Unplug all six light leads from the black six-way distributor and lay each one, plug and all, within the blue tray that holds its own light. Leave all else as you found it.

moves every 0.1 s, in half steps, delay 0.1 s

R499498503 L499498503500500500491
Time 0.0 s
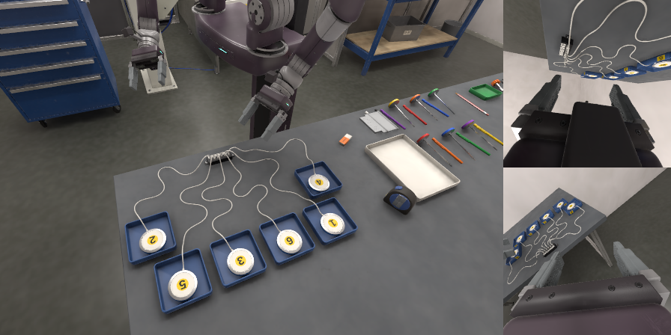C549 R416616442507547412403525506094e428524505 L504623396444563446563490423094e554522408

L496502500494514490500
L491510496483538473484
R500500500 L487514494476554463500
L486512492473560461491
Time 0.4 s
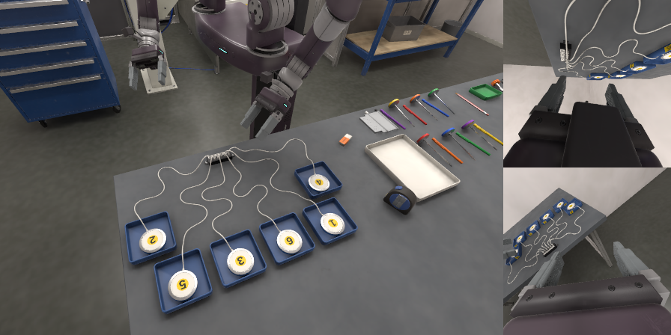C549 R417616442507547412403525506094e429523505 L502625395443567453541474413076e548520406

R498500501 L486508492473560461500
L486506492472560463491
L485504491471560466500
L484504489471560466491
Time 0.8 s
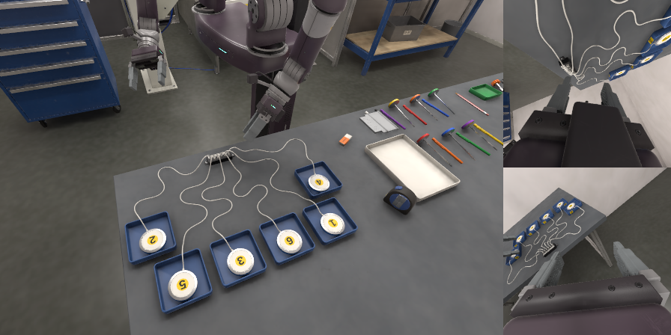C549 R416616442507547412403525506094e428524505 L499627393444574463491451414058e537516404

L479502490471562466500
L477502491471562469491
L476500489470564472500
L474500488470564472491
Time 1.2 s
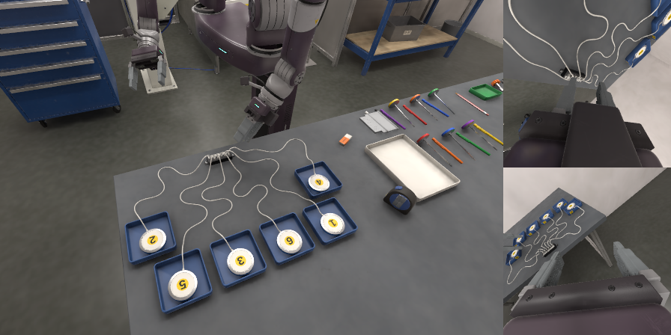C549 R416616442507547412403525506094e428523505 L494628390447580472444442441040e526512404

L472500489470564472500
L470502493470564474491
L469502492471564476500
L465504494471564476496
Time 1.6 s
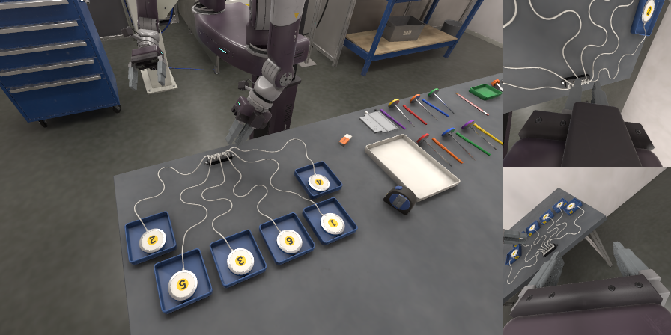C549 R416616442507547412403525506094e428523505 L488629388452585478415448488022e516510406

L462506496471564476500
L460506497470566479500
L458506498471566480500
L458508501471566480500
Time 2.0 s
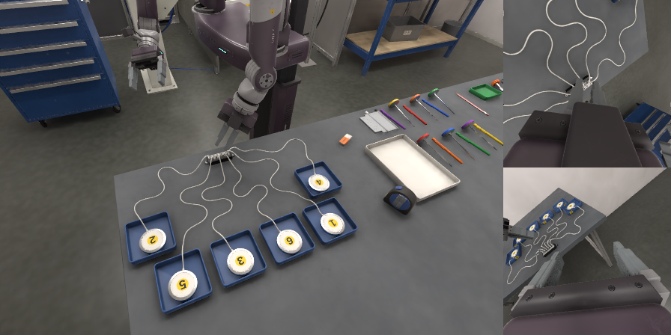C549 R416616442507547412403525506094e428523505 L479631387456588482415466540018e507511409

L456512505471566480500
L454512506470568483500
L452512507470568483500
L453512511473564484500
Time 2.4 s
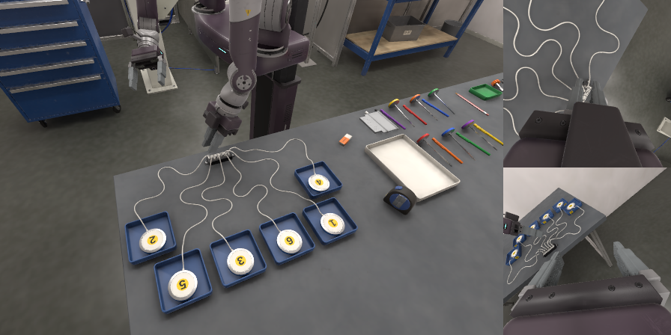C549 R416616442507547412403525506094e428523505 L470634387460590483442490581018e500514414

L464508511481546488500
L483502506490522495500
hold
L503498501
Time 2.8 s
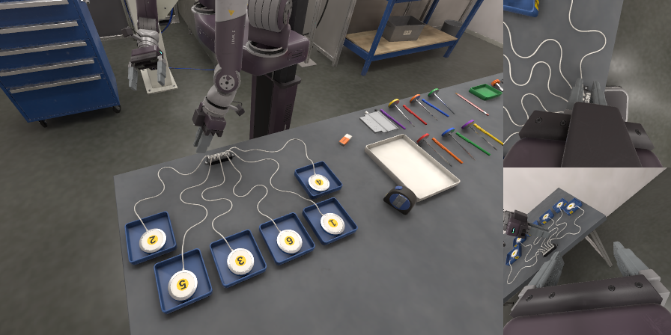C549 R416616442507547412403525506094e428523505 L465635389462591483461501592018e497516417

hold
L501510502
L499530503501500502497
L499546503
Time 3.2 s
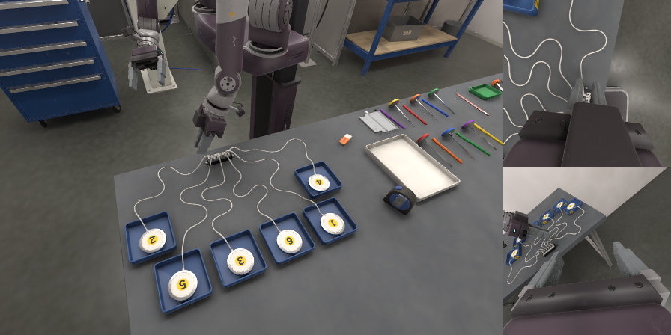C549 R416616442507547412403525506094e428523505 L465638389461591484461500592015e496519416

L501552502
L508542505
L515528509
L522514512
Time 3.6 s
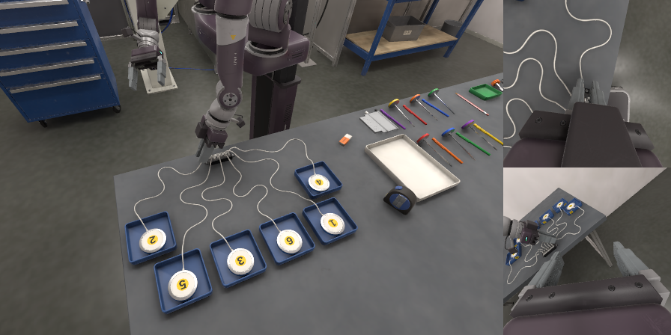C549 R416617442507547412403525506094e428523505 L466648389461591484461499592015e496527414

L526504512500500500500
L521500510
hold
hold
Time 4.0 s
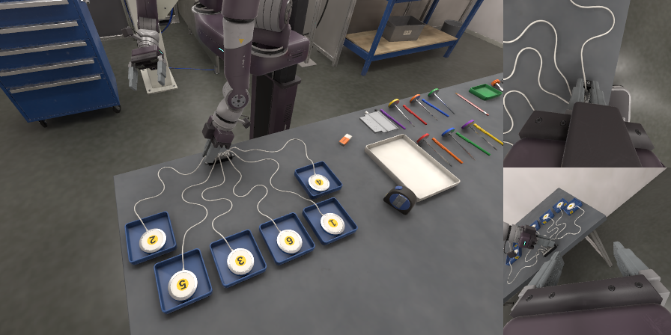C549 R416616442507547412403525506094e428524505 L470648391461590484461499592015e499528414

L501498502500500500485
L501498502
hold
hold
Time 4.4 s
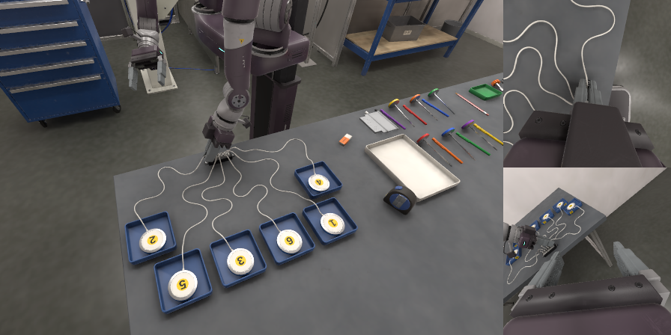C549 R416617442507547412403525506094e428524505 L470648391461590484461499592007e499528414

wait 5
L502498503
hold
hold
Re501500502 L502488503e497488495
L502480503
L502474503
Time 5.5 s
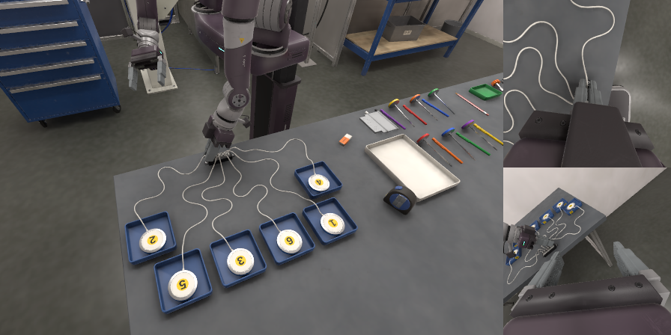C549 R416616441507547412403525506094e429523506 L470647391461591484461499592007e498526413

L501472502
L499462487
L494450468498502501500
L490434447
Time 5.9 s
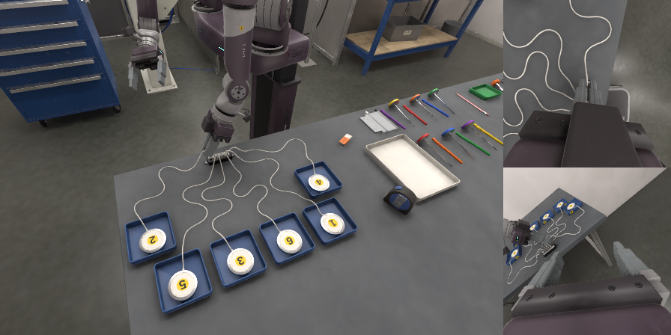C549 R416616442507547412403525506094e429524506 L469639388460590484461500592007e499519413

L489418434499502503500
L487406423499502503500
L487402416498502504500
L488400413498502504500
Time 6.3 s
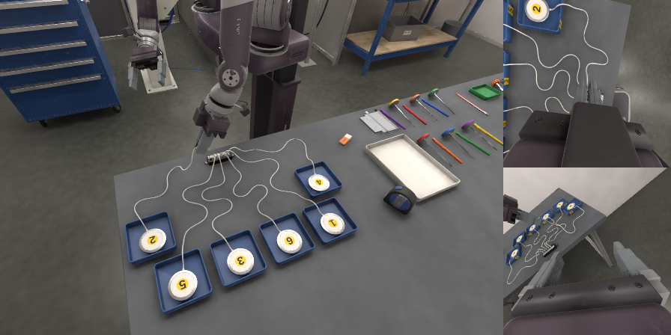C549 R416617442507547412403525506094e429524506 L467621372458589484463500593007e500504407

L490400409498502504500
L491404404498502504500
L491408399498502504500
L487414394498502504500
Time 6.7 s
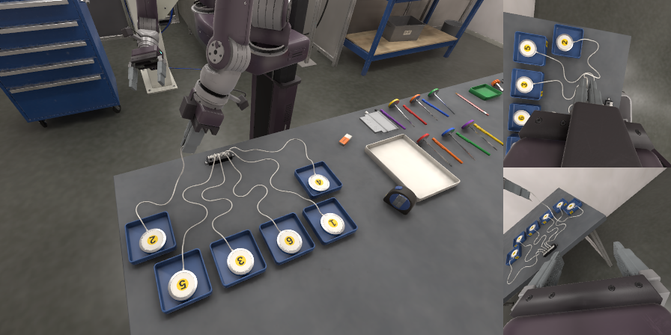C549 R416616442507547412403525506094e429524506 L464601353456588484465499594007e502496404

L484422392498502504500
L473432387496502505500
L462444384
L449460383496502505500
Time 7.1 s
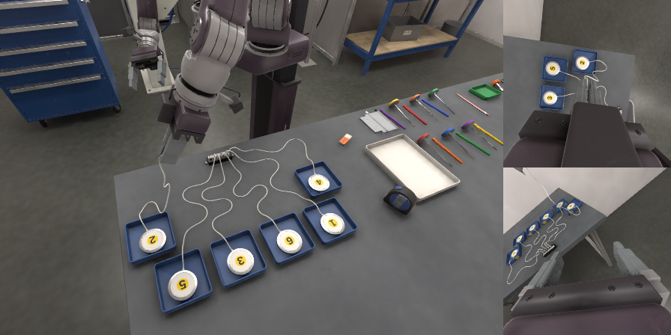C549 R416616442507547412403525506094e429524506 L459587329454587485467499594007e501501396

L439476389
L423506412496500505500
L413540441496500505500
L419574492
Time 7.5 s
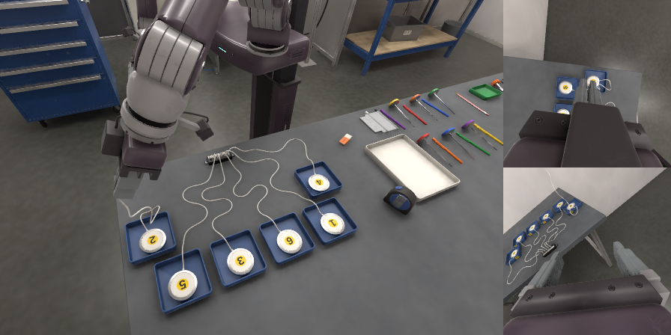C549 R416616441507547412403525506094e429523506 L444589310452587485468499595007e493522383

L435596536
L456606561498500504500
L474612567
L486618561
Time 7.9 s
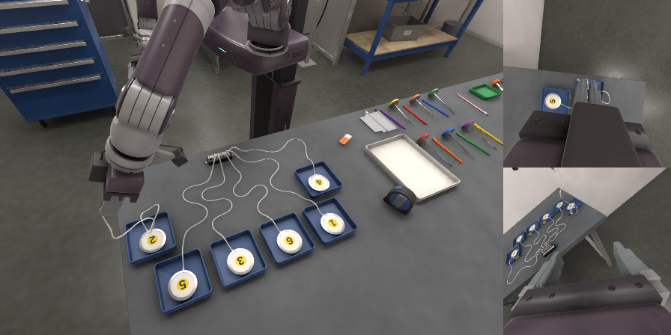C549 R416616442507547412403525506094e429523506 L434610319451585484468499595007e486526384

L499624550
L511622536
L520612520
L522590512
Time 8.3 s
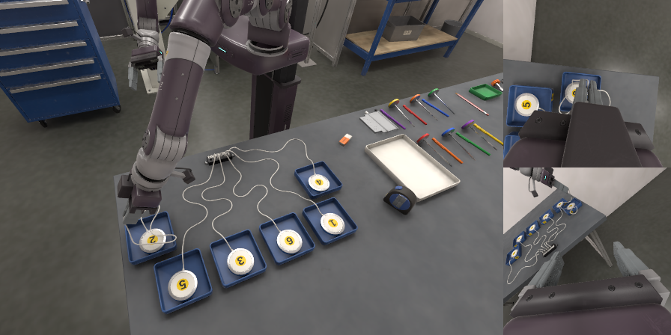C549 R416617442507547412403525506094e429523506 L435636326451586484468499595007e484537381

L519568507499500498519
L512538504
hold
hold
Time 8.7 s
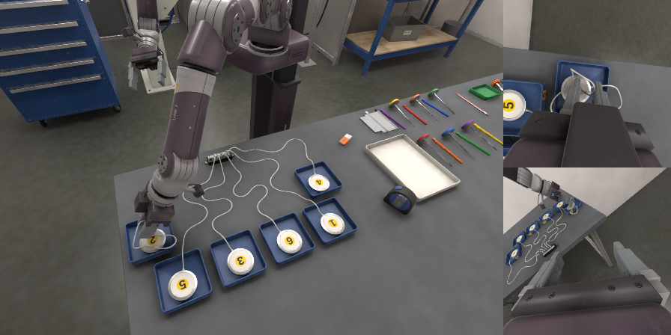C549 R416616442507547412403525506094e429523506 L438645327451586484468500595026e485544380

L502494503
L510480505
L521464508501500497500
L532446513502500496500
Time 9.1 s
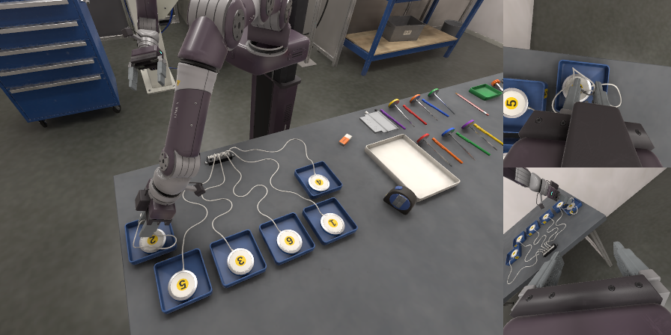C549 R416617442507547412403525506094e429524506 L440642327452586484468500595026e486540380

L537436517503500493500
L534440516
L527454513502500496500
L517474508
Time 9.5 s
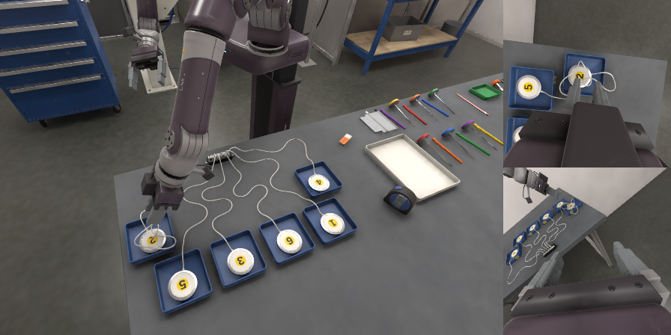C549 R416616442507547412403525506094e429524506 L446630330454588484468500595026e489528383

hold
hold
hold
hold
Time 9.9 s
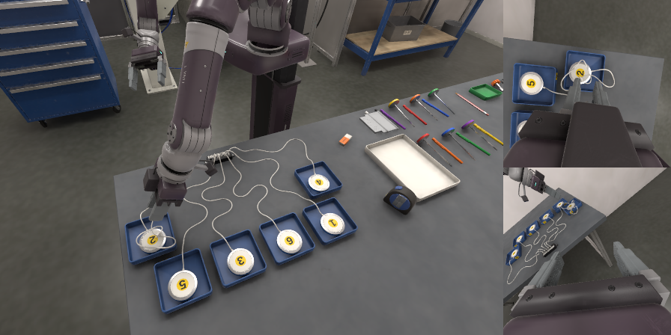C549 R416617442507547412403525506094e429524506 L447629330455588485468499595026e490527383

hold
L500496504
hold
L499496503
hold
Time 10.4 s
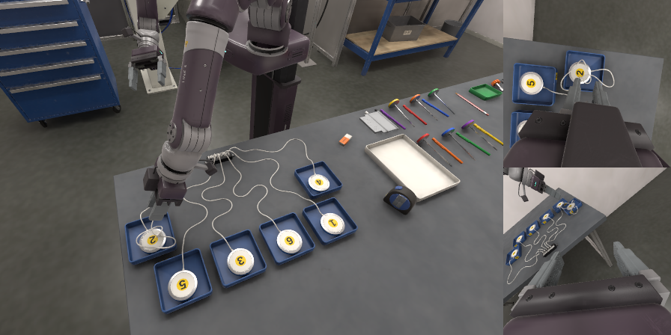C549 R416616442507547412403525506094e429524506 L447629330455588485468499595026e490527383

hold
hold
L494510520499516498500
L487524539501532497500
L480536555500544496500
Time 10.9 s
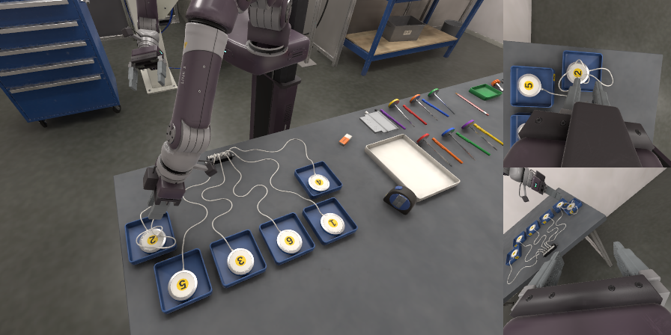C549 R416616442507547412403525506094e429524506 L446632334454588490479500598026e489528383

L477542564500550496500
L476544570501554497500
L477542564501550497500
L479542549501536497500
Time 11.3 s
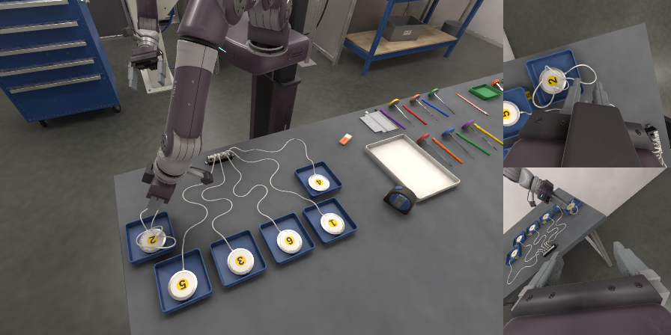C549 R416616442507547412403525506094e429523506 L440641347456589507516500599026e484535383

L480540529499520498500
L482536516500508500500
L485532510
L489522505
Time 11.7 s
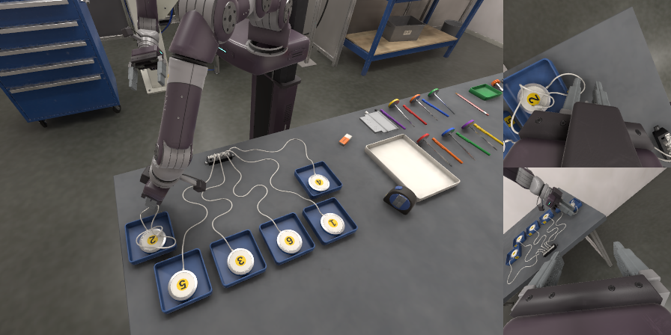C549 R416617442507547412403525506094e429523506 L437649351458590511525499597026e480542382

L495510503498500501474
hold
L499498503
hold
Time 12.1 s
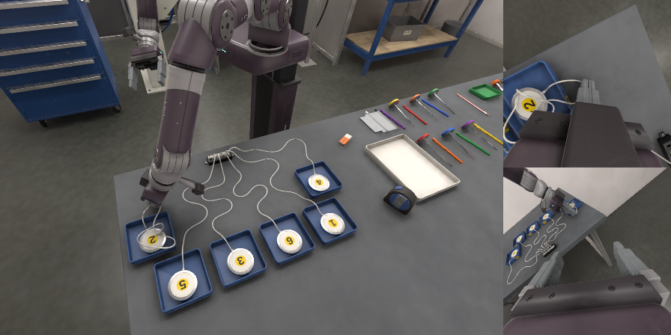C549 R416616442507547412403525506094e429523506 L436651351457590511525500597000e480544382

hold
hold
L507472496502500503500
L514446484503500508500
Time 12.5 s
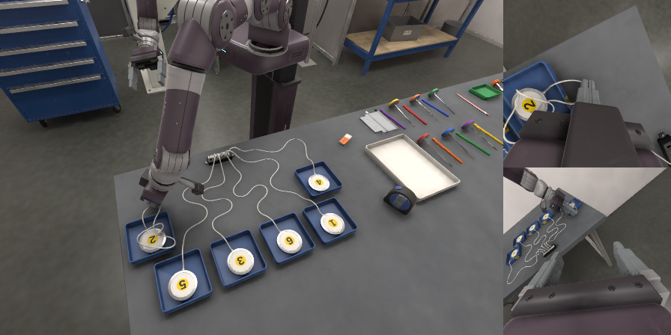C549 R416617442507547412403525506094e429524506 L436649350456589511525500597000e481542382

L519430467503502512500
L526430451503502512500
L532438439504502514500
L538454433504500514500
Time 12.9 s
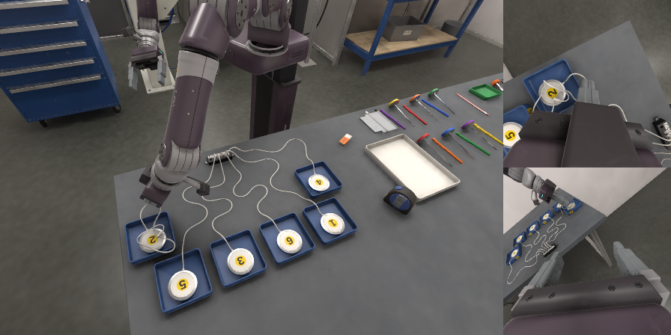C549 R416616442507547412403525506094e429524506 L441635341448585514526500597000e488538379

L546488438504500514500
L551524449504500514500
L547556470503502512500
L535568487503500512500
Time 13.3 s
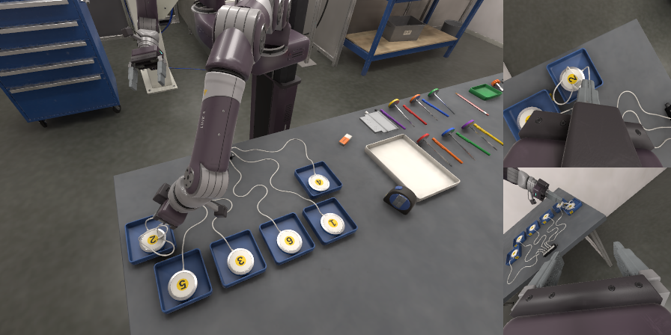C549 R416616442507547412403525506094e429523506 L450639329441579517527499596000e497552374

L491552496504500517500
L448530500504500517500
L431512506500498512500
L438504514499498506522
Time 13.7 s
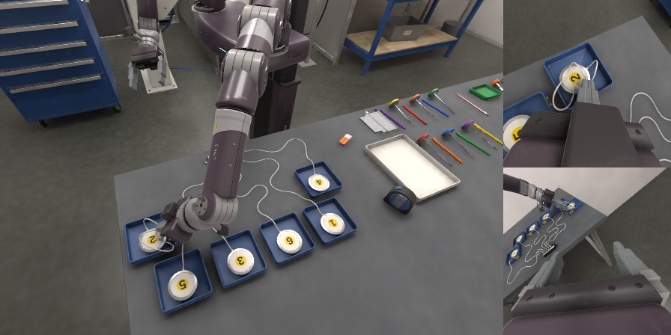C549 R416617442507547412403525506094e429524506 L444647329433572519527499596000e496567374

L463498512
hold
hold
L504494502
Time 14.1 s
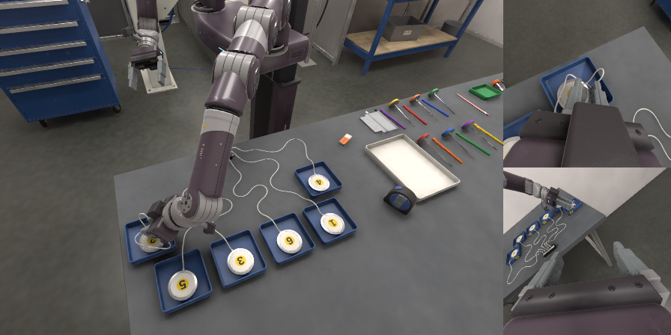C549 R416616442507547412403525506094e429523506 L439647330433572518526500596022e494567375

L510480501500500496500
L519464497498500489500
L529446493495500484500
L536436494494500480500
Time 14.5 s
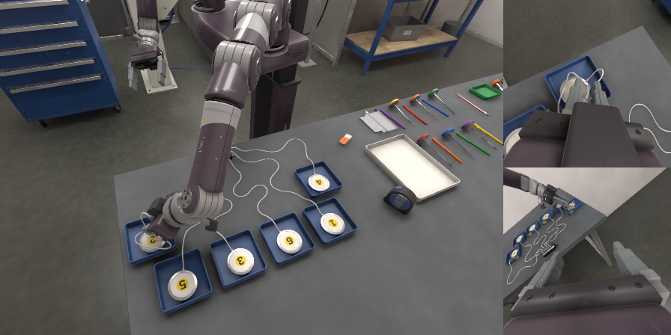C549 R416617442507547412403525506094e429524506 L443641329437576517526500597022e494558374

L535440495495500482500
L527452497496500486500
L516474499
L506490501
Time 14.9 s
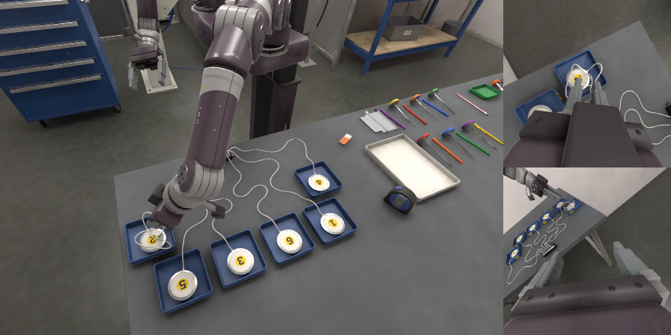C549 R416616442507547412403525506094e429524506 L448631328445582514526501597022e495546375

hold
hold
L488504515498498494503
L475514528498494489507
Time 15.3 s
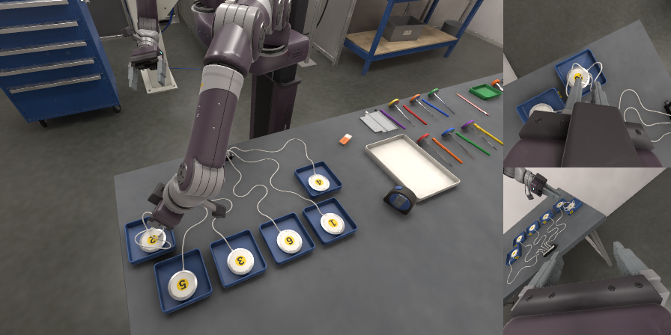C549 R416616442507547412403525506094e429524506 L447632328446583514526500597025e494545375

L459524540497490488500
L451530545496488486500
L455530541496490486500
L464530530496492490500
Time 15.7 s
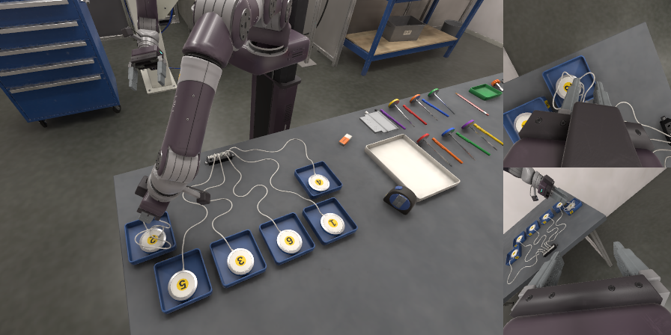C549 R416617442507547412403525506094e429524506 L438638336454588509518500598029e485542379

L476532518
L483532511
L490520504500500500500
L495508503
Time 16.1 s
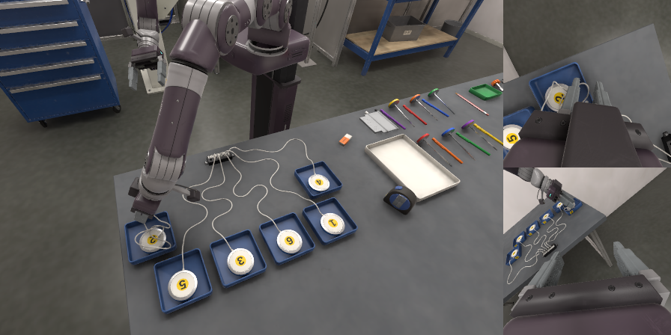C549 R416616442507547412403525506094e429523506 L434645338456589508516500599029e482546380

hold
L499498503
L499498503
L499498503500500500471
hold
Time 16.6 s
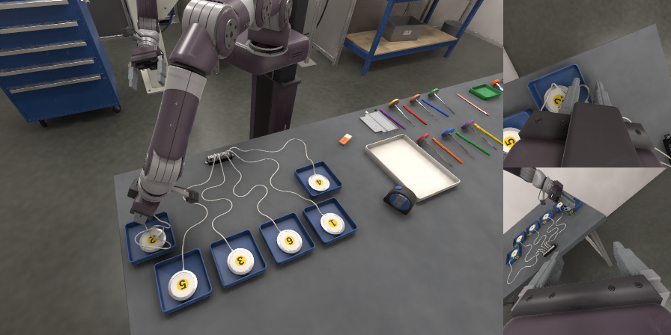C549 R416616442507547412403525506094e429523506 L434645338456589508516500599029e481547380

hold
hold
hold
hold
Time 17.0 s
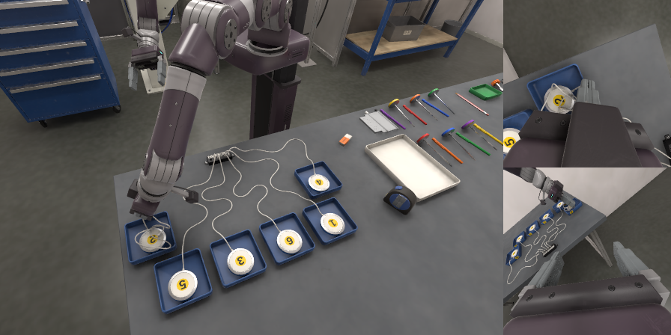C549 R416616442507547412403525506094e429523506 L434645338456589508516500599001e481547380

L505490485499492503500
L507484467499482506500
L511494458501474509500
L512508459500470512500
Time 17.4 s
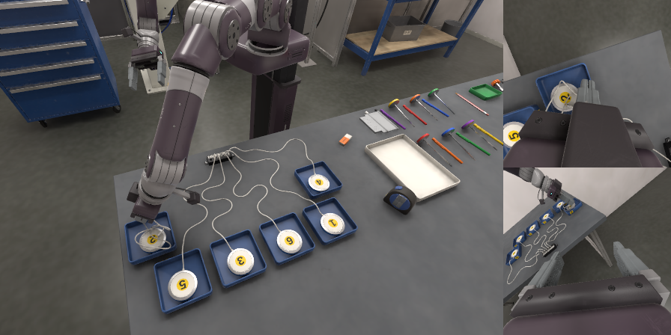C549 R416616442507547412403525506094e429523506 L435644332452588503505500600001e484548379

L522516479499474510500
L533514503500478507500
L530506526499486503500
L521500534498494501521
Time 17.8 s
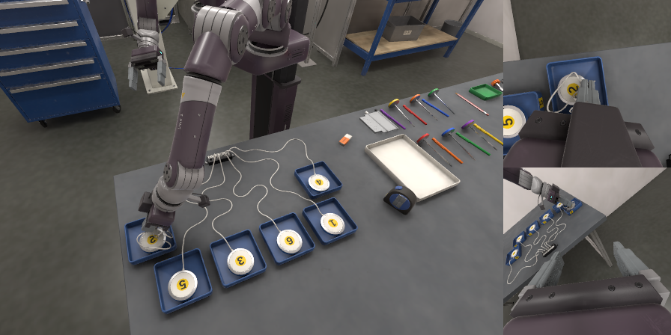C549 R416617442507547412403525506094e429524506 L440647331448585495489500599001e487546378

L512498526
hold
hold
L501496502
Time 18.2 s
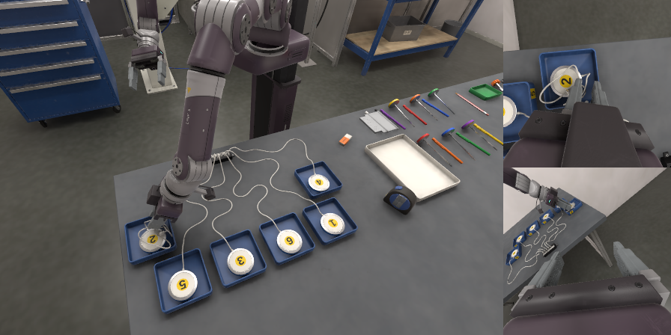C549 R416617442507547412403525506094e429524506 L441647334448585494489500599022e488544379

L509480504501502497500
L520462506
L533444507501500494500
L539436509502500492500
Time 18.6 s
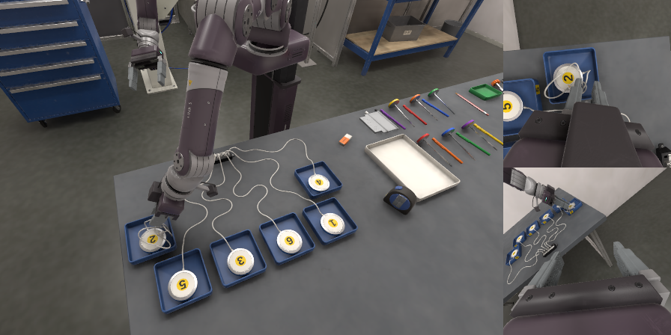C549 R416617442507547412403525506094e429524506 L445641335449586495489500599022e490537380

L535440506502500492500
L528454506500500493500
L517474504
hold
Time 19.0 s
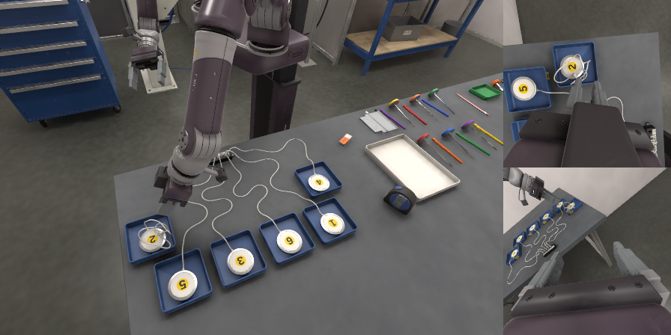C549 R416616442507547412403525506094e429524506 L451632335453588495489500599022e492528382

hold
hold
hold
L509504480499494503494
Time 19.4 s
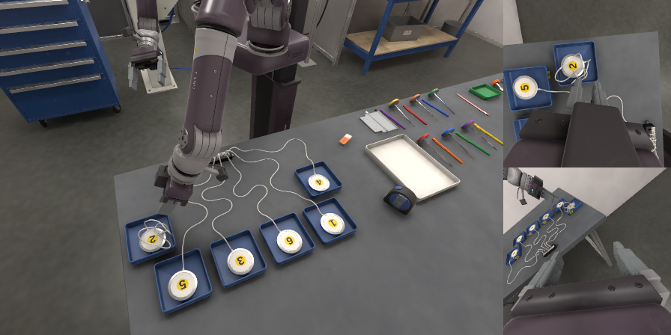C549 R416616442507547412403525506094e429524506 L451632335453588495489500599022e492528382

L519514455499488506487
L528524435499484506500
L531526426500482507493
L530524429497482507500
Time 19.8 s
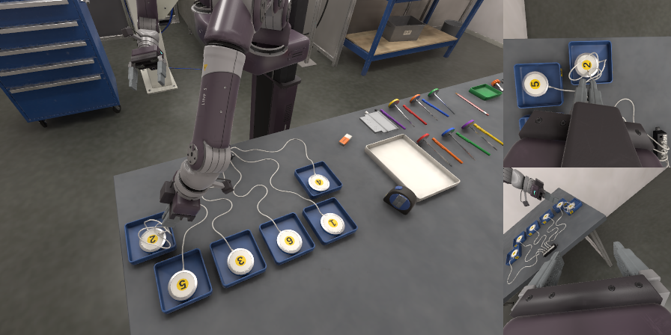C549 R416616442507547412403525506094e429523506 L456636323451587490479499598000e497538377

L523522443497486507500
L505530466498492504500
L483538485
L464528499
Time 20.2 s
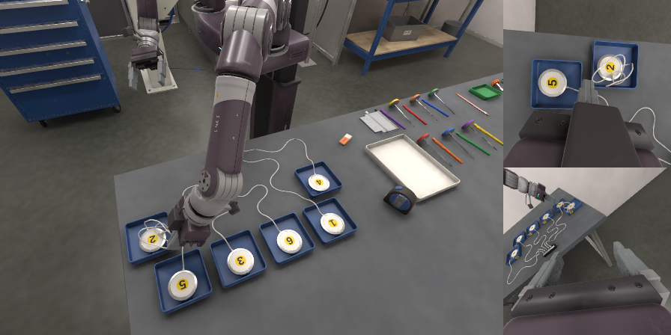C549 R416616442507547412403525506094e429524506 L457643314449585487473499596000e498549374

L449510506
L444500509
L444500512498498501500
L445500511
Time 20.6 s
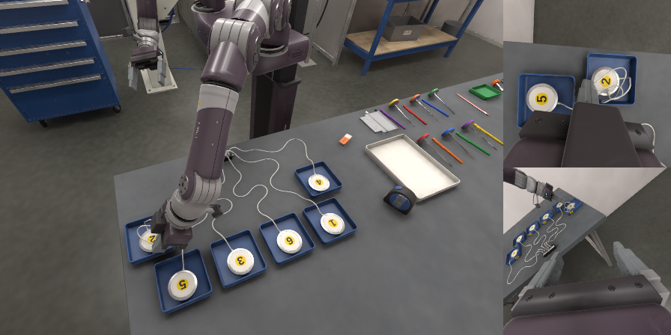C549 R416617442507547412403525506094e429524506 L446645316450585486473499596000e492552376

L445498511498500501500
L445498511
L451496512
L479476511
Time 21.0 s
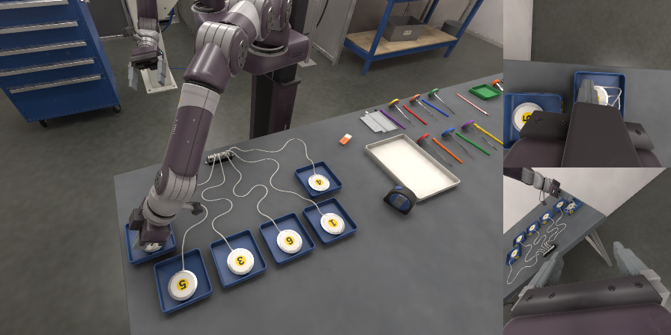C549 R416617442507547412403525506094e429523506 L435646317450585486473500596000e485555377

L509452511
L530438510
L531442511
L520462509
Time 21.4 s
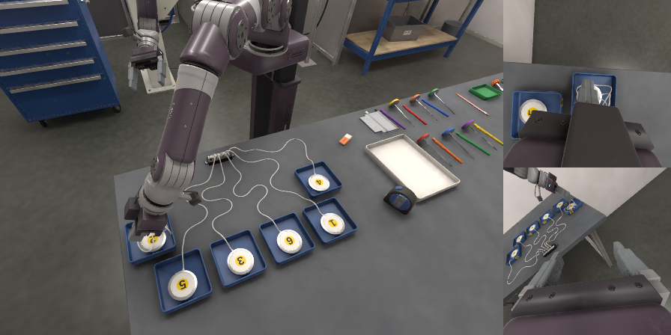C549 R416616442507547412403525506094e429523506 L438635319449585485472500596000e487543378

hold
hold
hold
hold
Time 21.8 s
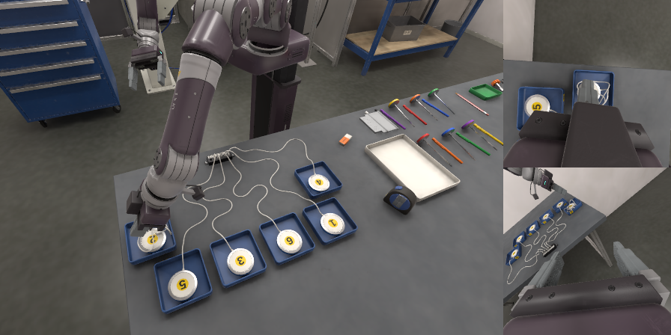C549 R416617442507547412403525506094e429524506 L439634319449585486473500596000e488541379

L502494503
L507496519500500500510
L517498546501498497506
L527500576501496497507
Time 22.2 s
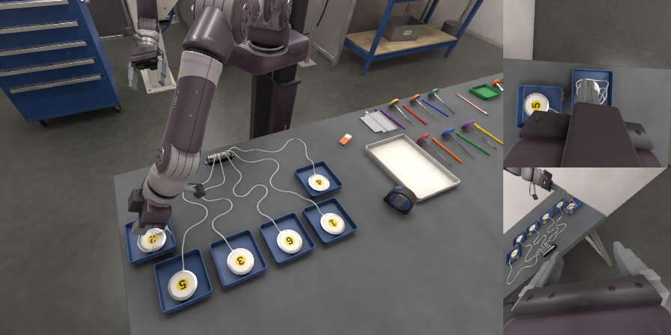C549 R416617441507547412403525506094e429524506 L440634323450585485472500596002e488537380

L535500596502496496500
L542502608504496495505
L542502611503496493500
L539504610503496493500
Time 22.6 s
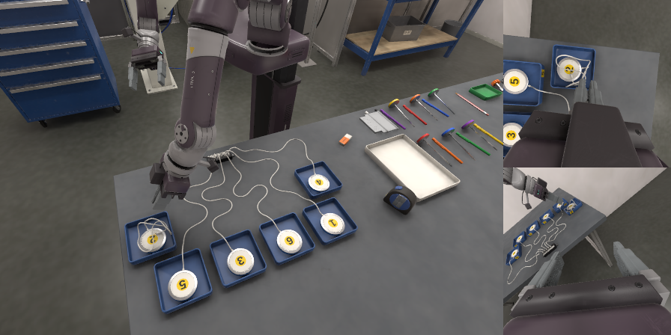C549 R416616442507547412403525506094e429524506 L448634343453587484468500595008e490525387

L539504610504496495500
L542504611504496495505
L542504611504496495500
L539504610504496495503
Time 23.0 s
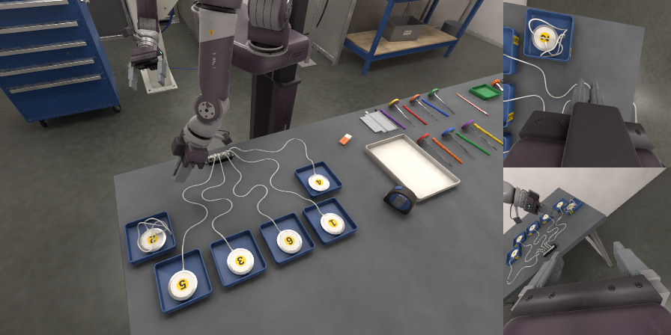C549 R416617442507547412403525506094e429524506 L457635365456588483465500593013e492519399

L539504610504496495500
L538510601503496493500
L534520587504496495500
L526536564
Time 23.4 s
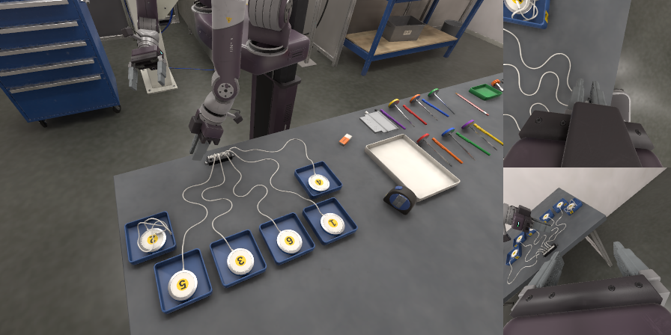C549 R416616442507547412403525506094e429524506 L464637386460590483461500592016e495517411

L517550534502500499500
L515550516
L521538510
L525522510
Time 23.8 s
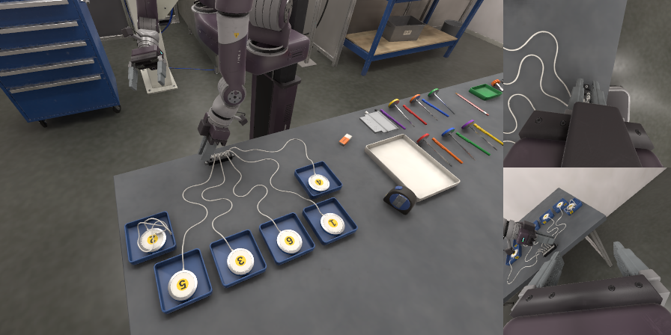C549 R416617442507547412403525506094e429524506 L468647390461591484461500592016e496526411

L527508513
L524500511
hold
hold
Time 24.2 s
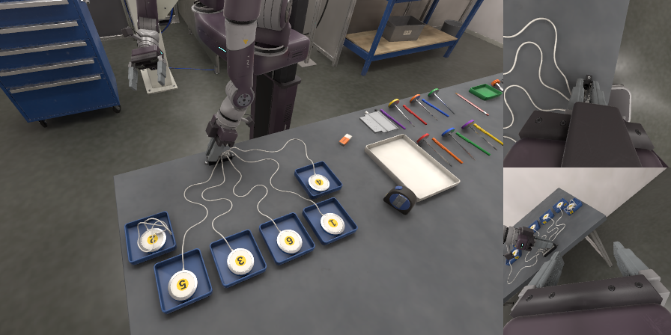C549 R416616442507547412403525506094e429524506 L473648392461591484461500592016e499527411

L501498502
L501498502500500500484
hold
hold
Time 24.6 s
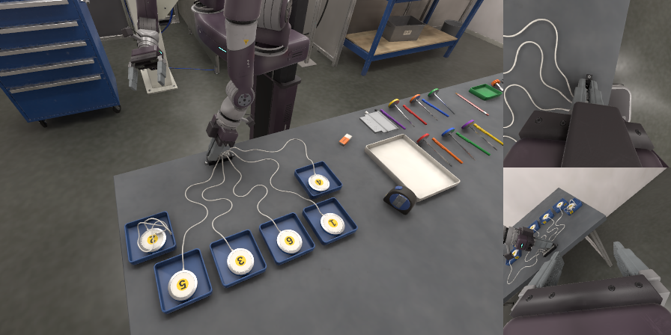C549 R416616442507547412403525506094e429524506 L472648392461591484461500592007e499527411

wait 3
L502490503
L502482503
L502472503
L500470500
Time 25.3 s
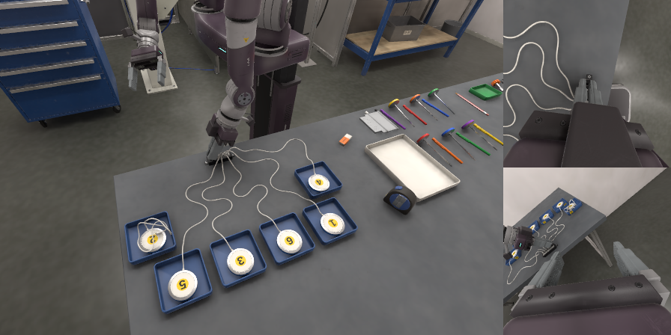C549 R416616442507547412403525506094e429524506 L472645392461591484461500592007e499524412

L496466483500498500500
L491458460500496500500
L486444438498492501500
L484432423498490501500
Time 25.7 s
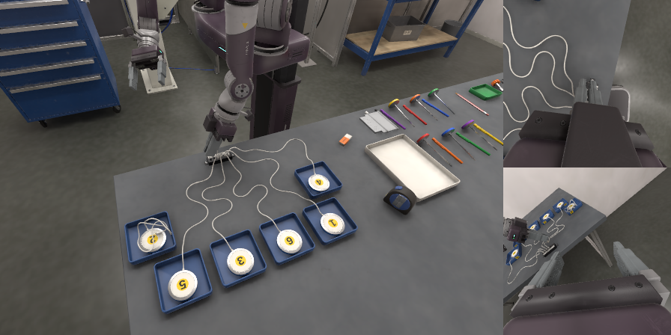C549 R416616442507547412403525506094e429524506 L471637384461590482458500591007e499516410

L482420412498490501500
L481414406497490502500
L481408403497488502500
L481406403498488504500
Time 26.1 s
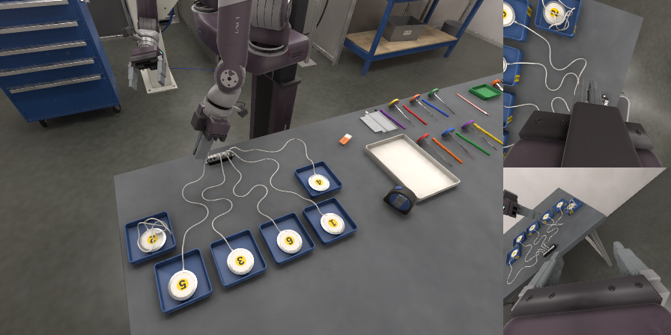C549 R416616442507547412403525506094e429524506 L467619365462590478452500588007e498503404

L482406405498488504500
L482404405496488505500
L481402406495488503500
L482402407497488502500
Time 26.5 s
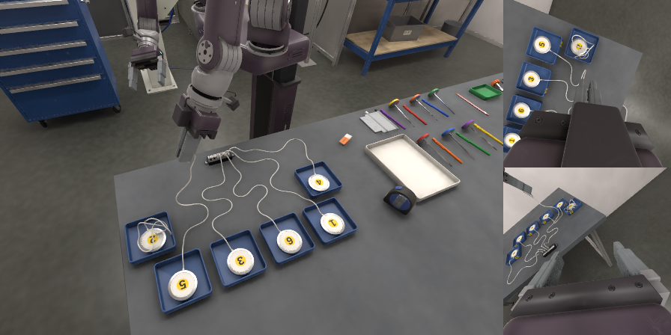C549 R416616442507547412403525506094e429524506 L463600345462589474445500583007e499495403

L482406405497488502500
L482412400496488505500
L479424392489486512500
L476436387482488521500
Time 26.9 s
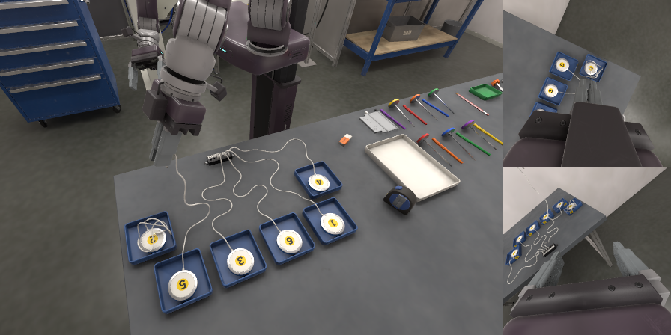C549 R416616442507547412403525506094e429524506 L459582323461587469438500578007e499498400

L473456382480488525500
L472476378478488526500
L470500377477488527500
L469518380474488526500
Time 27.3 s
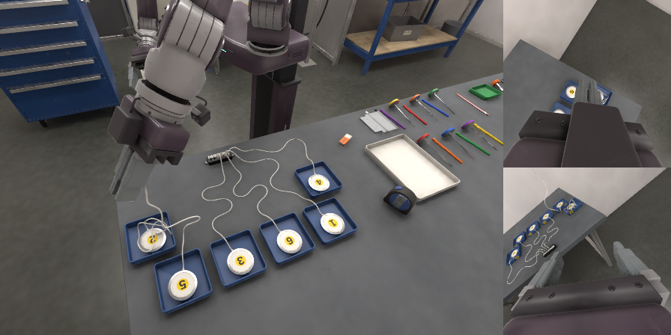C549 R416616442507547412403525506094e429524506 L453577298451574454432500573007e498511388

L469540387473488524500
L475562400474488523500
L488592432481490519500
L506610468
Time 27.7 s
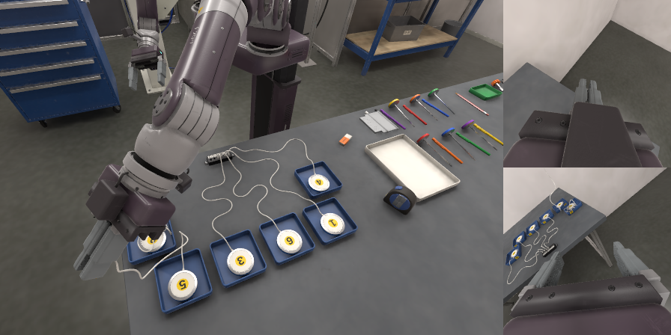C549 R416617442507547412403525506094e429523506 L448590277445559441426500568007e496536377

L535602514501496497500
L559582555513498487500
L564566590522498482500
L555566605523500481500
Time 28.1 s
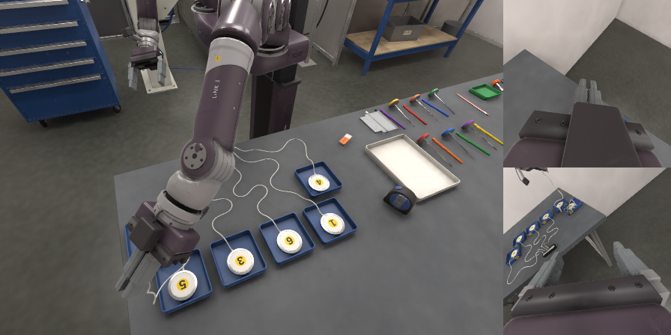C549 R416616442507547412403525506094e429524506 L457608285450565443425500566007e499534376

L541586595524500478500
L528608574524500478500
L516620547523500481500
L506614525522500482500
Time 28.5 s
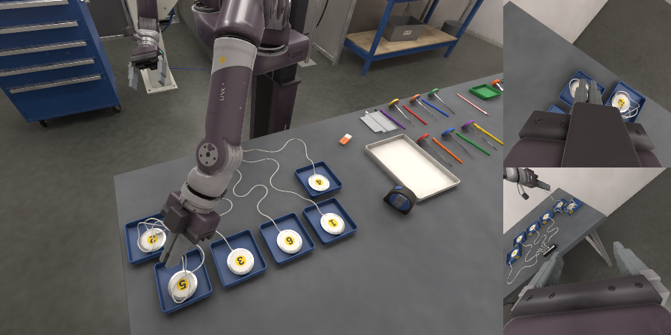C549 R416617442507547412403525506094e429524506 L463629300460580455425500566007e498536376

L503594512515500486500
L501568509506500491519
L500536507
L500510504
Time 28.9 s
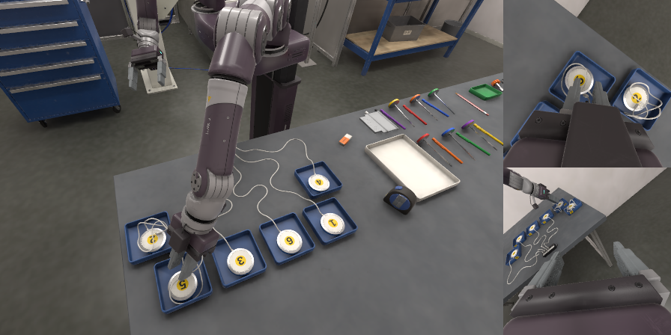C549 R416616442507547412403525506094e429523506 L464645302466586462425500567026e496548374

L501498502500498500500
L502494503
L506480510502500499500
L515462519
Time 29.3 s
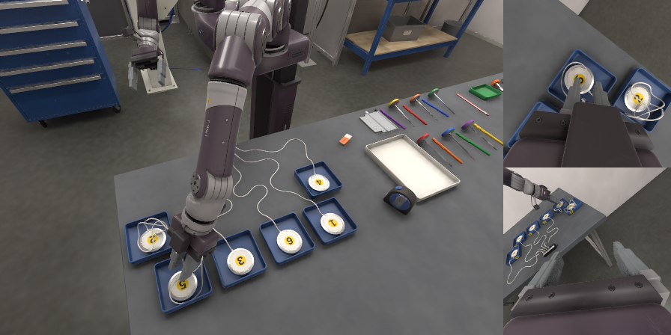C549 R416617442507547412403525506094e429524506 L464644302466586462425500566026e496547374

L523444528503500498500
L528436532504500495500
L524442530504500495500
L519454526505500497500
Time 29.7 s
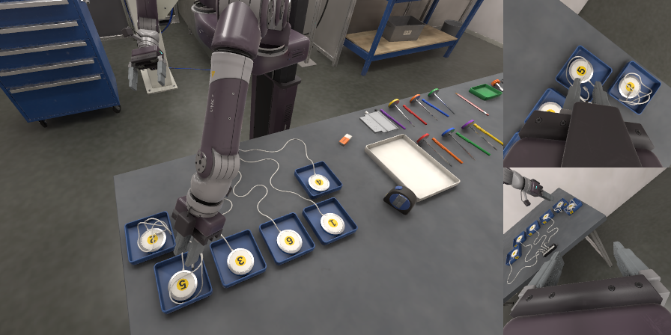C549 R416616442507547412403525506094e429524506 L469632307468588463425500566026e498533377

L512474516
hold
hold
hold
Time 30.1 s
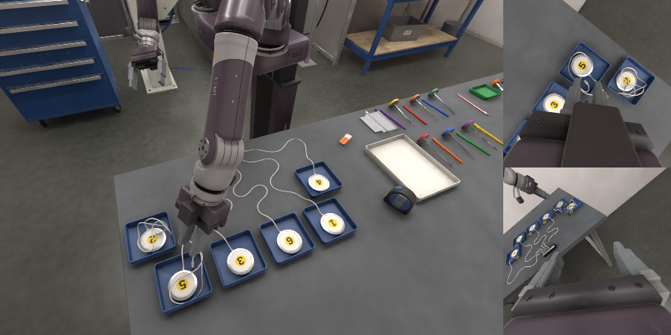C549 R416617442507547412403525506094e429524506 L470629309469588465425500566026e499529378

L494504516501526497500
L488512526501552494500
L488518529500562493500
L488518529501562494500
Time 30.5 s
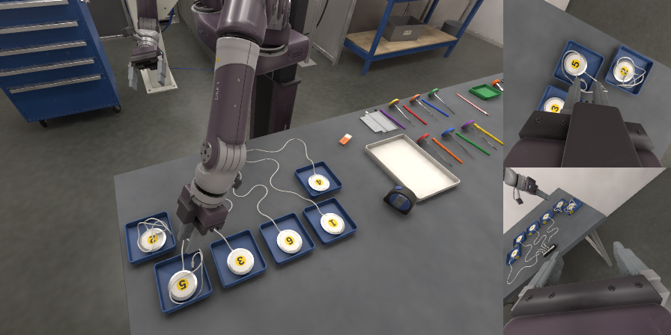C549 R416616442507547412403525506094e429524506 L468632313463589475447501585026e500532377

L488518529501562494500
L489518531501562494500
L489518531501562494500
L489516531501562494500
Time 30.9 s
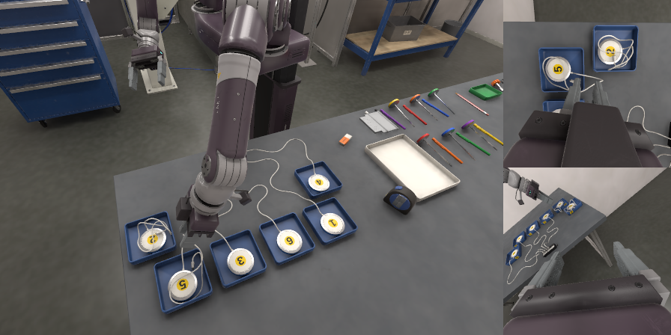C549 R416616442507547412403525506094e429524506 L465636318459591495491502600026e500539375

L489516531500562493500
L490518530500560493500
L492520529501556494500
L491524527501550494500
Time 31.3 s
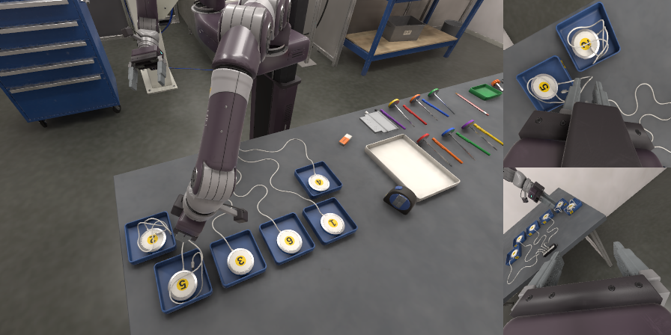C549 R416616442507547412403525506094e429524506 L463640324464593512534501594026e497548374

L488530522501532497500
L485534514
L489526509500500500500
L496512505500498500474
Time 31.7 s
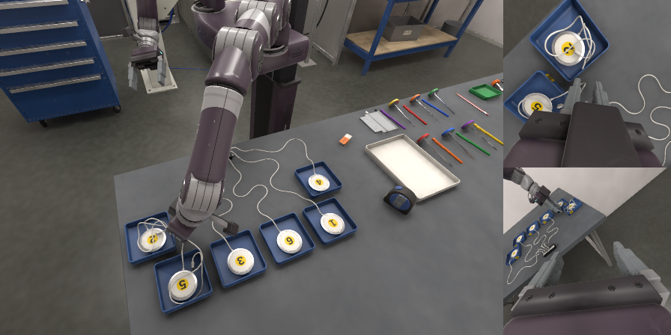C549 R416617442507547412403525506094e429524506 L461647327468593518548500588026e495556374

L499502503
hold
hold
hold
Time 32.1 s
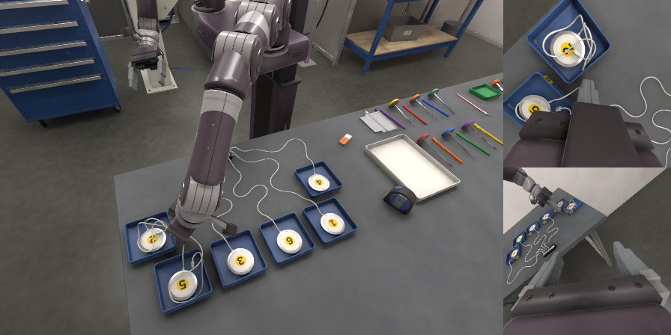C549 R416616442507547412403525506094e429524506 L461648327467593518547500588000e495557374

hold
L493486497499488503500
L487474491498474504500
L479468485499462506500
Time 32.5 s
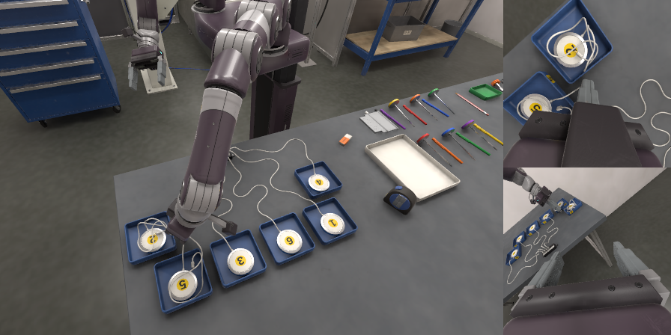C549 R416617442507547412403525506094e429524506 L459645326465593514539501592000e495554374

L472468478498458508500
L468472473498456508500
L468476468498454508500
L472482463498454508500
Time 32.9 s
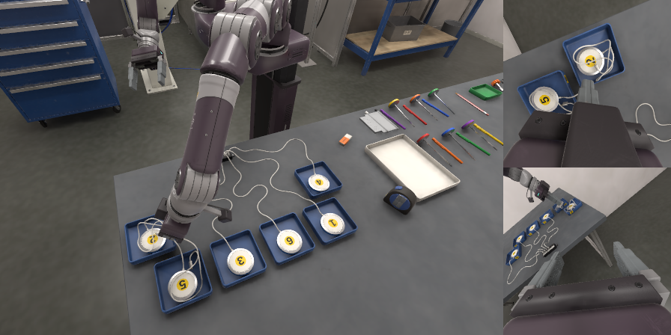C549 R416616442507547412403525506094e429524506 L453640320458591501508502600000e493549375

L476484458497456507500
L483488454497456507500
L489492453498454508500
L496496453497454514500
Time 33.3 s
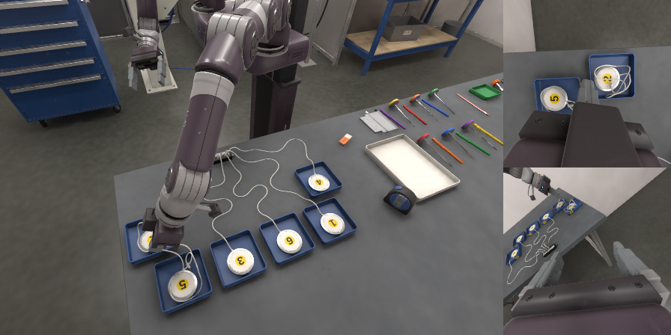C549 R416616442507547412403525506094e429523506 L449638310456589486475503597000e492551375

L501496452493456519500
L505498452492456517500
L509500451492454514500
L512504452495454510500
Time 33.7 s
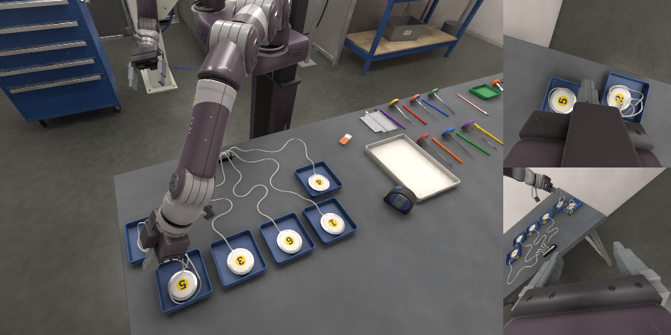C549 R416616442507547412403525506094e429523506 L449639299454583468444501583000e493553375

L515506457495458510500
L522512467492468510500
L529518479493480507500
L533522500502492499500
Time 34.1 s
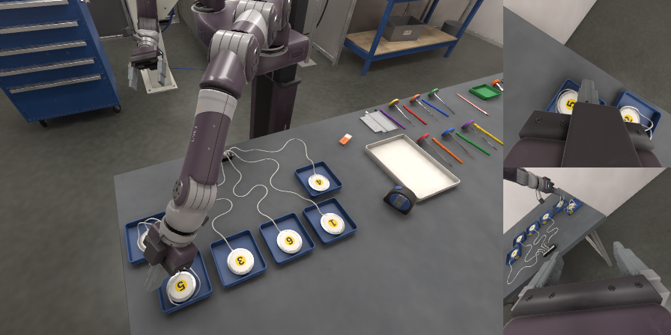C549 R416617442507547412403525506094e429523506 L454642292458579455426500568000e494558374

L532520520512498490500
L528518532511500488500
L525514539508500490500
L522512538
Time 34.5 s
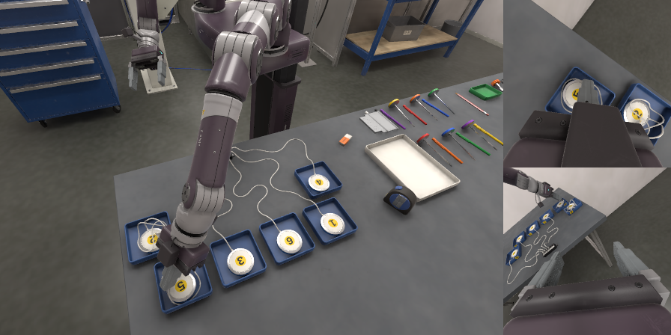C549 R416617442507547412403525506094e429524506 L459646297464584460426500567000e495555374

L519508533501500497522
L511504521
hold
L500498504
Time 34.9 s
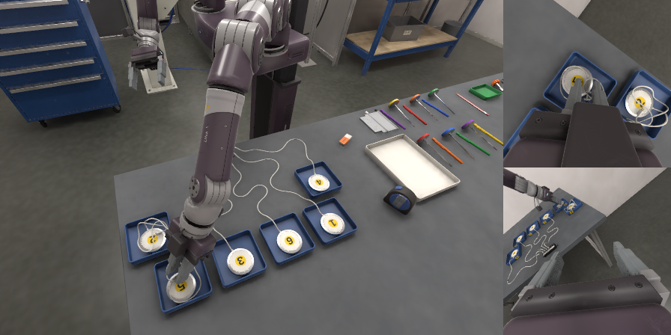C549 R416616442507547412403525506094e429524506 L462648301465585460425500567022e495552374

L500496504
L507482512502500499500
L515462519503500498500
L522444527505500497500
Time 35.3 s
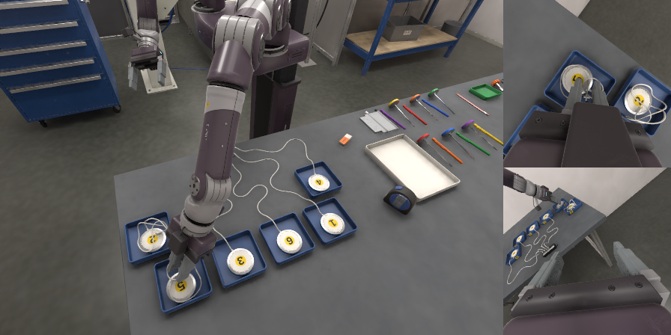C549 R416617441507547412403525506094e429524506 L463644302466585461425500567022e496547375

L526436533507500496500
L525440532506500494500
L521454525506500494500
L512474516
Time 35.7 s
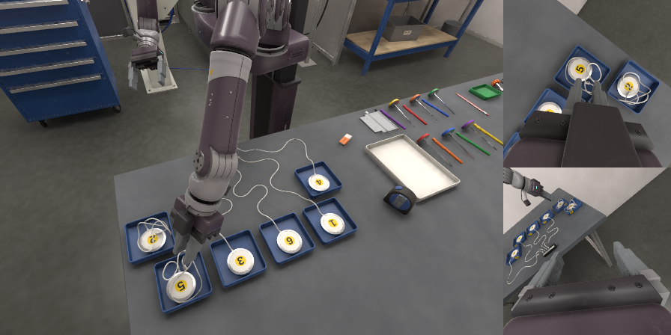C549 R416616442507547412403525506094e429524506 L468633308468588464425501567022e497533377

hold
hold
hold
L478510518500524500489
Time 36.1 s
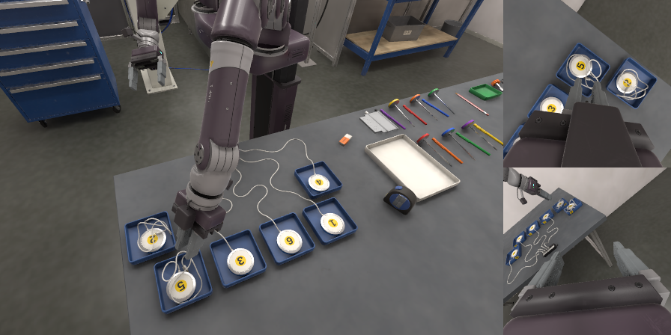C549 R416617442507547412403525506094e429524506 L468632308469588465425500567022e498532378

L456526535498550501478
L445534544499560503500
L447534540499556503500
L461538525498536501500
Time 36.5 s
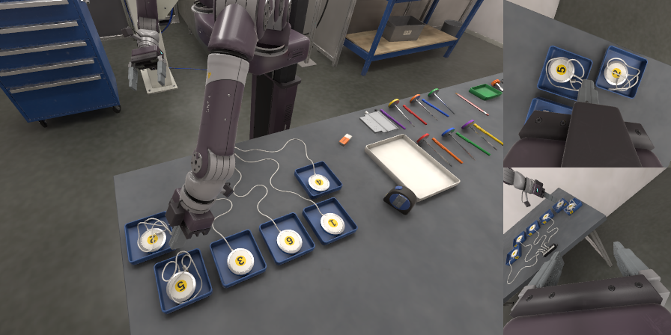C549 R416616442507547412403525506094e429524506 L458638315457588479455500589000e496539376

L477540505
L501528487
L523514476501500502500
L536506470
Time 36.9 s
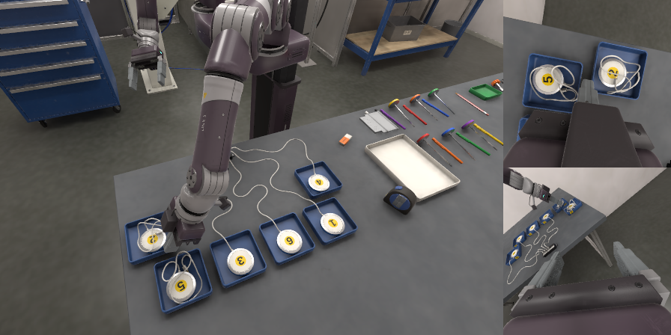C549 R416617442507547412403525506094e429523506 L457645313455588481461500592000e496548374

L538508471
L536508470
L532502475
L524478497
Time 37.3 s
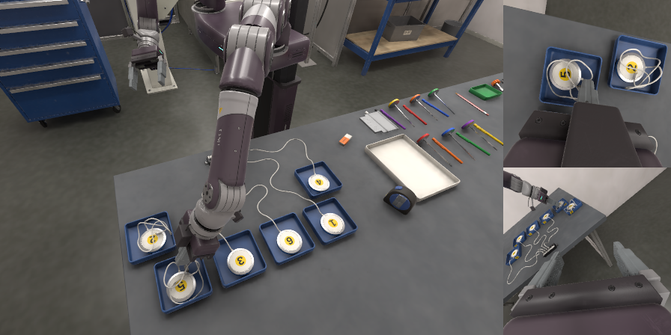C549 R416616442507547412403525506094e429524506 L465647307455587482461499592000e501555373

L515454519
L510438531
L509440532
L507460522
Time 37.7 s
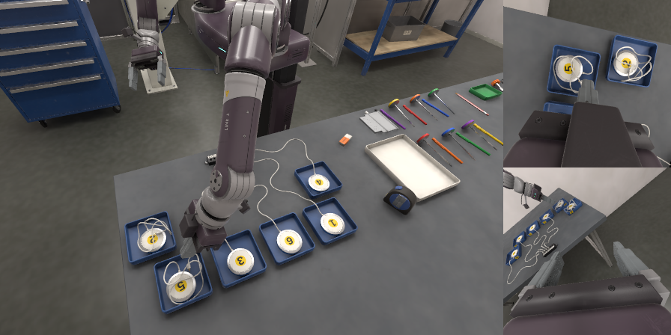C549 R416616442507547412403525506094e429524506 L467636311455587481461500592000e502541374

hold
hold
hold
L499496536499500498510
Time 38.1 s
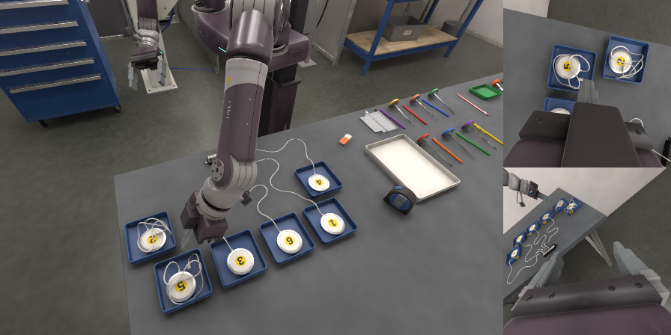C549 R416617441507547412403525506094e429524506 L468635312455587481461500592000e502539375

L499496574501500497507
L500496602
L502500612502502496505
L504502618
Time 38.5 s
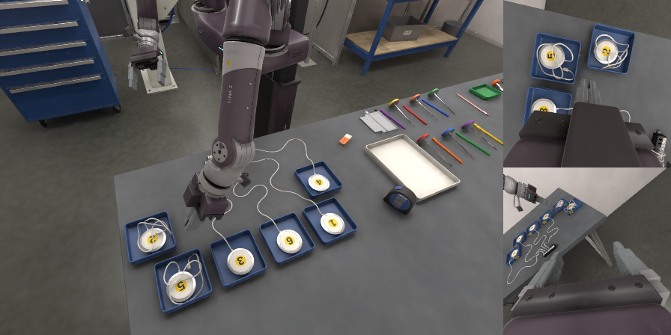C549 R416616442507547412403525506094e429524506 L467635330457588481461500592008e501527380

L503502621503502498500
L503502621503502498500
L501500620503502498505
L502500622502500496500
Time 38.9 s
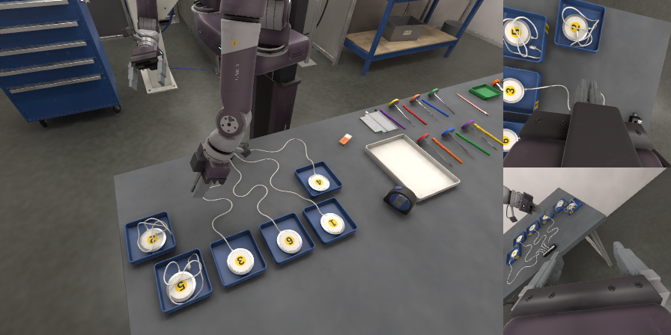C549 R416617442507547412403525506094e429524506 L468635353458589482461500592013e499519390

L502502622502500496503
L502502622503502498500
L502502619503502498500
L502510608503502498500
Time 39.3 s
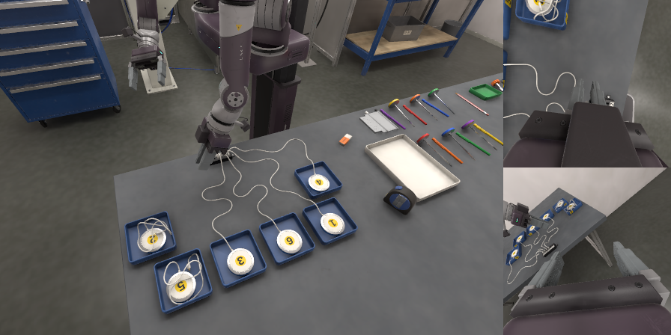C549 R416617442507547412403525506094e429524506 L468635378460590482461501592016e497515403

L504524592503502498500
L507540560
L509552530
L516548514
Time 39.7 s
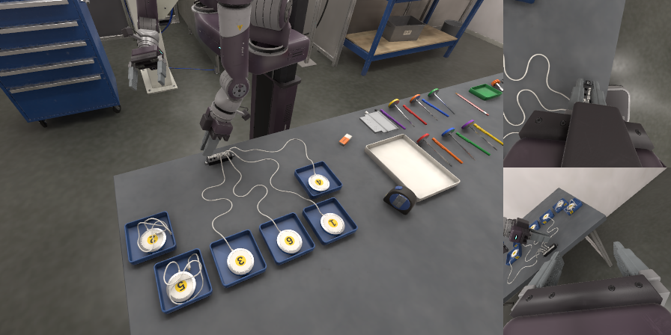C549 R416616442507547412403525506094e429524506 L470643391461591483461500592016e496522407

L521532510
Re499500498 L526516512e521516508
L529504515
L521500510
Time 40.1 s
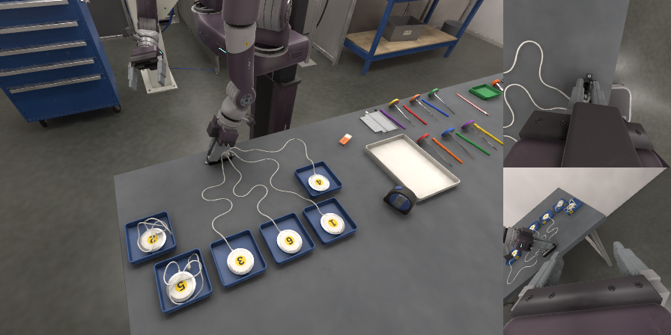C549 R416617442507547412403525506094e429524505 L474648393461591484461500592016e499526408

L508498505
hold
L500498500500500500484
hold
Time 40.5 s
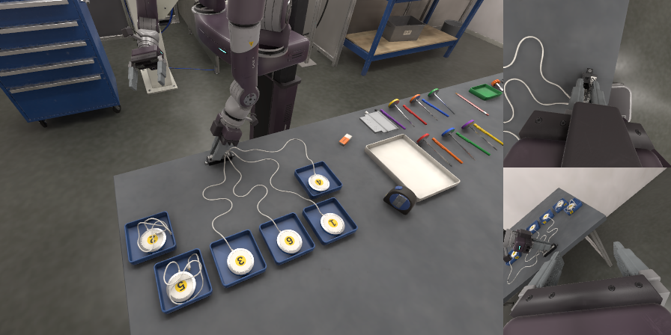C549 R416617442507547412403525506094e428524505 L475648393461591483461500592007e500526407

hold
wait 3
L500490504
L500482504
L500472504
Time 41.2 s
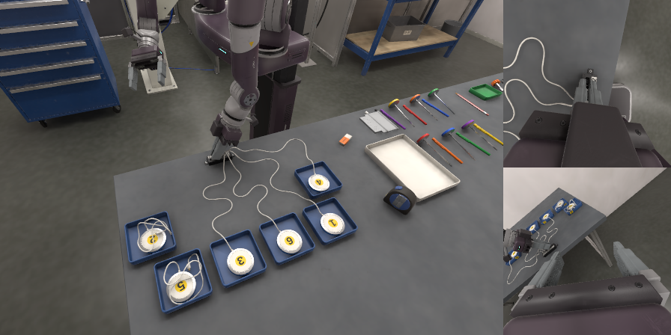C549 R416617441507547412403525506094e429524505 L475648393461591484461500592007e500525408

L503468501
L508466483500496500500
L515458460500494500500
L521442437500492500500
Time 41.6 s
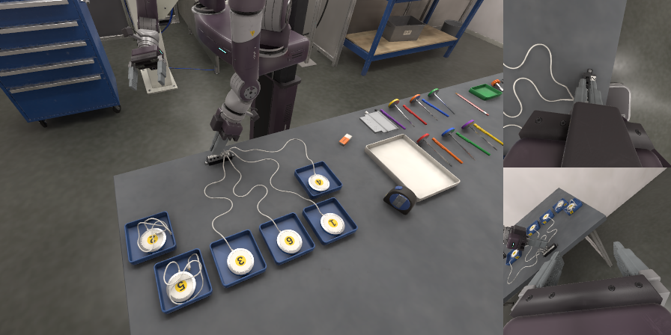C549 R416616442507547412403525506094e428524505 L476641391461591483460500592007e502518408

L528428421500490500500
L536416411500488500500
L542412405497488499500
L546410405497488499500
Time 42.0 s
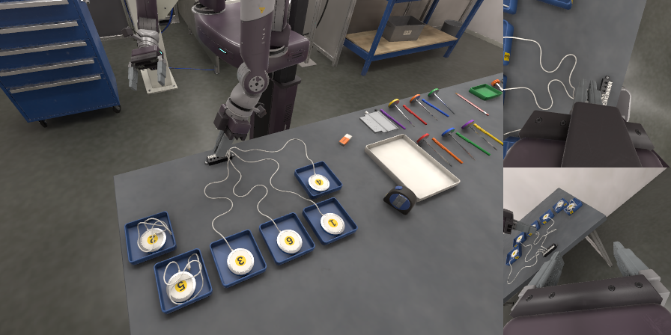C549 R416617442507547412403525506094e428524505 L482625374462590480453499588007e508504404

L550408404498486501500
L554408406498486501500
L558410409498486501500
L565410412497486499500
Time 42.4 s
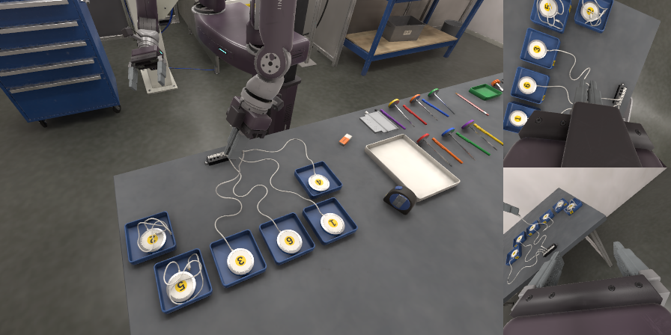C549 R416616442507547412403525506094e428524505 L493607354463590477446499584007e515494405

L567410412497486499500
L565414409498486501500
L564420403498486501500
L556430394497488499500
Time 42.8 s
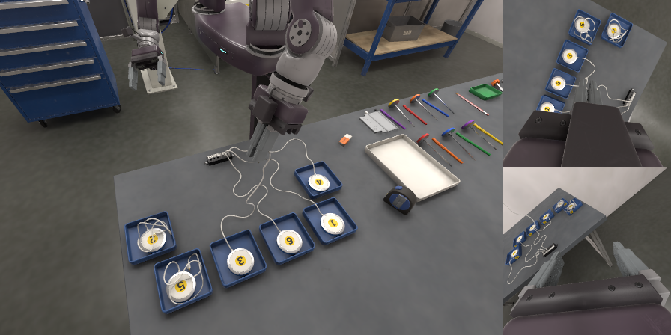C549 R416616442507547412403525506094e428524505 L506589335465590473438499578007e521494404

L543444385497488499500
L513472375498486501500
L481504377497486502500
L448540396496486500500
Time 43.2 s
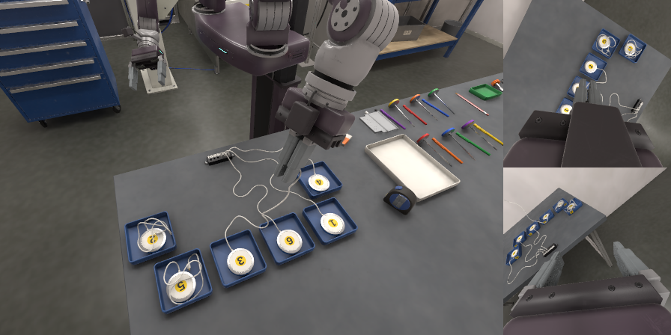C549 R416616442507547412403525506094e428523506 L513580310467590471431499573007e523507390

L425568427494488502500
L419588480
L424596529497498502500
L439600565
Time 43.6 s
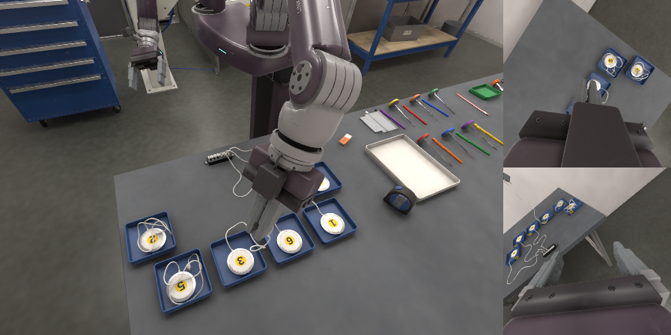C549 R416617441507547412403525506094e428524506 L499596299469589467427500568007e515517383

L455604578
L470616569
L478622552
L488624529
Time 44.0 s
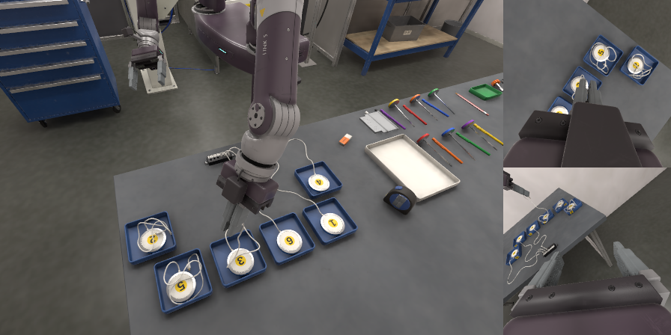C549 R416616442507547412403525506094e428523505 L490619313469589467426500568007e511521381

L496616512
L498596501
L500570496498500501519
L501536497
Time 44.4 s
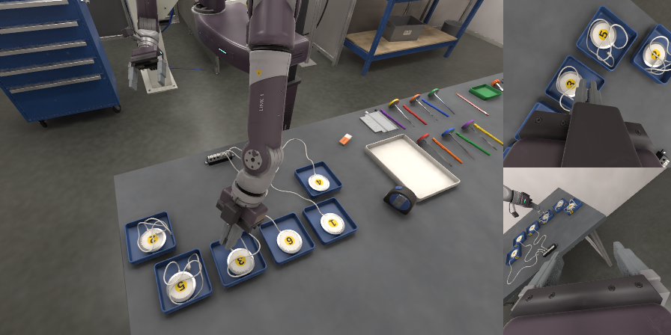C549 R416616441507547412403525506094e428523506 L489642315469589467426500568007e510536376

L500510500
hold
L501494502
L508480509
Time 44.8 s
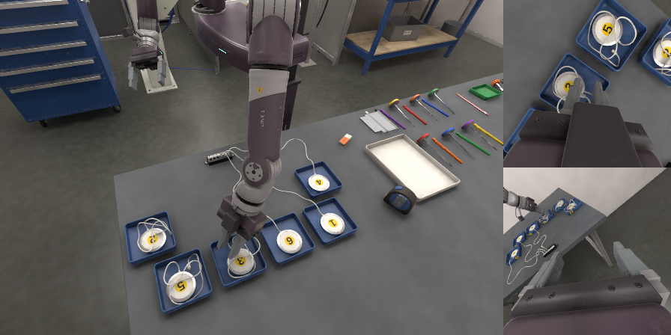C549 R416616442507547412403525506094e428523506 L489646314469589467426500568026e510538375

L515464516
L522444527
L526436533
L524440530
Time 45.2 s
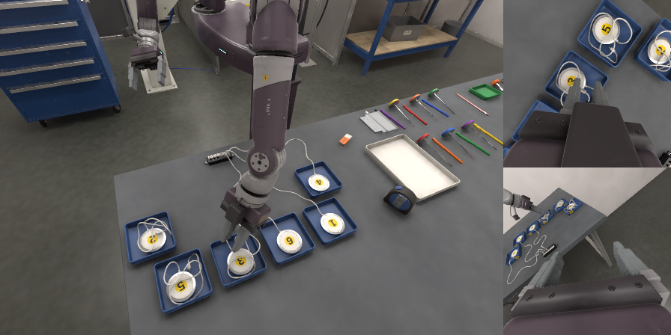C549 R416617442507547412403525506094e428524506 L492637318469589466426500568026e513527379

L521454525
L511474514
L504490507
hold
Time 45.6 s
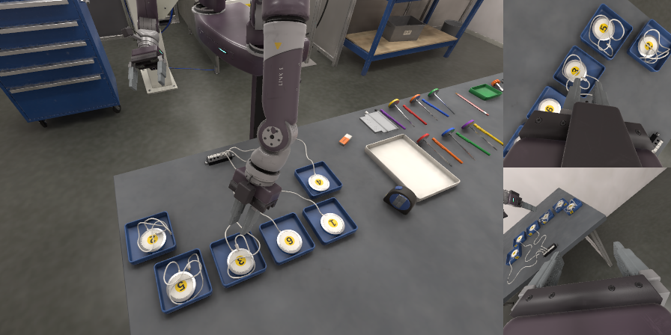C549 R416616442507547412403525506094e428524505 L496629321469589466426500568026e514521382

hold
L501504513508478505503
L502512525516456511500
L502516529519446514500
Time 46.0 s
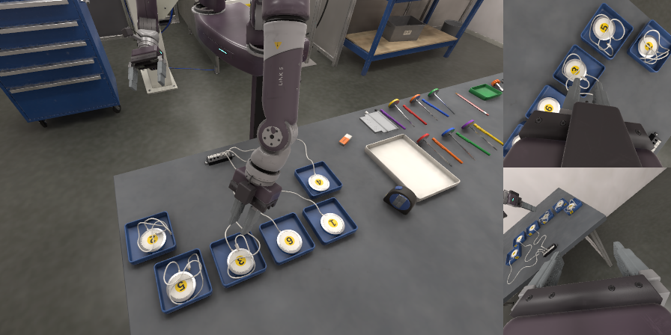C549 R416616442507547412403525506094e428524506 L496631323471590467420496559029e514521382

L502518529519446514500
L504518528519446514500
L503518531519446514504
L503518531519446514500
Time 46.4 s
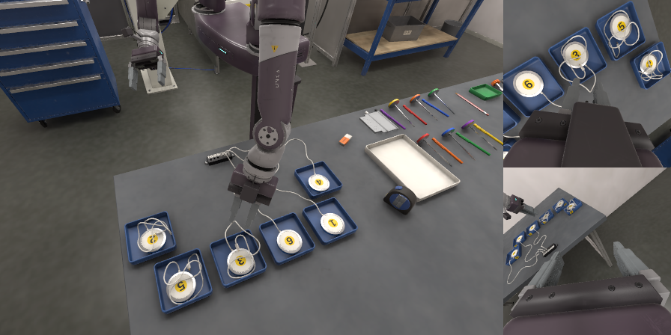C549 R416616442507547412403525506094e428523505 L496635328474591468404481522033e512521382

L501520532519446512500
L501524528516452511500
L500528519514460510500
L495534508509476506500
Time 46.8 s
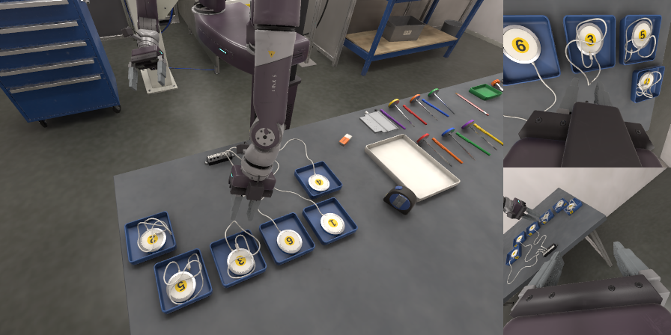C549 R416616442507547412403525506094e428523505 L497640334478593471406472483033e511524381

L493536500
L493524497
L496510498498500501467
hold
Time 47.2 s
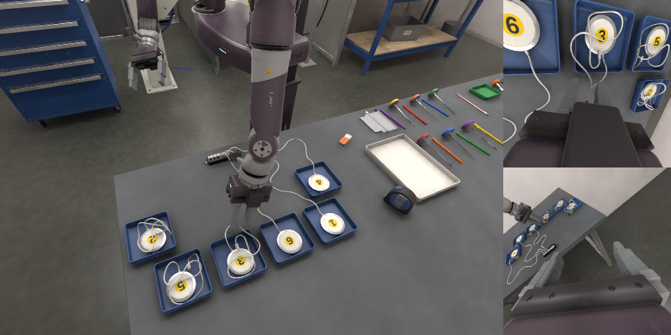C549 R416617441507547412403525506094e428523505 L495646333478594473408471475032e510529378

hold
hold
hold
hold
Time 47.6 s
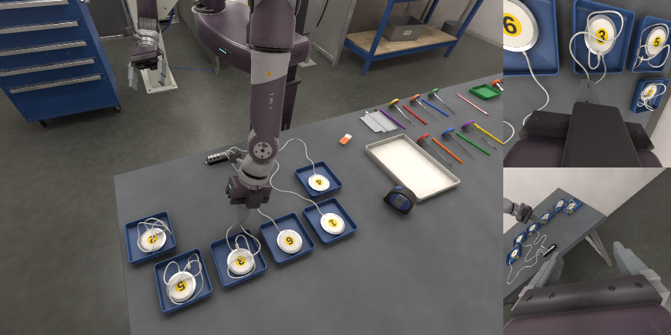C549 R416616442507547412403525506094e428523505 L495646333478593472408471475000e510529379

L509480485497510495500
L516464466492522491500
L523458447488528489500
L528464435485532488500
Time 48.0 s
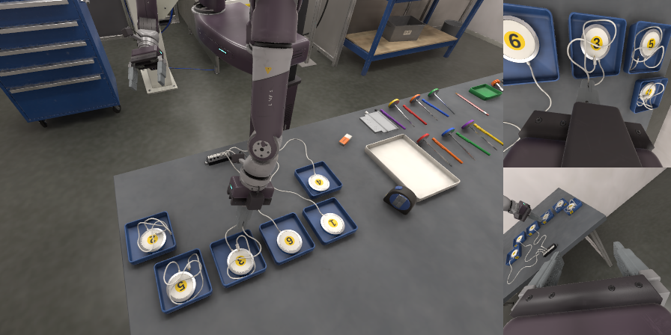C549 R416616442507547412403525506094e428523505 L497642328479593471405474486000e512527378

L530480424486534485500
L525500423486534485500
L509526433486532485500
L487542449484534486500
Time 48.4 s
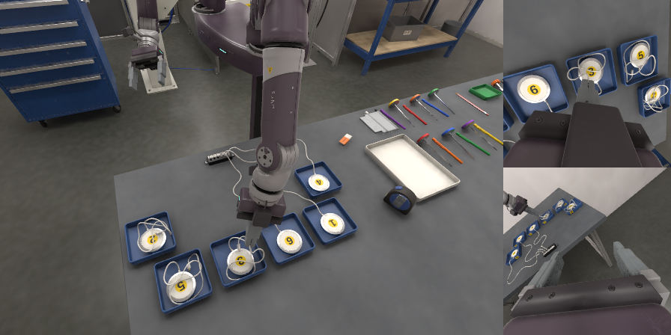C549 R416616442507547412403525506094e428523506 L503640313480593468402483512000e514534375

L460536485484534486500
L444522519484534486500
L443510541485530488500
L455504548489524490522
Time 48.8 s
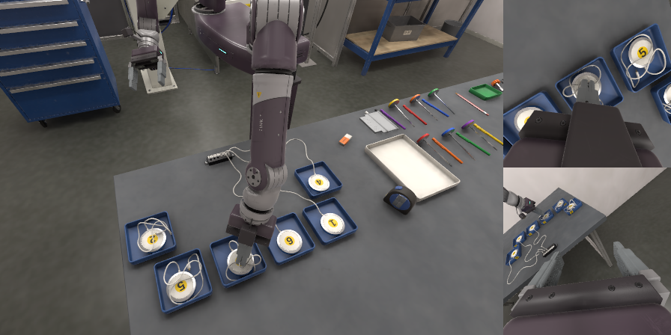C549 R416617441507547412403525506094e428524506 L494647311480591463407495537000e508538374

L476500534496514493500
L492500514498506497500
hold
L500496504
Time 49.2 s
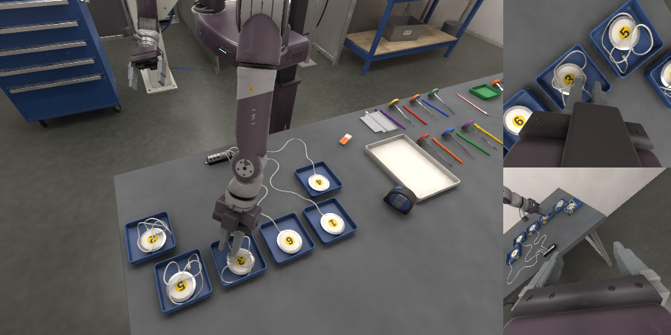C549 R416616442507547412403525506094e429523505 L490648316481590461410500545022e506537376

L506480513
L509462522
L515444531
L517436539
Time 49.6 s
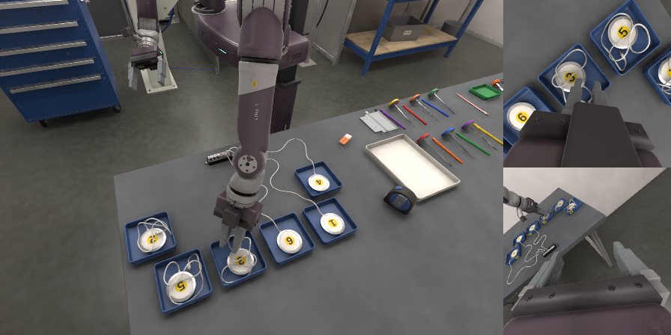C549 R416617442507547412403525506094e428524506 L491643318481590461411500545022e507530379

L516440537
L514456529
L506476517
hold
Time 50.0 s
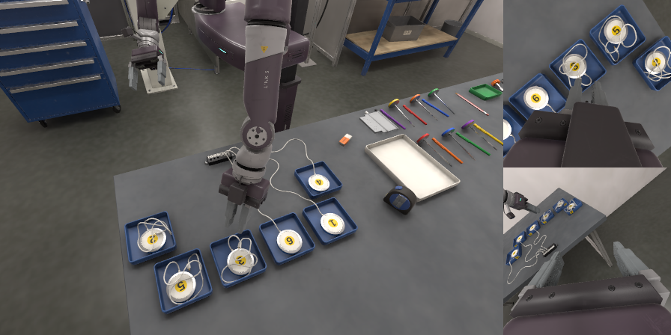C549 R416616442507547412403525506094e428524505 L494632324481590460410500545022e509521384

L500496504
hold
L501498509500502500500
L492500531500508500500
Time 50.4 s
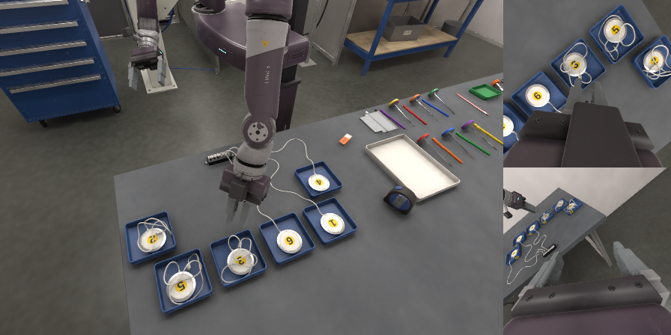C549 R416617442507547412403525506094e428523505 L494632324480590461411500545022e509520384

L481500559502518499500
L473502584502524499500
L468504599502530499497
L466506607502532499497
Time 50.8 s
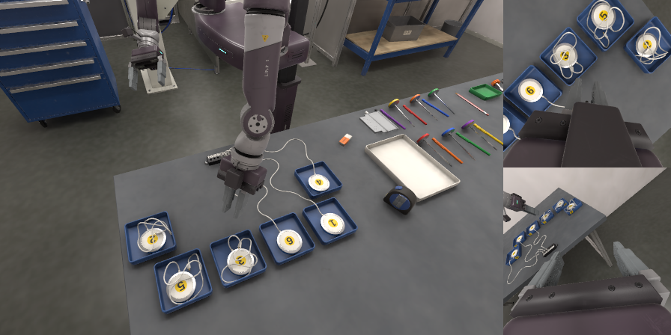C549 R416617442507547412403525506094e428524505 L489633337476590464417500556020e507518392

L464506608503532501500
L464506608503532501500
L464504608503532501500
L467506609503532501500
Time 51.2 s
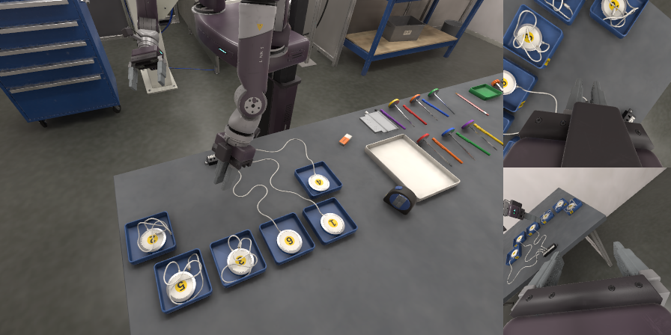C549 R416617442507547412403525506094e428524505 L482634359469590470432501573019e505517403

L467506609503532501500
L465506610502532499500
L467508604502532499497
L475520587503528501497
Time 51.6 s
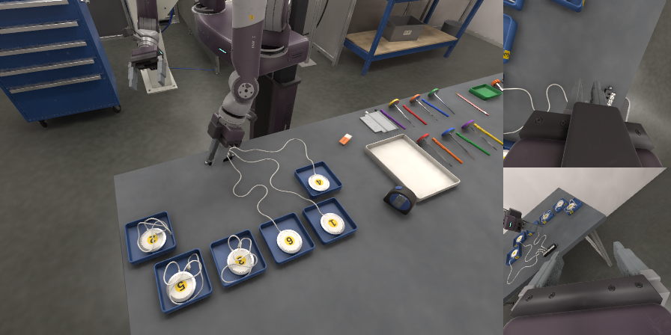C549 R416616442507547412403525506094e428524505 L475635381464591478450501587019e502516414

L483534567503520501500
L494546539501510502500
L505550518501504502500e492544472
L516540511e497532462
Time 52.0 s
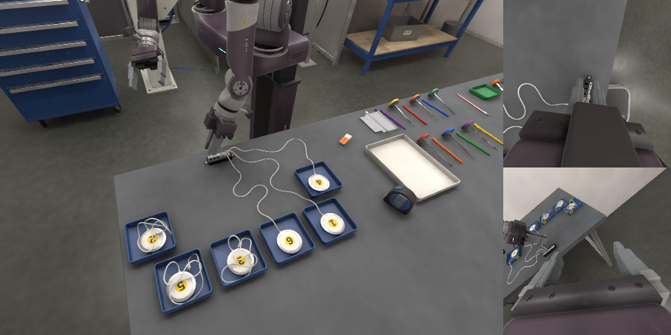C549 R416616442507547412403525506094e428523505 L472643392462591483461500592016e500523414

L523526509e505520471
L526512512e514510484
L527504513
L518500510500500500500
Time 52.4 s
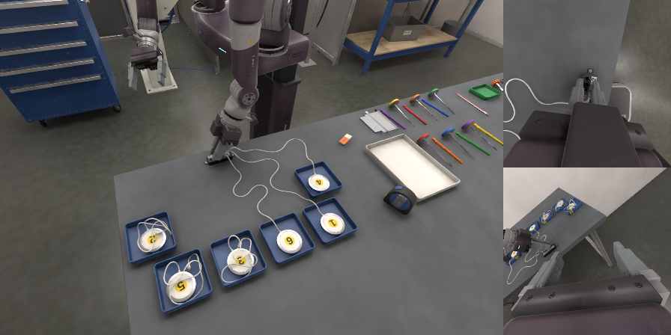C549 R416616442507547412403525506094e428523505 L477648394461591484461500592016e502526410

hold
hold
L500498500500500500484
hold
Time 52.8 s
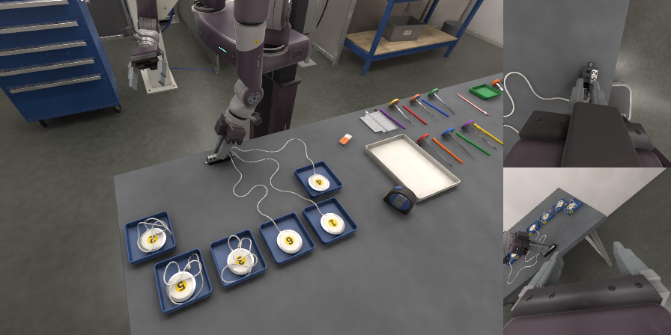C549 R416616442507547412403525506094e428523505 L478648395461591484461500592016e503526410

hold
hold
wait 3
L500490504
L500482504
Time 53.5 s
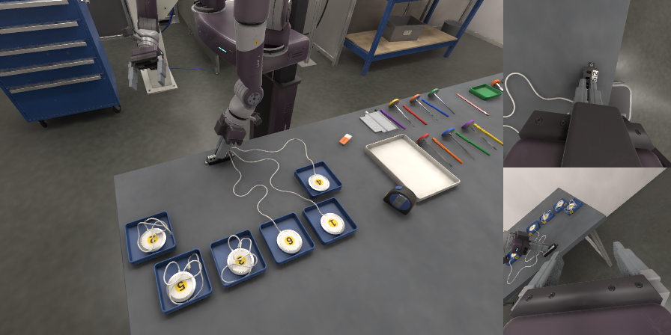C549 R416617442507547412403525506094e428523505 L478648394461591484461500592007e503526410

L500474504
L503470501
L512466481498496501500
L523458457500490500500
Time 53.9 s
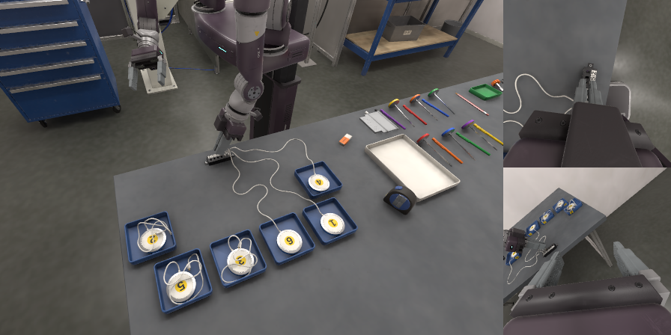C549 R416616442507547412403525506094e428523505 L479642393461591483460500592007e504521411

L533444436500484500500
L541432419500480500500
L553424407497478499500
L563420401497476499500
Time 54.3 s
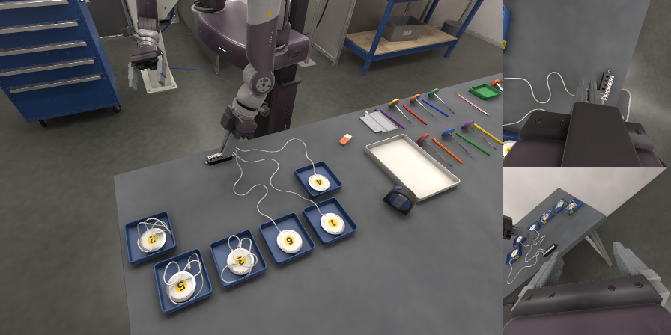C549 R416616442507547412403525506094e428523505 L487629377463590478449500586007e510509407

L571422398497474499500
L577426401498474501500
L585432403497476499500
L593436403497476499500
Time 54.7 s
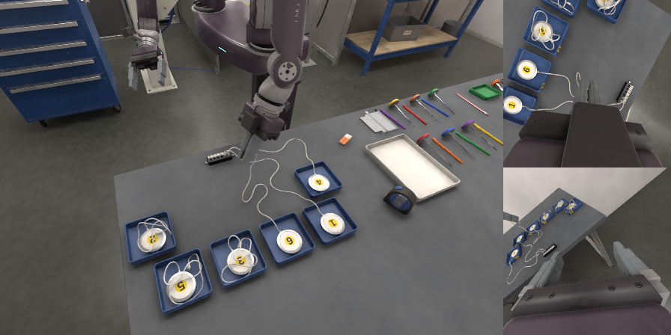C549 R416616442507547412403525506094e428523505 L503613357467590472435500576007e519498403

L598442405497474499500
L601444405497474499500
L597448403497474499500
L591450397497474499500
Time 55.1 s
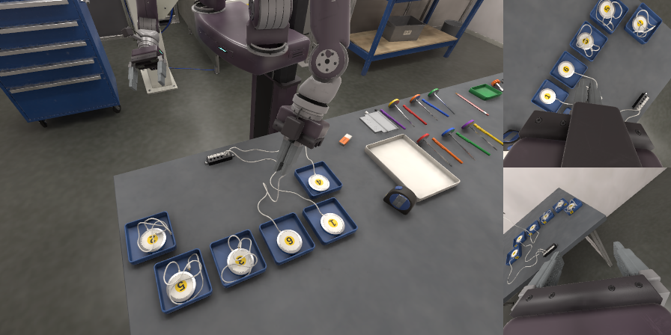C549 R416616442507547412403525506094e428523505 L523602336472590466422500563007e528498401

L573450387497474499500
L548450377497474499500
L507452373496474500500
L469458373496476500500
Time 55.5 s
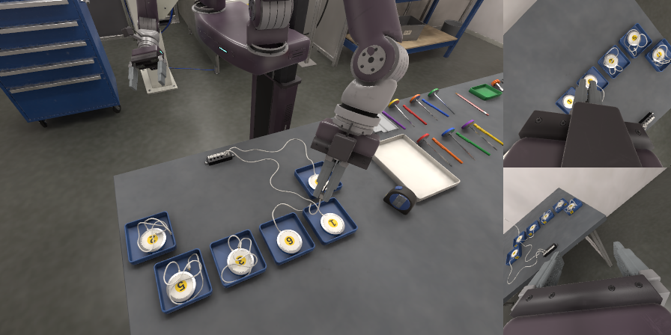C549 R417616442507547412403525506094e428523505 L533593312479590462412500548007e530506392

L430480390496478500500
L410508417497480502500
L420552478495488503500
L445590537
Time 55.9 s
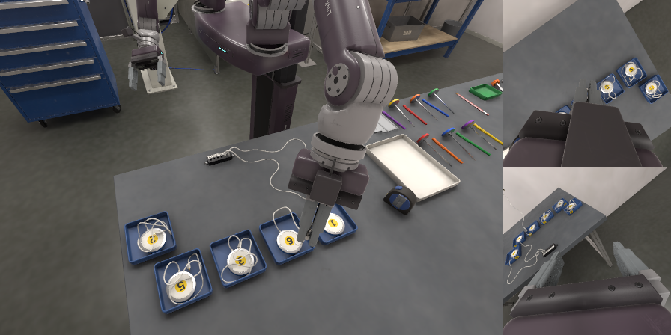C549 R416617441507547412403525506094e428523505 L518596295484590459407500536007e522516383

L476608574
L496610588
L508612587
L516616585
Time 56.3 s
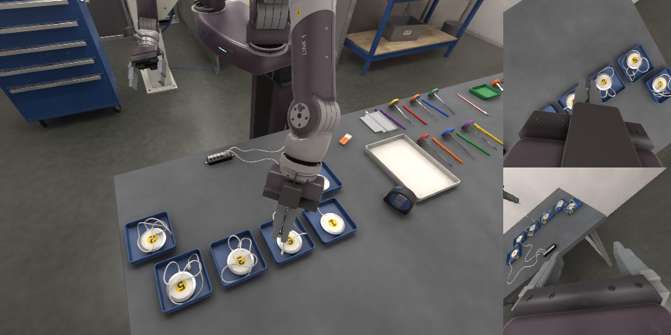C549 R416616442507547412403525506094e428523505 L516619311483589457407499536007e521516384

L520612577503500498500
L523602566
L522584553
L516564540500502500519
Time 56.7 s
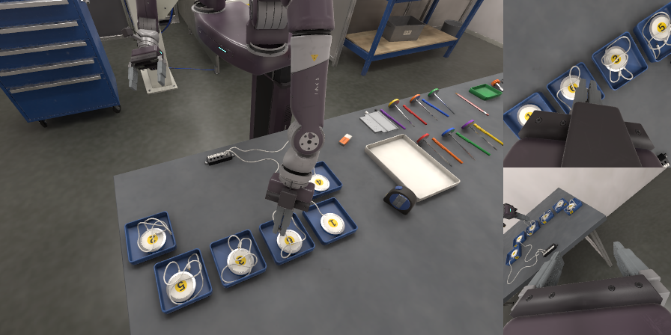C549 R416616442507547412403525506094e428523505 L520641324484589458407500536007e525529384

L508536523
hold
hold
L499494503
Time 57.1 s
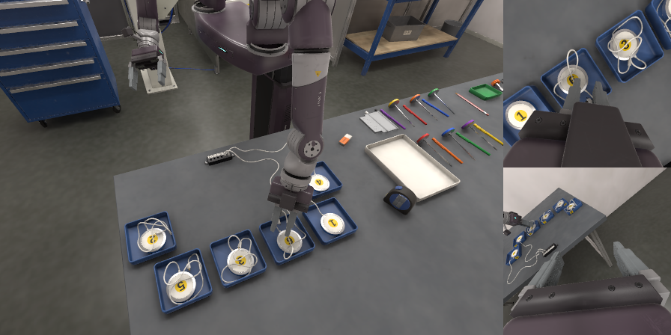C549 R416616442507547412403525506094e428523505 L521645327484589458407500536026e526533385

L505482511
L509464522
L511444533
L514436541
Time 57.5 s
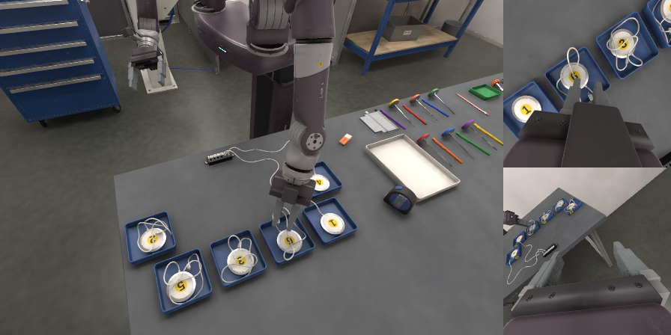C549 R416617442507547412403525506094e428523505 L523639331484589458407500536026e526526389

L514440536
L509454530
L505474516
hold
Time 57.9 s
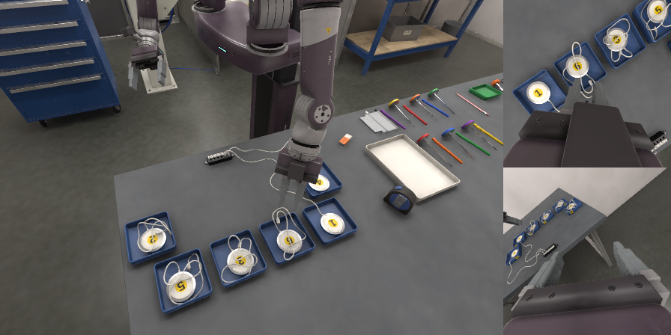C549 R416616442507547412403525506094e428523505 L525629336484589458407500536026e527517394

hold
L499498503
hold
L501504513500508500492
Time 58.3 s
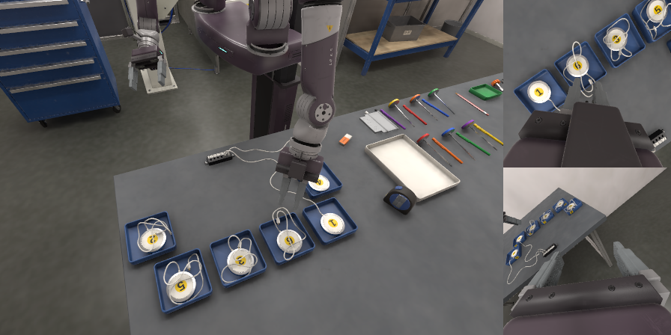C549 R416616442507547412403525506094e428523505 L525629336484589458407500536026e527517394

L502518529502526499500
Re499500498 L505528542503540498491e523520502
L508534550505546497500
L506534551505546497492
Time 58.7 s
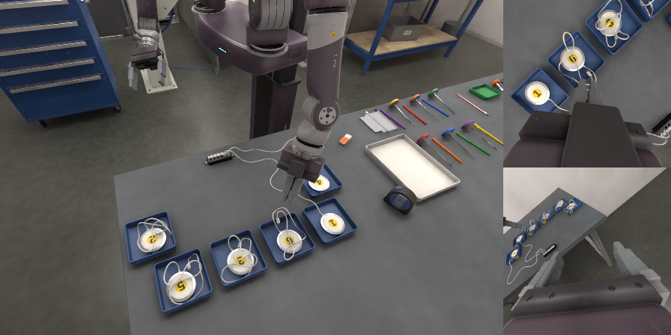C549 R416617442507547412403525506094e428523505 L526635344475590465419500558008e532520394

L505530549505544497500
L501534535503534498500
L494538513
L488540496
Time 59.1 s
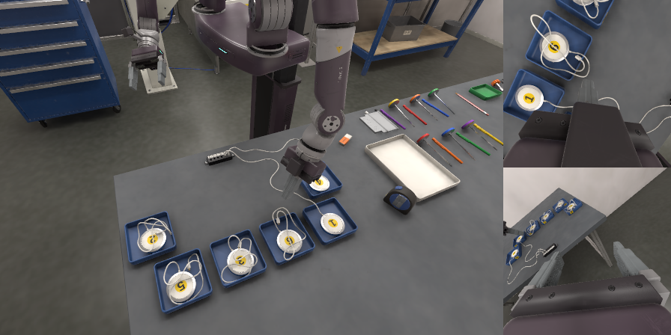C549 R416616442507547412403525506094e428523505 L526642350469591474435500576000e535526392

L485540488
L493524481
L508496469
L524480459
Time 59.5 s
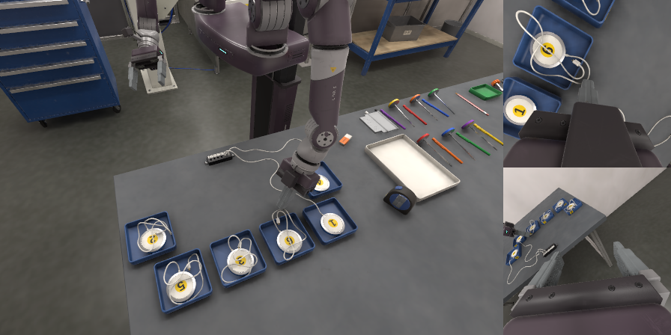C549 R416616442507547412403525506094e428523505 L525647345469591474434499576000e534531388

L529484456
L528492454
L526492455499500498500
L526490455
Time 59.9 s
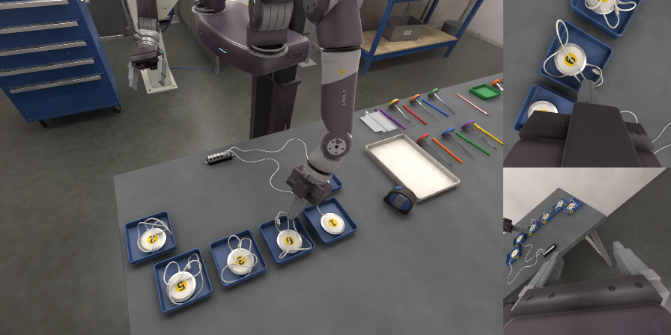C549 R416616442507547412403525506094e428523505 L530645336469591474435499576000e537532384

L526486455
L526484455
L526484455
L513492473
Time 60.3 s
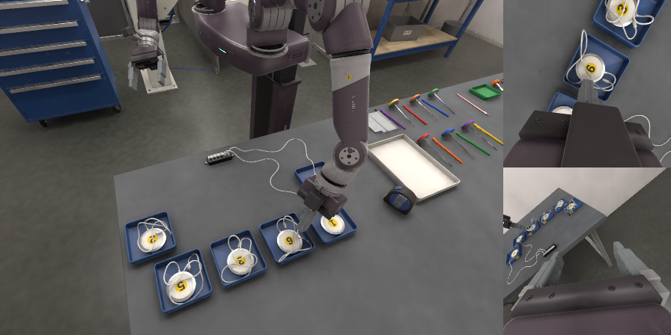C549 R416616442507547412403525506094e428523505 L536643326469592474435499576000e540535382

L488504503
L469512526
L464514537
L464512537
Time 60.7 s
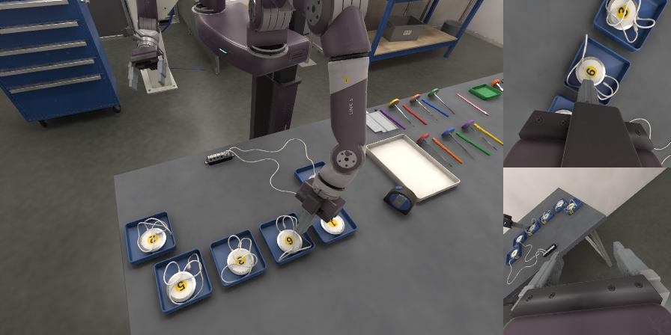C549 R416616442507547412403525506094e428523505 L531645329470592474434500576000e537535382

L463514535
L480498529
L510468515
L534444505
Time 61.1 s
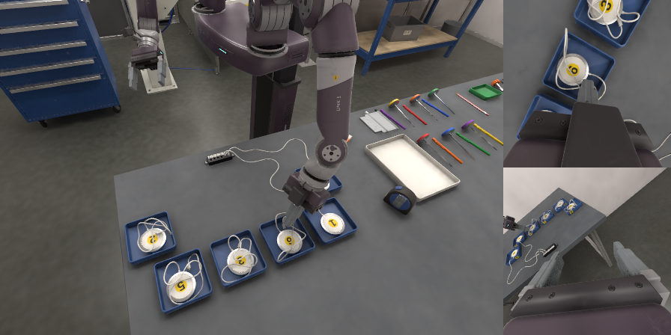C549 R416617442507547412403525506094e428523505 L528644334470592473434500575000e535531384

L541436505
L534448505
L517472501
hold
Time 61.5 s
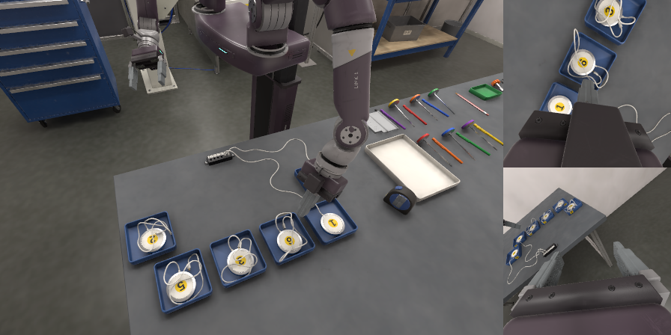C549 R416616442507547412403525506094e428523505 L534635334469591473434500576000e538524387

hold
hold
hold
L493504507498474501510
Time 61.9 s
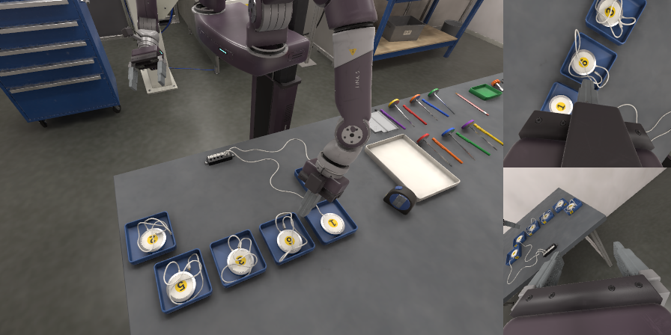C549 R416616442507547412403525506094e428523505 L534635334469592474435500576000e538525387

L488510510497450502516
L485514514497438502500
L486514516497438502507
L489516512498440501500
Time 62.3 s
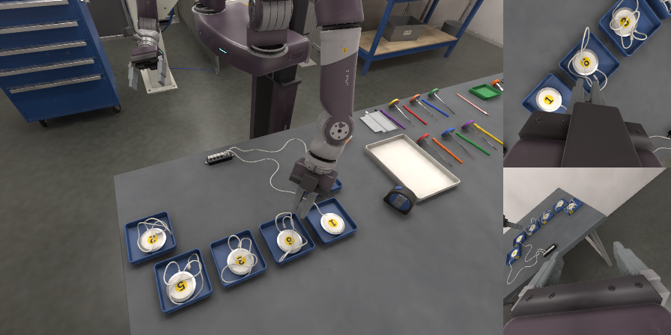C549 R416616442507547412403525506094e428523505 L531638336482591462410500544023e533524390

L491520508498448501500
L493530500498468501500
L493534493
L495524492500498500500
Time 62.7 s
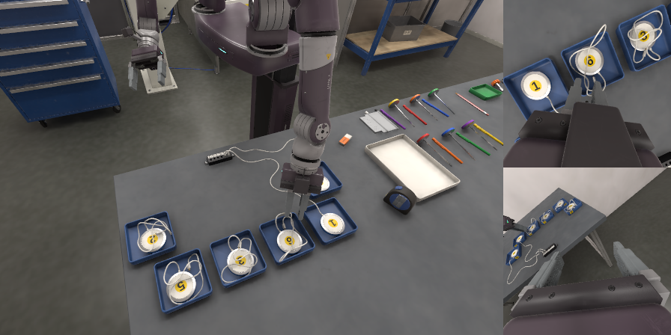C549 R416616442507547412403525506094e428523505 L530644336491590458402500520023e528530391

L498510494500500500477
L499502498
hold
hold
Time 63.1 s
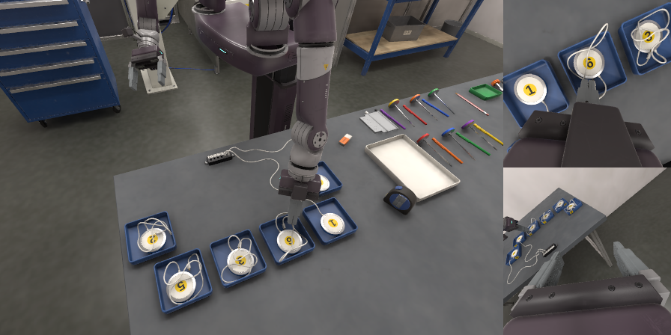C549 R416616442507547412403525506094e428523505 L529646335491590458402500520000e528532390

L501496502
hold
hold
hold
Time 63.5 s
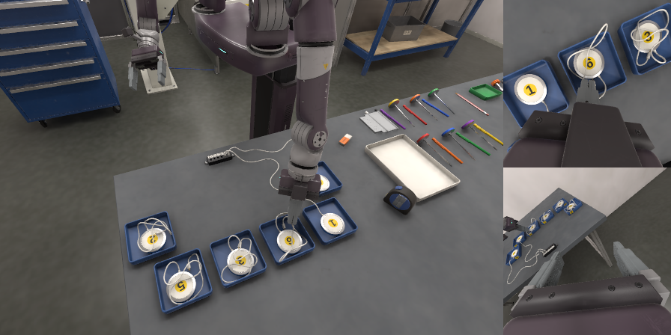C549 R416616442507547412403525506094e428523505 L529646334491590458402500520000e528532390

L487484487500510500500e497492492
Re506504506 L474470469500522500500
L463464453500530500500
L461470442498532501500
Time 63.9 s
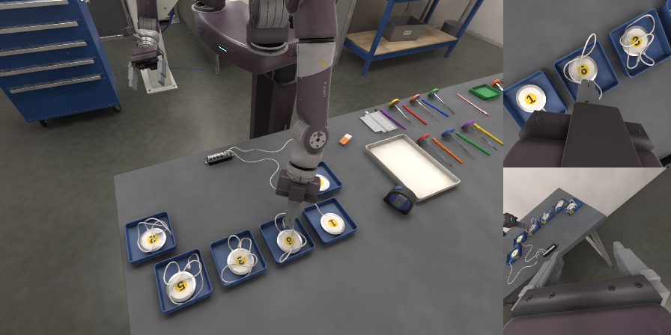C549 R416616442507547412403525506094e429524506 L525641328486591460406500533000e527528385

L476482432498534501500
L499496432497536499500
L525520458497536499500
L541538493498536501500
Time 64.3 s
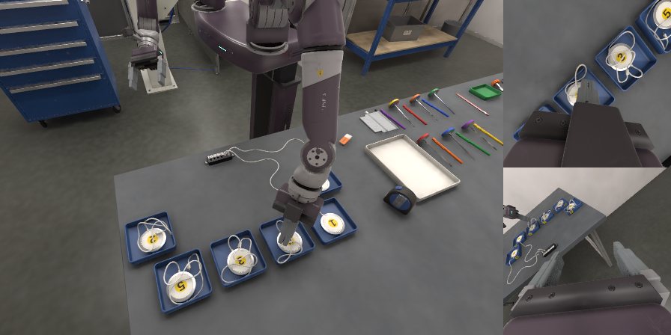C549 R416617441507547412403525506094e429524506 L523642316476590465417500556001e530533378

L533534533498536501500
L516518559498534501500
L501508568499530498500
L492504562500526500521
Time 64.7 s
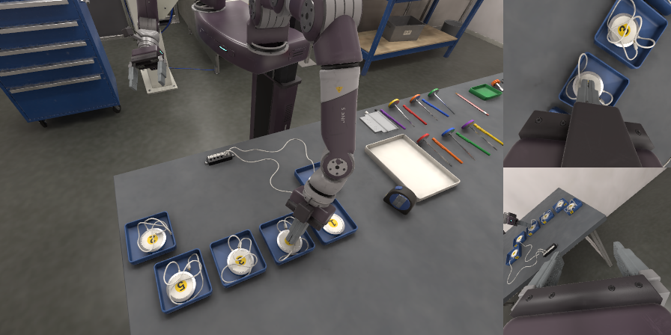C549 R416616442507547412403525506094e429524506 L527647326467590471433500574001e536537379

L491502539500516500500
hold
hold
L502494503
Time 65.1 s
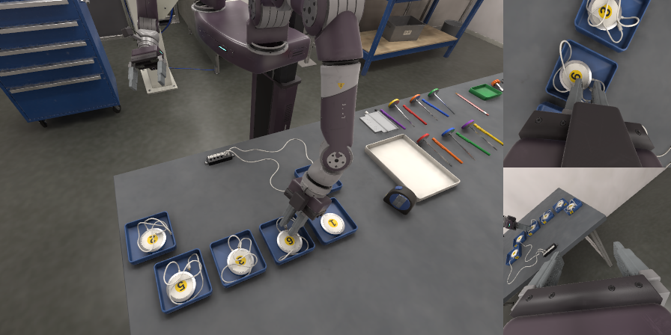C549 R416616442507547412403525506094e429524506 L526648330465590473439500579022e536536380

L508480509
L517464515
L524446523
L529436527
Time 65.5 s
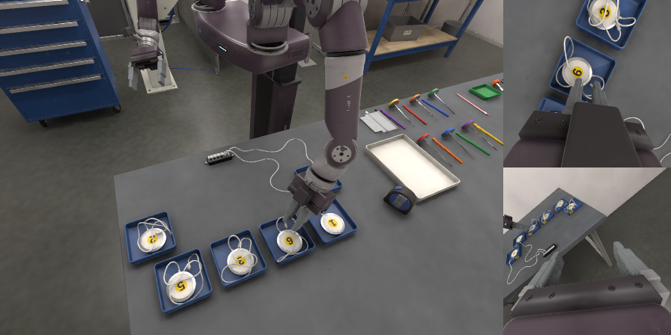C549 R416616442507547412403525506094e429524506 L529641332466590473438500579022e538529383

L528440525
L522454519
L512474511
hold
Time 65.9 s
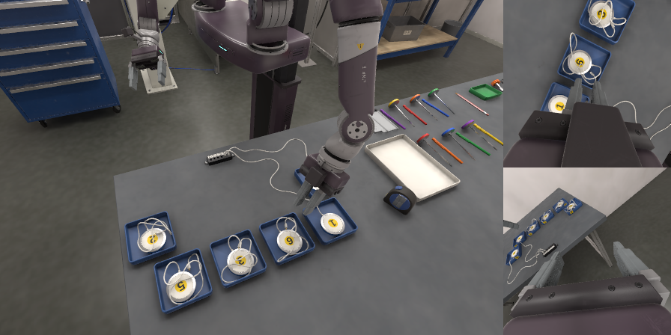C549 R416616442507547412403525506094e429524506 L534632336465590473438500579022e540521387

hold
hold
hold
hold
L490504480500502500496
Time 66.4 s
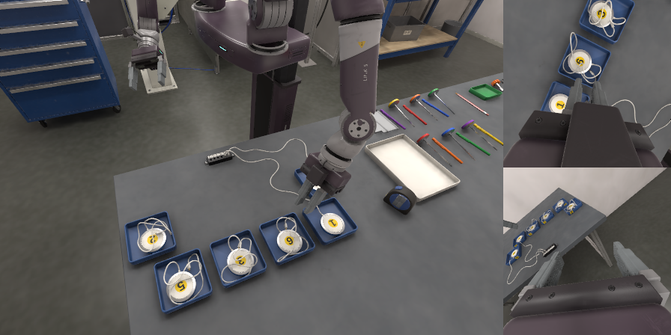C549 R416616442507547412403525506094e429524506 L534632336465590473438500579022e540521387

L478510455502506499489
L469516437501508497500
L463518426501510497497
L462520425501510497500
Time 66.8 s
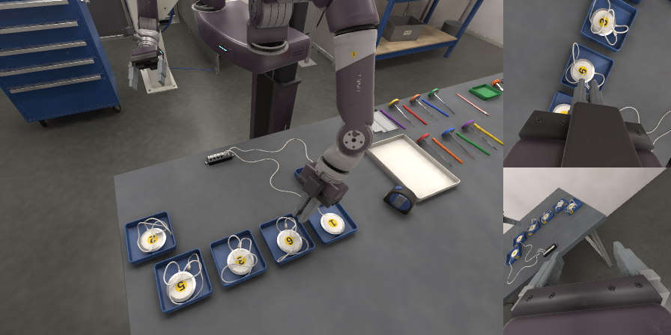C549 R416616442507547412403525506094e429524506 L529635326465591476442499582005e536529381

L465518425501510497495
L469516432499508498500
L472516444499506498500
L478524465
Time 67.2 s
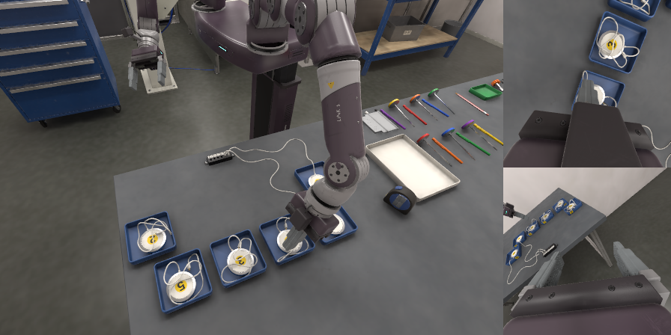C549 R416616442507547412403525506094e429524506 L522639311465592480448499586000e531543375

L481532486
L487526513
L492516536
L498510549
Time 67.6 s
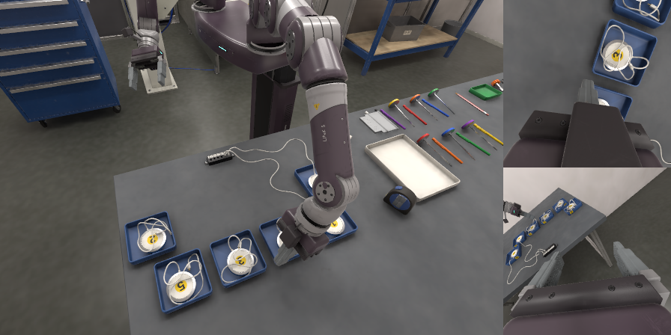C549 R416617442507547412403525506094e429524506 L519645309465592480449499586000e529546374

L497510552
L496510550
L498504546
L510478527
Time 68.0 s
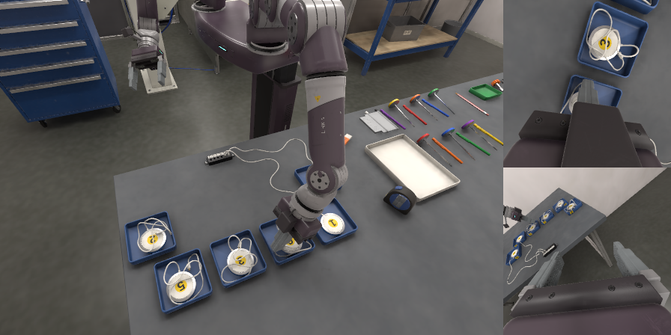C549 R416616442507547412403525506094e429524506 L518648320465591479449500586000e530540376

L520448506
L526434493
L527436490
L517460496
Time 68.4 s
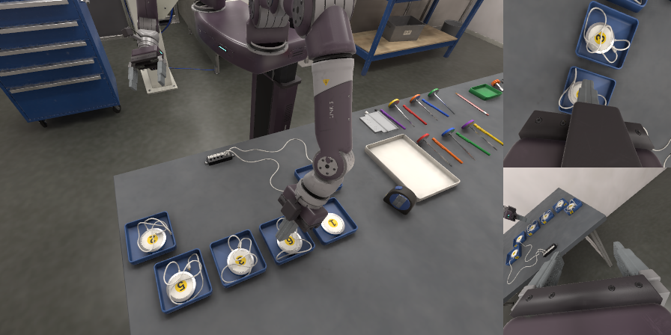C549 R416616442507547412403525506094e429524506 L522638320465591479449500586000e532532378

L507484500
hold
hold
hold
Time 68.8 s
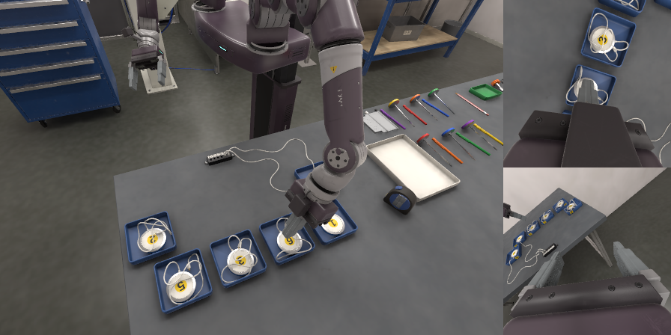C549 R416616442507547412403525506094e429524506 L523635320465591480449500586000e533531379

L499496503
L495502496498496501513
L489514486496490505500
L483526477494486506516
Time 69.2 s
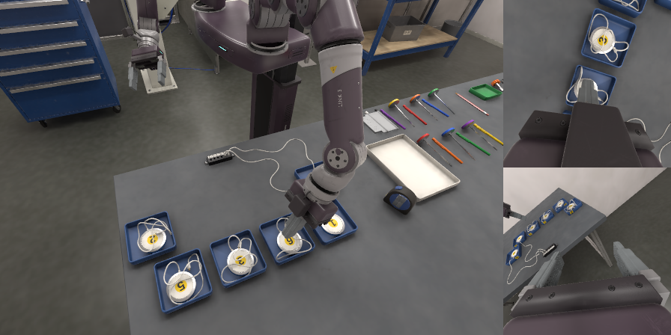C549 R416616442507547412403525506094e429524506 L523635319465591478447500585013e532533378

L481534477496486505500
L480534480498488504500
L483532485
L489524490
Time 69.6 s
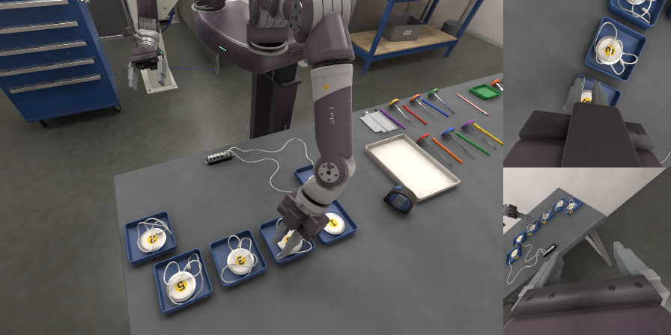C549 R416616442507547412403525506094e429524506 L519643314464590474440499580022e530541375

L493514497
L497506502
L499500503
hold
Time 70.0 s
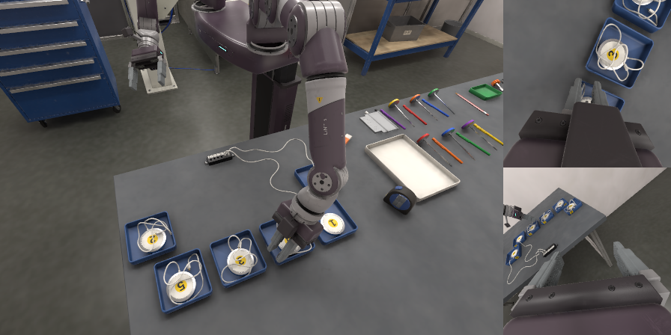C549 R416616442507547412403525506094e429524506 L518646313464590473440499580022e530543375

hold
L501496502498500501478
hold
hold
hold
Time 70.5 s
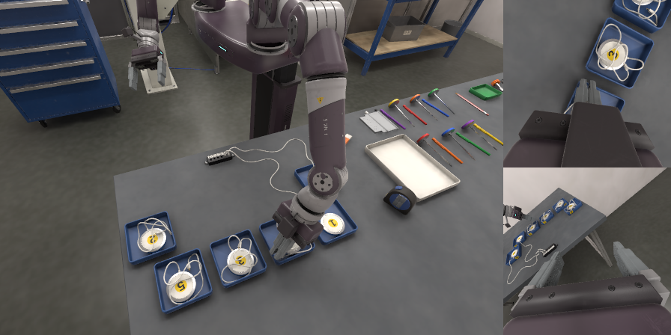C549 R416616442507547412403525506094e429524506 L518646313464589473440500580000e530543375

hold
L499498503
hold
hold
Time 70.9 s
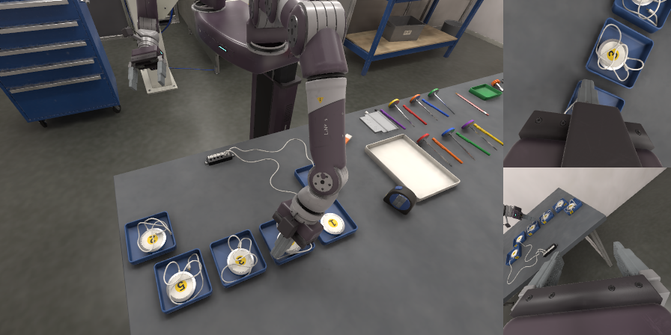C549 R416616442507547412403525506094e429524506 L518646313464589473440500580000e530543375

hold
L506486525500492500500
L511478550500482500500
L514478574500474500500
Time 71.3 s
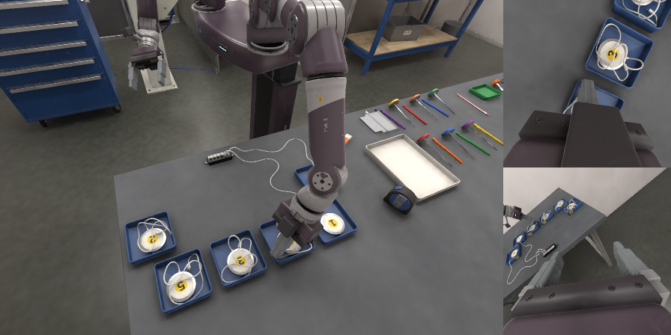C549 R416617441507547412403525506094e429524506 L518645315465589471436500577000e530537377

L510486586502472499500
L487492584503470501500
L461498570503470501500
L457510532502470499500
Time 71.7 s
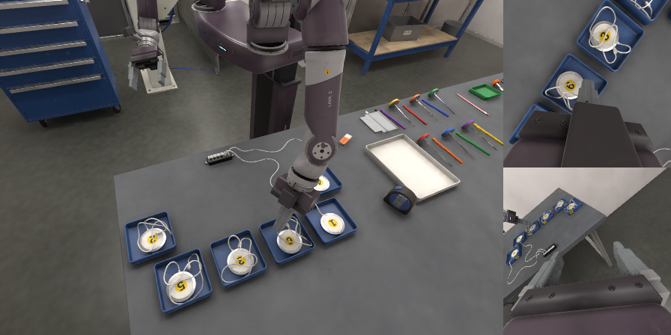C549 R416616442507547412403525506094e429524506 L517642331472589465421500562000e527528384

L470520493502470499500
L499524468503472501500
L522522460501478502522
L523512473500486500500
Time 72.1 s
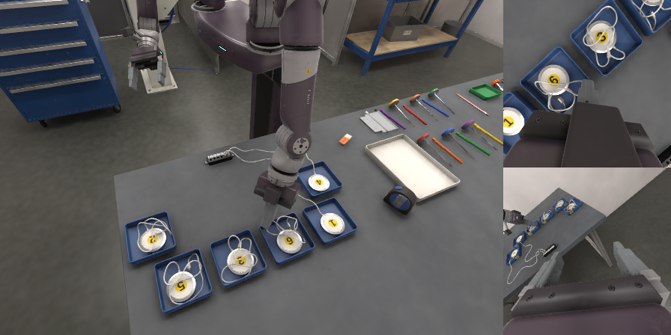C549 R416617442507547412403525506094e429524506 L514647329480590461410500544000e523533382

hold
hold
L500492504
L505480511
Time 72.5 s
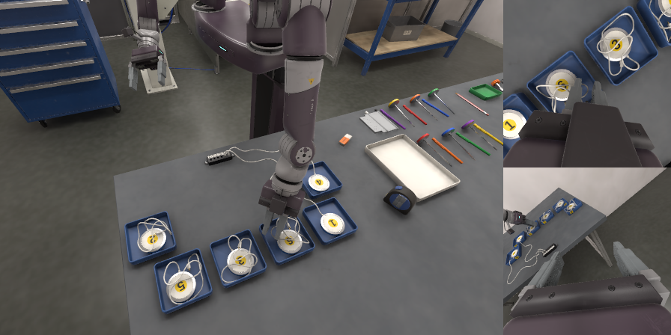C549 R416616442507547412403525506094e429524506 L516648326482590460409500541022e523533381

L510464520
L515446531
L515436538
L514440536
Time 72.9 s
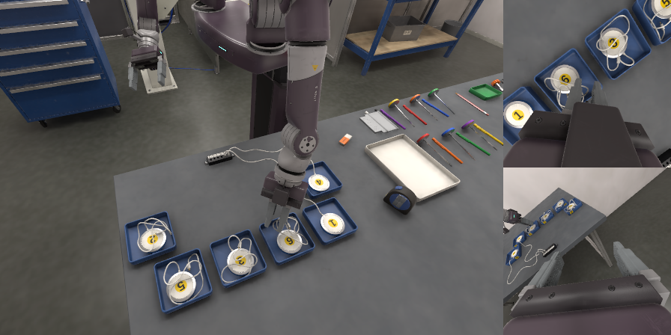C549 R416617441507547412403525506094e429524506 L518639330482590460409500540022e524523386

L511454529
L506476517
hold
L499498503
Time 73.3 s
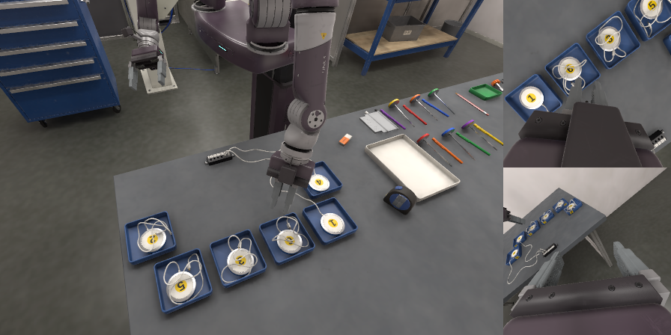C549 R416616442507547412403525506094e429524506 L520632335482590460409500541022e525517389

hold
hold
hold
hold
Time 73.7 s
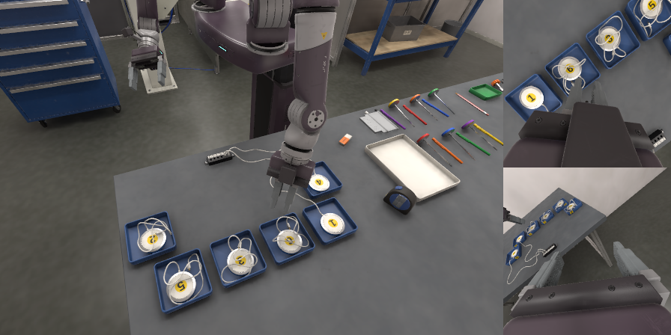C549 R416616442507547412403525506094e429524506 L520632335482590460409500541022e525517389

hold
hold
L501506487500524500493
L503512472501548497487
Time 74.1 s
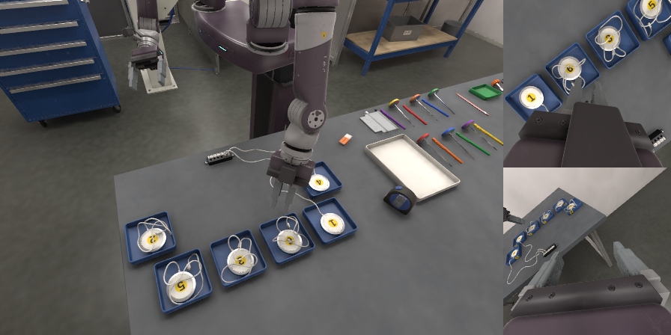C549 R416616442507547412403525506094e429524506 L520632335481590461409500542022e526518388

L507518467502556496500
L506518468502556496492
L507516470501558497500
L504518473501554497500
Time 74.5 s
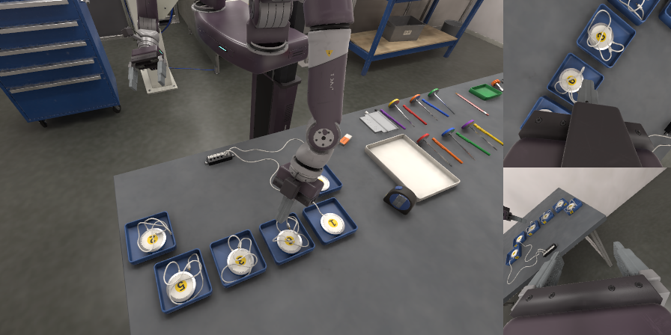C549 R416616441507547412403525506094e429524506 L520636327469591473434500575000e531526380

L497528481502534499500
L487540487
L482546490
L479542490
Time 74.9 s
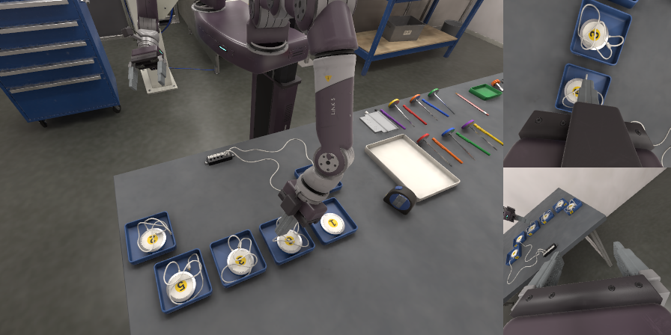C549 R416616442507547412403525506094e429524506 L519643323464591481451499587000e531536376

L478518476
L481490467
L500464488
L520450520
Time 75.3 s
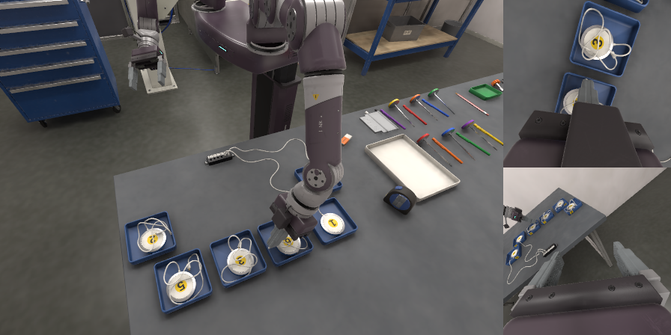C549 R416617442507547412403525506094e429524506 L515646318464591481451499587000e529539375

L534444538
L532446539
L521466525
hold
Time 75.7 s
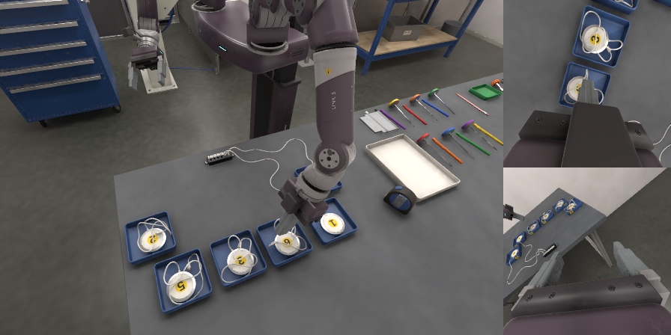C549 R416616442507547412403525506094e429524506 L521635324464591479450500587000e532528379

hold
L499498503
L498496508
L483496530
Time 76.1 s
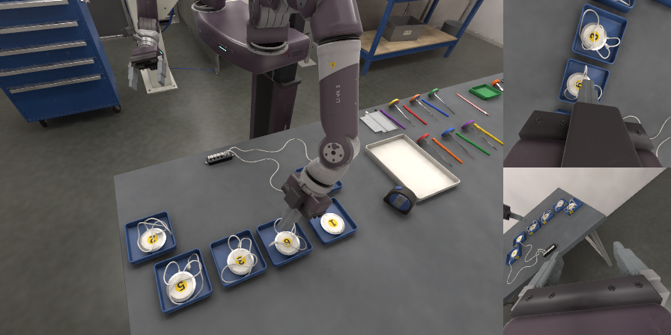C549 R416617441507547412403525506094e429524506 L521635324464591480450500587000e532528379

L465498553500502500510
L450500574500504500507
L441500587500506500508
L437500592500506500500
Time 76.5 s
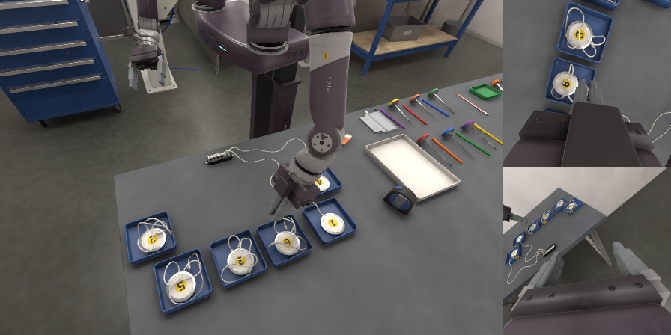C549 R416616442507547412403525506094e429524506 L514635336464591480452500588004e527521383

L437500592501506502503
L438500593501506502500
L437500595501506502503
L436500593501506502500
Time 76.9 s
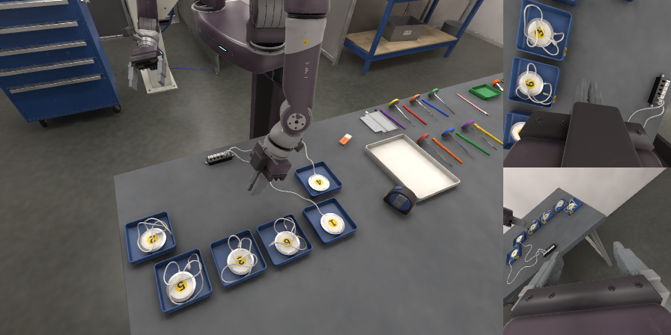C549 R416616442507547412403525506094e429524506 L501635354464591481455501589011e519516389

L436500593501506502503
L437500592
L437500592501504502500
L436500593500506504500
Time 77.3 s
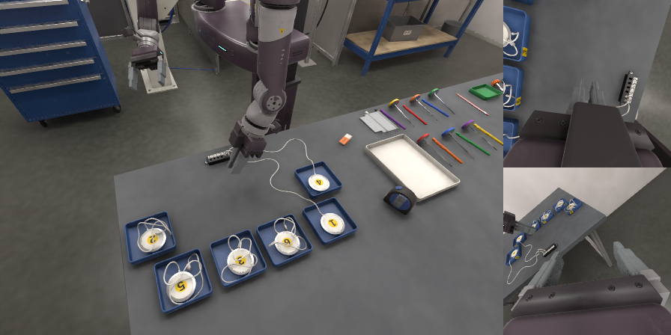C549 R416617442507547412403525506094e429524506 L488635373463591482457501590014e509514398

L437502592500506504503
L449512577
L465528560501504502500
L483544537
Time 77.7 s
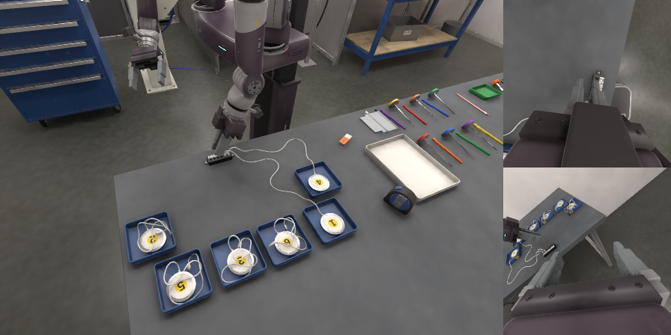C549 R416616442507547412403525506094e429524506 L476638390462591483460501592017e500517406

L499550517
L513542509
Re499500498 L521526510e524530516
L526512512
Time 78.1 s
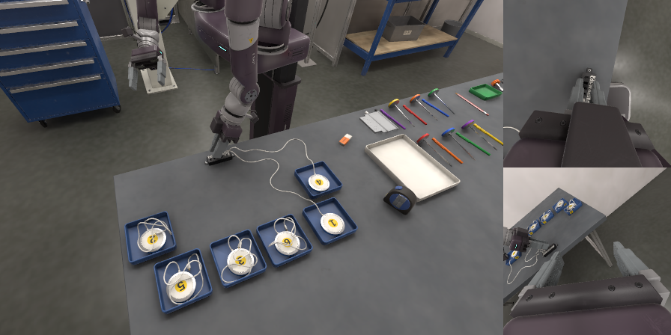C549 R416616442507547412403525506094e429524506 L477647394461591484461500592017e500525405

L527502513
L518498510
hold
L500500500
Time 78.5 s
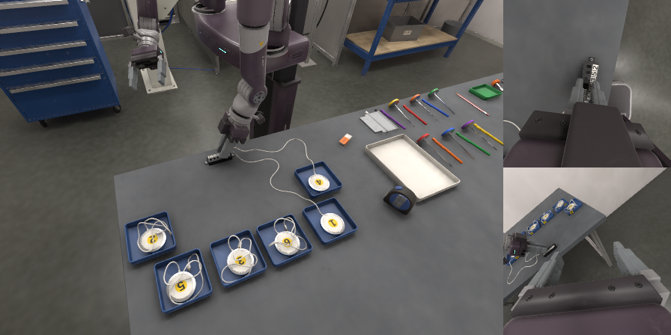C549 R416616442507547412403525506094e429524506 L481648396461591484461500592017e504526406

L500498500500500500483
L501498502
hold
hold
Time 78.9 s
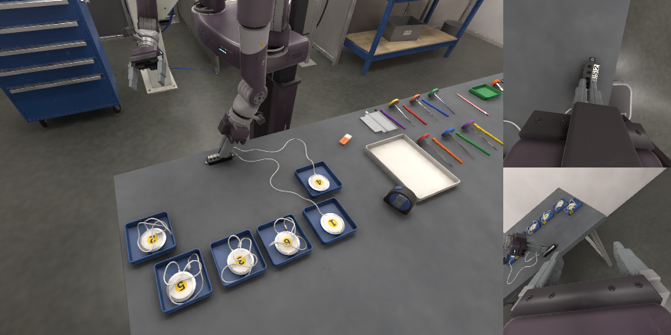C549 R416616442507547412403525506094e429524506 L481648395461591484461500592007e504526406

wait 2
L500490504
L500482504
L500474504
L504470502
L521468489498496501500
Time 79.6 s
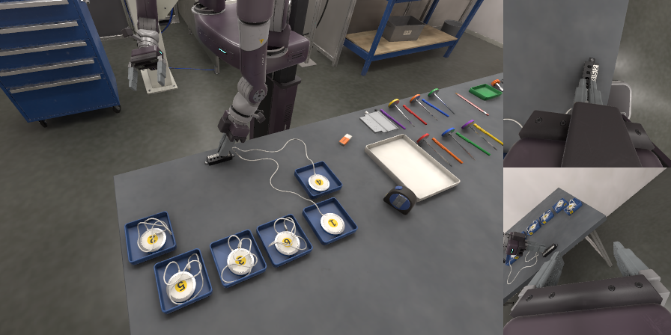C549 R416616442507547412403525506094e429524506 L481645396461591484461500592007e504522407

L542462469498490501500
L563450453498486501500
L577440442498482501500
L589430434498480501500
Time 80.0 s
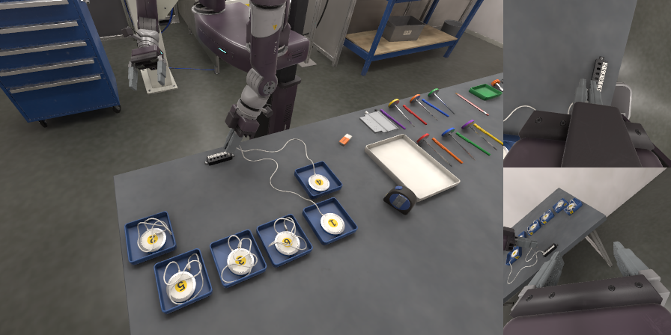C549 R416616442507547412403525506094e429524506 L490636388461590480454500589007e515513407

L593424429497478499500
L596422427497476499500
L597422425498476501500
L596422423498476501500
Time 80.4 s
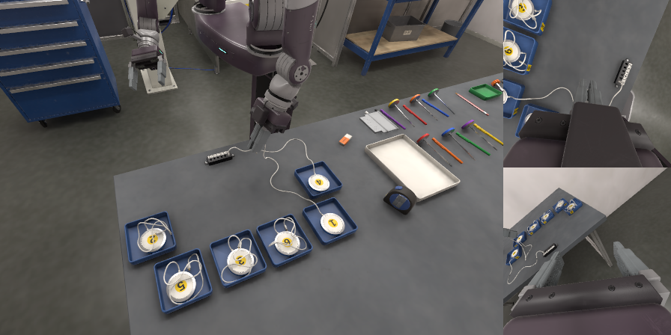C549 R416616442507547412403525506094e429524506 L509620374464589473441501581007e527500408

L594422421497476499500
L593424419497476499500
L595428418496476500500
L600436418497476502500
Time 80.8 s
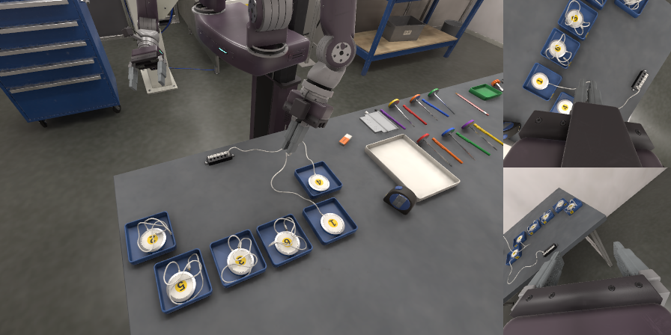C549 R416616442507547412403525506094e429524506 L529604357468589466428501570007e534493411

L606446416497476502500
L611462418496476500500
L616476417496476500500
L617492419496476500500
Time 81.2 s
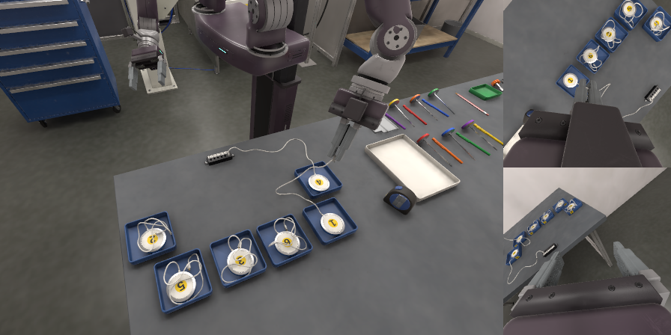C549 R416616442507547412403525506094e429524506 L551595340473587460418500557007e542499406

L619506422496476500500
L618520425496476500500
L615530424496476500500
L597540422496476500500
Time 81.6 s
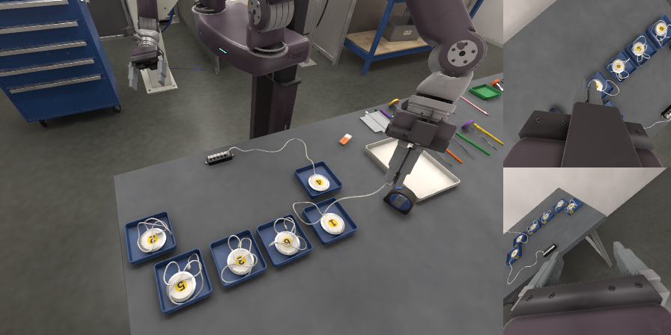C549 R416616442507547412403525506094e429524506 L576597323478587456410499543007e555515397

L563548427493478500500
L489558460
L418562498
L378558528
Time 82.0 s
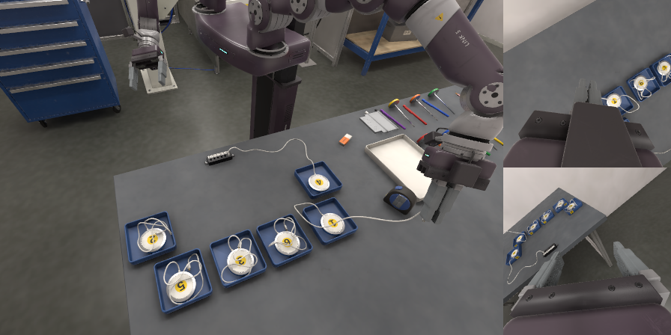C549 R417616442506547412403525506094e429524506 L583609312483586451405500532007e555525391

L368550541500500500500
L369542547
L373538550
L374538556502502503500
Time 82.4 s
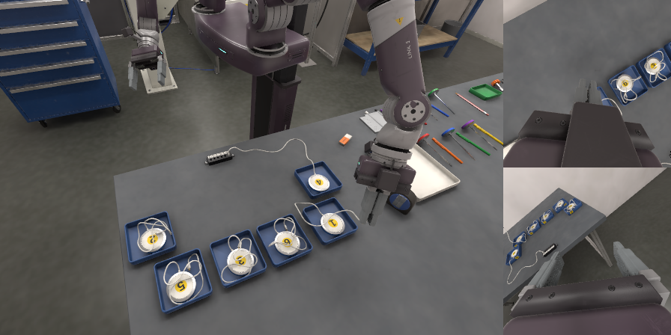C549 R416616442507547412403525506094e429524506 L556619320485585450405501531007e543517391

L384542564
L428554569
L479568568
L537574550501500502500
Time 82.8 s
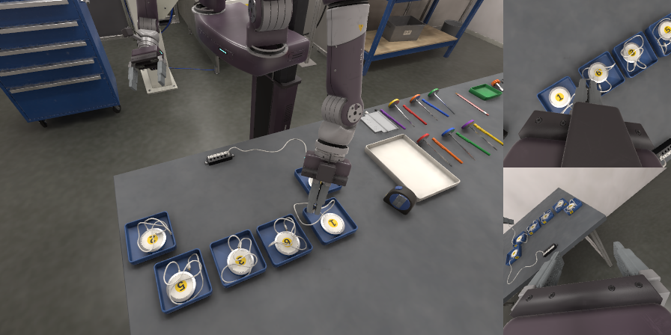C549 R416617442507547412403525506094e429524506 L537629333484586451405500532007e536519392

L575570528
L582556514
L566536508499500498519
L536516505
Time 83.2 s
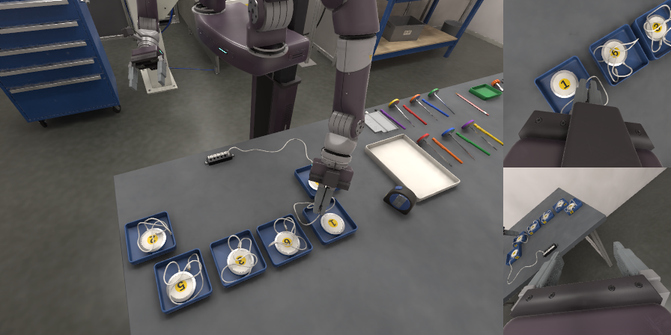C549 R417616442507547412403525506094e429524506 L550643339483586452405499532007e548530391

L514502503
hold
L501494502
L504480510502500499500
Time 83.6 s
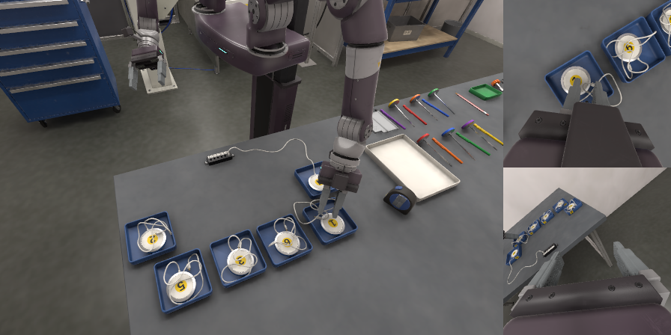C549 R416616442507547412403525506094e429524506 L553645339484586451405500532026e549531392

L507464522
L510446531503500498500
L510436539506500498500
L511440536506500498500
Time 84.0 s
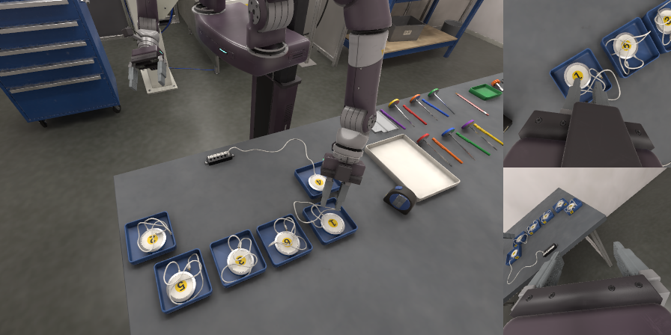C549 R416616442507547412403525506094e429524506 L555636344485587453405500532026e549521396

L508454528506500498500
L505476516
hold
L499498503
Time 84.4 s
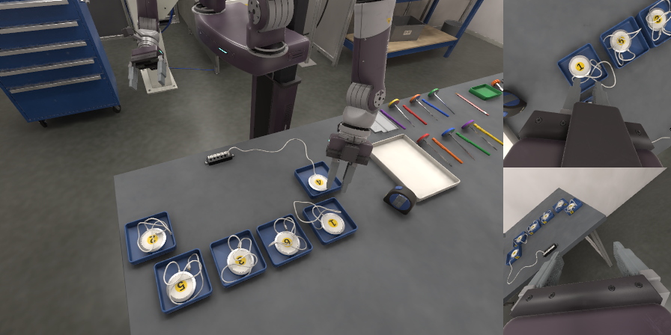C549 R416616442507547412403525506094e429524506 L556629348485588456405500532026e549515399

hold
L495498503
L480508506500496500500
L461522510502490499497
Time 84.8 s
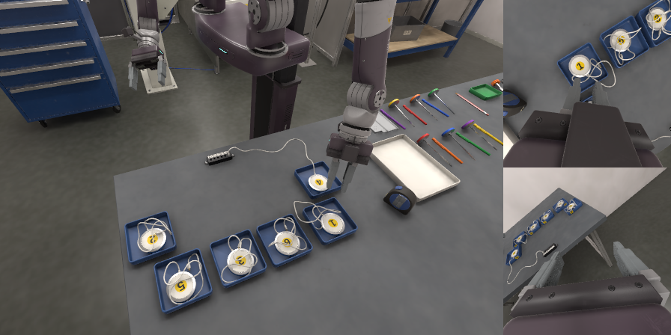C549 R416616442507547412403525506094e429524506 L556629348485588456405500531026e548515399

L440534514504486500500
L427542520504484500500
L423544520504482500500
L427544520506484498497
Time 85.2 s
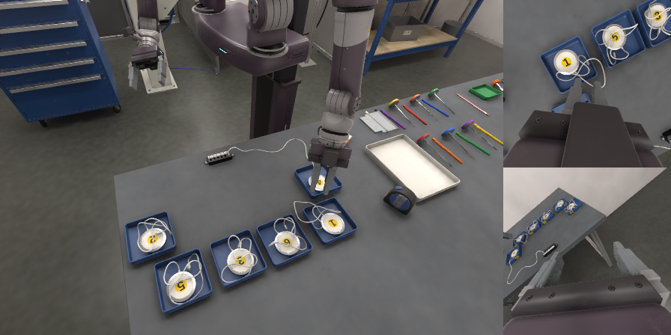C549 R416616442507547412403525506094e429524506 L543637351491590457402500521023e537520398

L447542510504488500500
L468540499
L486538490501496502500
L494534487
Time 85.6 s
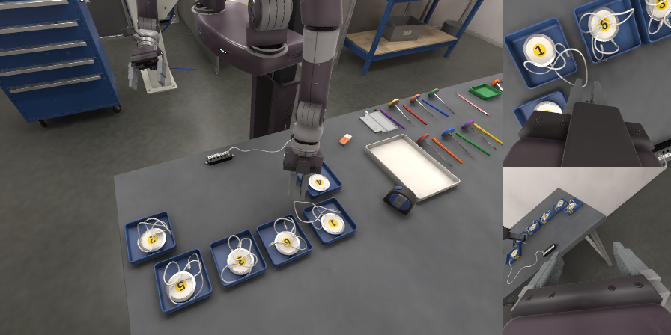C549 R416616442507547412403525506094e429524506 L534646352494591459401500514020e531528396

L498522489
L500510496
hold
hold
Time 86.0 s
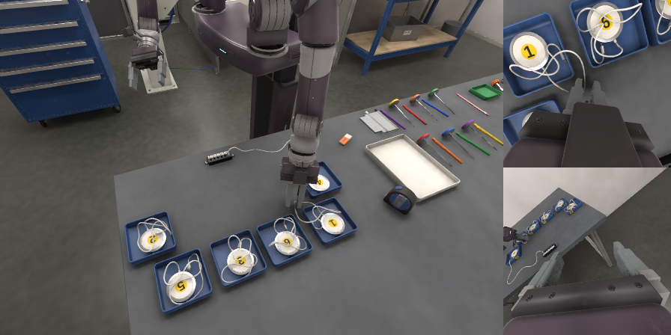C549 R416616442507547412403525506094e429524506 L533651350494591459401500513020e531532394

L499498503499500498480
hold
L501498502
hold
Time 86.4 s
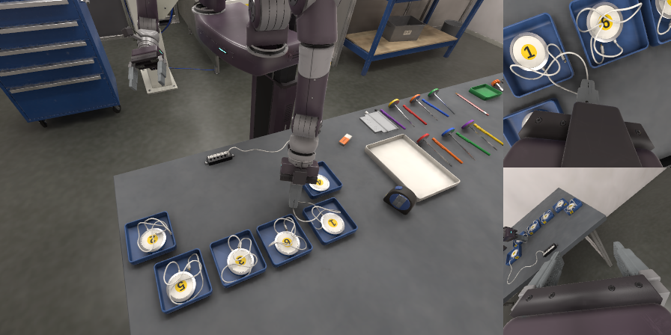C549 R416616442507547412403525506094e429524506 L533651350495591459401501513000e530532395

hold
hold
L501474502498510501500e507480507
L507450500498522501500
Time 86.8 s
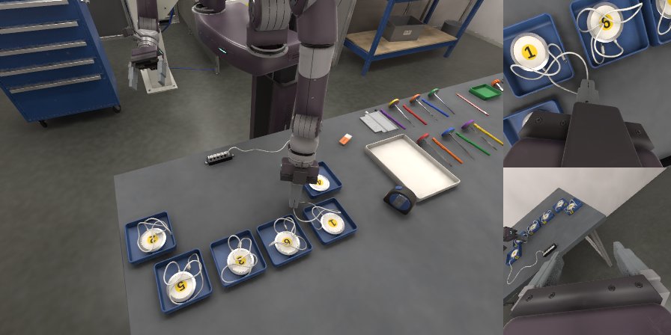C549 R416616442507547412403525506094e428524506 L533651350495591459401500514000e531531395

L527442490500530500500
L546450483500532500500
L564468493500534500500
L573488511500534500500
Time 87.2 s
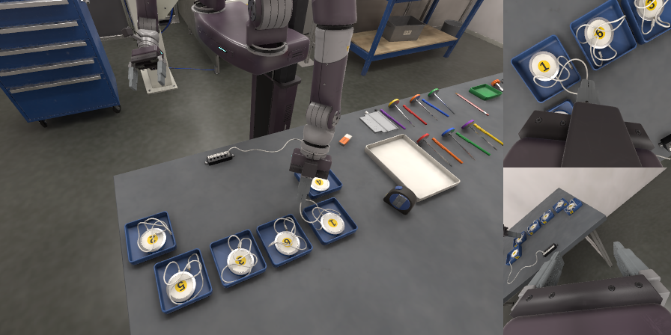C549 R416617442507547412403525506094e428524505 L540640347486591460406500535000e541522393

L575504528498536501500
L570514536498536501500
L560524524500534500500
L546530502500534500500
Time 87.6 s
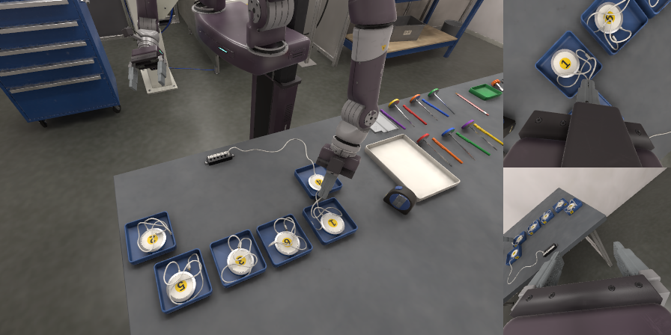C549 R416616442507547412403525506094e428523505 L555641353475590465418499558000e556526395

L519526467499534498500
L493518440499534498500
L480508435499530498500
L479504445497524499522
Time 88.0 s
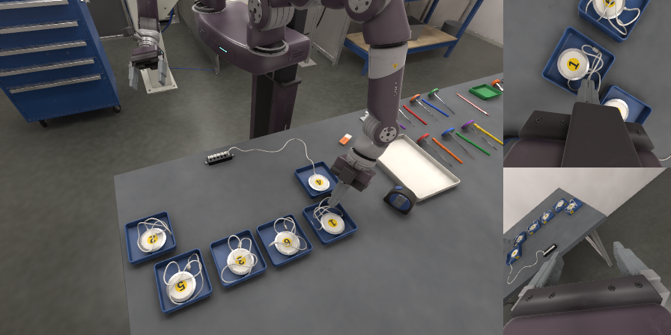C549 R417616442507547412403525506094e428523505 L557647345466590472435499576000e557535389

L487498468497514499500
L494496490
hold
L499494503
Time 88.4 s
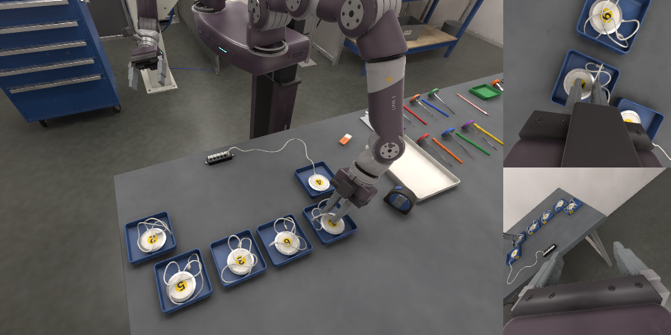C549 R416616442507547412403525506094e428523505 L555647339464590475442500582022e555537387

L507482507
L516466514
L525446520
L531434523
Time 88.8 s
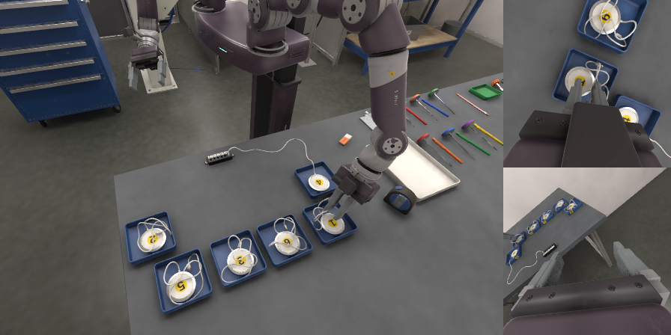C549 R416616442507547412403525506094e428523505 L557642340464590474442500582022e557532390

L529440524
L522454519
L511474510
L502490503
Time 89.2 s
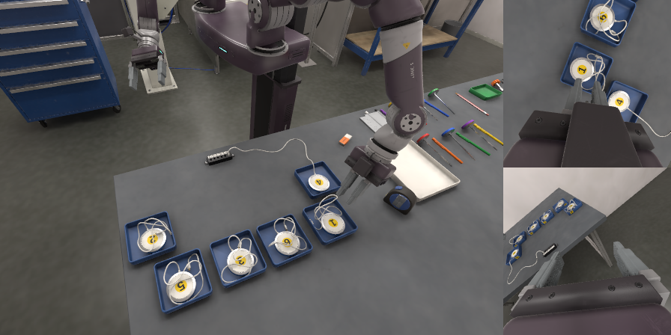C549 R416616442507547412403525506094e428523505 L563631344464590474442501581022e558525394

hold
hold
hold
hold
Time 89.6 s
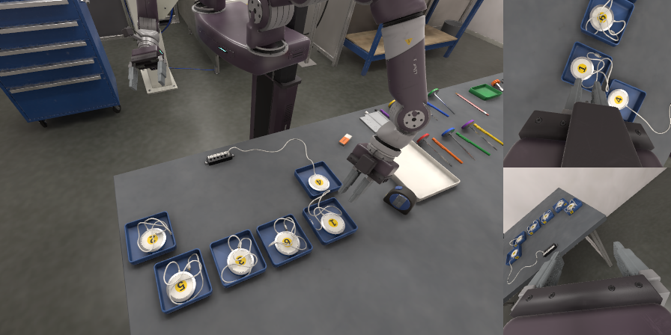C549 R416616442507547412403525506094e428523505 L563631344464590474442500582022e558525394

hold
L498498501
hold
hold
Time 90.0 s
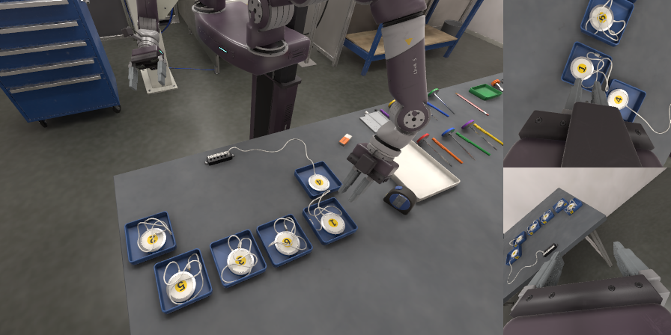C549 R416616442507547412403525506094e428523505 L563631344464590474442500582022e558525394

hold
hold
hold
hold
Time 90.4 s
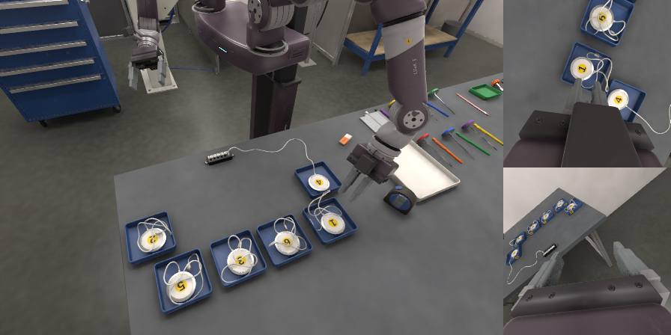C549 R416616442507547412403525506094e428523505 L563631344464590474442500582022e558525394

L487504520502490499503
L474512540502478499505
L465518553502470499500
L464524551502470499500
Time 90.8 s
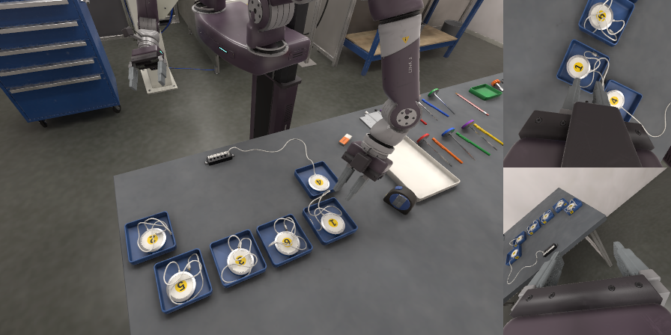C549 R416616442507547412403525506094e428523505 L559633349467590471434500575027e556521396

L470534531502482499500
L480538506502494499500
L490528495
L495512496
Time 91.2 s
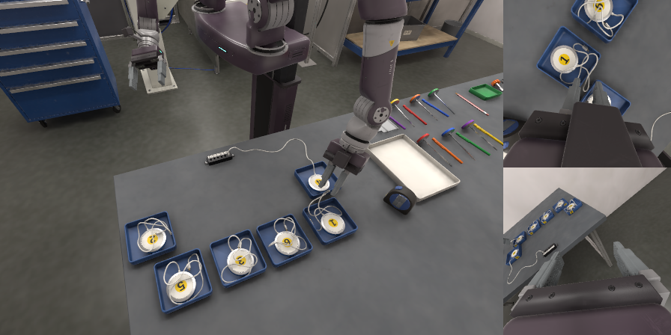C549 R416616442507547412403525506094e428523505 L554640354472591469426500567027e555524394

L498502501
hold
hold
L498498501500500500473
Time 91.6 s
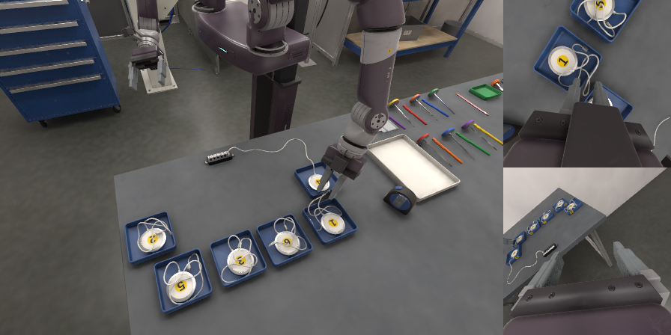C549 R416616442507547412403525506094e428523505 L554641353472591469426500567027e555525394

hold
hold
hold
hold
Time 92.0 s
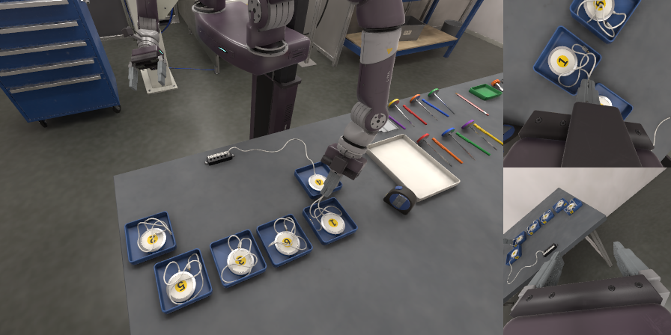C549 R416616442507547412403525506094e428523505 L554641353472591469426500567001e555525394

hold
L491508496500504500500
L487516487498508501500
L509514466498512501500
L540506447498512501500
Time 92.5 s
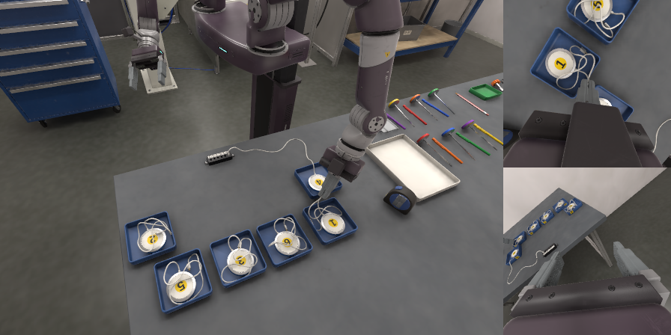C549 R416616442507547412403525506094e428523505 L552644351470591470429499570001e555528392

L559502439500512500500
L558500442499514498500
L529504453497514499500
L497508469497514499500
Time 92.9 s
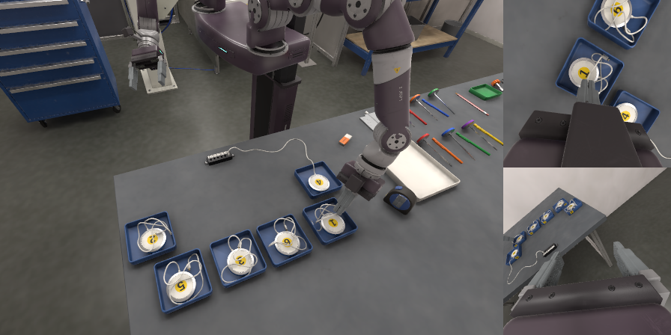C549 R417616442507547412403525506094e428523505 L563645339467590473436499577001e559538388

L466510495498512501500
L454508517498510501521
L467502519
hold
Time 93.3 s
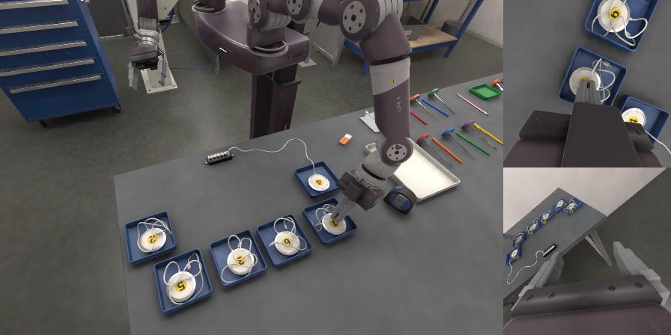C549 R416616442507547412403525506094e428523505 L557647338464590475443500582022e556538387

hold
L502496503
L509482506
L516464514
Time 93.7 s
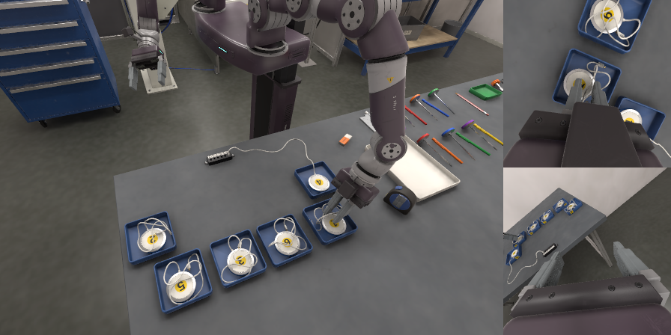C549 R417616442507547412403525506094e428523505 L556647339464590475443500582022e556537387

L525446520
L530436526
L528440522
L521454518
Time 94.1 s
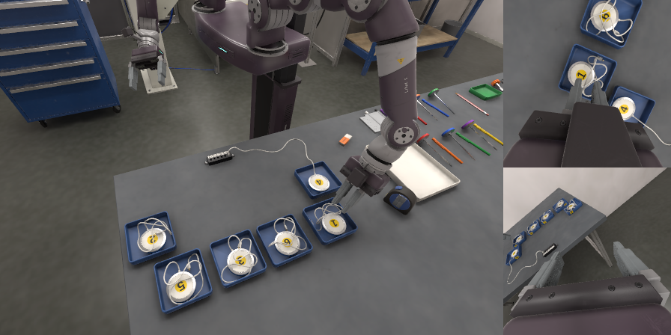C549 R416616442507547412403525506094e428524505 L562636342464590475443500582022e558527393

L511474510
hold
hold
hold
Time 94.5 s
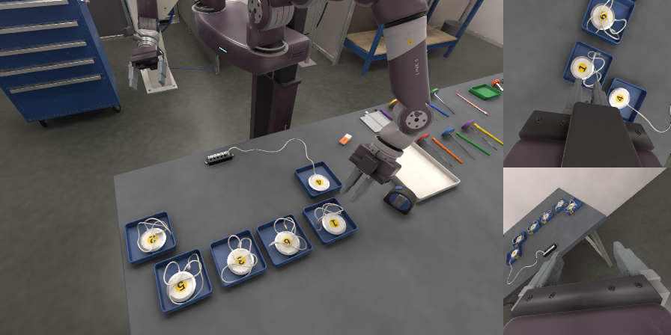C549 R416616442507547412403525506094e428523505 L564631344464590475443500582022e559525394

L470500519500502500500
L438502537500504500500
L416502551500506500500
L405502556500508500500
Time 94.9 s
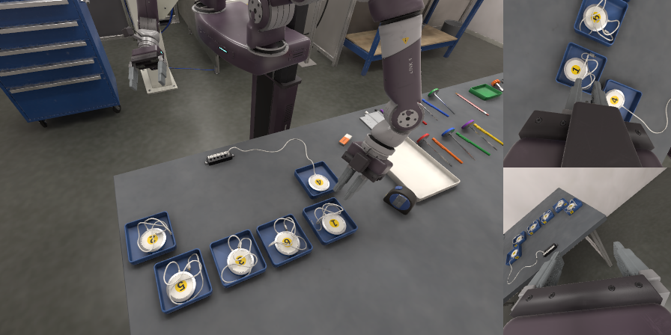C549 R417616442507547412403525506094e428523505 L556632348464590476444500583022e554520394

L402502558500508500500
L402504558502508499500
L402504558502508499500
L400504559501508502497
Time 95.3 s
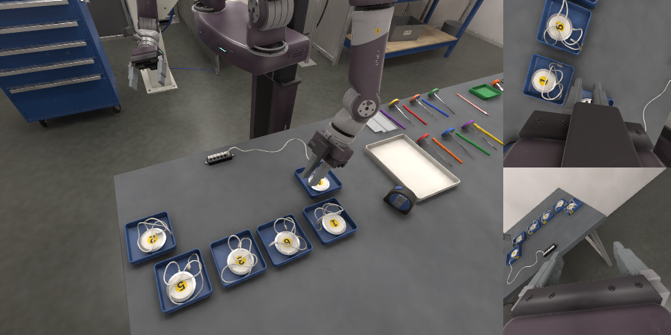C549 R416616442507547412403525506094e428523505 L536633360464590478449500586022e544515395

L400504559501508502497
L400504559501508502500
L400504559501506502500
L400502559501506502500
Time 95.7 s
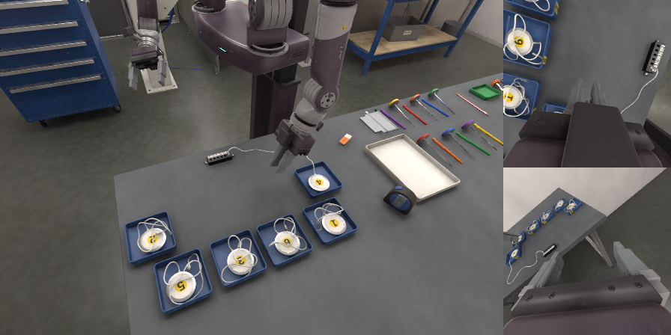C549 R416616442507547412403525506094e428523505 L515634372463591480453500588019e531513397

L400502559500508500500
L400502559498508501500
L400502559499508503500
L402504558501508502500
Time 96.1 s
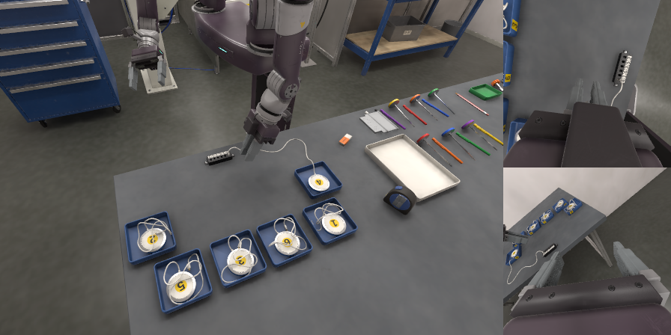C549 R416616442507547412403525506094e428523505 L494635384463591481457501590019e514513402

L412514551501506502500
L428526543499506503497
L461542527
L491552515
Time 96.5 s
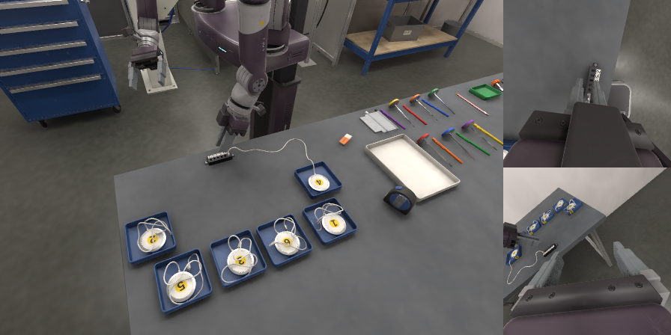C549 R416616442507547412403525506094e428523505 L478640394462591483461501592016e501519405

L510544508
L520528509501500502500
L526514512
L527506513
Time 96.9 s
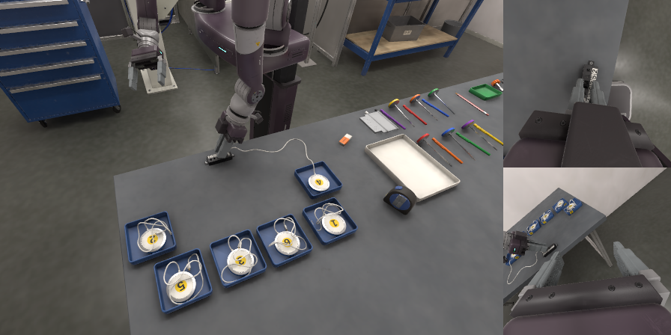C549 R416616442507547412403525506094e428523505 L480648395461591484461500592016e503526402

Re499500498 L518500510e520502516
L507498503
hold
L501498502500500500484
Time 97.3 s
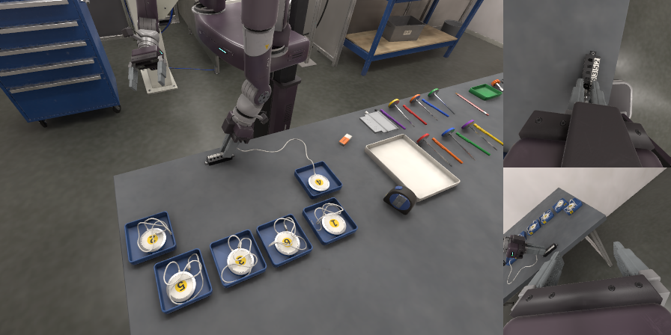C549 R416616442507547412403525506094e428523505 L483648397461591484461500592016e506526404

hold
hold
hold
hold
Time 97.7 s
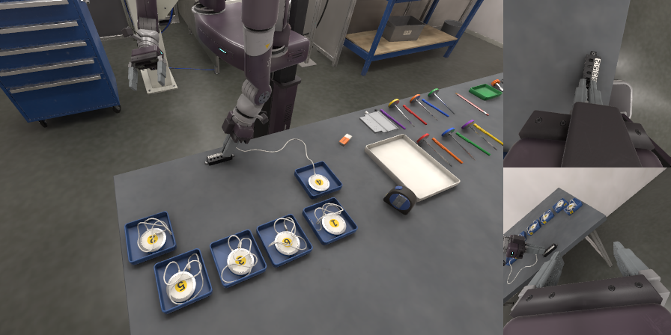C549 R416616442507547412403525506094e428523505 L483648397461591483461500592007e506526404

L499500503
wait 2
L499490503
L499482503
L500474504
L504470502498498501500
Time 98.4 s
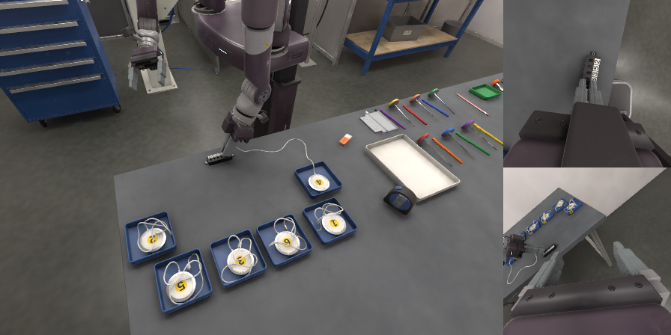C549 R416617441507547412403525506094e428523505 L483647397461591484461500592007e506523405

L518466491498492501500
L535458478500488500500
L553444464500482500500
L568432454500476500500
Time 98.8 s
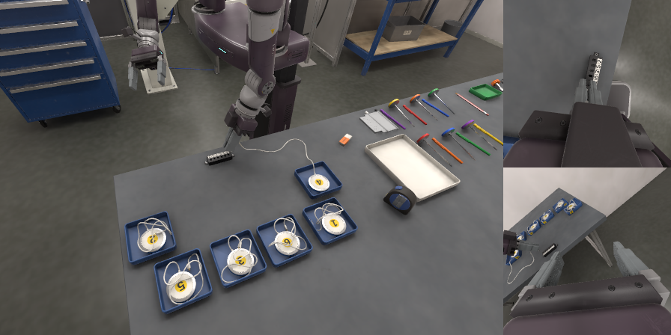C549 R416616442507547412403525506094e428523505 L488638394462591481456500590007e512515407

L579424445499470498500
L586424438499468498500
L590430429497468499500
L593440422498468501500
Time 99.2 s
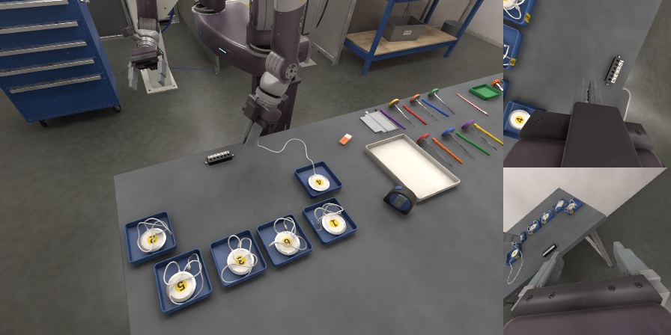C549 R416616442507547412403525506094e428523505 L504623382466590473438500578007e523501410

L598450416499468498500
L601456417499468498500
L608458424497466499500
L613456435497466499500
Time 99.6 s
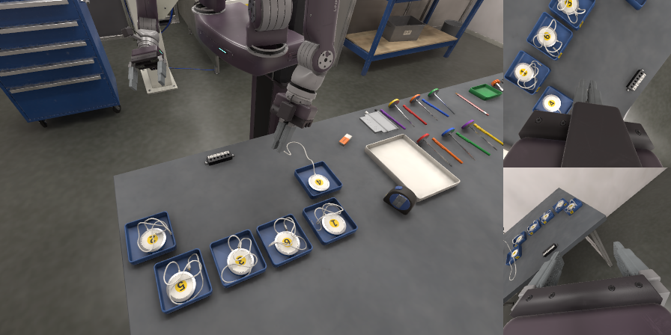C549 R416616442507547412403525506094e428523505 L524613365472590466422500562007e533496409

L618454447497468499500
L622452458497468499500
L627450472497466499500
L630452484499466498500
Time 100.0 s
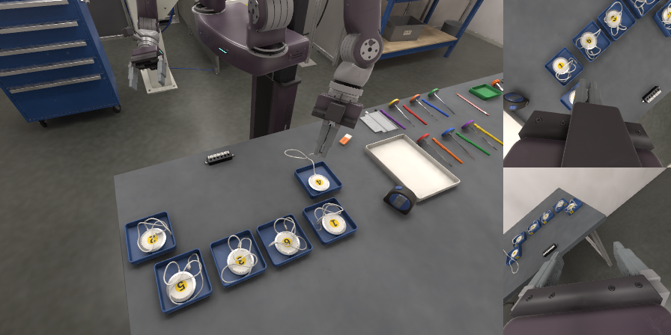C549 R416616442507547412403525506094e428523505 L549604354480589460410499543007e541494412

L629464499499468498500
L623482514499470498500
L585530536499480498500
L537576555499490498500
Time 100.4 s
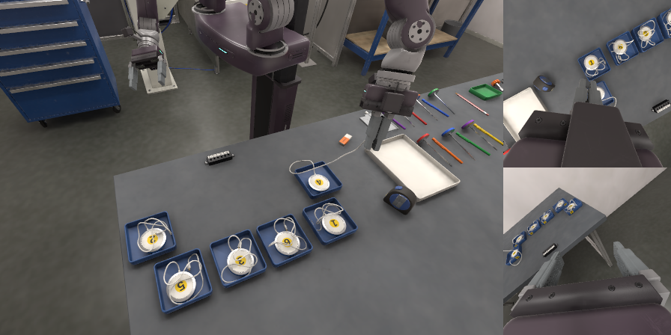C549 R416616442507547412403525506094e428523505 L574598355489589456403500523007e550496415

L490602559
L460610556502498499500
L443610553503500501500
L436604548
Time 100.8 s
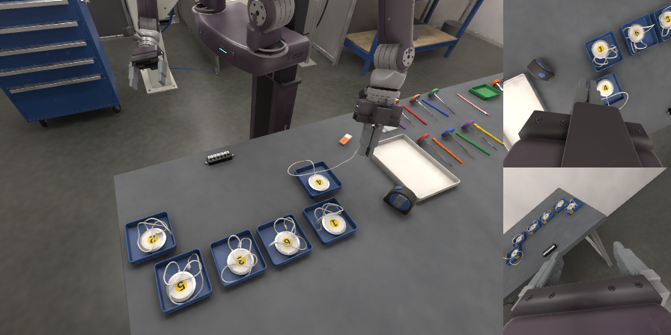C549 R417616442507547412403525506094e428523505 L572620366491589455402500520007e557507411

L432594543
L436584538
L444568531
L457550522500500500519
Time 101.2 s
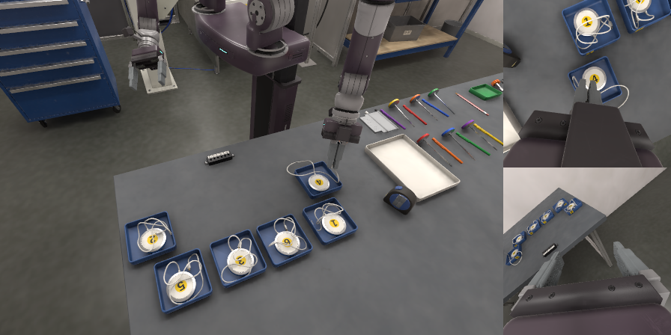C549 R416616442507547412403525506094e428523505 L558640375491589456402500520007e557520407

L474526512
L492508505
hold
L500494504
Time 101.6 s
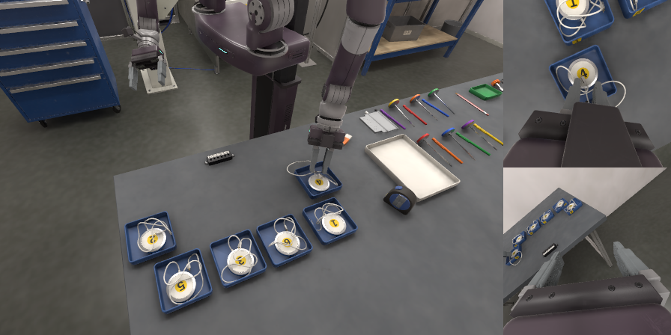C549 R416616442507547412403525506094e428523505 L554645377491589456402500520026e557524406

L500480512
L504464521
L505448535
L507438541
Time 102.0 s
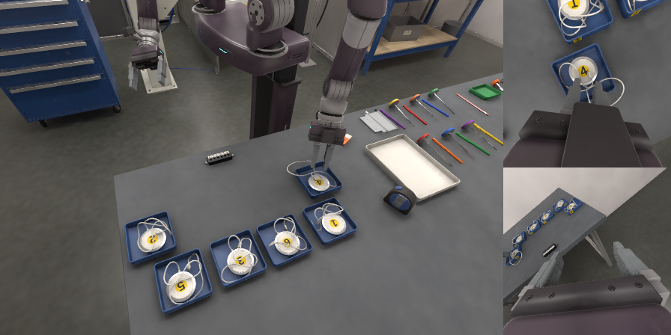C549 R416616442507547412403525506094e428523505 L555640379491589456402500520026e556517411

L506442536
L505454527
L504474517
hold
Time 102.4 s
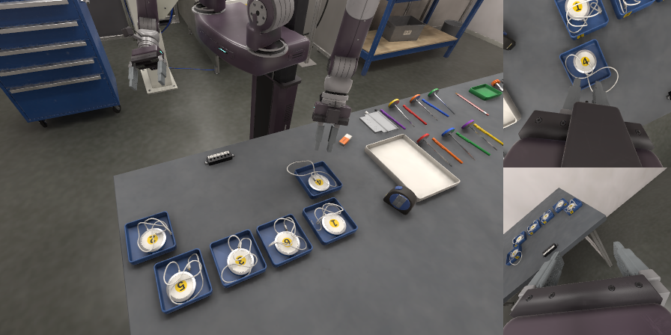C549 R416616442507547412403525506094e428523505 L556629386491589455402500520026e555508418

hold
hold
L498498501
hold
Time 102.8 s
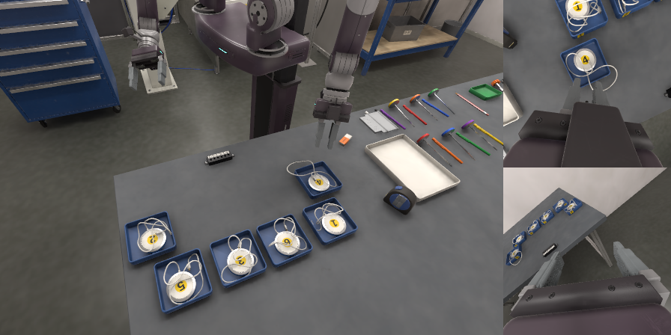C549 R416616442507547412403525506094e428523505 L556629386491589456402500520026e555508418

L490506504502508499500
L475518509503520498500
L458532512503534498497
L443542515505544497500
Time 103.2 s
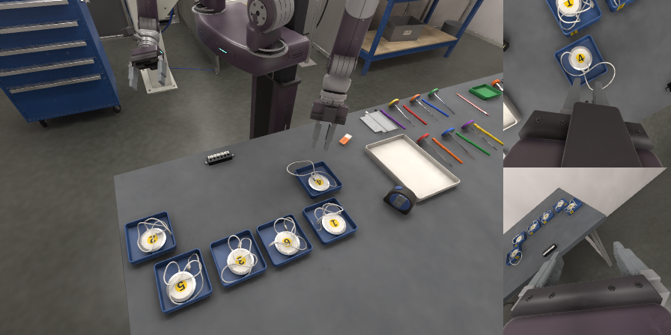C549 R416616442507547412403525506094e428523505 L551633388486590459406501533024e556511415

L435548517507550496500
L436550519508550497500
L448546514506540498500
L464542504503524498500
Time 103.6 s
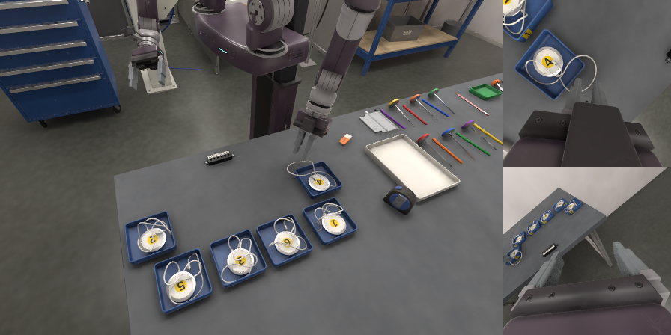C549 R416616442507547412403525506094e428523505 L539643391476592470422500563023e554520407

L478538495
L486536492500502500500
L490528492
L494518494
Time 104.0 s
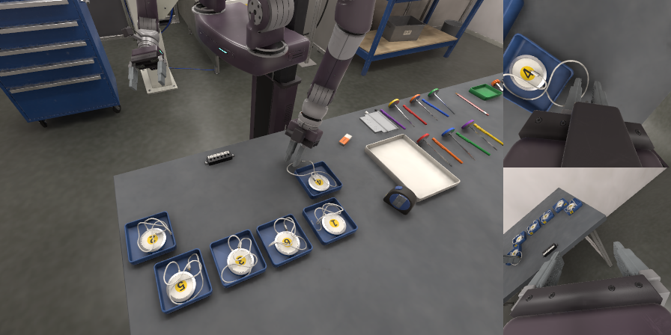C549 R416616442507547412403525506094e428523505 L535651389475593472425500566023e552528403

L496508498500500500477
L498502501
hold
hold
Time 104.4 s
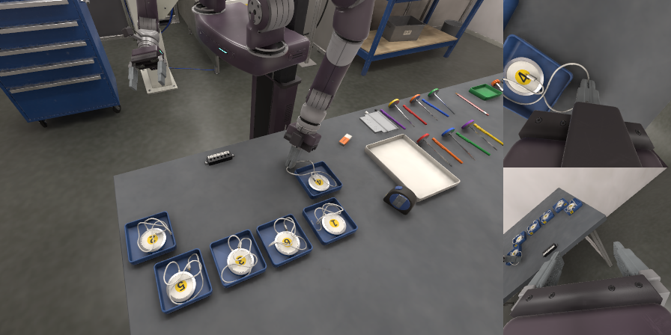C549 R416616442507547412403525506094e428523505 L535653388475593472425500566001e552529402

hold
hold
Re499500498 L501470497499492498500e485472517
L501444487497484499500e473446522
Re506504506 L498434463498476501500
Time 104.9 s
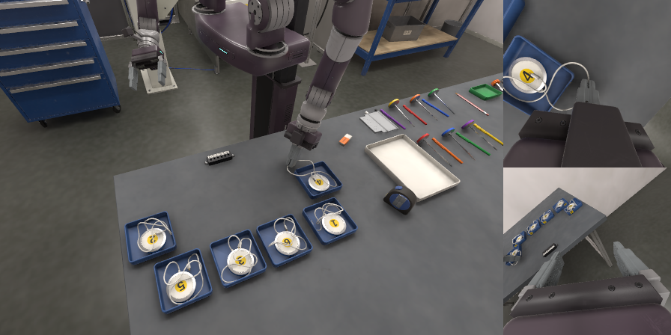C549 R417616442507547412403525506094e428523505 L535647387477593470421501562001e549524405

L497444440498474501500
L502462421497472502500
L508478412497472502500
L524492414497472502500
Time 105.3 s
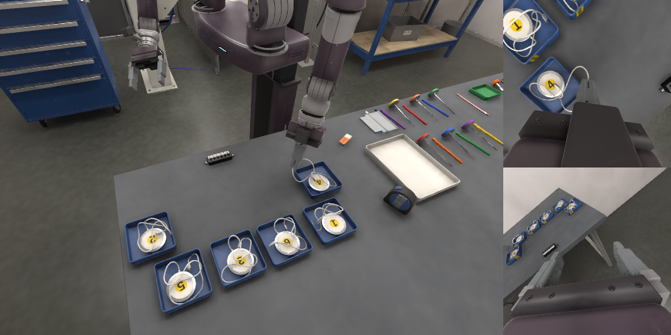C549 R416616442507547412403525506094e429524506 L536639372483592465411500545001e542517401

L541502419496472500500
L560512441496472500500
L575520462496472500500
L585524491496472500500
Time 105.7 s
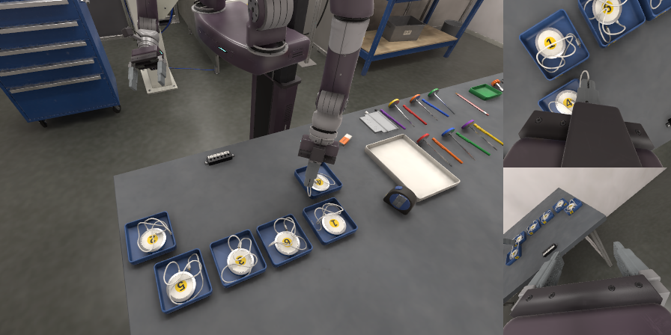C549 R416616442507547412403525506094e429524506 L547642358489591460403500526001e546521396

L583524519497472499500
L555518553497472499500
L525514577497474499500
L505508582497476499500
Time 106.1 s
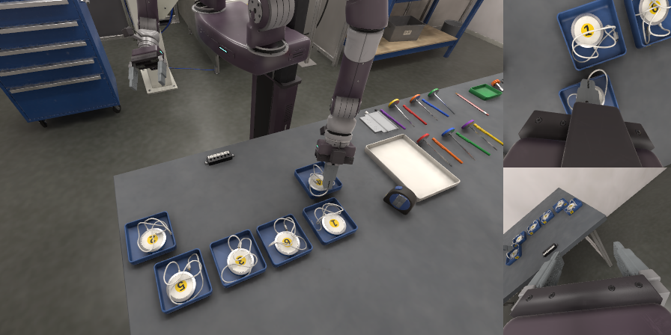C549 R417616442507547412403525506094e429524506 L559646367497590457400500506001e554525402

L496506569497480499521
L495504541500488500500
L500502514
hold
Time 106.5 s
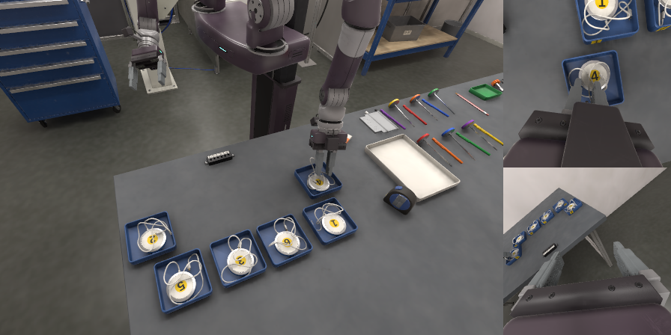C549 R416616442507547412403525506094e429524506 L559647376501590456400500497022e555526406

L499496503
L499480513
L497464525
L498446534
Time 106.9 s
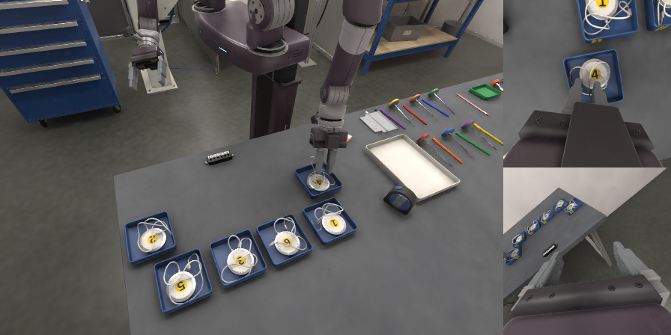C549 R416616442507547412403525506094e429524506 L559644378501590456400500497022e554522408

L499436539
L499442536
L499456529
L498476515500500500500
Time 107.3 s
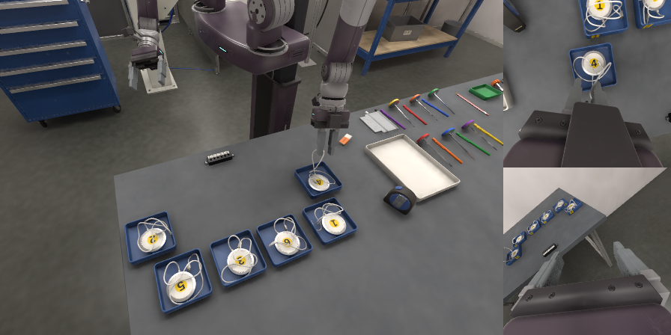C549 R416616442507547412403525506094e429524506 L559632385501590456400500497022e552511416

hold
hold
L500498500
hold
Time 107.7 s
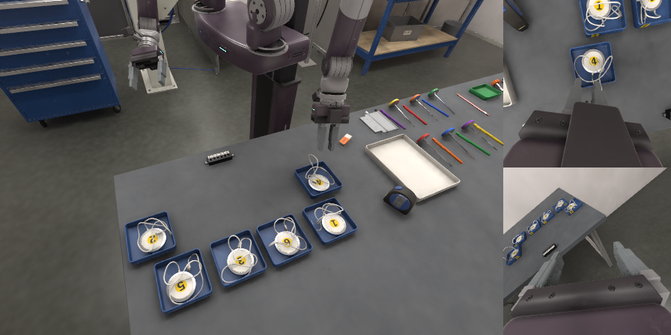C549 R416616442507547412403525506094e429524506 L558631386502590456400500497022e552510417

hold
hold
hold
L487502487504478507505
L474504474507456515511
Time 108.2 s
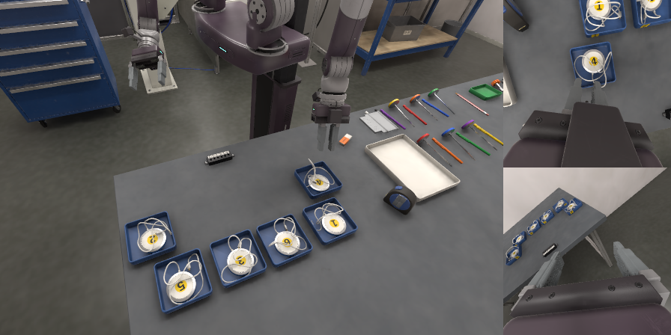C549 R416616442507547412403525506094e429524506 L558631386502590457400500495023e551510415

L468506468509446518500
L468506468510444520505
L469510470508448521500
L473516472506454517500
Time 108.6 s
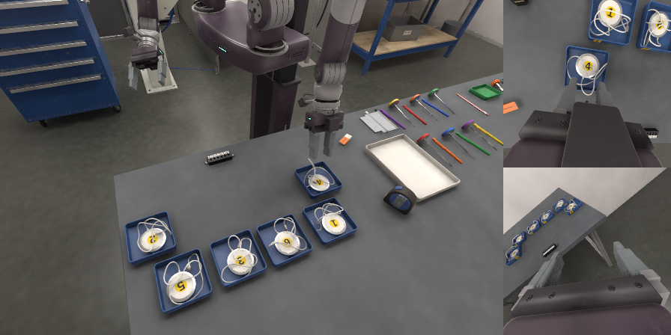C549 R416616442507547412403525506094e429524506 L552633379505593465411489457038e543510407

L483528477504472510500
L494534483
L499526491
L501512497498500501462
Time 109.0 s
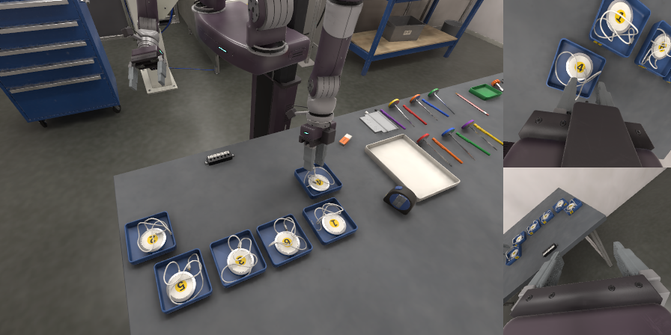C549 R416616442507547412403525506094e429524506 L549639374505595468420485442038e542516401

hold
hold
hold
hold
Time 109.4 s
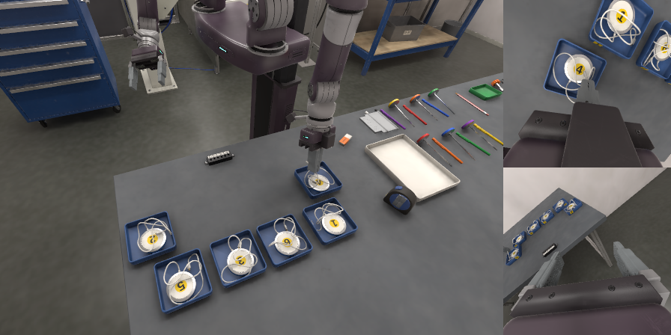C549 R416616442507547412403525506094e429524506 L549640374505595468420484442000e543516400

hold
L501498521498514497500
L504498540497528495500
L513502554496538493500
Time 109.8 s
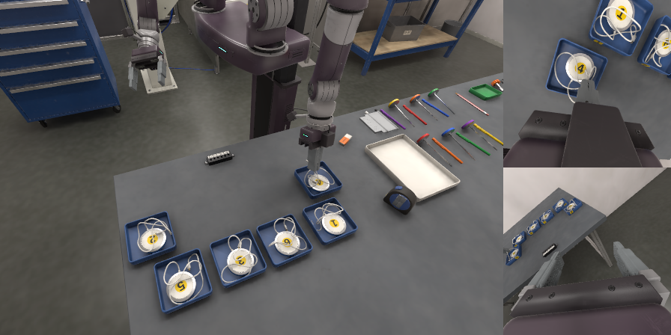C549 R416616442507547412403525506094e429524506 L550640377503594466415485450000e545516403

L522506557493544493500
L533512555493546493500
L540516544493546493500
L540518510495544492500
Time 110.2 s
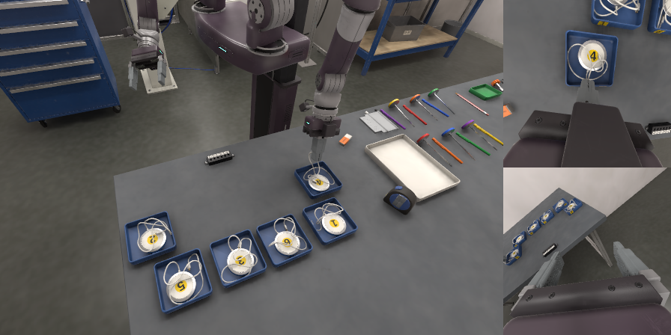C549 R416616442507547412403525506094e429524506 L556643388496592461403488481000e558520411

L533518477495544492500
L518514450495546492500
L505510440495546492500
L497506436495544492500
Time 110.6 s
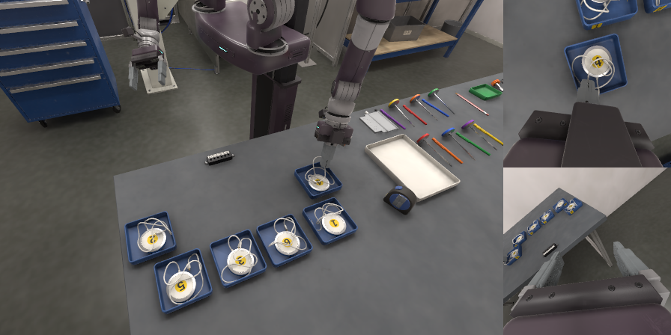C549 R417616442507547412403525506094e429524506 L560646379488591460401493515000e562524408

L493502436493544493500
L492498443493540493500
L493498455494532494522
L496498474495518496500
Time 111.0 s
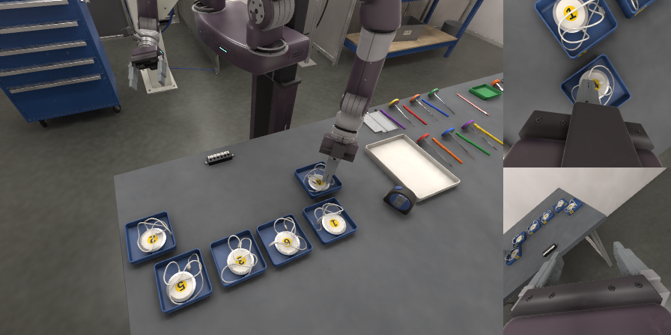C549 R416616442507547412403525506094e429524506 L559647367481590461410499543012e561527401

hold
hold
L500494504500500500500
L504480510
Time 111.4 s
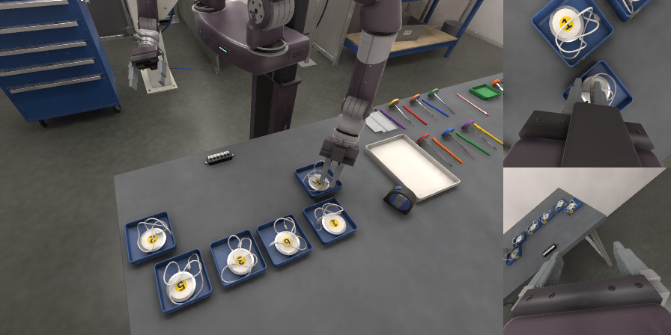C549 R416616442507547412403525506094e429524506 L559647366480590461411500546022e561527400

L509464518
L514446529
L516436537
L515442535
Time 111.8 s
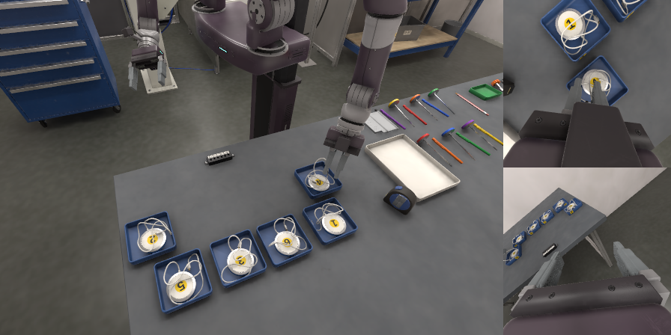C549 R416616442507547412403525506094e429524506 L561637371480590461411500546022e561517406

L512456526
L504476514
hold
L499498503
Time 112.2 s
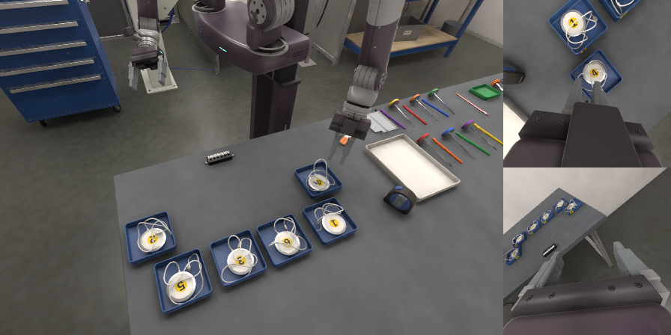C549 R417616442507547412403525506094e429524506 L563631374480590461411500546022e561512410

hold
hold
hold
hold
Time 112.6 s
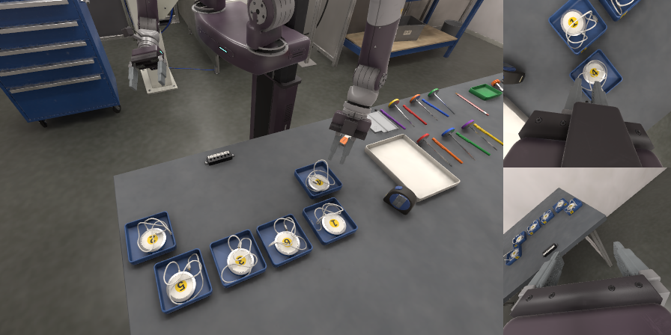C549 R416616442507547412403525506094e429524506 L563631375480590461411500546022e561512410

hold
L494508525502496499489
L490518551503494498478
L487524565503492498500
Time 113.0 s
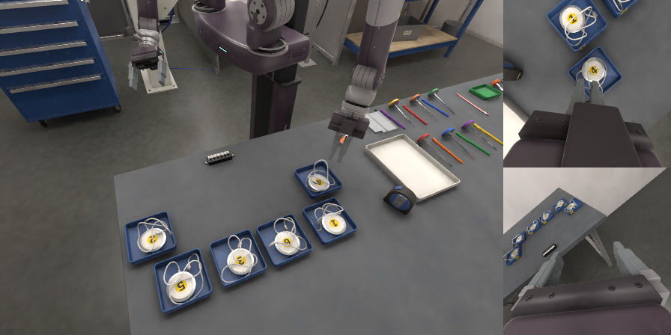C549 R416616442507547412403525506094e429524506 L562633379481590462410500544000e561513412

L485526559503492498500
L485538529
L488550496
L489556479
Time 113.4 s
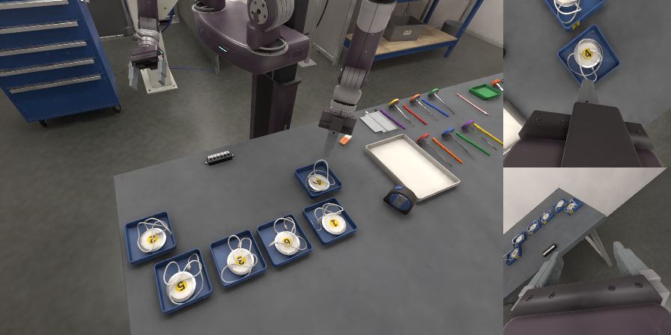C549 R416616442507547412403525506094e429524506 L560641386484591462409500540000e563519413

L490552473
L495528465
L502502454
L507492448
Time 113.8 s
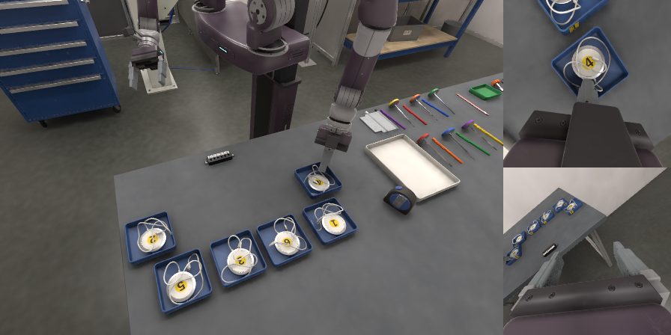C549 R417616442507547412403525506094e429524506 L559648378484591463409500540000e562526406

L507490455
L508470490
L509446530
L509434551
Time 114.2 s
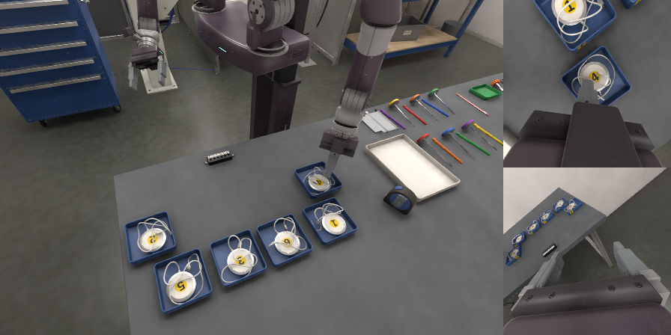C549 R417616441507547412403525506094e429524506 L561642375484591463408500540000e561521406

L505438553500500500500
L501462535
L499486513
hold
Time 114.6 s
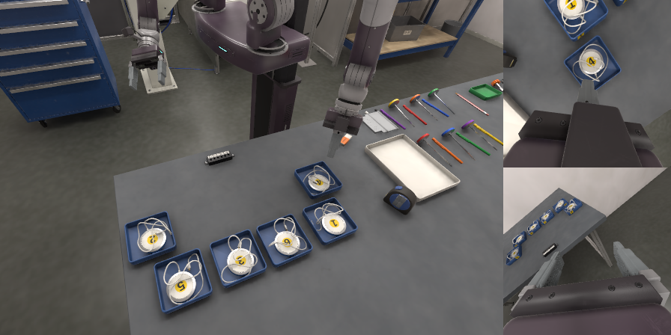C549 R416616442507547412403525506094e429524506 L562634382484591462408501540000e561513413

hold
L499498503
hold
L497498488500504500500
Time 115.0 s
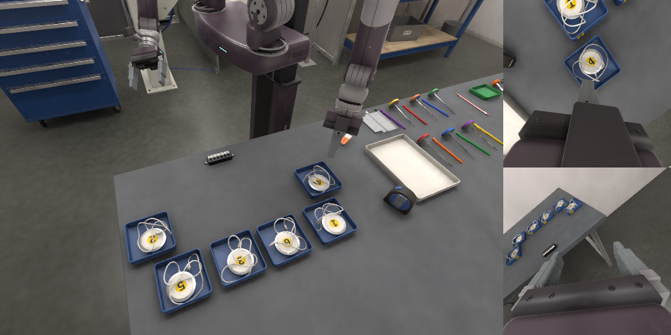C549 R416616442507547412403525506094e429524506 L562634382484591463408500540000e561513413

L492502458500512500500
L487506430500520500500
L485508413500524500500
L483506406499526498500
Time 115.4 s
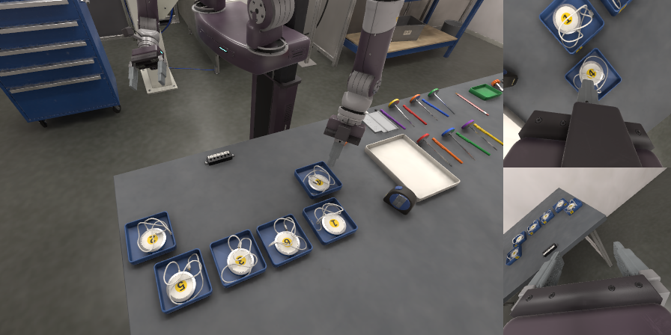C549 R417616442507547412403525506094e429524506 L559635369479592466414500552000e559515404

L483506406499528498500
L483504406497528499500
L483504406497526499500
L484504411498524501500
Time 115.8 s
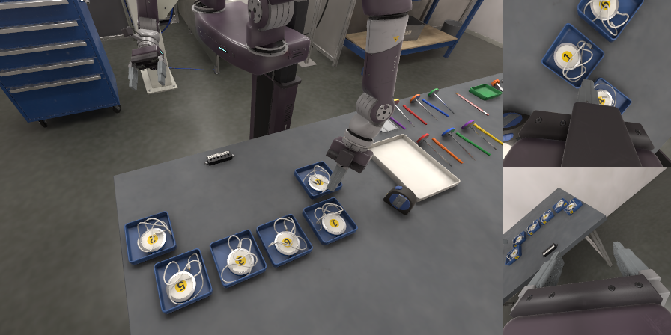C549 R416616442507547412403525506094e429524506 L556637350473592471426500568000e555522393

L487504420498524501500
L489512441497518499500
L487528465
L484538482
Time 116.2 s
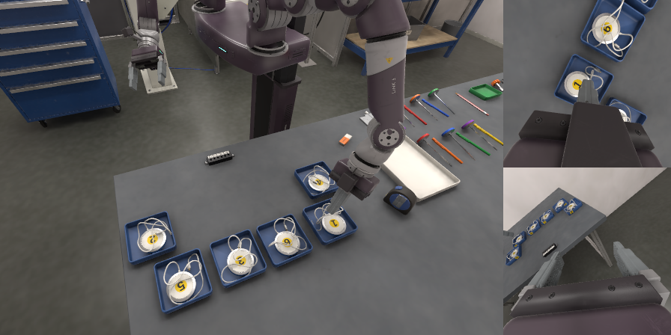C549 R416616442507547412403525506094e429524506 L553641337469592474436500577000e552530386

L484542489
L498532482
L526512470
L534484479
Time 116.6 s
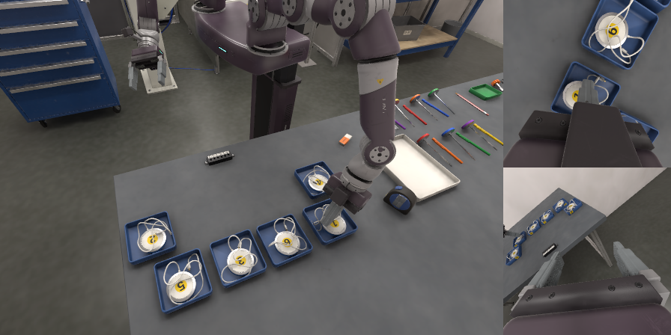C549 R416616442507547412403525506094e429524506 L553648332469591474436500577000e552538384

L521458508
L508440531
L501434539
L499448532
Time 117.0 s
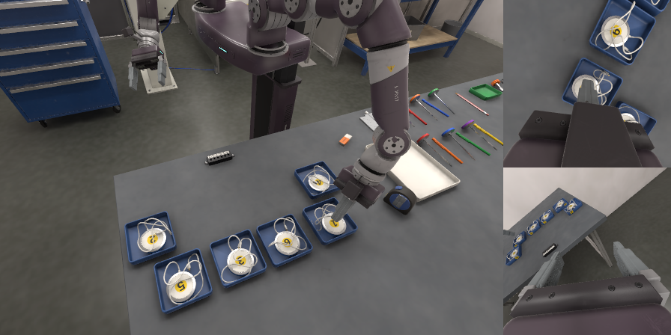C549 R416616442507547412403525506094e429524506 L556637336469591473435501576000e553529388

L499474517
hold
hold
hold
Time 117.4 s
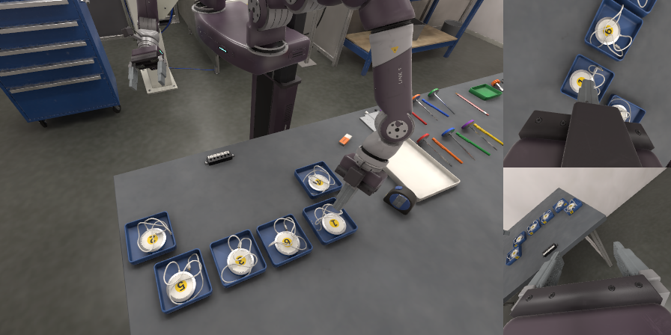C549 R417616442507547412403525506094e429524506 L556634337469591473435500576000e553526389

L496482524500500500510
L494466546500500500525
L492452566
L491444579500500500516
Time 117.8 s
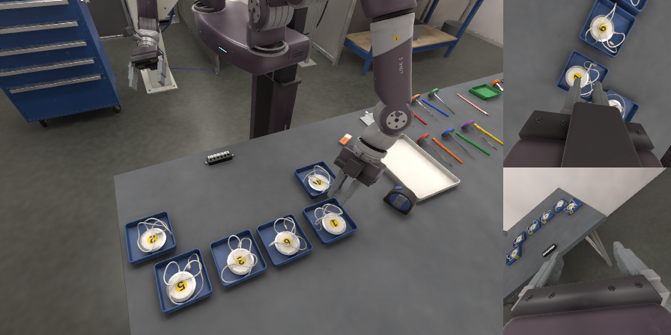C549 R416616442507547412403525506094e429524506 L556629345469591473435501576025e553518394

L489440587
L488440586503502501509
L489448573
L491462558
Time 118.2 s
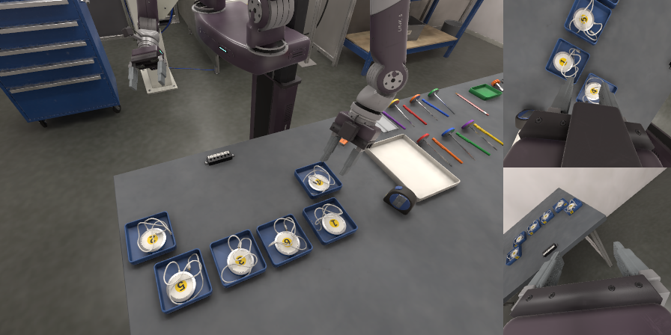C549 R416616442507547412403525506094e429524506 L553617362470591473435501576050e550503405

L495478534
hold
hold
hold
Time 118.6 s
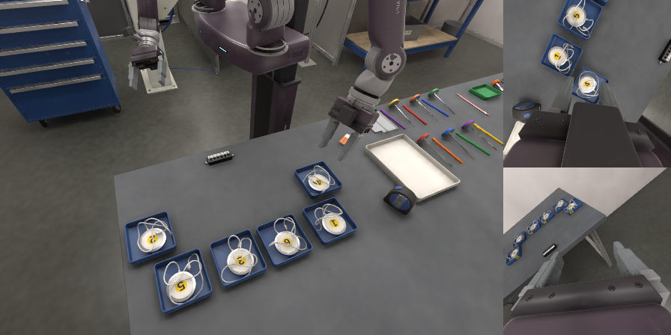C549 R416616442507547412403525506094e429524506 L553614365469591474436500576050e550501408

hold
hold
hold
hold
hold
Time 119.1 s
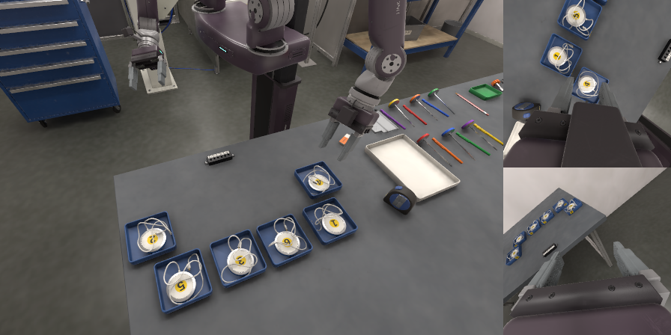C549 R416616442507547412403525506094e429524506 L553614366469591474436500577050e550501408

hold
hold
hold
hold
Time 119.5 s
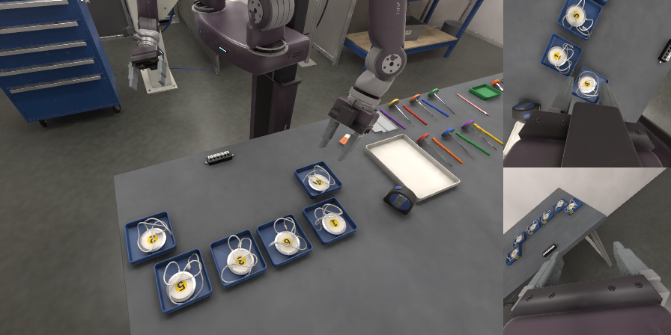C549 R416616442507547412403525506094e429524506 L553614365469591474436500577050e550501408

hold
hold
hold
hold
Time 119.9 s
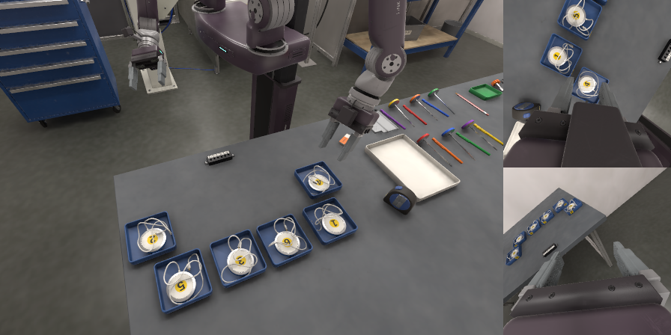C549 R416616442507547412403525506094e429524506 L553614366469591474436500577050e550501408

done
